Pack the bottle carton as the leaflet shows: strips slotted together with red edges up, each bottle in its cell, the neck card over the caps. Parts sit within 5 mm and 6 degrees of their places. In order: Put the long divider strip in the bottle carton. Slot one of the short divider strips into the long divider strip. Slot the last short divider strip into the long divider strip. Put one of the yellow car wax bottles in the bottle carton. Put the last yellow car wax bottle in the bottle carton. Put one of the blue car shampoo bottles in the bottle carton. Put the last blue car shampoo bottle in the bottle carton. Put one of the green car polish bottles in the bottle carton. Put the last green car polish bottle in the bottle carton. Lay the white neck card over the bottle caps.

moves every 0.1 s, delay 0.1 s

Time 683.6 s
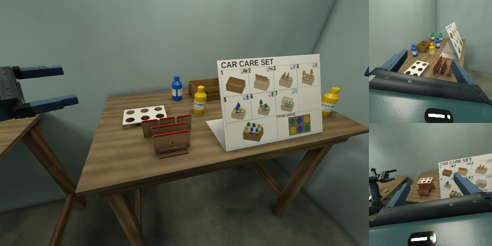C535 R562513301445506583583504555110e619579257 L434534335575507566561530427110e390595262

hold
R500498500 L500498500
R500493500e500493500 L500493500e500493500
R500486500e499486500 L500486500e501486500
R500479500e500480500 L500479500e500480500
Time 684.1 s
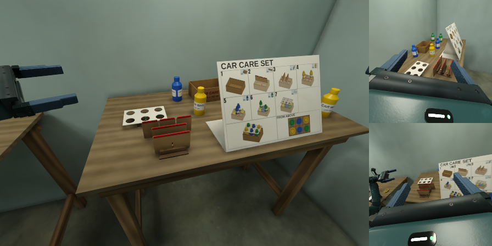C535 R562512301445506583583504555110e619579257 L434534335575507566561530427110e390594262

R500475500e502474501 L500475500e498476501
R500473500e503472501 L500474500e497474502
R500477500e501477500 L500477500e499477501
R500480500e500480500 L500479500e500479500
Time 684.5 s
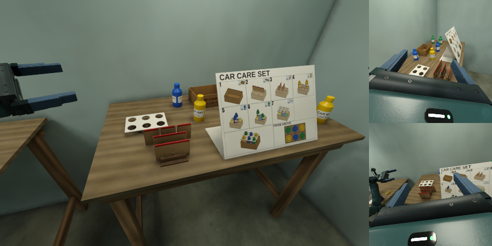C535 R562511301445507583583504555110e620577257 L434532335575507566561530427110e389593263

R500481500e500481500 L500480500e500480500
R500480500e500480500 L500481500e500481500
R500480500e500480500 L500480500e501480500
R500480500e499481500 L500480500e501480499
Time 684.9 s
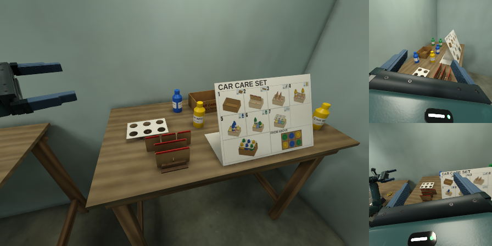C535 R562511301445507583583504555110e620577257 L434532335575507566561530427110e389593263

R500480500e499480500 L500480500e501480499
R500479500e500479500 L500479500e500479500
R500482500e499482499 L500482500e501481499
R500487500e496489498 L500487500e503486497
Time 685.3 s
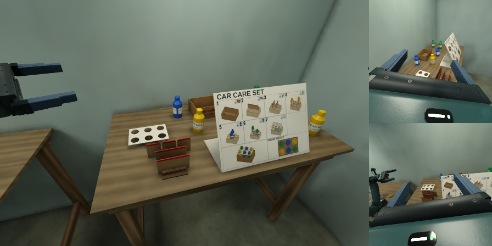C535 R562511301445507583583504555110e620578257 L434533335575507566561530427110e389594263

hold
hold
R500500500
hold
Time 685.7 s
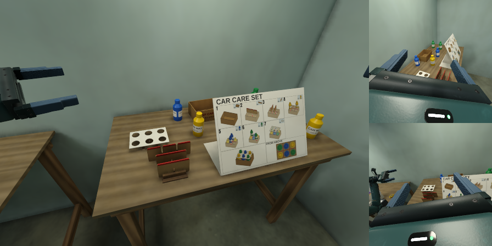C535 R562513301445506583583504555110e619580257 L434534335575507566561530427110e390595262

hold
hold
B502498501
B505495503
B510491506
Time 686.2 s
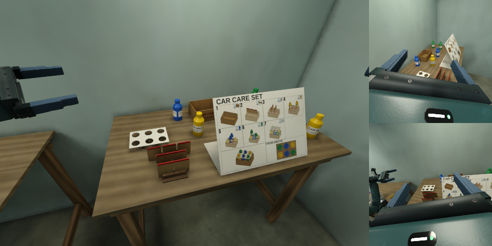C535 R562513300445506583583504555110e619579257 L434534335575507566561530427110e390595262

B514486509
B518482512
B522479514
B525476516
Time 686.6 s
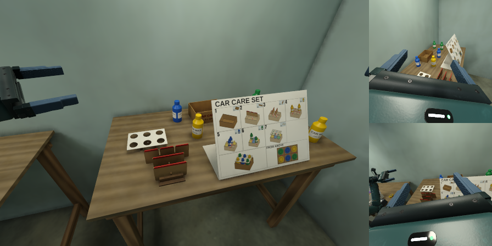C535 R562513300445506583583504555110e619579257 L434534335575507566561530427110e390595262

B528472518
B531470520
B534468521
B536466522
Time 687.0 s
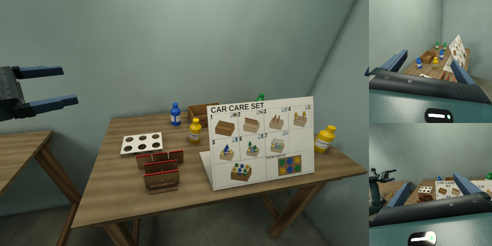C535 R562513300445506583583504555110e621579260 L434534335575507566561530427110e391595263

B537464524
B538464525
B539463525
B540462525
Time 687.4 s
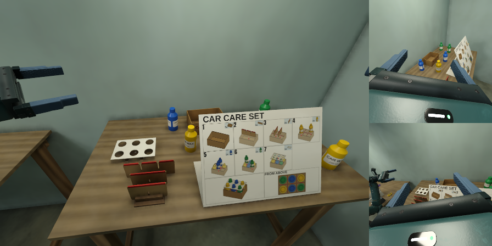C535 R562513300445506583583504555110e621579260 L434534335575507566561530427110e392595263

B540462525
B538464524
B537465523
B536466522
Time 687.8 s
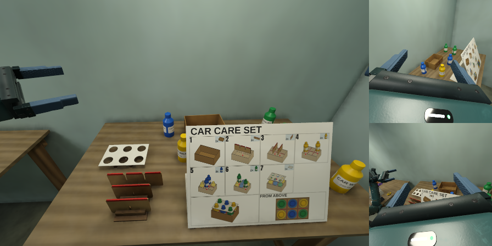C535 R562513300445506583583504555110e621579259 L434534335575507566561530427110e391595263

B534468521
B532470520
B528473519
B525476516
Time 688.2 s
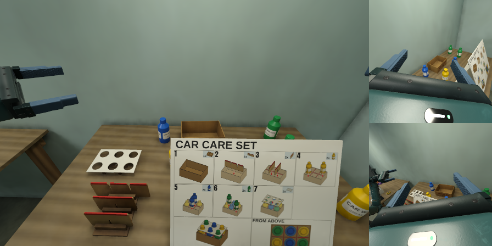C535 R562513300445507583583504555110e620579259 L434534335575507566561530427110e391595262

B522478514
B518482511
B513486509
B510491507
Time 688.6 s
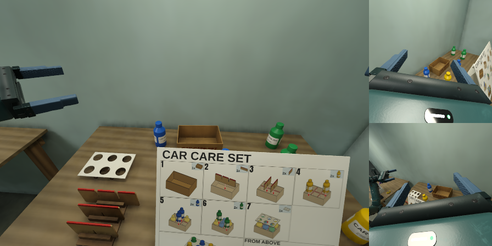C535 R562513300445506583583504555110e619579257 L434534335575507566561530427110e390595262

B506494504
hold
hold
hold
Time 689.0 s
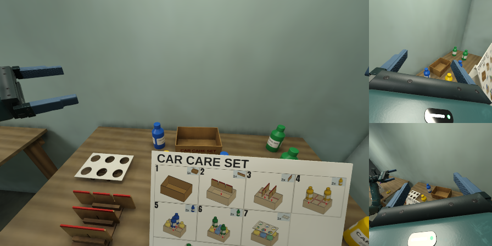C535 R562513300445506583583504555110e619579257 L434534335575507566561530427110e390595262

hold
hold
hold
hold
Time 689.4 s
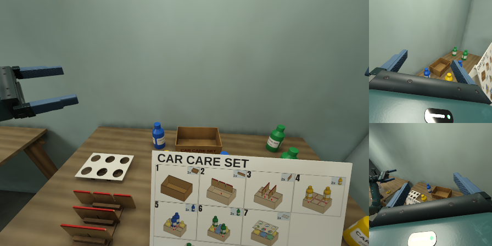C535 R562513300445506583583504555110e619579257 L434534335575507566561530427110e390595262

L501510497498503502487
L502521493496506505462
L503533490493509508500
L503541487491511510460
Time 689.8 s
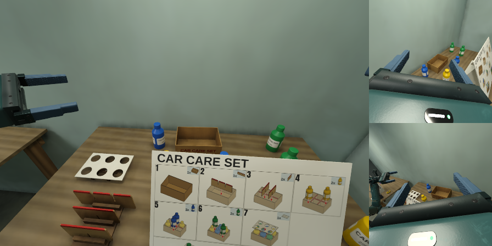C535 R562513300445506583583504555110e619579257 L435542333579516559553529421092e390596259

L503545485491513511460
L503545485491513511460
L503546485490513511460
L503546485490513511460
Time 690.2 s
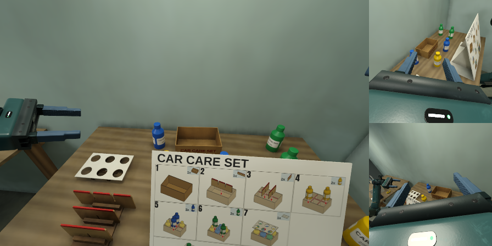C535 R562513300445506583583504555110e619579257 L436562326585536540532524409056e389597254

L502546485490513511468
L502545485490513511500
L502545485490513511500
L501544485490512511500e490490493
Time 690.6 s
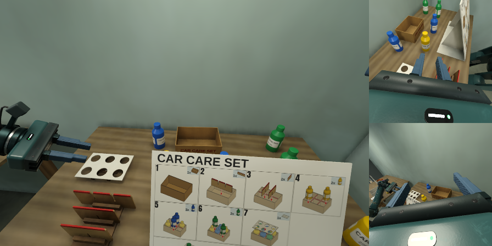C535 R562513300445506583583504555110e619579257 L437582320583553516510514401024e387595250

L501542485491512511500e485484492
L500538486492511510500e488485496
L500529490494508508500
L500520494496505505500
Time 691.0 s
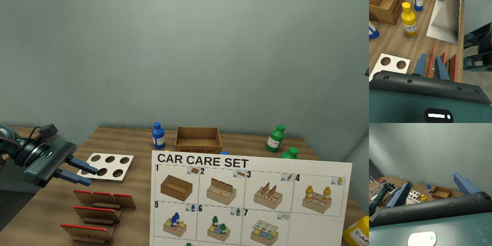C535 R562513300445506583583504555110e619579257 L438598314576565496493502400024e383590248

L500509497498503503500
L500502499499501501500
hold
hold
hold
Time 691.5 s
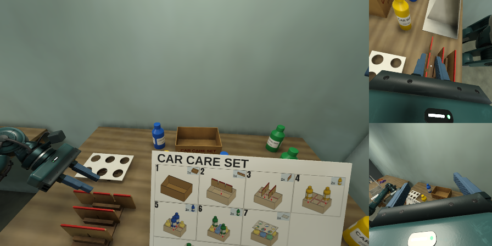C535 R562513300445506583583504555110e619579257 L438600313574567493491500400024e382590248

L505509500
L510518499
L512524498
L509525498
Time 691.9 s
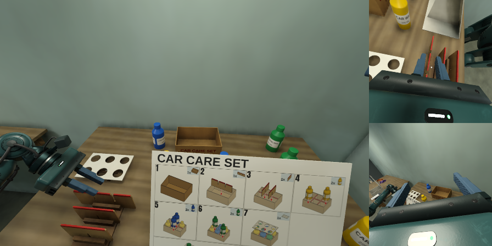C535 R562513300445506583583504555110e619579257 L441606312574567493491500400024e384592247

L505522499
L502517500
L500509501501500500500
L500503500
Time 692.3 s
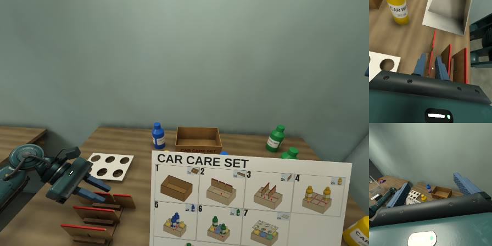C535 R562513300445506583583504555110e619579257 L442614312574567493491500400024e386594245

hold
L500500500500500500476
hold
hold
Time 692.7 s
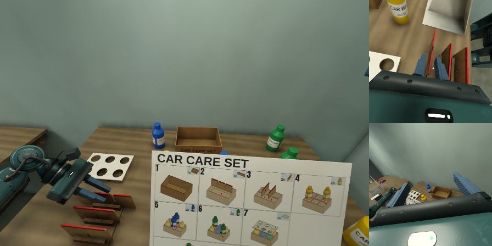C535 R562513300445506583583504555110e619579257 L442614312574567494491501400013e386594245

hold
hold
hold
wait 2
L500491500
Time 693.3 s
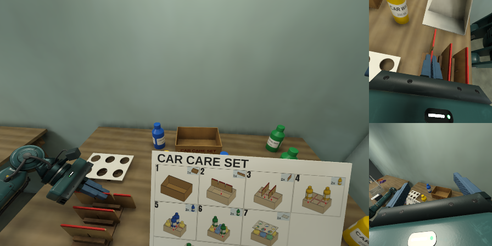C535 R562513300445506583583504555110e619579257 L442614312574567494491501400002e386594245

L500480500
L501468500
L502459502
L509456508e495488525
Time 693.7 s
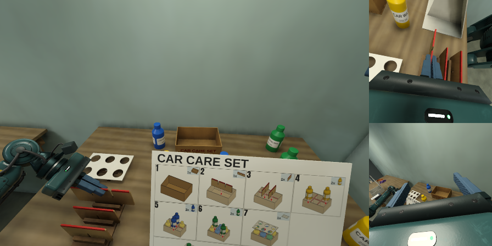C535 R562513300445506583583504555110e619579257 L443604312574567494491501400002e383591249

L518456515
L525458521500499499500
L527462524
L529466526500499499500e513490547
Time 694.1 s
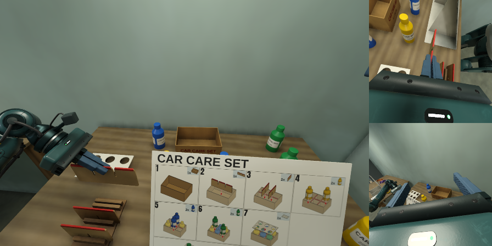C535 R562513300445506583583504555110e619580257 L451585319574567494491500400002e383584266

L532469528e521493549
L536475531e527494548
L538480533500499500500e532494546
L539488534500498500500
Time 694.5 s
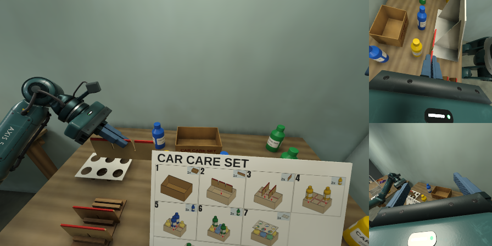C535 R562513300445507583583504555110e619579257 L463574330574567493491500400002e390581282

L540494535
L540498536
L540500536501499499500
L540504535
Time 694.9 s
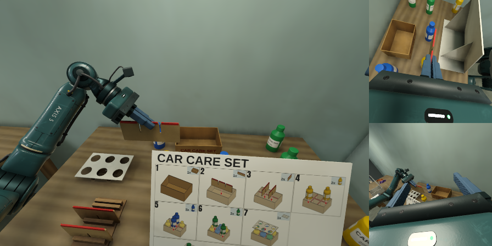C535 R562513300445507583583504555110e619579257 L482570347574567494492500400002e409577301

L540507535
L539512535501498500500
L538516534
L537521533
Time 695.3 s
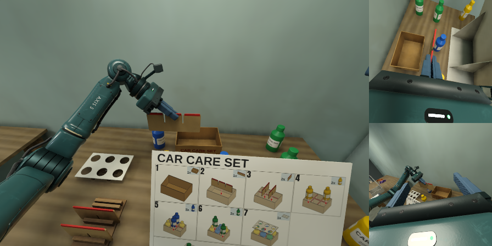C535 R562513300445506583583504555110e619579257 L499574361574567496494500400002e425573310

L536526532500499499500
L533529529
L529530526501498500500
L522525520
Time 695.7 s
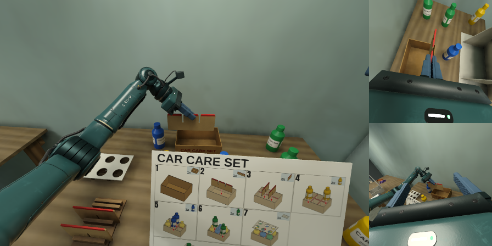C535 R562513300445507583583504555110e619579257 L512583373574567496494500400002e437570313

L515518514
L508510507
hold
hold
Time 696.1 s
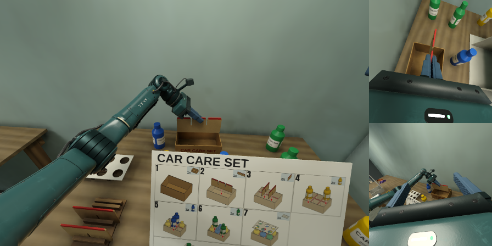C535 R562513300445506583583504555110e619579257 L520590379574567497496501400002e446568315

L500501500
hold
hold
hold
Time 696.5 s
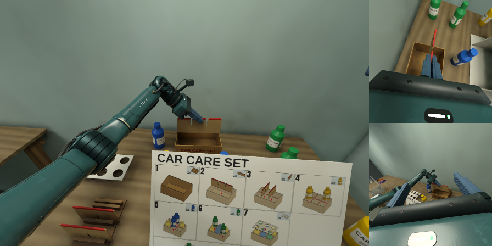C535 R562513300445506583583504555110e619579257 L520590379574567498496501400002e446568314

L499508501
L499515502
L499517501
L500514501
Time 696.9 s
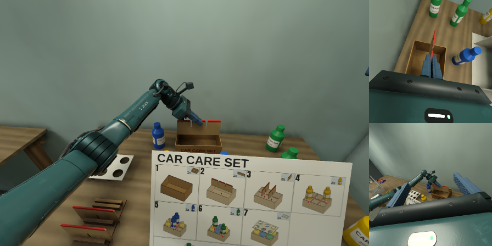C535 R562513300445506583583504555110e619579257 L519595380574567497496501400002e446569314

L500514501
L500516500
L499521500
L499525500
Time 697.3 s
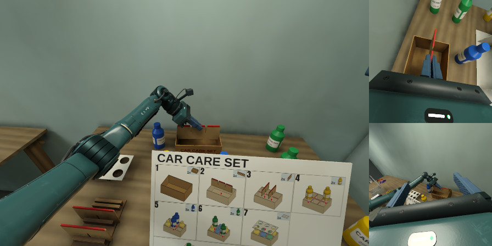C535 R562513300445506583583504555110e619579257 L519603380574567497496501400002e447571313

L500526500
L501525500
L501519500
L500511500
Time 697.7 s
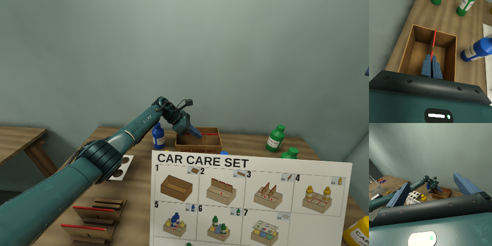C535 R562513300445506583583504555110e619579257 L519613380574567497496501400002e449574312

L499505500
hold
hold
L500501500500500500510
L500500500500500500506
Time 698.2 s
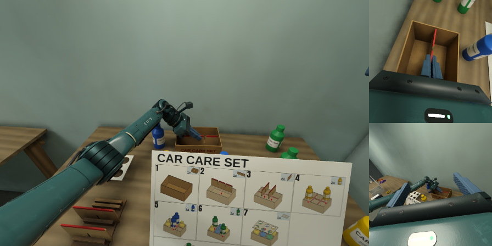C535 R562513300445506583583504555110e619579257 L519614380574567497496501400002e450574312

hold
hold
L500500500
hold
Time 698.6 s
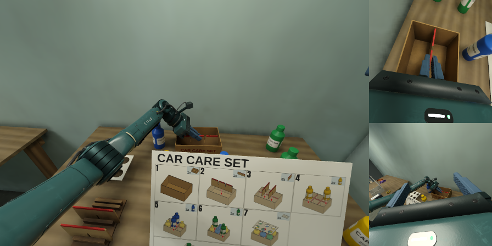C535 R562513300445506583583504555110e619579257 L519614380574567497496501400006e450574312

hold
hold
hold
hold
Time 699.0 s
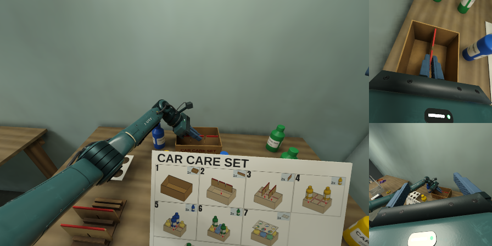C535 R562513300445506583583504555110e619579257 L519614380574567497496501400006e450574312

hold
hold
hold
hold
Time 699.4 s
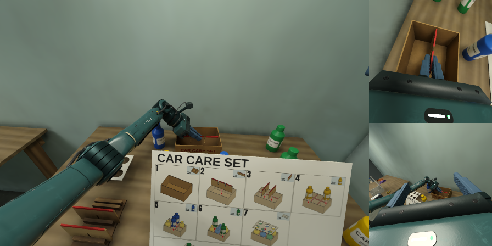C535 R562513300445506583583504555110e619579257 L519614380574567497496501400006e450574312

L500500500500500500514
hold
hold
hold
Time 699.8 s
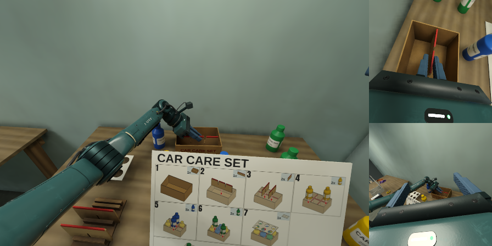C535 R562513300445506583583504555110e619579257 L519614380574567497496501400020e450574312

hold
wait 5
L500500500500500500480
hold
hold
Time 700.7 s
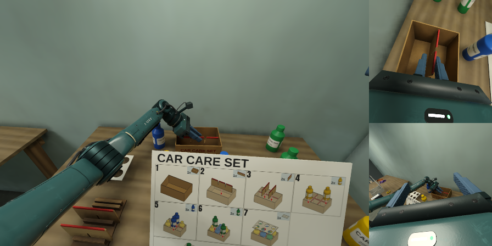C535 R562513300445506583583504555110e619579257 L519614380574567497496501400012e450574312

hold
hold
hold
L500500500500500500506
hold
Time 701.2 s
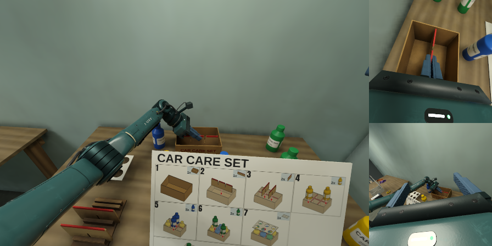C535 R562513300445506583583504555110e619579257 L519614380574567497496501400002e450574312

hold
hold
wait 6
L500500500500500500513
hold
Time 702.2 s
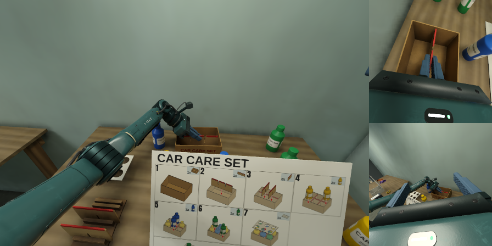C535 R562513300445506583583504555110e619579257 L519614380574567497496501400010e450574312

hold
hold
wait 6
L499491500
L499482500
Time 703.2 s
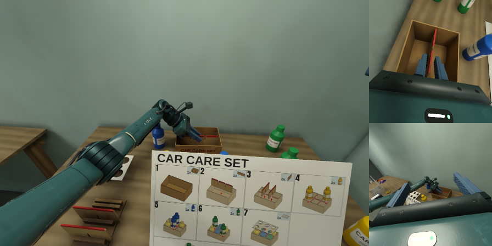C535 R562513300445506583583504555110e619579257 L519614380574567497496501400019e449574312

L498475500e496497501
L499472499
L500469499
L500469500
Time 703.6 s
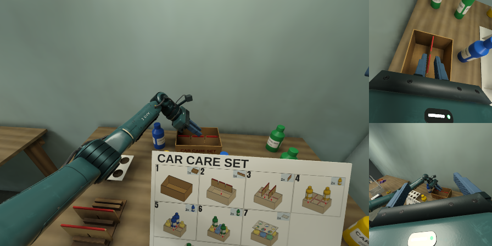C535 R562513300445506583583504555110e619580257 L519603380574567498496501400019e447572313

L500476500
L500483500
L500492500
hold
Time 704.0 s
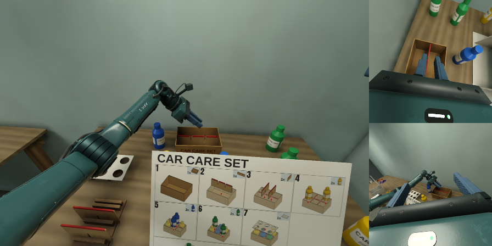C535 R562513300445506583583504555110e619580257 L519594380574567498496501400019e446569314

L500500500
hold
hold
Le496496502
Le491492503
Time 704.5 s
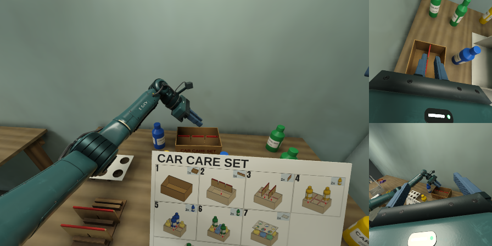C535 R562513300445506583583504555110e619579257 L519593380574567497496501400019e445568314

L500499501e491490503
Le490488503
Le491488503
L499499501e492488502
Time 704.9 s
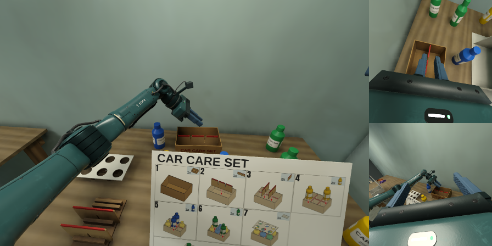C535 R562513300445506583583504555110e619579257 L519593380574567497496501400019e441563316

L499499500500500499500e492488503
L499499501e493487502
Le495487502
hold
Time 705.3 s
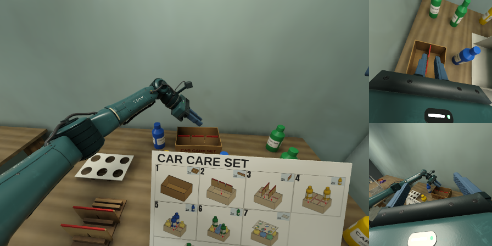C535 R562513300445506583583504555110e619579257 L519593380575567497495501400019e439558317

hold
L499499498
L492497491
L484495482
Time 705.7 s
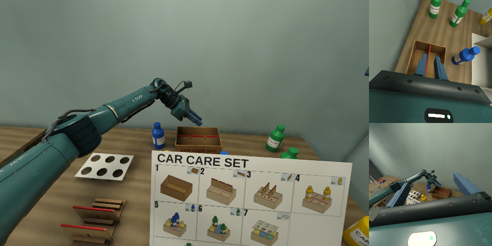C535 R562513300445506583583504555110e619579257 L517593378574567497495501400019e435558316

L475493472
L470491466500501500500
L466491463
L465493461500501500503
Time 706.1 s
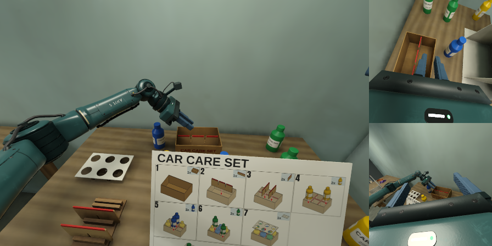C535 R562513300445506583583504555110e619579257 L505589365574567497495501400019e414559310

L465495461499501501500
L466496461499502501504
L466497462
L465498462
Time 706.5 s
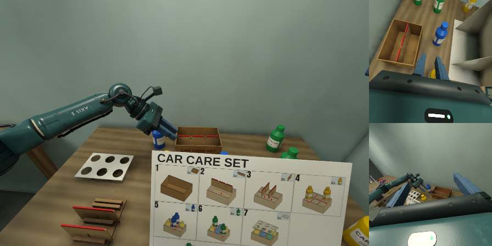C535 R562513300445506583583504555110e619579257 L490587348574567496494501400023e395558299

L464499461e462492464
L465500462e466489463
L465502462500502500500
L465504462
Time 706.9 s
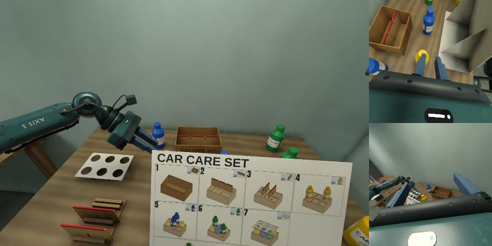C535 R562512300445506583583504555110e619579257 L475587331574567495493501400023e380554282

L466508463
L466510464
L466513464500501500500
L467516464500502500500
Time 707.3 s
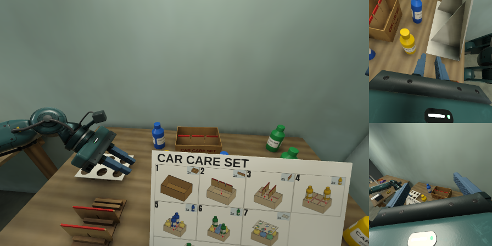C535 R562512300445506583583504555110e619579257 L460591315574567495492501400023e370547261

L469518466
L472519469
L478516476
L484511484
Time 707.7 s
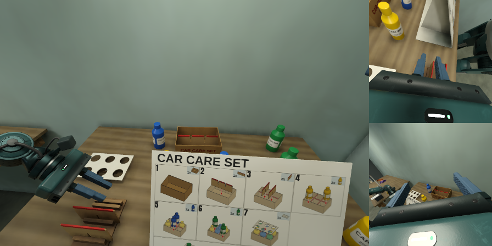C535 R562512300445506583583504555110e619579257 L449599302574567494491501400023e367538246

L492506492
hold
hold
hold
hold
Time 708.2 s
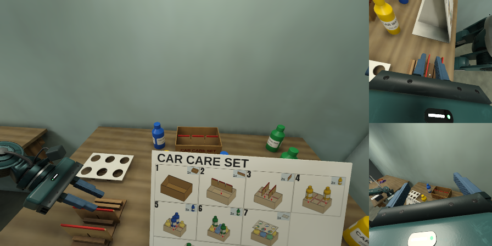C535 R562512300445506583583504555110e619579257 L446600300574567493491500400023e367537244

L504509500500501500500
L508518499
L508523499
L505523499
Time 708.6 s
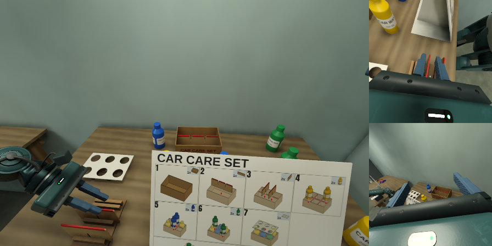C535 R562512300445506583583504555110e619579257 L449606300574566493490500401023e367539248

L502521500
L501516500
L500509500
hold
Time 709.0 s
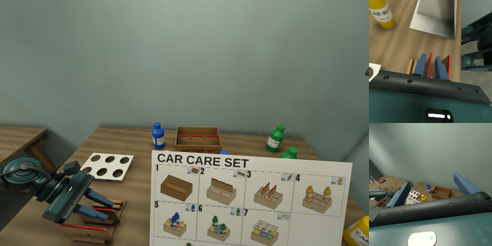C535 R562512300445506583583504555110e619579257 L450613299574566493490500401023e368542251

hold
L500499500500500500476
hold
hold
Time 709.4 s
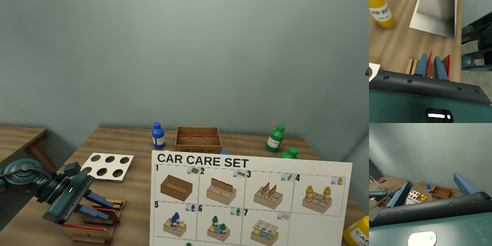C535 R562512300445506583583504555110e619579257 L450613299574566493490500401010e368542251

hold
hold
hold
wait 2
L500491500
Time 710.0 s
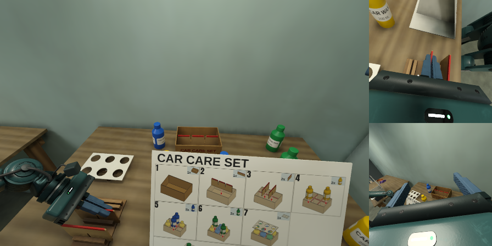C535 R562512300445506583583504555110e619579257 L450613300574566493490500401002e368542251

L500480500
L500467501
L500460506499498500500
L501464522499492500500
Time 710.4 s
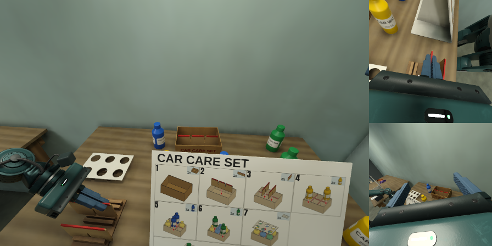C535 R562512300445506583583504555110e619579257 L450601301574567493491500400002e367538247

L502474539500486500500
L503484548500482499500
L503490550500481499500
L507492549501480500500
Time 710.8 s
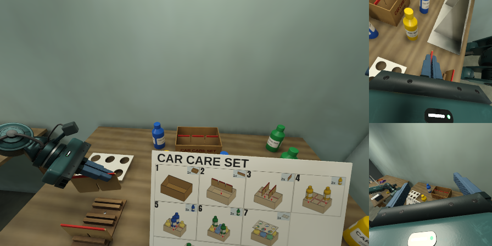C535 R562512300445506583583504555110e619579257 L451593320574567511515499401002e368542253

L512494547501481500500
L518496546501481500500
L522498544500480500500e511515535
L526499542500480500500e514515536
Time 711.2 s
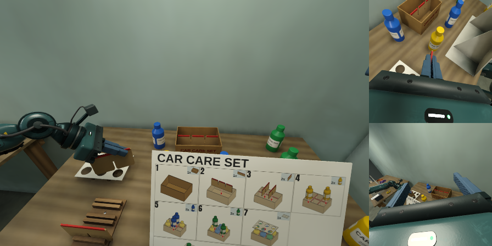C535 R562512300445507583583504555110e619579257 L457591337569567528539500408002e370548261

L528499542501480500500e518516539
L528501541500480500500
L528500541500481501500
L527501540500481501500
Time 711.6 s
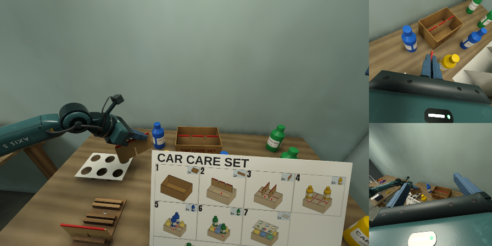C535 R562512300445507583583504555110e619579257 L470590357556567548566500425002e380556283

L527501540501480500500
L528501538501480500500
L530501536500480501500
L532501532500481501500
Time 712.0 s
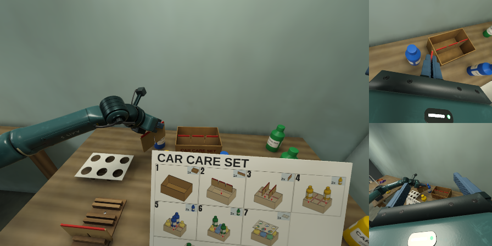C535 R562512300445507583583504555110e619579257 L482590374540567563584500446002e397562299

L534501529500481500500
L535501526500480500500
L537501522501480501500
L538501518501481501500
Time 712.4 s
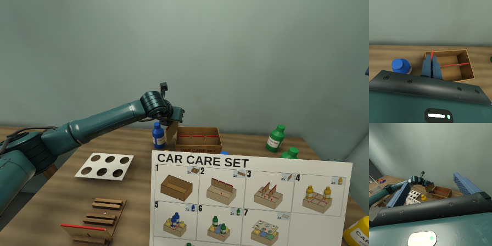C535 R562512300445507583583504555110e619579257 L498590385521567572596500473002e420564311

L536501514500483501500
L529501510500487501500
L521501506500491500500
L510500502500495500500
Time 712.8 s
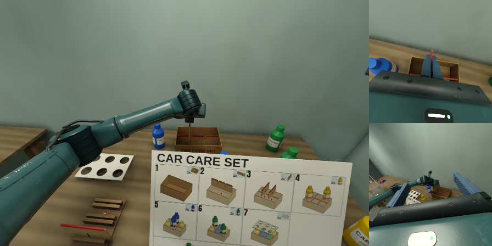C535 R562512300445506583583504555110e619579257 L510590390505567574600500493002e440563316

L504500500
hold
hold
hold
L500508501e498495501
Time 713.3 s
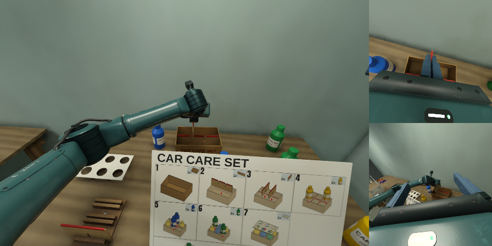C535 R562512300445506583583504555110e619579257 L511590390504567574600500494002e442563316

L499515502e498493502
L499515501e498499500
L499512500e500502500
L500512500e501505499
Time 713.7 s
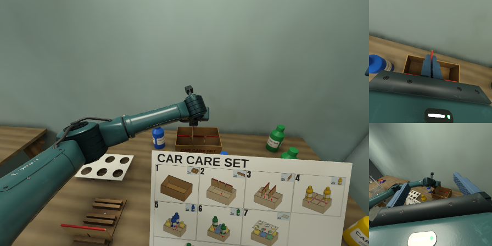C535 R562513300445506583583504555110e619579257 L511596391504567574600500494002e441562316

L499513500
L498514500
L496514500
L496513500
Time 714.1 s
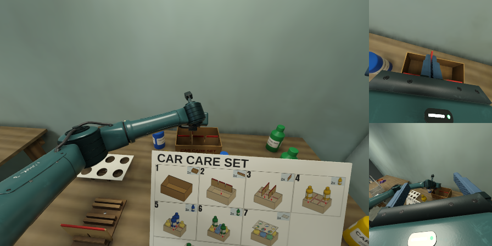C535 R562513300445506583583504555110e619579257 L510602391504567574600500494002e441565315

L497513500
L498516500
L500518500e502502500
L501517500e502497501
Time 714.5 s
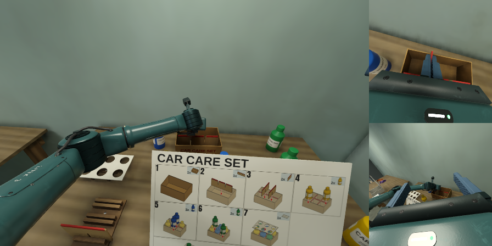C535 R562513300445506583583504555110e619579257 L510609391504567574600500494002e440567315

L500514500e501500500
L500512499500500500500e501503499
L500510499
hold
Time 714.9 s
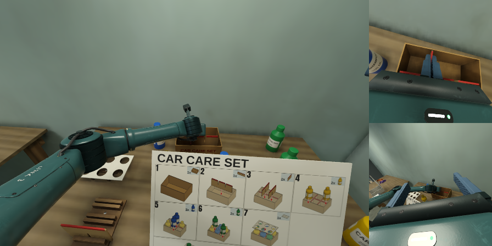C535 R562513300445506583583504555110e619579257 L510614390504567574600500494002e441568314

hold
hold
L500503500500500500518
hold
hold
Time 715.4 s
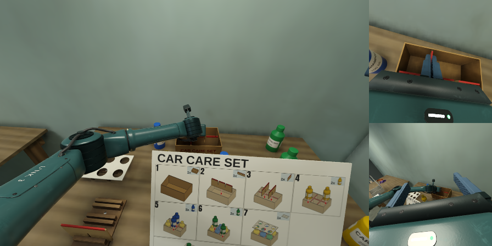C535 R562513300445506583583504555110e619579257 L510615390504567574600500494011e441568314

hold
hold
hold
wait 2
L499489499
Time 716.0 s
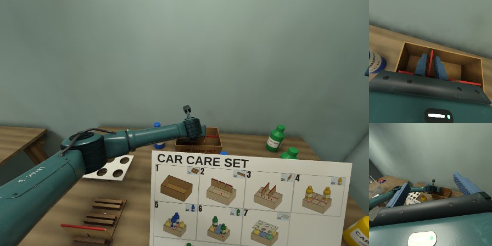C535 R562513300445506583583504555110e619579257 L510615390504567574600500494020e441568314

L499478497
L495472489500504500500
L490472480500509500500
L483472474500514500500
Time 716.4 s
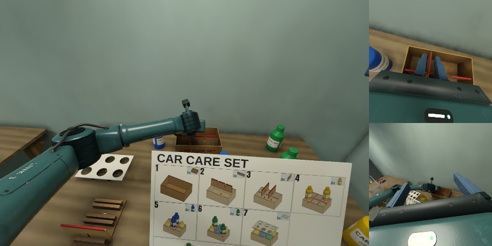C535 R562513300445506583583504555110e619579257 L507604386509567574599500488020e433564315

L480474469500517500500
L479477466499518500500
L479478464499519500500e451484484
L478481463500519500500
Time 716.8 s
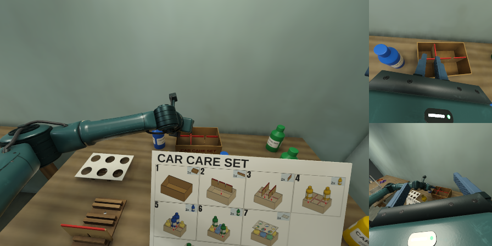C535 R562513300445506583583504555110e619579257 L498594372528567569593500463020e411558309

L477485463500519500500
L476489462500519500500
L476493460499518500503
L476497459499518500500
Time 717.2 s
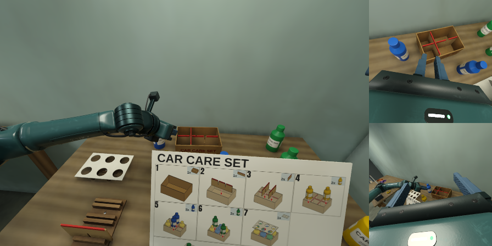C535 R562512300445506583583504555110e619579257 L489589357543567561581501442020e396555301

L475498459500519500500
L474500459500519500500e466486457
L474500458499519500500
L474501457499519500500
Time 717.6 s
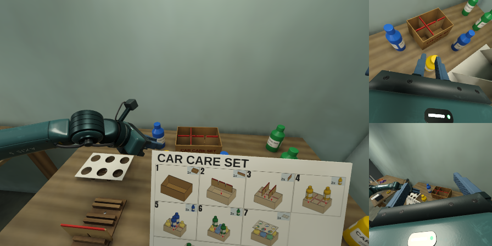C535 R562512300445506583583504555110e619579257 L478588339558567547563501422023e380550283

L474502458500518500500
L473504458500519500500
L473506458499519500500
L474509459499519500500
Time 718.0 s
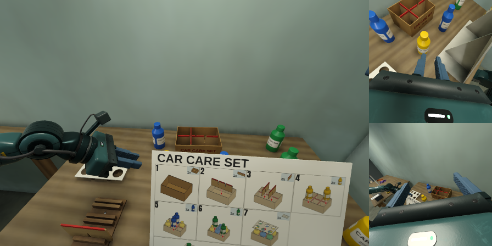C535 R562513300445506583583504555110e619579257 L465589319569567527537500407023e369545257

L474511458500519500500
L473513458500519500500
L473514460499519500500
L475516462499518500500e500497472
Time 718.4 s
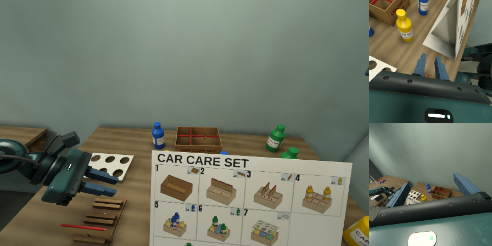C535 R562512300445506583583504555110e619579257 L454594302574567508510500401023e367540241

L477516465500517500500e501497477
L482513472500513500500e501496483
L487510481499509500500
L493506490
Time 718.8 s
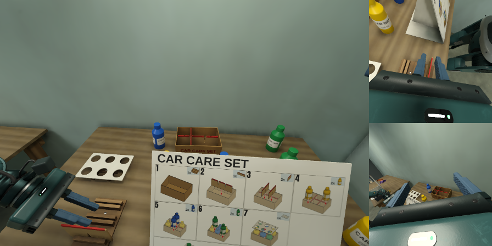C535 R562513300445506583583504555110e619579257 L447600290574567494492500400023e367539233

hold
hold
hold
hold
L503509500
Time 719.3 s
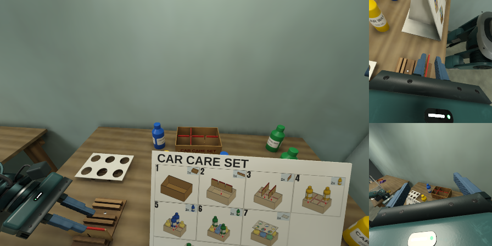C535 R562513300445506583583504555110e619579257 L446601289574567492490500401023e367539232

L507518500
L507523500
L505523500
L502520500
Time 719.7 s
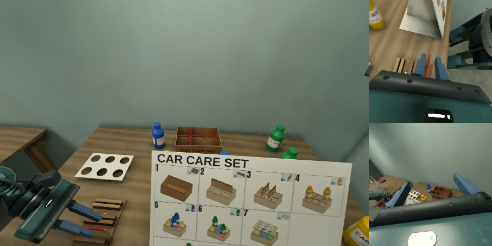C535 R562513300445506583583504555110e619579257 L448608288574567492490500401023e367539236

L501516500
L500508500
hold
hold
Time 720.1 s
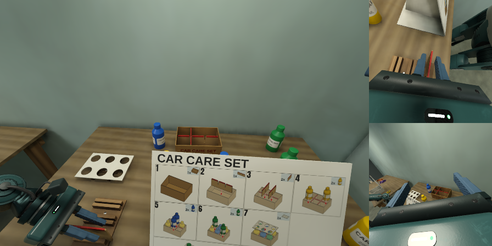C535 R562513300445506583583504555110e619579257 L449613288574567492490500401023e367541240

L500500500500500500477
hold
hold
hold
hold
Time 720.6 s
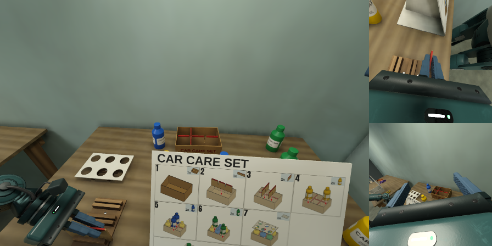C535 R562513300445506583583504555110e619579257 L449613288574567492490500401003e367540240

hold
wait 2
L500490500
L500479500
L500467501
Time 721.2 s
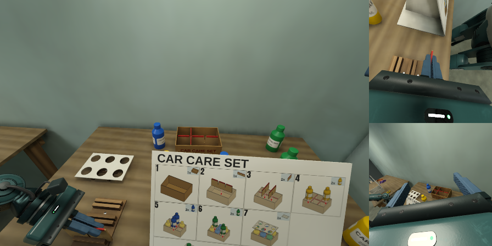C535 R562513300445507583583504555110e619579257 L449612288574567492490500401002e367540239

L501459507500498500500
L503461522500493500500
L506467539500487499500e499509512
L508474551500483499500
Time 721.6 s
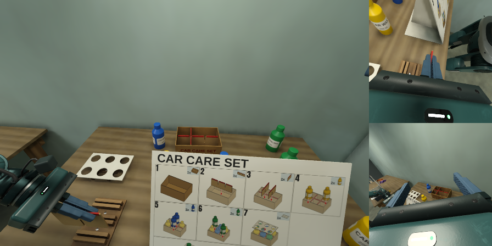C535 R562513300445506583583504555110e619579257 L449595295574568498497500400002e367540237

L509479554500481500500
L514484553500480500500
L518488553501480500500
L524492552501480500500
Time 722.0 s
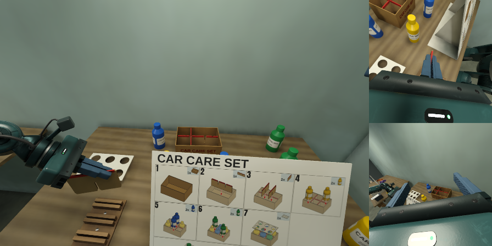C535 R562513300445506583583504555110e619580257 L454587318572568517524500403002e368543252

L528496550501480500500
L532499548500480500500
L534499546501480500500
L534500545501480500500
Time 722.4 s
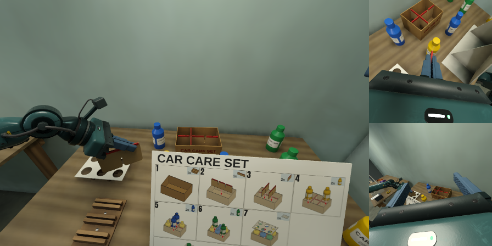C535 R562513300445507583583504555110e619579257 L467585339564568537551500414002e374548274

L534500545501480500500e532506552
L534501545501481500500e536504550
L534501545501481500500
L534502544500480500500
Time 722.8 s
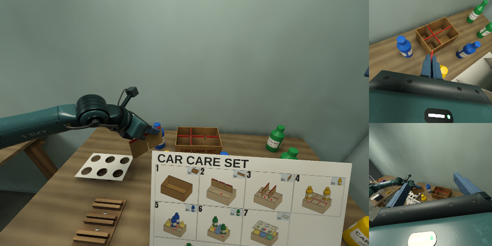C535 R562513300445507583583504555110e619579257 L480584356552567552570500429002e385549290

L535502542500480500500
L538504538501480501500
L540506535501480501500
L542508531500480500500
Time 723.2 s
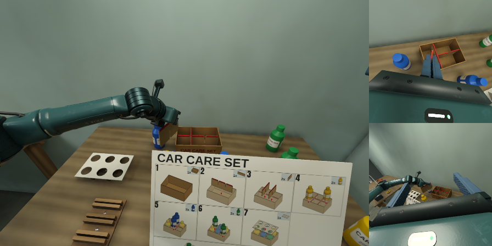C535 R562512300445507583583504555110e619579257 L498585376533567567589501455002e413552311

L543509527500481500500
L545510522501481501500
L543511517501482501500
L535510512500486501500
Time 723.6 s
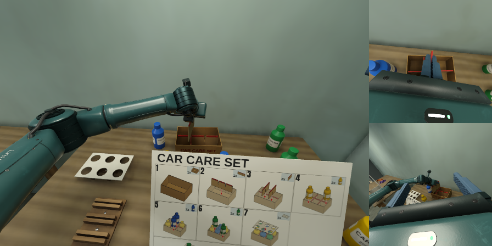C535 R562512300445507583583504555110e619579257 L516588387513567573598500482002e443554318

L524508508500490501500
L512505504
L504502501
L499501500500500500500
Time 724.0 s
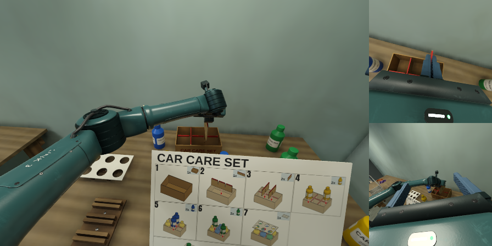C535 R562512300445506583583504555110e619579257 L525590390503567574600501494002e455554317

hold
hold
hold
L500508500
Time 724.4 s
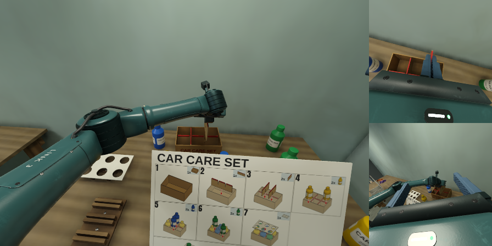C535 R562512300445506583583504555110e619579257 L525591390504567574600501494002e454554317

L500514500
L500515500
L500512500
L500512500
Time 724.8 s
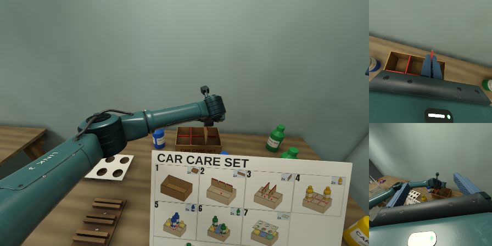C535 R562512300445506583583504555110e619579257 L525596390504567574600501494002e455557317

L500513500
L500514500
L500514500
L500514500
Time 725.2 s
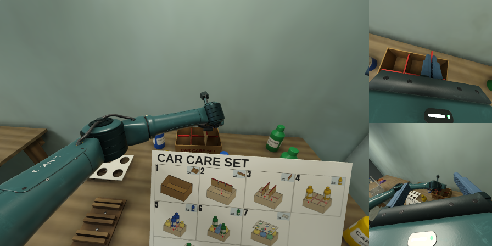C535 R562512300445506583583504555110e619579257 L525602390504567574600501494002e455560316

L500514499
L500515499
L500517500e503503499
L500517500e502500499
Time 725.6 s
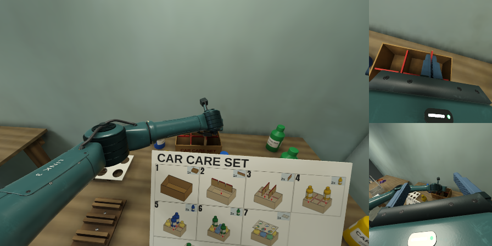C535 R562512300445506583583504555110e619579257 L525609390504567574600501494002e456563315

L500514500e503498500
L500512500e501500499
L500509501e502502499
hold
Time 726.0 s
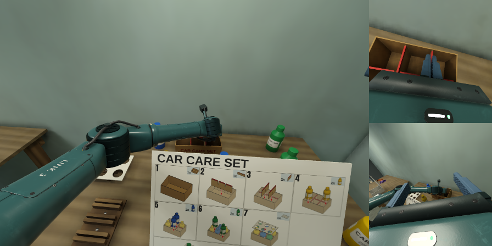C535 R562513300445506583583504555110e619579257 L525614390504567574600501494002e457563315

hold
hold
L500502500500500500518
hold
L500501500
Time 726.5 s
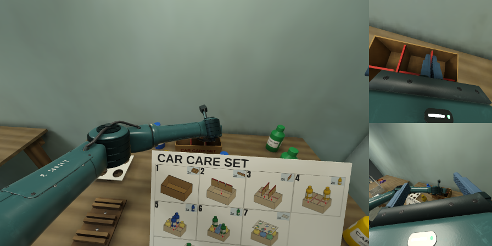C535 R562513300445506583583504555110e619579257 L525615390504567574600501494012e457563315

hold
hold
hold
L500489499
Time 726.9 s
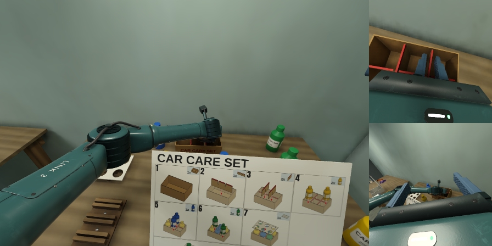C535 R562513300445506583583504555110e619579257 L525615390504567574600501494020e457563315

L498477496
L489471492500502500500
L477472487499504500500
L466474483499505500500
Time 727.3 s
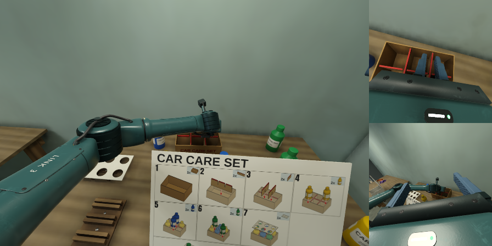C535 R562513300445506583583504555110e619579257 L522606387505567574600501492020e452559316

L460475480499506500500
L457477479500507500500
L457479478499507500504e444486490
L456483478499506501500e447486486
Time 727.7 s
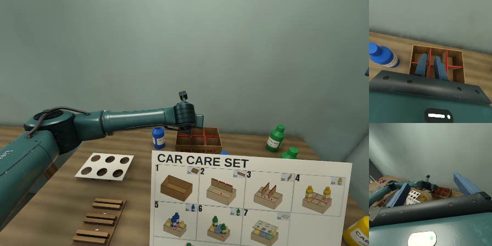C535 R562513300445506583583504555110e619579257 L505595378512567573599501483020e429554316

L454486477499506501509e446490480
L453491477499507500500e445492474
L453494476499507500506
L453498476499507500500
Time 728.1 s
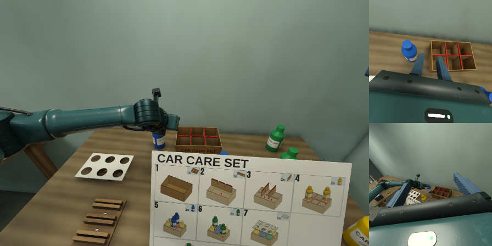C535 R562513300445506583583504555110e619579257 L483589367520568570596501472036e400549304

L453500476499507500507
L452501476499507501500
L452500476499506501506
L453500476499506500500
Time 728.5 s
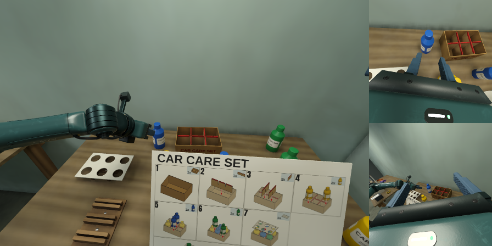C535 R562513300445506583583504555110e619579257 L462589357526569567593501463049e381547285

L454500477499507500500
L453501476499507500500
L453501476499506500500
L453501476499506501500
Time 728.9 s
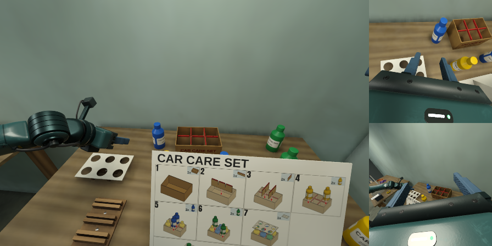C535 R562513300445506583583504555110e619579257 L442589346533570564589500454049e369545259

L453500477499507501500
L452500476499507500500e495497447
L453500476500507500500
L456500477500507500500
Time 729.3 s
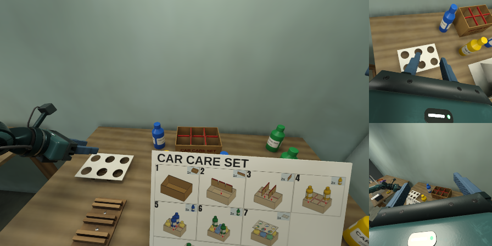C535 R562512300445506583583504555110e619579257 L424589338538570560585500447049e367543241

L459501478499507501500
L468500483499505501500
L479500489500503500500
L490500495500502500500
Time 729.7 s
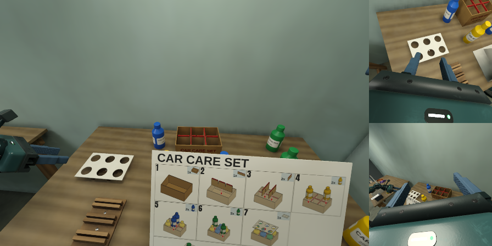C535 R562512300445506583583504555110e619579257 L407589329542571557580500440049e369542224

hold
hold
hold
hold
B499497494
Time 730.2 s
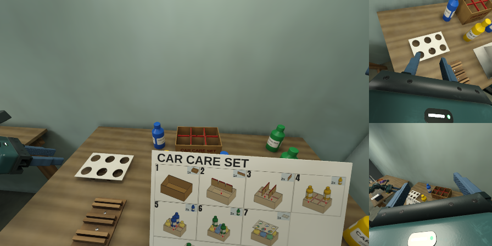C535 R562512300445506583583504555110e619579257 L407589329542571556580500439049e369542224

B498490484
B497483472
B496476461
B494472453
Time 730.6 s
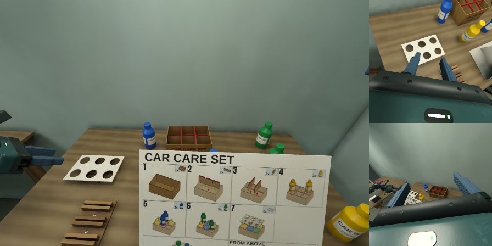C535 R562512300445507583583504555110e619579257 L407589329543571556579500439049e369542224

B493469448
B493467445
B493466444
B493468446
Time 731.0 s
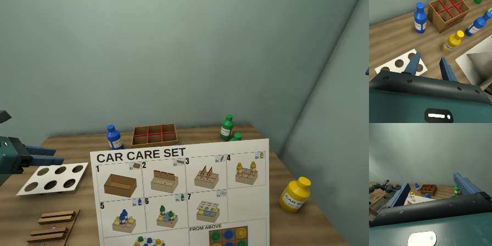C535 R562512300445506583583504555110e619579257 L407589329542571556580500439049e369542224

B493471451
B494475459
B496481468
L499501500 B498487478
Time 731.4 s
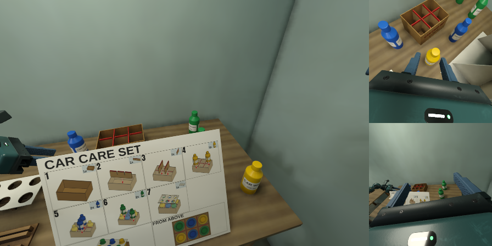C535 R562512300445506583583504555110e617579259 L407589329542571556580501439049e367542223

B499494490
hold
hold
hold
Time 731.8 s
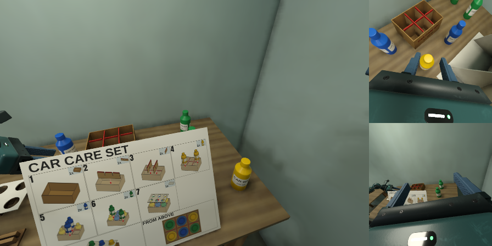C535 R562512300445507583583504555110e619579257 L407589329542571556580500439049e369542224

hold
hold
hold
L502507503
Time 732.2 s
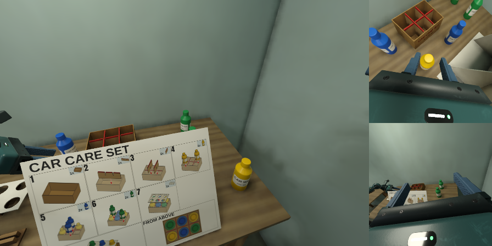C535 R562512300445506583583504555110e619579257 L407589329542571556580500439049e369542224

L505515507
L506521508
L505523507
L503520504
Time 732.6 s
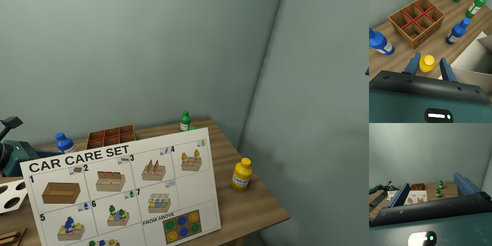C535 R562512300445506583583504555110e619579257 L409597332543571556579500439049e368542229

L501515502
L500508501
L500502500
hold
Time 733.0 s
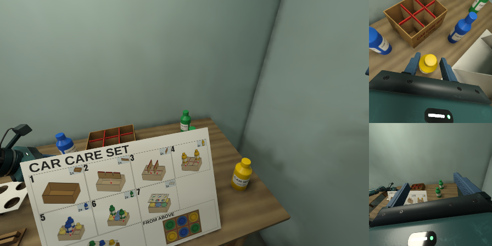C535 R562512300445506583583504555110e619579257 L409601332543571556579500439049e368542231

L500500500500500500492
L500500500
hold
hold
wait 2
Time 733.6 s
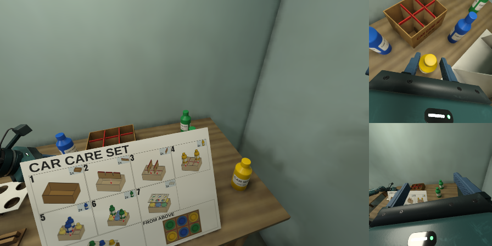C535 R562512300445506583583504555110e619579257 L409601332543571556579500439044e368542231

L500500500500500500492
hold
L500500500500500500492
hold
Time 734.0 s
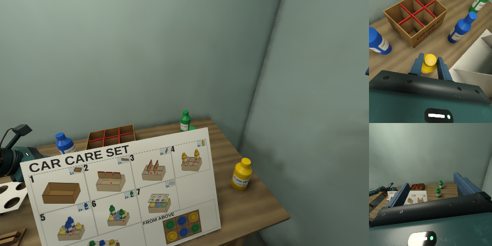C535 R562512300445506583583504555110e619579257 L409601332543571556579500439029e368542231

L500500500500500500492
hold
hold
hold
L500489501
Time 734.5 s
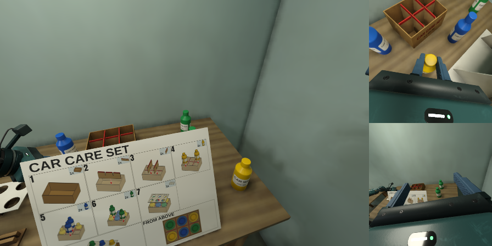C535 R562512300445506583583504555110e619579257 L409601332543571556580500439028e368542231

L501477502
L505467509
L509462517
L512461524
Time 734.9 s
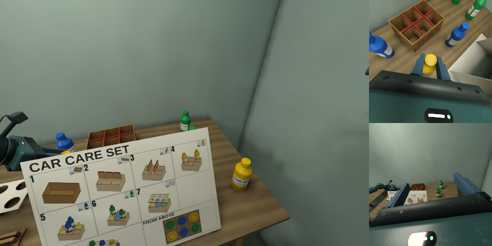C535 R562512300445506583583504555110e619579257 L411589336542571556579500439028e367542233

L514464529
L517471534
L519479538
L521488542
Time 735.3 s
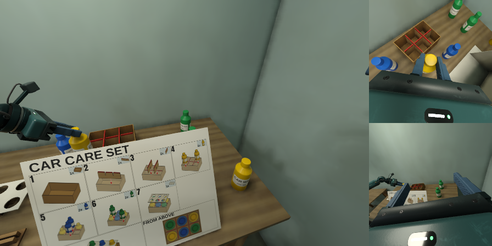C535 R562512300445506583583504555110e619579257 L418577350542571556579500439028e367543249

L522495543
L522498544
Re500501500 L521499543e515500545
L521500540e517498541
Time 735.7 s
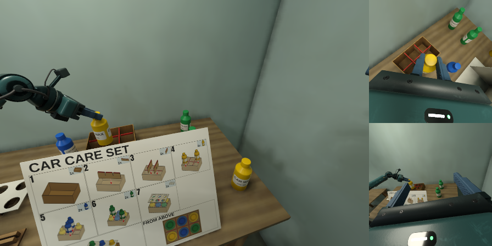C535 R562512300445507583583504555110e619579257 L428576369542571556579500439028e373544270

L519499537e518499537
L514500528e515500528
L508500518
L503500509
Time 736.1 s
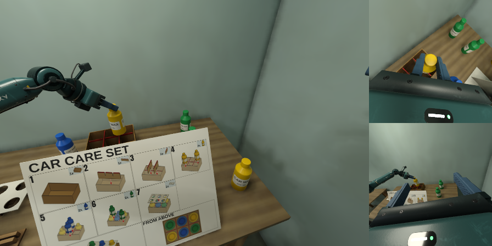C535 R562513300445507583583504555110e619579257 L434576382542571556579501439028e379544282

hold
hold
L500499499
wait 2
L501499511
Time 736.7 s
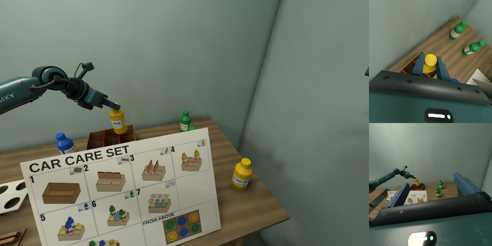C535 R562513300445506583583504555110e619579257 L434576382542571556580501439028e379544283

L502500521
L503505523
L501510520
L500513511
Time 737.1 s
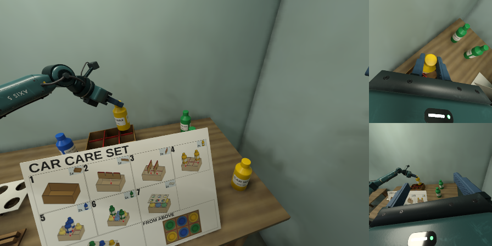C535 R562513300445507583583504555110e619579257 L435578391542571556579501439028e385545290

L500515503
L500518500
L500520500
L500525500
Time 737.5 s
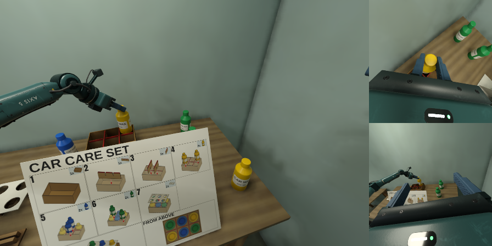C535 R562513300445506583583504555110e619579257 L435586392542571556580501439028e385548290

L500529499
L500528499
L500523500
L500517500
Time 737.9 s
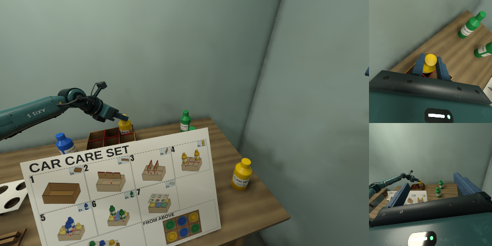C535 R562513300445507583583504555110e619579257 L435598392542571556579501439028e386552290

L500510499
L500505499
hold
hold
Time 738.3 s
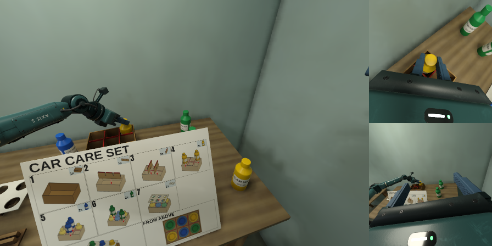C535 R562513300445506583583504555110e619579257 L435601392542571556579501439028e386553291

L500500500500500500516
hold
hold
hold
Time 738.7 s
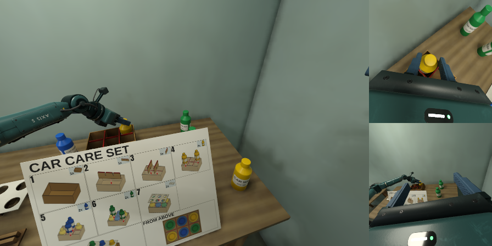C535 R562513300445506583583504555110e619579257 L435601392542571556579501439044e386553291

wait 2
L499489499
L499477497
L506467494e496485498
L516463490
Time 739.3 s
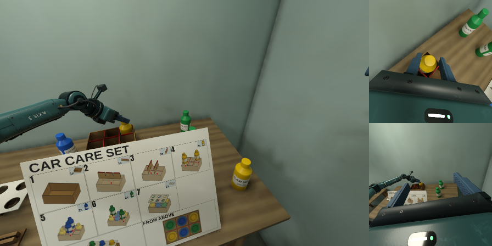C535 R562513300445506583583504555110e619579257 L435594391542571556579501439044e385549290

L524460486
L529459484
L531459484
L532460484500500499500
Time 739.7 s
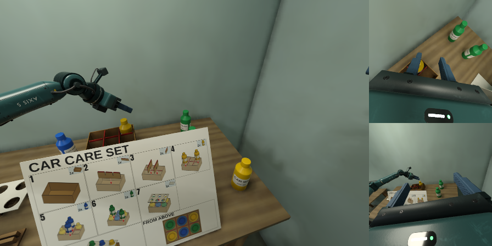C535 R562512300445506583583504555110e619579257 L444579386542571557580501439044e384544289

L534461483
L535465482
L538470480
L542475478500500500503e512485511
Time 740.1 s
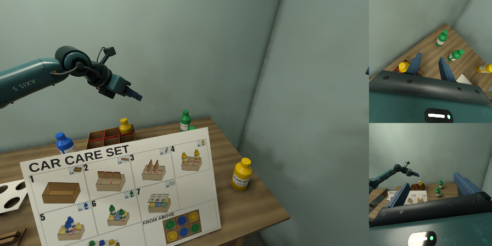C535 R562512300445506583583504555110e619579257 L460561378542571557580501440044e387538293

L545481477e514484512
L546487476
L547494475
L548497475501500499500
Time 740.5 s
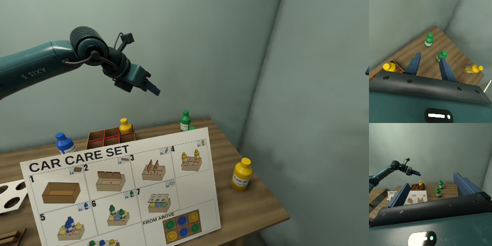C535 R562512300445506583583504555110e619579257 L477554369542571557580501440047e392533297

L548499475
L548500475500500500503
L548500475500501500500
L548500475e534487516
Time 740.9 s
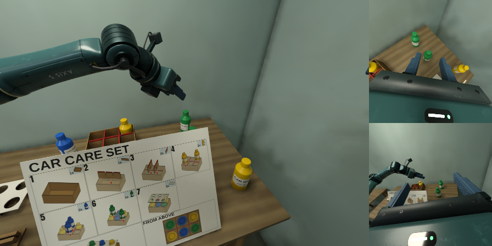C535 R562512300445506583583504555110e619579257 L500553356542570558580501440050e406529307

L548499475
L548500475
L548500475
L547500475
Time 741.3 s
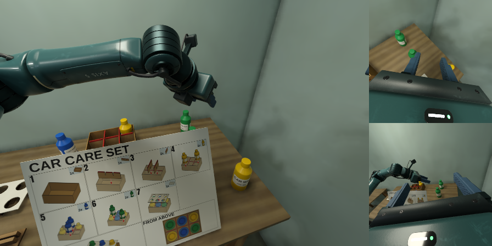C535 R562512300445506583583504555110e619579257 L521553345543570557579501439050e424524313

L546503475501500499500
L546509476
L542520478e544501503
L536530481e538507502
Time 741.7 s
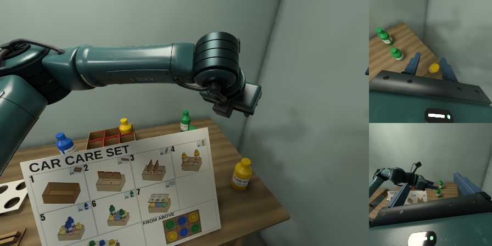C535 R562512300445506583583504555110e619579257 L538555336543569558580501439050e439522315

L526541486e528516503
L515548492
L506551497
L501548499
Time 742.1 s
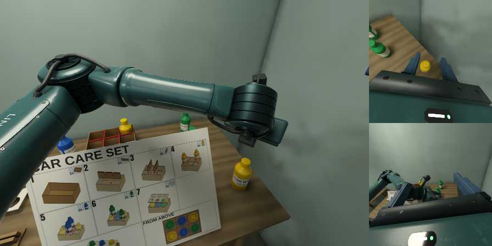C535 R562512300445506583583504555110e619579257 L550574329544569558579501439050e453531317

L500538499
L500527499
L500514500
hold
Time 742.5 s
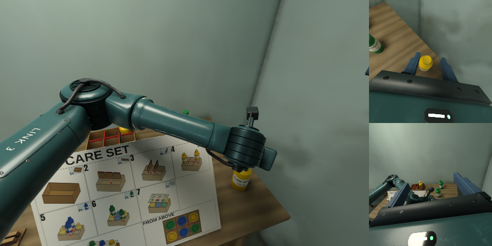C535 R562512300445506583583504555110e619579257 L550589329544569558579500439050e454539318

hold
hold
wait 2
L501507504e501501500
L503516507e503506500
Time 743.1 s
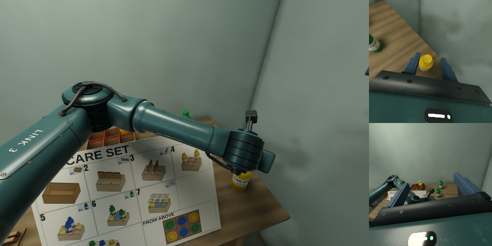C535 R562512300445506583583504555110e619579257 L550589329544569558579500439050e454539318

L503522508e504512500
L503523508e503514500
L502520505501500500500e504511500
L501515502
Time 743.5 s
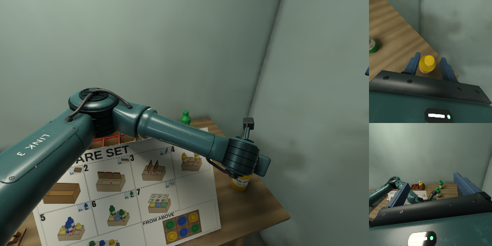C535 R562512300445506583583504555110e619579257 L552598332544569558579500439050e456544318

L501508500
L500503500
hold
L500499500500500500492
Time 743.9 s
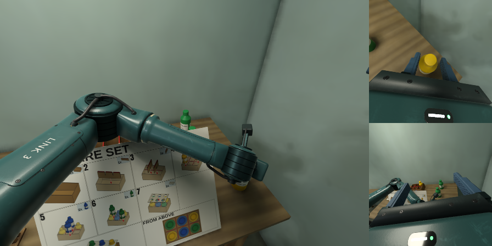C535 R562512300445506583583504555110e619579257 L552601333544568558579501439050e456545317

hold
L500500500
L500500500500500500492
hold
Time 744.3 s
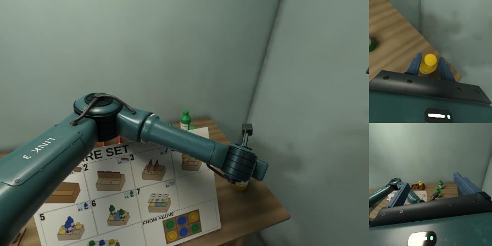C535 R562512300445506583583504555110e619579257 L552601333544568558579501439038e456545317

L500500500500500500492
hold
L500500500500500500492
hold
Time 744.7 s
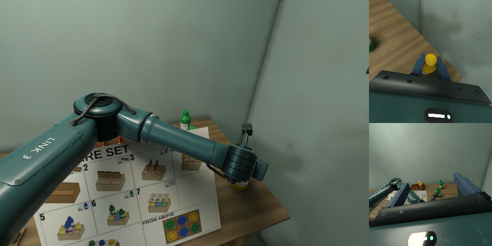C535 R562512300445506583583504555110e619579257 L552601333544568558579501439028e456545317

hold
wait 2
L500488500
L500474500500499500500
L500459501
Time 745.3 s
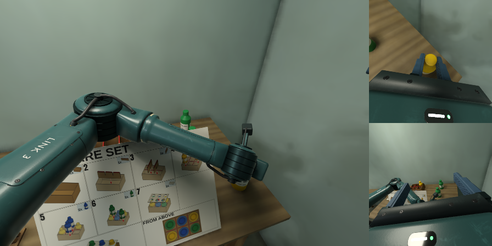C535 R562512300445506583583504555110e619579257 L552599332544569558579501439028e456544317

L500451500500499499500e496472499
L498447501500498500500e498468497
L495448504500497500500e496470496
L487453512
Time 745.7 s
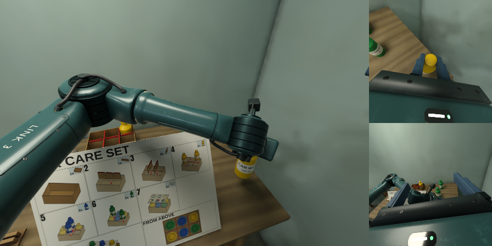C535 R562512300445506583583504555110e619579257 L551578333542569559581501441028e454530316

L477462522501497499500
L467477529501497499500
L462490533500498500500
L458497534500498500500
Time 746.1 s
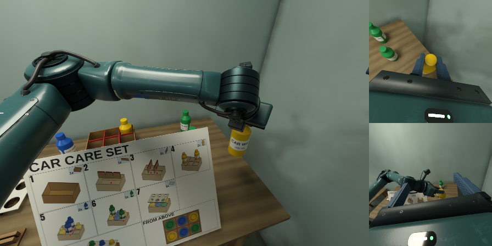C535 R562512300445506583583504555110e619579257 L540564343540568561583501444028e440526316

L455500530500497500500e459503496
L453500525500497500500e459502493
L452499521501498500500e458502490
L450500518501498500500
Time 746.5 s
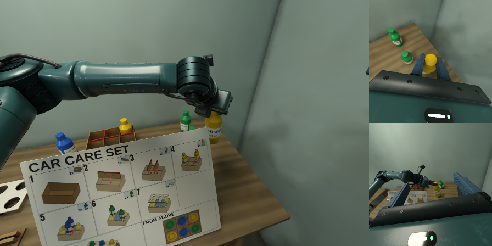C535 R562512300445506583583504555110e619579257 L523564355538569562585500447028e427527314

L449500514500497500500
L448499512
L448499512500498500500
L448499512500497500500e463505478
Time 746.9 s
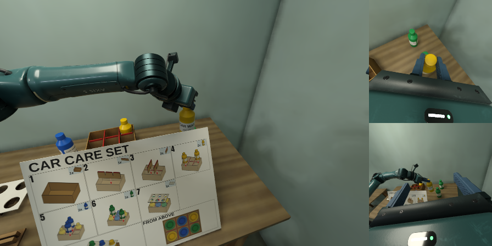C535 R562512300445506583583504555110e619579257 L499564362536568564587501450028e404531306

L448499512e465505476
L448499512500498500500e468505475
L447500513500497501500e470505474
L448499512
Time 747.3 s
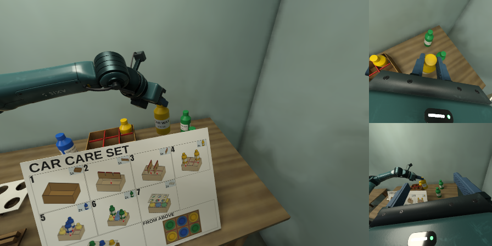C535 R562513300445506583583504555110e619579257 L476564368534568565588501453028e390534295

L447500511500498500500
L447500509500497500500
L446500507500497500500
L447498503500498500500
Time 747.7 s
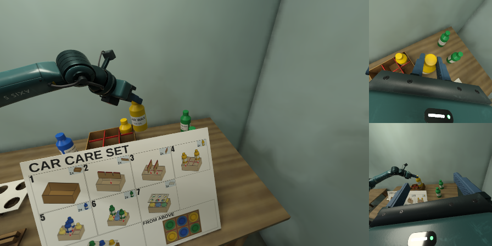C535 R562512300445506583583504555110e619579257 L453564372531569566590501457028e380537284

L447499499500498500500
L447500496500497500500
L448500493
L450499490501498500500
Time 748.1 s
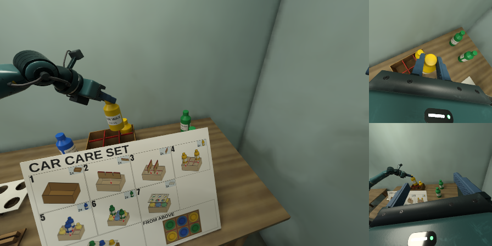C535 R562512300445506583583504555110e619579257 L430564372529569567592501460028e373540271

L454499488501498500500
L463499490500498500500
L475500493
L487500496
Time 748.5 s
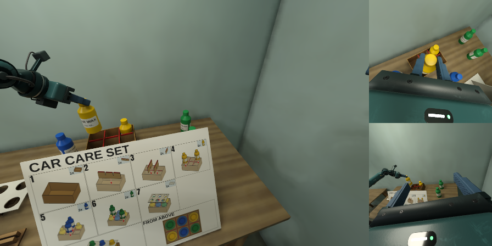C535 R562512300445506583583504555110e619579257 L412564368527568568592501462028e370542261

hold
hold
hold
hold
L501510500
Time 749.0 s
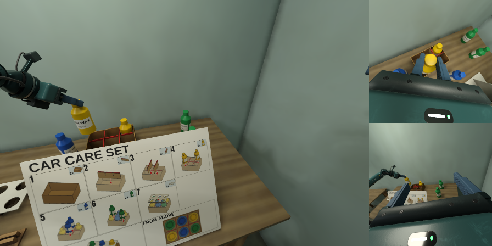C535 R562512300445506583583504555110e619579257 L410564367527569568593501462028e369542260

L501521500
L500531500
L500534500
L500530500
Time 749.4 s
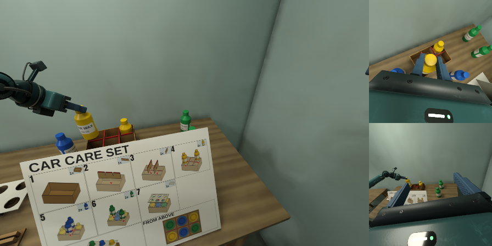C535 R562512300445507583583504555110e619579257 L411574367527569568593501462028e369543259

L500523500
L500519500
L500521499
L500526499
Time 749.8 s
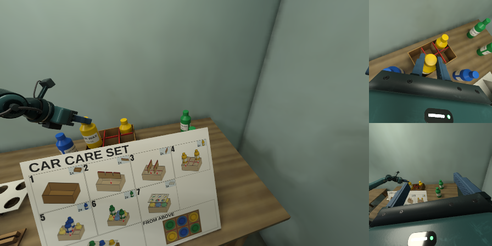C535 R562512300445506583583504555110e619579257 L411585367527568568592500462028e369544259

L500529500
L500527500
L500522500
L500516499
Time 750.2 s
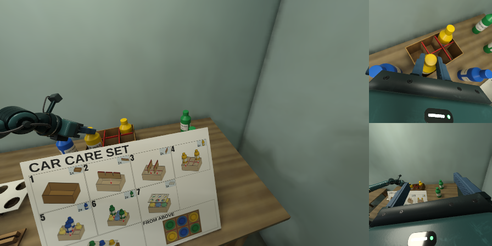C535 R562512300445507583583504555110e619579257 L411596367528568568592500462028e369545260

L500510499
L500504500
L500501500
hold
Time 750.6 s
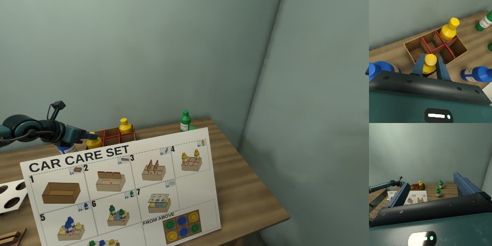C535 R562512300445507583583504555110e619579257 L411600367528568567592500462028e370545261

hold
L500500500500500500516
hold
hold
hold
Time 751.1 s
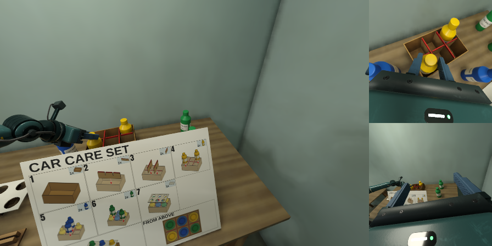C535 R562512300445506583583504555110e619579257 L411600367528568568592500462043e370546261

hold
hold
L500490499
L497480497500499500500
L486478496500497500503
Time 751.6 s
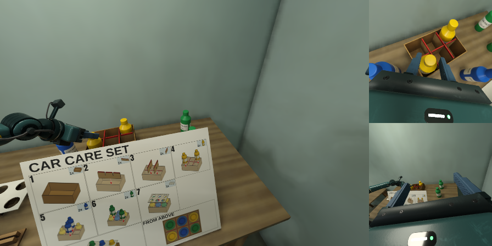C535 R562512300445506583583504555110e619579257 L410596367527568568593500462044e369545259

L472482496500494500506
L459488496500491500500
L452494496500489500500
L451496496500488500500
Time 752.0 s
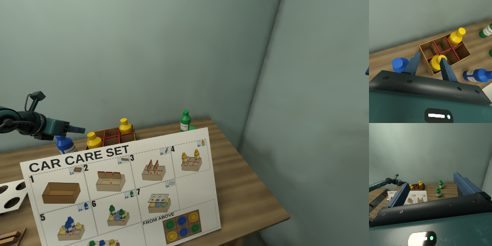C535 R562512300445506583583504555110e619579257 L395591365519568570597500474050e368544253

L455497496500489500500
L466498497500492500500
L477498498500494500500
L489499499
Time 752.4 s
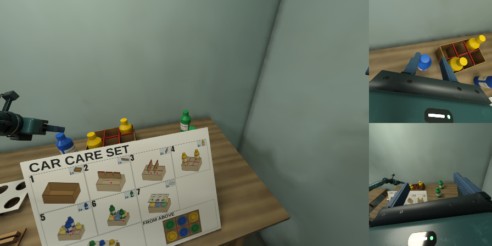C535 R562512300445506583583504555110e619579257 L379589364510568572599500487050e367543249

hold
hold
L500500500
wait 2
L500507504
L501515508
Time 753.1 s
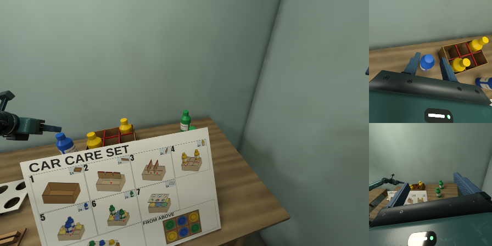C535 R562512300445506583583504555110e619579257 L379589364509568572599500487050e367543250

L502521510
L501522509
L500520506
L500515502
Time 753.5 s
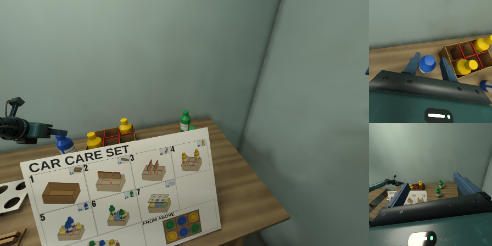C535 R562512300445506583583504555110e619579257 L379597367509569572599500487050e368544254

L500508500
L500502500
hold
L500500500500500500492
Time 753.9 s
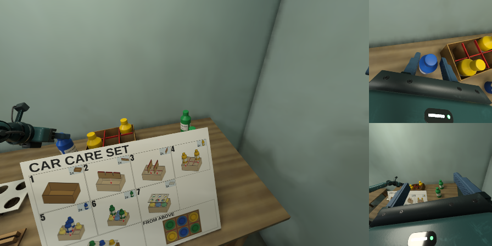C535 R562512300445506583583504555110e619579257 L379601368509568572599500487050e368545255

hold
L500500500
L500500500500500500492
hold
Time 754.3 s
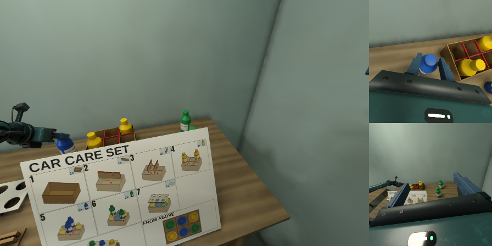C535 R562512300445506583583504555110e619579257 L379601368509568572599500487034e368545255

L500500500500500500492
hold
L500500500500500500492
hold
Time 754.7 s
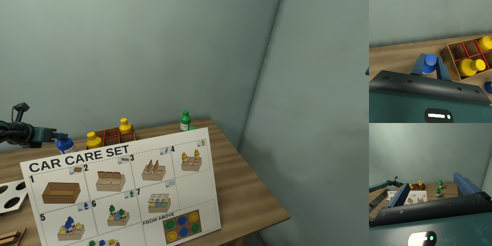C535 R562512300445506583583504555110e619579257 L379601368509568572599500487028e368545255

hold
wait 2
L501488500
L502475500500501500500
L506460501500504500500
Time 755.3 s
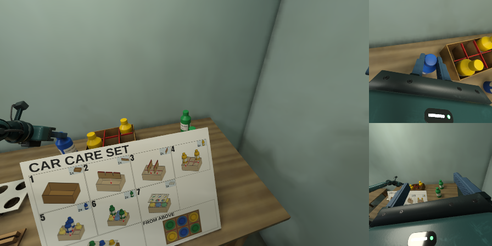C535 R562512300445507583583504555110e619579257 L380597368509569572599500487028e368544254

L511453501500507500500
L515449502501509500500
L518449502501511500500
L519450502500511500500
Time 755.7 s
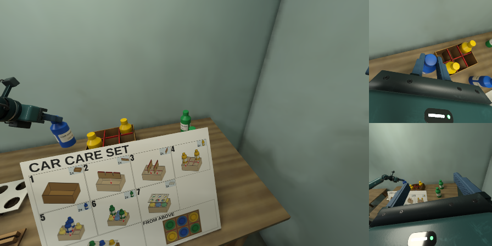C535 R562512300445506583583504555110e619579257 L385576369518569570597501474028e368543255

L522451502500511500500
L531461503501512500500
L541471505501513500500
L549485505500512500500e506495519
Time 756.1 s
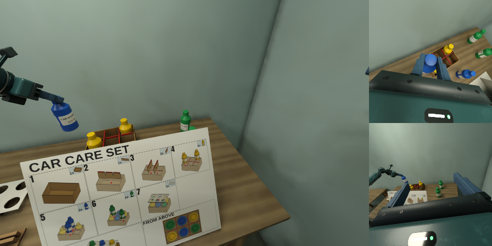C535 R562512300445506583583504555110e619579257 L398559370530569566591501457028e370542262

Re499501499 L552498505500511500500e506495517
L551508505501511499500
L545512505500510499500
L535513503500508500500
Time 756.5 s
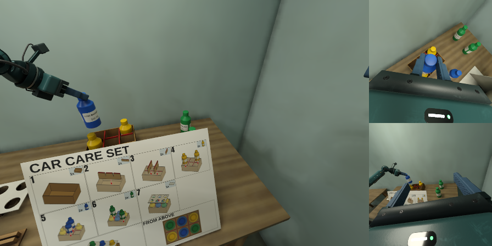C535 R562513300445506583583504555110e619580256 L419562372541569560583501444028e372542269

L524510502500505500500
L512506500500503500500
hold
hold
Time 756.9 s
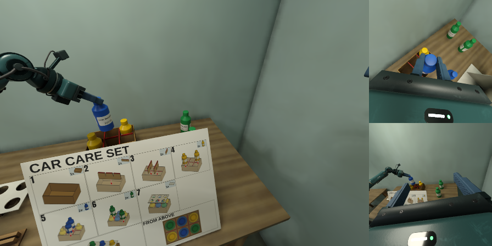C535 R562513300445506583583504555110e619580256 L426565372544569558580501439028e373542272

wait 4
L499499500
hold
hold
hold
L500510500
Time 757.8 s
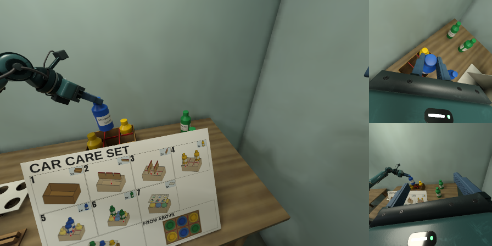C535 R562513300445506583583504555110e619580256 L425564372544569558580501439028e373542272

L500521500
L499531499
L499534499
L500530499
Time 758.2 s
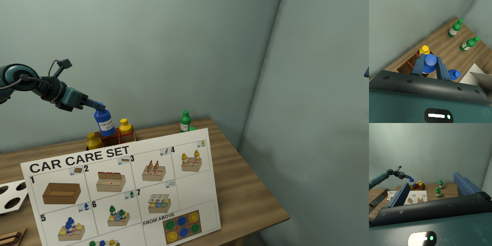C535 R562513300445506583583504555110e619580256 L425575372544569558580500439028e373545270

L500522500
L500519500
L500521499
L500526500
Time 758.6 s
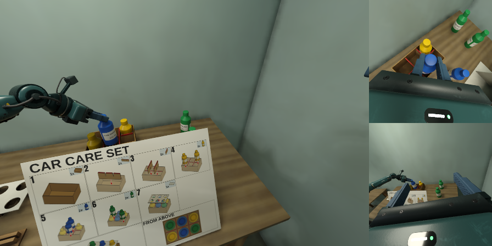C535 R562513300445506583583504555110e619580256 L425584372544569558580500439028e373546270

L500530500
L500527500
L500522499
L500515499
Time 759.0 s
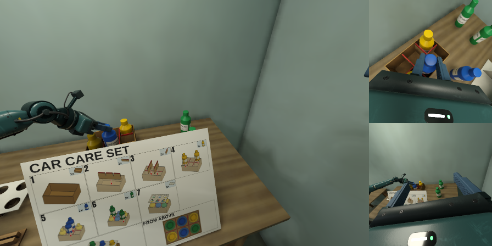C535 R562513300445507583583504555110e619580256 L426597372544569558579500439028e373548271

L500510500
L500505500
hold
hold
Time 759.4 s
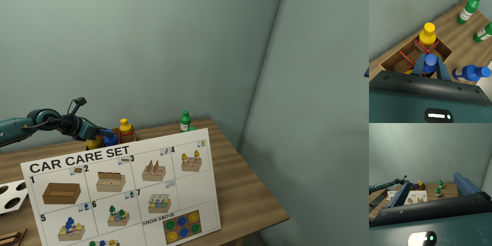C535 R562513300445506583583504555110e619580256 L426601372544569558579500439028e373549271

L500500500500500500516
hold
hold
hold
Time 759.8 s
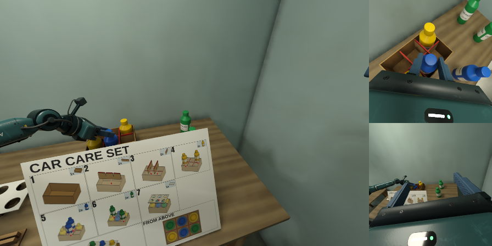C535 R562513300445506583583504555110e619580256 L426601372544569558579500439044e373549271

hold
hold
L499489498
L500480496
L507478490500505500500
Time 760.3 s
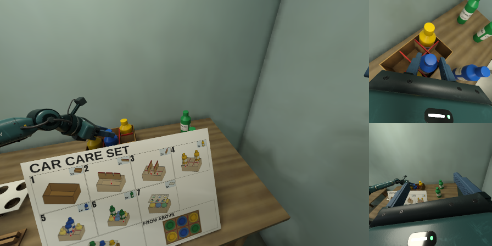C535 R562513300445507583583504555110e619580256 L426599372544569558579500439044e373549271

L518483483500510500505
L526489477499515501500
L531494473499517501500
L532497471499518501500
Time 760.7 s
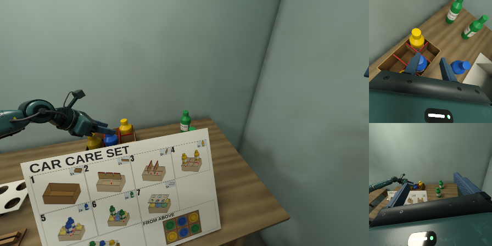C535 R562513300445506583583504555110e619580256 L434591364552569549568501427049e372547268

Re501500500 L532498471499518501500e500496501
L531497473499517501500
L528496476499516501500
L520498481499512500500
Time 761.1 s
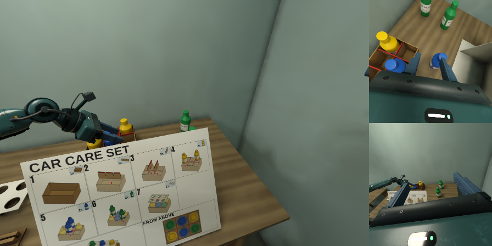C535 R562513300445506583583504555110e619579256 L447590352562571534548501412049e372546269

L513499488500508500500
L506500494500504500500
hold
hold
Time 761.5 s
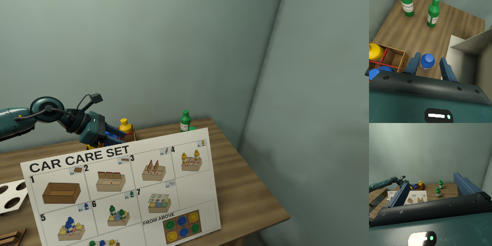C535 R562513300445506583583504555110e619579256 L452589347565571527539500408049e373546270

hold
hold
L504507502
L508515504
L509521504
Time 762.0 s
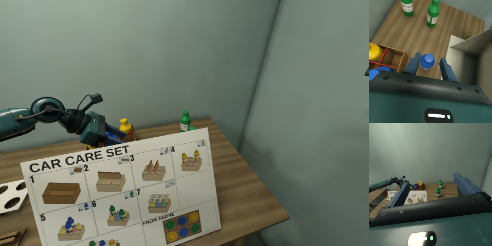C535 R562513300445506583583504555110e619579257 L453591347565571527539500408049e373547272

L507522504
L505520502
L503515501
L501508500
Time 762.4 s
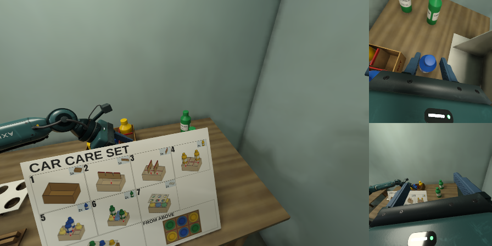C535 R562513300445506583583504555110e619579256 L455599348565571527539500408049e374549274

hold
hold
L500500500500500500492
hold
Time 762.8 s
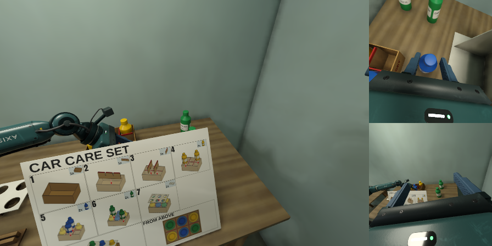C535 R562513300445506583583504555110e619579256 L456601348565571527539500408047e375549274

hold
L500500500500500500492
hold
L500500500500500500492
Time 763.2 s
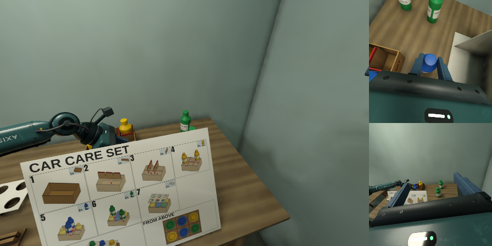C535 R562513300445506583583504555110e619579256 L456601348565571527539500408033e375549274

hold
L500500500500500500492
hold
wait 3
L500487501
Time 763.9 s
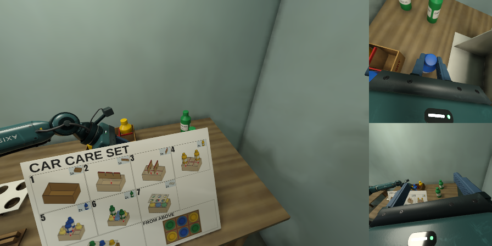C535 R562513300445506583583504555110e619579256 L456601348565571527539500408028e375549274

L499472502500499500500
L495458506500498500500
L491453509500496500500
L488448513501495500500
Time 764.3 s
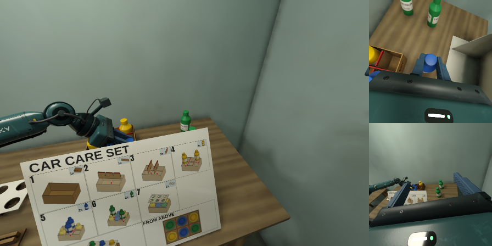C535 R562513300445506583583504555110e619579257 L454589350564571528541500409028e374546274

L487448514501495500500
Re500500501 L486448516500495499500e503487506
L483452519500494499500
L475462526501494500500
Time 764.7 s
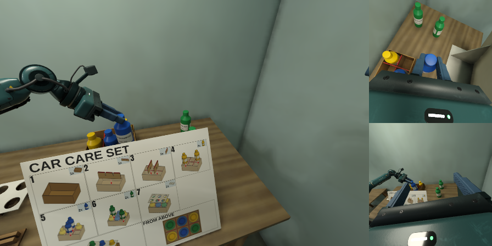C535 R562512300445506583583504555110e619579257 L448567357562571533548500412028e375541276

L468475533500494500500
L464489538500494500500
L463500540501494500500
L464508539501494500500
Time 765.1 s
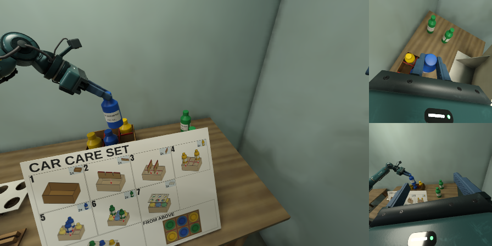C535 R562512300445506583583504555110e619579257 L434558372558572539555500417028e379540283

L467513535500495500500
L474514527500496500500
L482511519501497500500
L491506509
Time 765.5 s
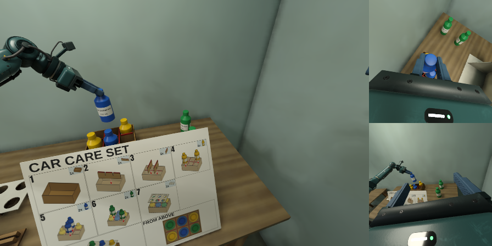C535 R562512300445507583583504555110e619579257 L422563385556571542561500420028e384541289

L497502503
hold
hold
hold
hold
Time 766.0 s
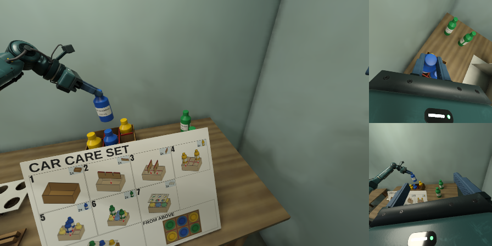C535 R562512300445507583583504555110e619579257 L420564387555571543561501421028e384541289

L500510499
L500522499
L500532500
L500534500
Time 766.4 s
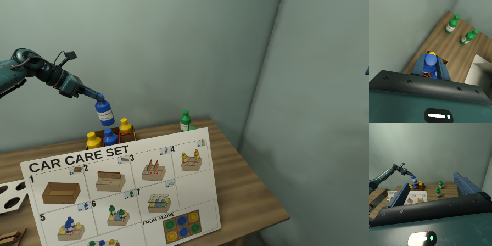C535 R562512300445507583583504555110e619579257 L420572387555571543561501421028e383544288

L500529499
L499522499e498503498
L499519500
L500520500
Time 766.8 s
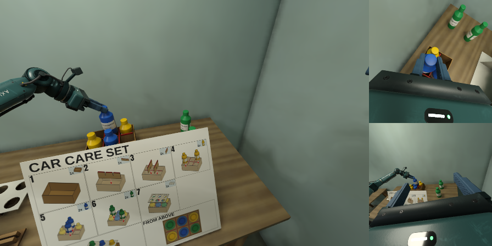C535 R562512300445506583583504555110e619579257 L420583387555571543561501421028e383546287

L500526500
L500529500
L500528499
L500522499
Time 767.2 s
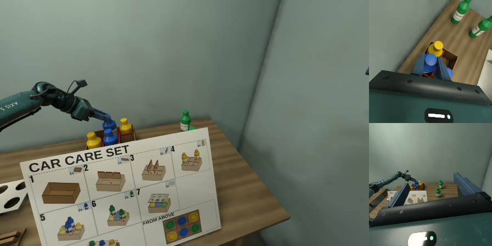C535 R562512300445507583583504555110e619579257 L420596386556571543561500421028e383551287

L500515500
L500510500
L500505500
hold
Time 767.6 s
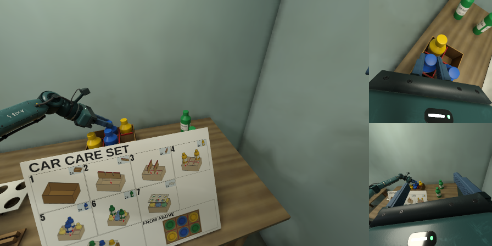C535 R562512300445507583583504555110e619579257 L420601386556571543561500421028e383552288

hold
L500500500500500500516
hold
hold
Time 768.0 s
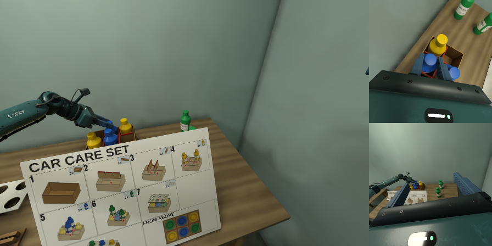C535 R562512300445506583583504555110e619579257 L420601387556571543561500421037e384552288

hold
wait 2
R500498500 L500498499
R500491500e500491500 L500491500e500490500
R500483500e500483500 L500482500e500481500
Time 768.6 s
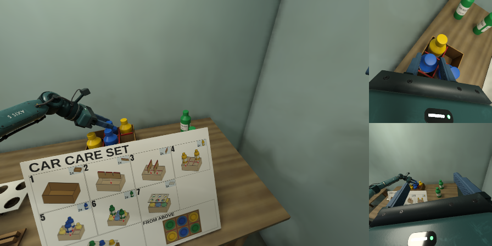C535 R562512300445506583583504555110e619577257 L420600386556571543561500421044e383551288

R500477500e501476500 L500476500e500477500
R500475500e502474501 L500475500e499478500
R500476500e501476501 L500477500e500478500
R500482500e499482499 L500482500e500480500
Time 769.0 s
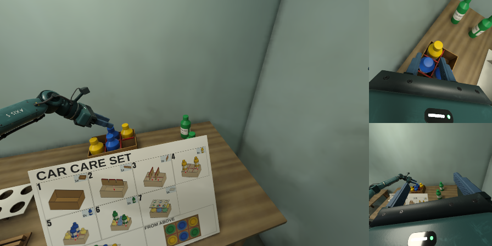C535 R562511301445506583583504555110e620576257 L420599387556571543561500421044e383550288

R500489500e497490498 L500489500e500484500
Re497497499 L500496500e500493500
hold
hold
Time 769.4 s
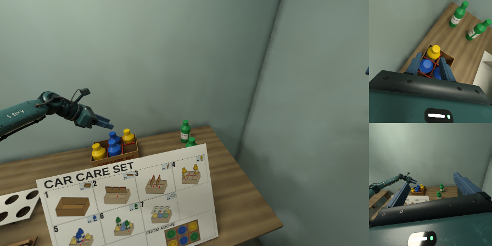C535 R562513301445507583583504555110e619579257 L420601387556571543561500421044e383552288

hold
hold
L511500503500498500500
L523501507500495500503
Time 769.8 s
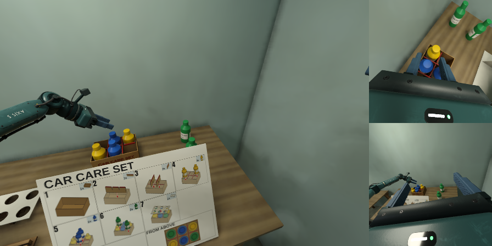C535 R562512301445507583583504555110e619579257 L422601387555571544562500422044e384552288

L536501510500493500503
L544502512501492500500
L548502513501491500500
L549502514501491499500
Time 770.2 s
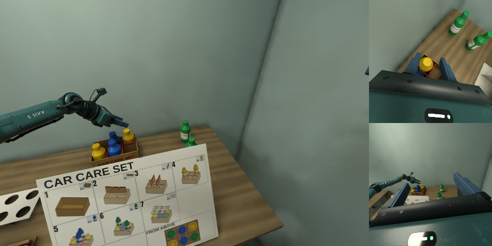C535 R562512301445506583583504555110e619579257 L440602392550571551571501429047e388551293

L549502514501491499500
L549502513500491500503
L549502513500491500500
L549502513501491499500
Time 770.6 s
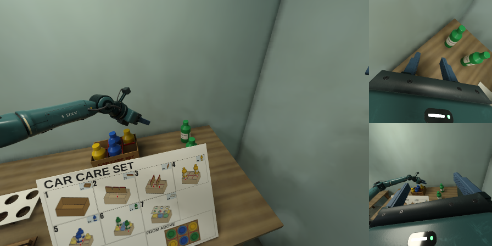C535 R562512301445506583583504555110e619579257 L461602397543570557579501439050e398550303

L549502514501490499500
L548502514501490499500
L548502513501490499500e541499520
L548502513501491499500e545498518
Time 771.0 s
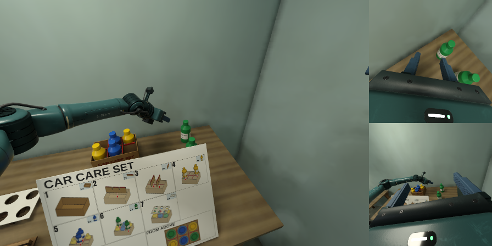C535 R562512301445506583583504555110e619579257 L480603402537569563586501449050e410549310

L547502513501491500500e549502516
L542503511500492500500e547505512
L531503508500494499500
L520500506500496499500
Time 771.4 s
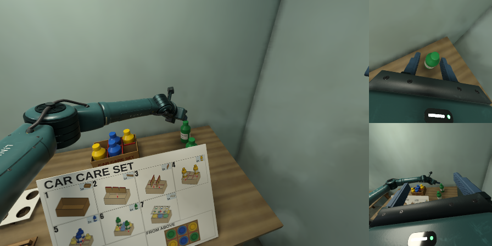C535 R562513301445506583583504555110e619579257 L500605408529568568592501460050e433550317

L510500503500497500500
hold
hold
hold
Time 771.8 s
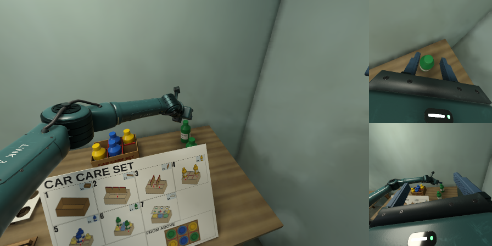C535 R562513301445506583583504555110e619579257 L503605408527568568593501462050e437551318

hold
hold
L501507504
L502515507501501500500
L504521508
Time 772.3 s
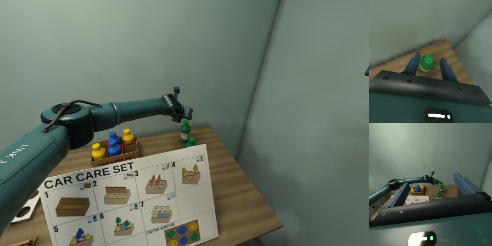C535 R562513301445506583583504555110e619579257 L503607410527568568593501462050e439553318

L503521508
L502519505
L501514502
L501508501
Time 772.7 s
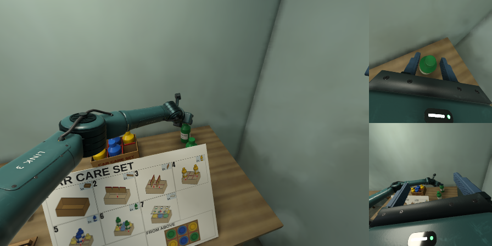C535 R562513301445506583583504555110e619579257 L504615412528567569592501462050e444558317

hold
hold
L500500500500500500492
hold
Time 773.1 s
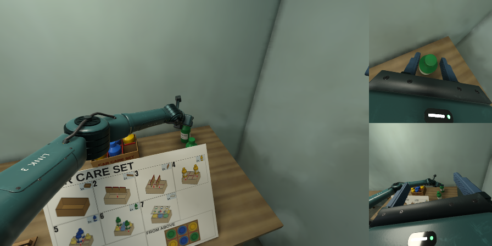C535 R562513301445506583583504555110e619579257 L504616412528567569592501462050e445558317

hold
L500500499500500500492
hold
L500500500500500500492
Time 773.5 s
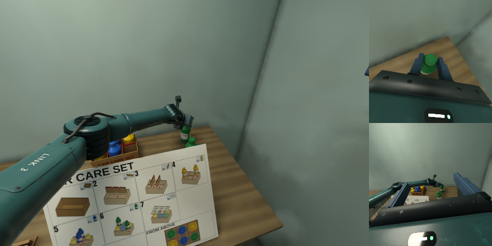C535 R562513301445506583583504555110e619579257 L504616412528567569592501462034e445558317

hold
L500500500500500500492
hold
hold
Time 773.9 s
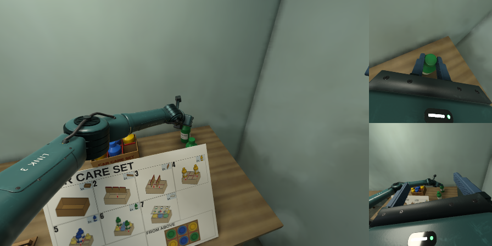C535 R562513301445506583583504555110e619579257 L504616412528567569592501462028e445558317

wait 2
L499488500
L495477498500501500500
L483470492500504499500
L471473483500507499500
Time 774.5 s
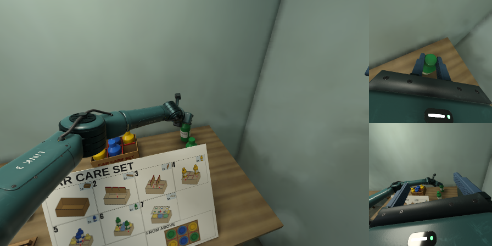C535 R562513301445506583583504555110e619579257 L503612412528567568592501461028e442556317

L462475479500509500500
L460479477500510500500e445482487
L460480477500510500500e448485483
L460480477500510500500e452488480
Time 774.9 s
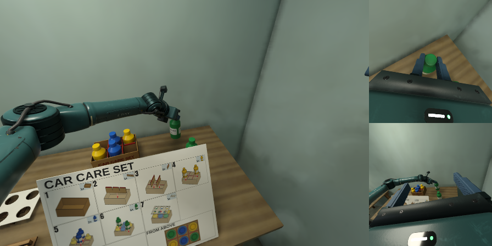C535 R562513300445506583583504555110e619580257 L487601402537567564586501449028e413547312

L459480477500510500500
L459478477500510500500
L459480476500510500500
L459479477501510500500
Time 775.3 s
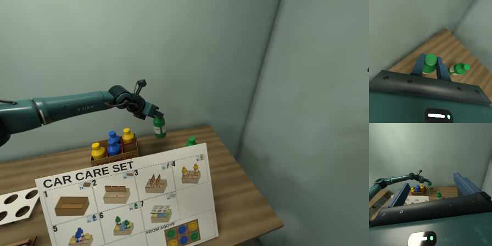C535 R562512301445506583583504555110e620578257 L469591393546568557578501437028e395543300

L459480477501510500500
L459480477500510500500
L460481478500510500500
L464482480500509499500
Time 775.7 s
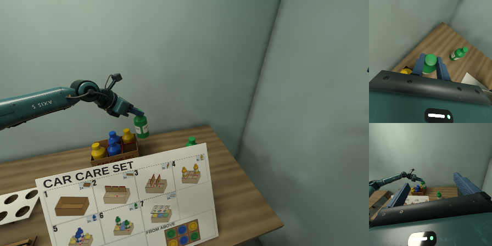C535 R562512301445506583583504555110e619578257 L451583383553568551568501427028e383543288

L473486485500507499500
L482491490500505500500
L491496495
hold
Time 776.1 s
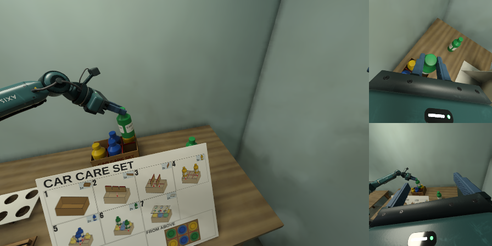C535 R562512301445506583583504555110e620578257 L441578377558568545562500421028e379543283

hold
hold
hold
L500510499
L500522499
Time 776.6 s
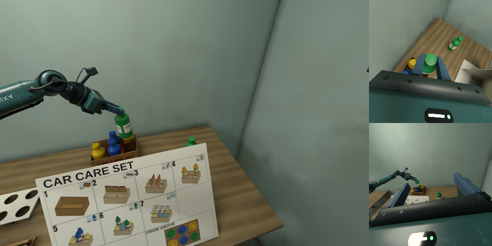C535 R562512301445506583583504555110e619578257 L441580377558568545561500421028e379544282

L500531499
L499534499e500507499
L499530499e501506501
L500523499e501505501
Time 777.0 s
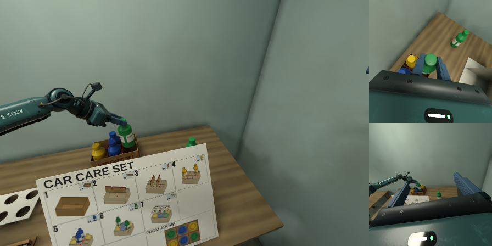C535 R562513301445507583583504555110e619579257 L441594377558568545561500421028e379548282

L500520500e501504501
L500520500
L500525500
L500529499
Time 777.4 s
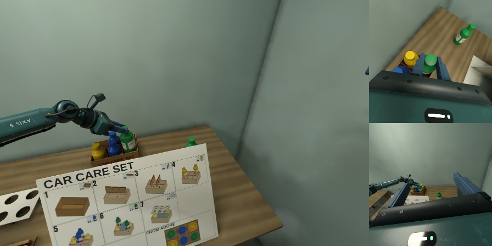C535 R562512301445507583583504555110e619579257 L441604377558568545561500421028e380550283

L500527500
L499522500
L500516500
L500510500
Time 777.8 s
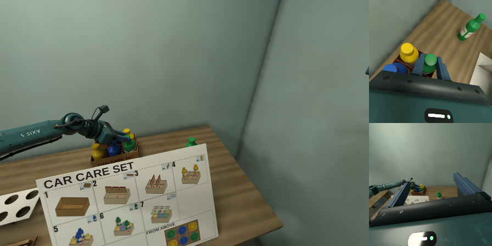C535 R562512301445507583583504555110e619579257 L441614376558567545561500421028e381554284

L500504500
L500501499
hold
hold
L500500500500500500516
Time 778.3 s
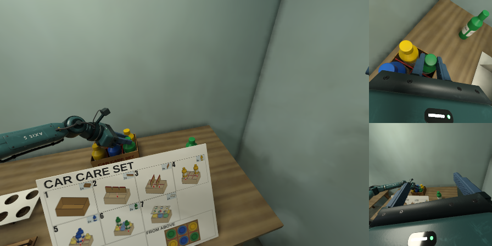C535 R562512301445506583583504555110e619579257 L441615376558568545561500421028e382555285

hold
hold
hold
hold
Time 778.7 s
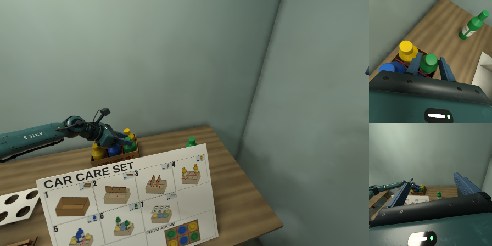C535 R562512301445506583583504555110e619579257 L441615377558567545561500421044e382555285

hold
hold
hold
L500501500
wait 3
L499489499
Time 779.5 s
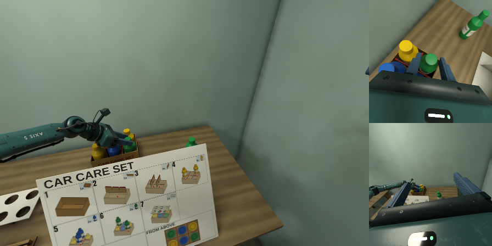C535 R562512301445506583583504555110e619579257 L441615377558567545561500421044e382555285

L501479498
L514477498500498500500
L530484498500497500503
L544491499500495500500
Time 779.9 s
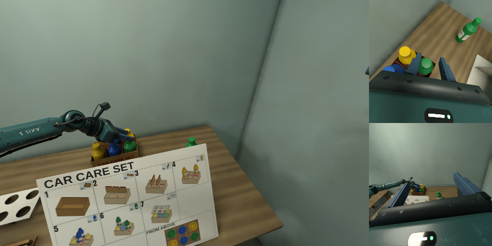C535 R562512301445506583583504555110e619579257 L447607376557567547563500423047e381551285

L551496498500494500500
L553497498500494500500e518489523
L552498499500494500503
L553498499500494500500
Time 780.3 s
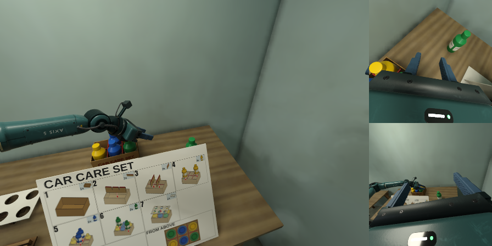C535 R562512301445506583583504555110e619579257 L466606375553568551569501427050e386548292

R500500500 L553499498499494500500
L552498498499494500500
L552498499500494500500
L550498499500494500500
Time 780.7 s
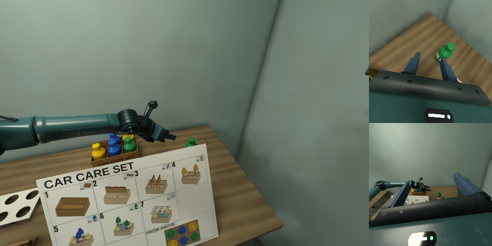C535 R562512300445506583583504555110e619579257 L492605374548568555575500434050e402550305

L546498499500494500500e537506520
L535498499500496500500e530501515
L523499499500497500500
L511500500
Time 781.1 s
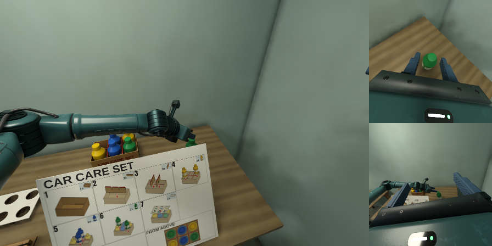C535 R562512300445506583583504555110e619579257 L507604373545568558579501438050e413552311

hold
hold
hold
hold
L502507503
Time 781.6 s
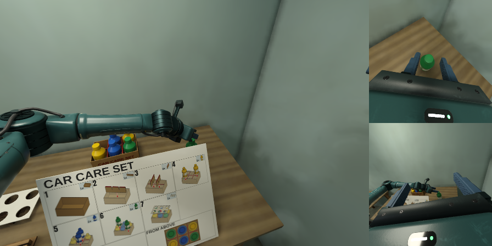C535 R562512300445506583583504555110e619579257 L508604373544568558579500439050e416552312

L505515506
L506521508
L505522507
L503519505
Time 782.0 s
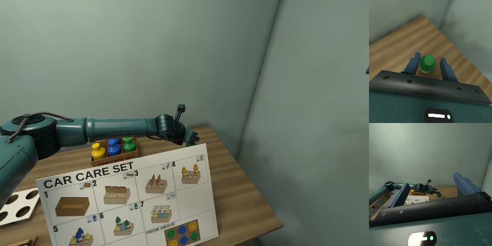C535 R562512300445506583583504555110e619579257 L511612376544568558579500439050e419557313

L502514502
L500508501
hold
hold
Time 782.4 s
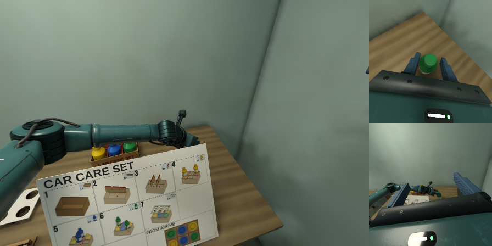C535 R562512300445506583583504555110e619579257 L511616377544568558579500439050e421559313

L500500500500500500492
hold
hold
L500500500500500500492
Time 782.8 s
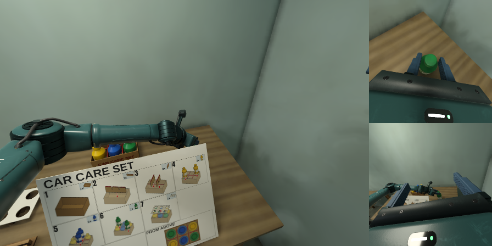C535 R562512300445506583583504555110e619579257 L511616377544568558579500439042e421559313

hold
L500500500500500500492
hold
L500500500499500500492
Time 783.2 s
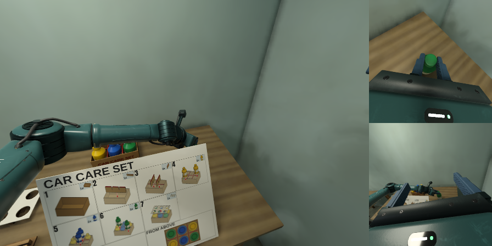C535 R562512300445506583583504555110e619579257 L511616377544568558579500439029e421559313

hold
L500500499500500500500
hold
hold
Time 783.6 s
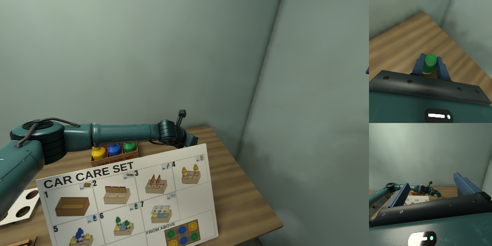C535 R562512300445506583583504555110e619579257 L511616377544568558579500439028e421559313

hold
L499487500
L496473501e494482501
L488461501e486474499
L478456501
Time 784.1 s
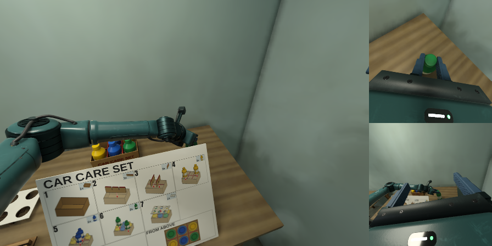C535 R562512300445506583583504555110e619579257 L510609377544569558579500439028e417553313

L471455501
L468455501
L466457501
L463458502
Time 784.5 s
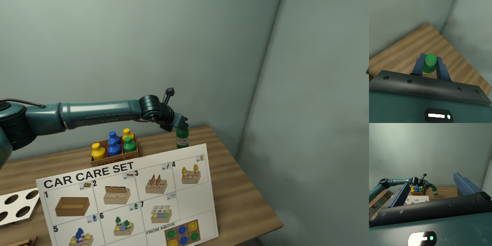C535 R562512300445506583583504555110e619579257 L497590377544569558579500439028e405543308

L459464502e472483481
L455469502e472486479
L451477501e471492476
L448484502
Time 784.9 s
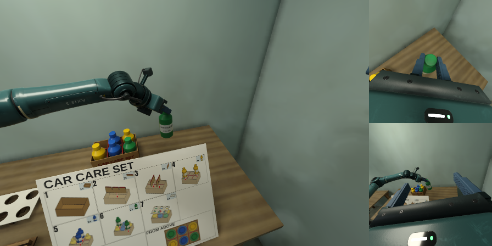C535 R562512300445506583583504555110e619579257 L479576378544569558579500439028e393538298

L446491503
L446496502
L446499502
L446501502
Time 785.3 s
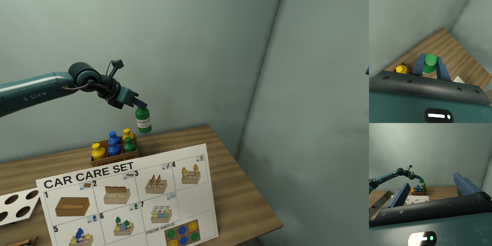C535 R562512300445506583583504555110e619579257 L455572379544569558580500439028e383540287

L446502502
L446504502
L446505502
L447507501
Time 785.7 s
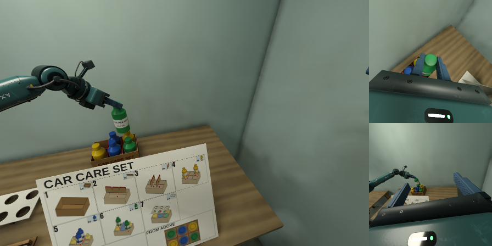C535 R562512300445506583583504555110e619579257 L432574381544569558580500440028e377542279

L448508502
L452509502e496501491
L462507501e497500495
L473505500e498501497
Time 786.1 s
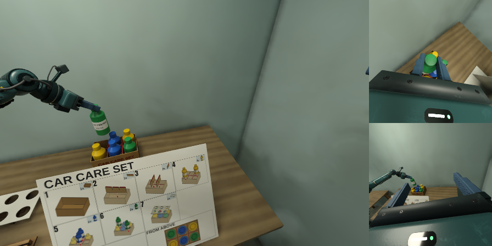C535 R562513300445506583583504555110e619579257 L410578382544569558580500440028e375544274

L487503500e499501499
Le500500500
hold
hold
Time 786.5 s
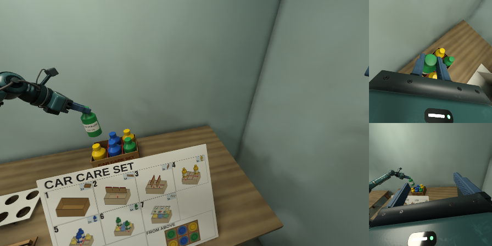C535 R562513300445506583583504555110e619579257 L405579382543569558580501440028e375544274

hold
L500510500
L500522500
L500532499
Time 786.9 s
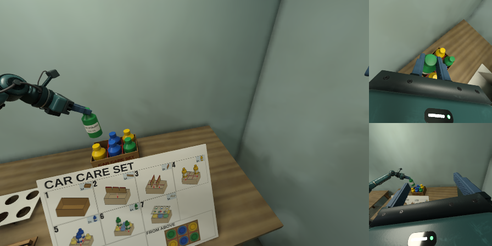C535 R562513300445506583583504555110e619579257 L405582382543569558580501440028e375544274

L500534499
L500530499
L500522500
L500519500
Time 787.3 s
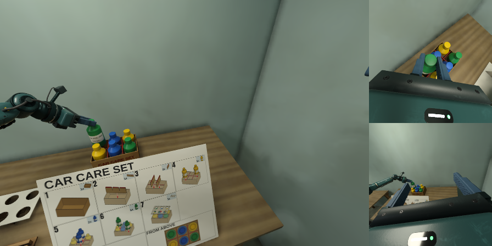C535 R562513300445507583583504555110e619579257 L406597381544569558580500440028e375548275

L500521499
L500526499
L500529500
L500527500
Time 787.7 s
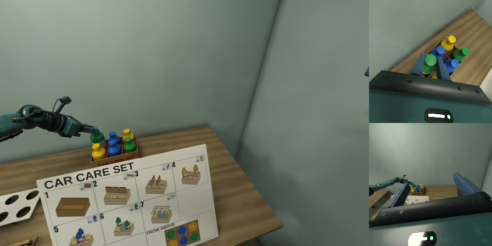C535 R562513300445507583583504555110e619579257 L406608381544569558580500440028e376551276

L500522500
L499515499
L500510499
L500505500e501499503
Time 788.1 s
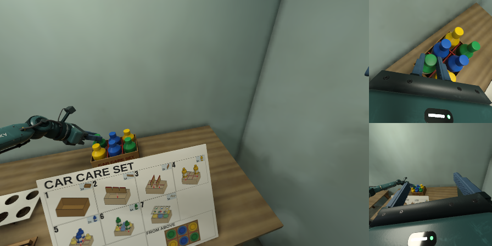C535 R562513300445507583583504555110e619579257 L406615381544569558580500440028e377553277

hold
hold
hold
L500500500500500500516
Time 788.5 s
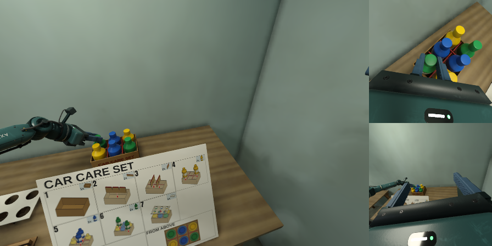C535 R562512300445507583583504555110e619579257 L406616381544569558580500440028e377553278

hold
hold
hold
hold
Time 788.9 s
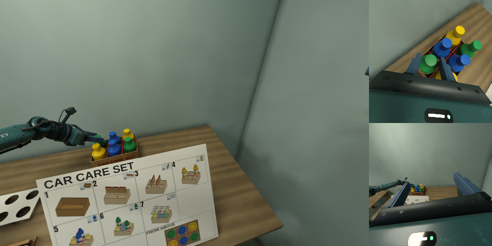C535 R562512300445506583583504555110e619579257 L406616381544569558580500440044e377553278

hold
L499489498
L499479496500500499504
L499479490498497495500
L498487484495493490509
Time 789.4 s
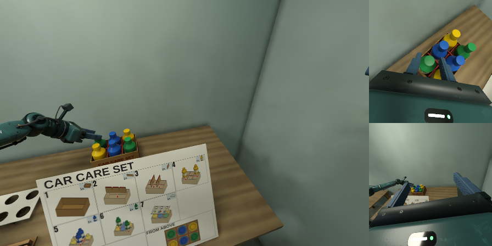C535 R562512300445506583583504555110e619579257 L405609379545568558581497441048e375551275

L498495480494491487500
L499500479493491485506
L499502478493490485500
L499503478493490485505
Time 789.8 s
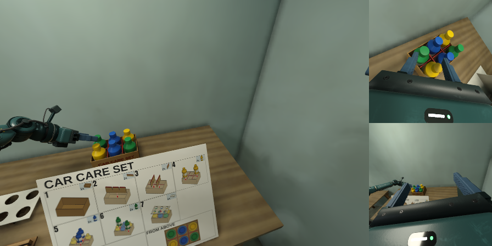C535 R562512300445506583583504555110e619579257 L404608370550564558585474455060e371549267

L499503478493491485500
L499502478493490485506
L499502479493490485500
L498502479493491485503
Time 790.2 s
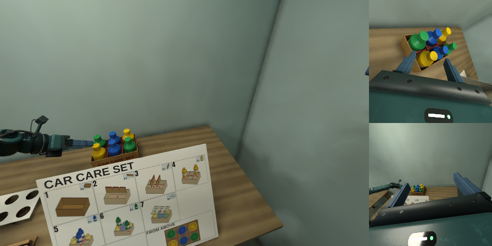C535 R562512300445506583583504555110e619579257 L404609361555559559583451472071e369547259

L498503478493491485500
L499503478493490485500
L499502478493490485500
L498502478493490485500
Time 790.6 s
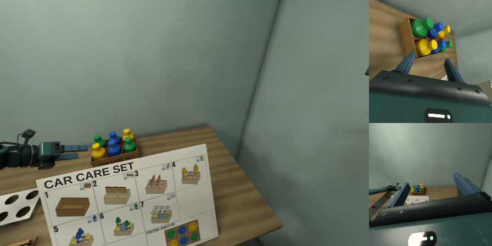C535 R562512300445506583583504555110e619579257 L403610351558552562572431490074e368544251

L498502479493491485500
L498502479493491485500
L498502479493490485500
L498503479493490485500
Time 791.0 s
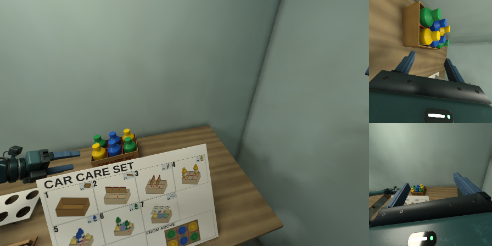C535 R562512300445506583583504555110e619579257 L403611343560547565558418506074e367542246

L498502479493490485500e499499483
L498502479493491486500e500498483
L498502481494491487500
L498503482494492488500
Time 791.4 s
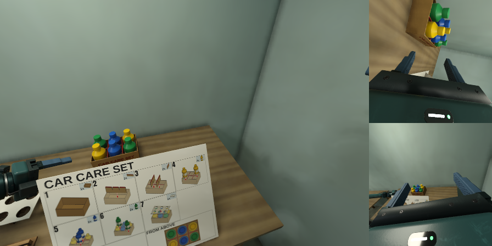C535 R562512300445506583583504555110e619579257 L402612333559541570534409524074e367540238

L499501488496495491500
L499501493498497494500
hold
L500500499
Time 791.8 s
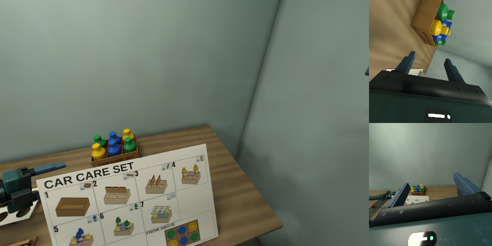C535 R562512300445506583583504555110e619579257 L401612329559538572523407529074e367539235

L500500499499500500500
hold
hold
hold
B499502500
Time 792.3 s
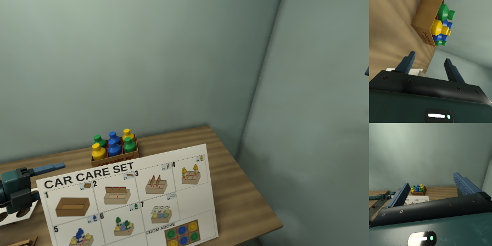C535 R562512300445506583583504555110e619579257 L401612329559538571523408530074e367539235

B497506500
B495511500
B494515500
B492518500
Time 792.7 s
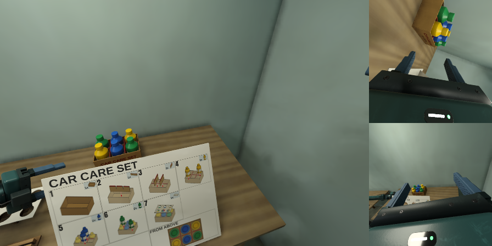C535 R562512300445506583583504555110e619579257 L401612329559538571523408530074e367539235

B490522500
L500500500 B488525500
B487528500
B486531500
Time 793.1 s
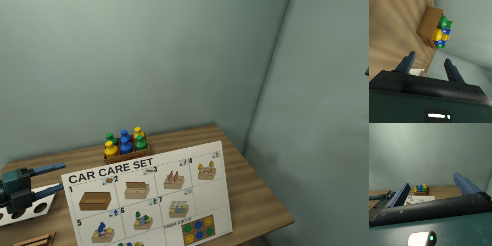C535 R562512300445506583583504555110e619579257 L401613329559538571523408530074e367539235

B485534500
B484535500
B483537500
B483538499
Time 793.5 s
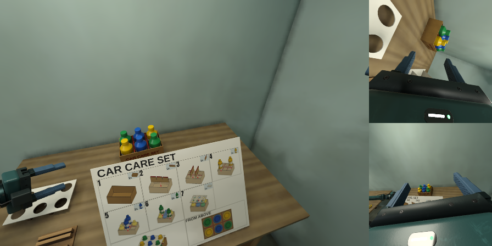C535 R562512300445506583583504555110e619579257 L401612329559538571523408530074e367539235

B483539499
B483538500
B483537500
B483537500
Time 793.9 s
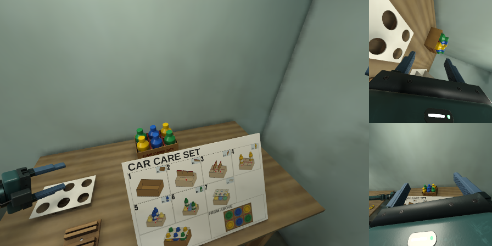C535 R562512300445506583583504555110e619579257 L401613329559538571523408530074e367539235

B483536500
B484534500
B486531500
B487529500
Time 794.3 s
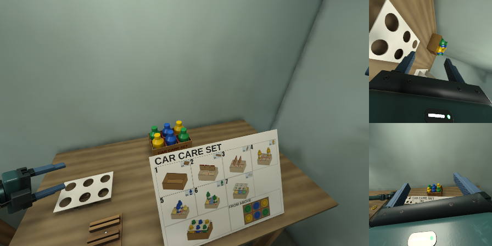C535 R562512300445506583583504555110e621579257 L401613329559538571523408530074e369539236

B488527500
B490523500
B491519500
B493515500
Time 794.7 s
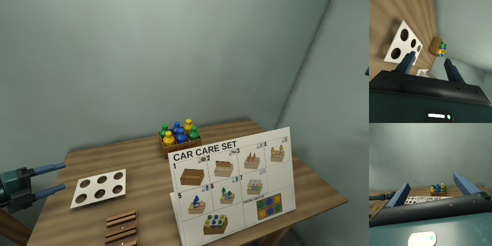C535 R562512300445507583583504555110e619579257 L401613329559538571523408530074e367539235

B495511500
B497507500
B498503500
hold
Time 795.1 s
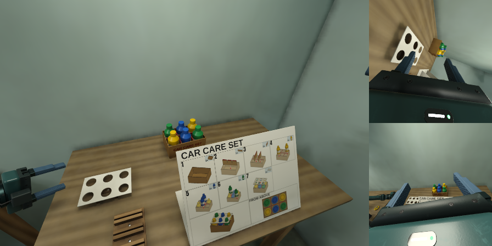C535 R562512300445507583583504555110e619579257 L401613329559538571523408530074e367539235

hold
hold
hold
hold
hold
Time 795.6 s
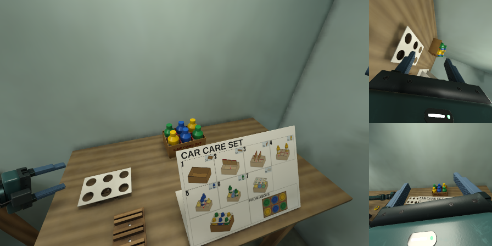C535 R562512300445506583583504555110e619579257 L401613329559538571523408530074e367539235

L500508500
L499516499
L499523499
L499525499
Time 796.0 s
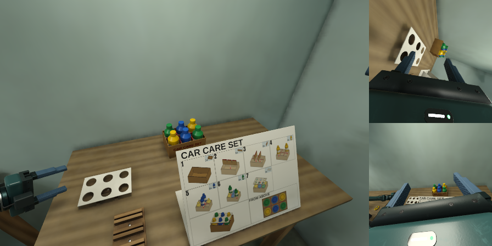C535 R562512300445506583583504555110e619579257 L401617329559538571523408530074e367540237

L499521499
L499515499500499500500
L500508499
hold
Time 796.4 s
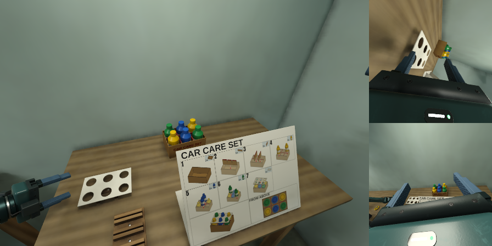C535 R562512300445506583583504555110e619579257 L401625328558538572523407530074e367544243

hold
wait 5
L501500500
hold
hold
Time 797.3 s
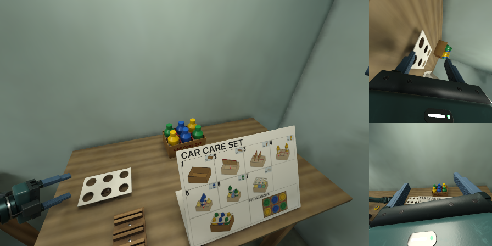C535 R562512300445506583583504555110e619579257 L401625328558538572523408530074e367544243

hold
L501505502502500498500
L503511504505500497500
L505515506507500496500
L506516507507500495500
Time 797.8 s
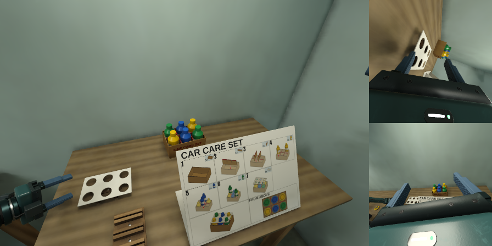C535 R562512300445506583583504555110e619579257 L402628329560533573520405526074e368547251

L507512509505500496500
L509507511
L509503511501500499500
L508501509500500500481
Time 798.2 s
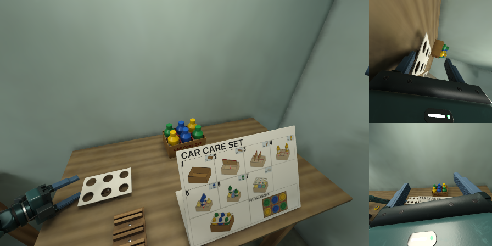C535 R562512300445506583583504555110e619579257 L405633333561525575515403520074e370551260

L504500505500500500500
L501500501500500500469
hold
L499501499500500500476
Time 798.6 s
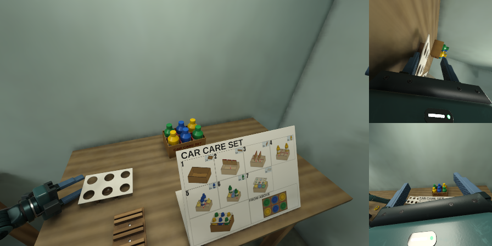C535 R562512300445506583583504555110e619579257 L407633335561525575515403520045e370551261

hold
L499500499
hold
hold
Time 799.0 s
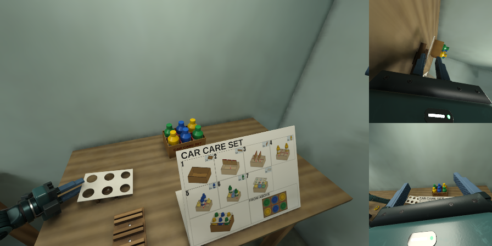C535 R562512300445506583583504555110e619579257 L406633335561525575515403520026e370551260

L500500500500500500489
hold
hold
L500500499
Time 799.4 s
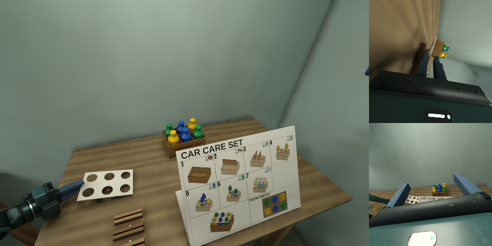C535 R562512300445506583583504555110e619579257 L406633335561525575515403520015e370551260

L500500499500500500492
hold
L499501500
hold
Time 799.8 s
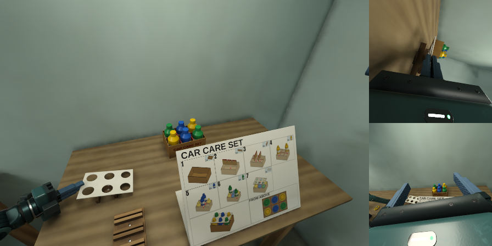C535 R562512300445506583583504555110e619579257 L406633334561525575515403520004e370551260

hold
hold
L501500500500500500495
hold
L500500500
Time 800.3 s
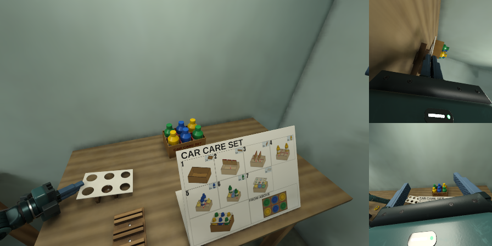C535 R562512300445506583583504555110e619579257 L406633334561525575515403520003e370551261

hold
hold
hold
L500488500
L501474501
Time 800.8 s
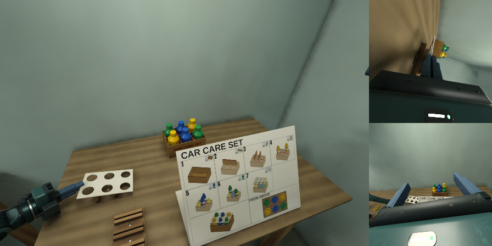C535 R562512300445506583583504555110e619579257 L406633334561525575515403520002e369550259

L507463506
L515459512
L522457518501500499500
L527458521501499499500
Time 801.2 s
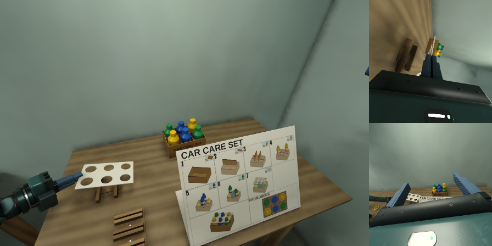C535 R562512300445506583583504555110e619579257 L410617338561525575515403520002e367545248

L531461524
L533464527501499499500
L536471529
L539478531501499499500
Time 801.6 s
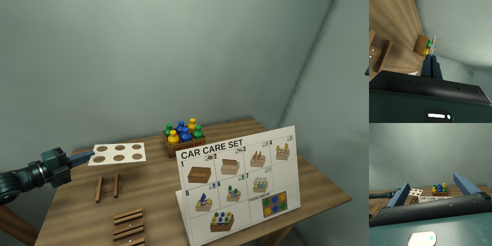C535 R562512301445506583583504555110e619579257 L422602347560524576514403519002e367545248

L542486533501499499500
L543493534
L542498534501499500500
L542500534e518513543
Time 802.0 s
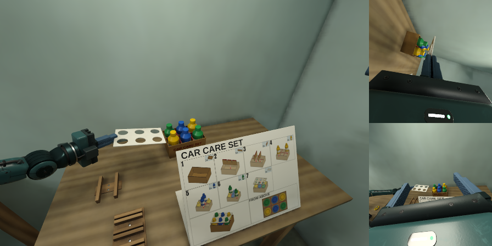C535 R562512300445506583583504555110e619579257 L442596363560522577513402518002e372549268

L542502534501499499500
L542504535501498499500
L542506535
L541508534501498500500
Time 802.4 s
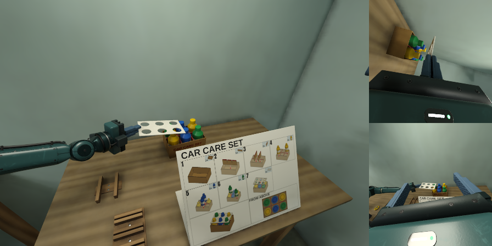C535 R562512300445507583583504555110e619579257 L461597377559520578512402516002e383553287

L539509533
L536510531
L529509525501499499500
L520507518
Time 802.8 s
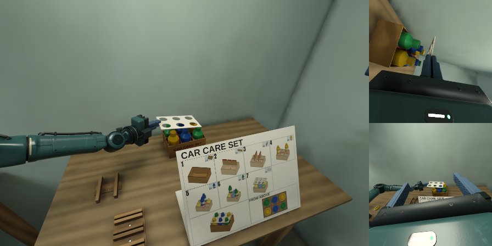C535 R562513300445507583583504555110e619579257 L478601391559519578512402515002e398557301

L509504509
hold
hold
hold
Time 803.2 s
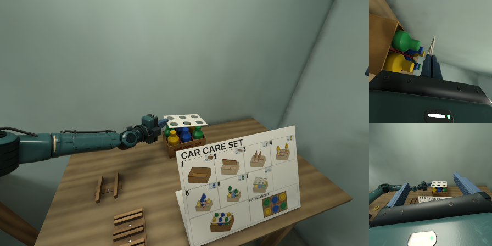C535 R562512300445506583583504555110e619579257 L482602394558518579511402515002e401558303

hold
L497508499502499499500
L495515499505498497500
L496519499506499496500
L499517500506500495500
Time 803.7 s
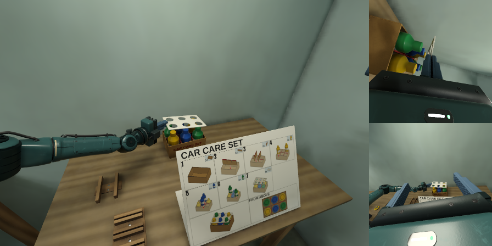C535 R562513300445506583583504555110e619579257 L481606394557513581508401511002e402565302

L500515499
L500513499
L500512500501500500500
L500514500
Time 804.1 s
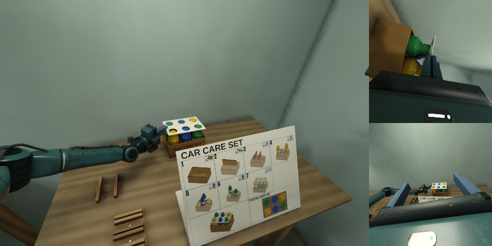C535 R562512300445506583583504555110e619579257 L481612394558508581504400506002e404570302

L499514501501499499500
L500512500
L500507500501500499500
hold
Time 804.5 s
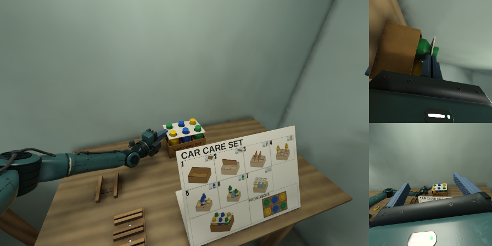C535 R562513300445506583583504555110e619579257 L481617394558505582503400505002e407573302

L500501500
hold
L500501500500500501519
hold
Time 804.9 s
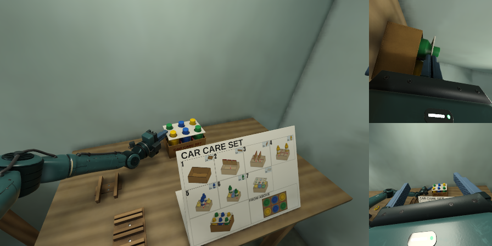C535 R562512300445506583583504555110e619579257 L481618394558505581502400504002e407573302

hold
hold
hold
hold
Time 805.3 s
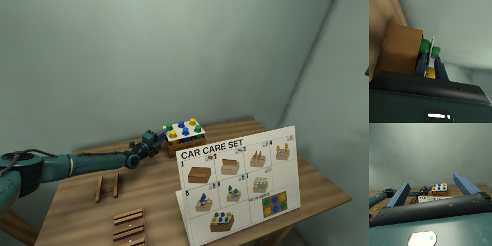C535 R562513300445506583583504555110e619579257 L481618394558505581503400504021e407573302

L495499492
L489497484
L485487480
L485475479
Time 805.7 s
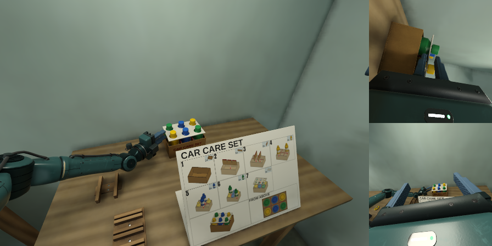C535 R562512300445506583583504555110e619579257 L477616388558506581503400504021e400571298

L485466479e470478484
L486463478e471475483
L486463479
L487466480
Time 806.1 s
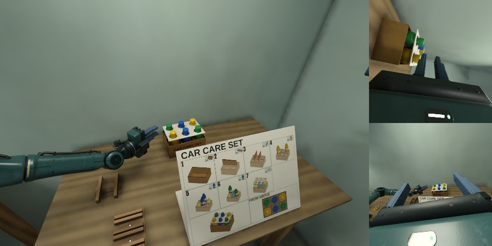C535 R562513300445506583583504555110e619579257 L471602380558506581503400504021e391564293

L490474485
L494482490
L497491496
hold
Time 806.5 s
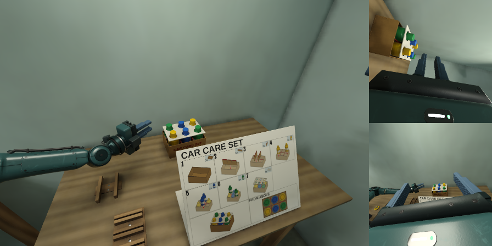C535 R562512301445506583583504555110e619579257 L467592374558505581503400504021e382557285

hold
hold
hold
hold
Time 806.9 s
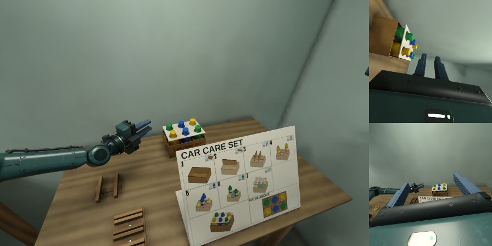C535 R562512300445506583583504555110e619579257 L467592374558505581503400504021e383557285

hold
hold
hold
hold
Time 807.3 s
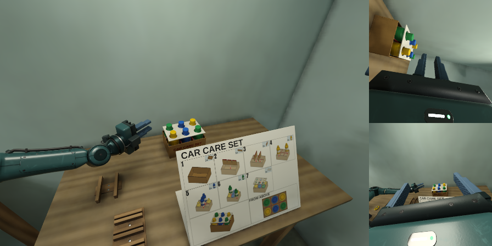C535 R562512300445506583583504555110e619579257 L467592374558505581503400504021e383557285

done
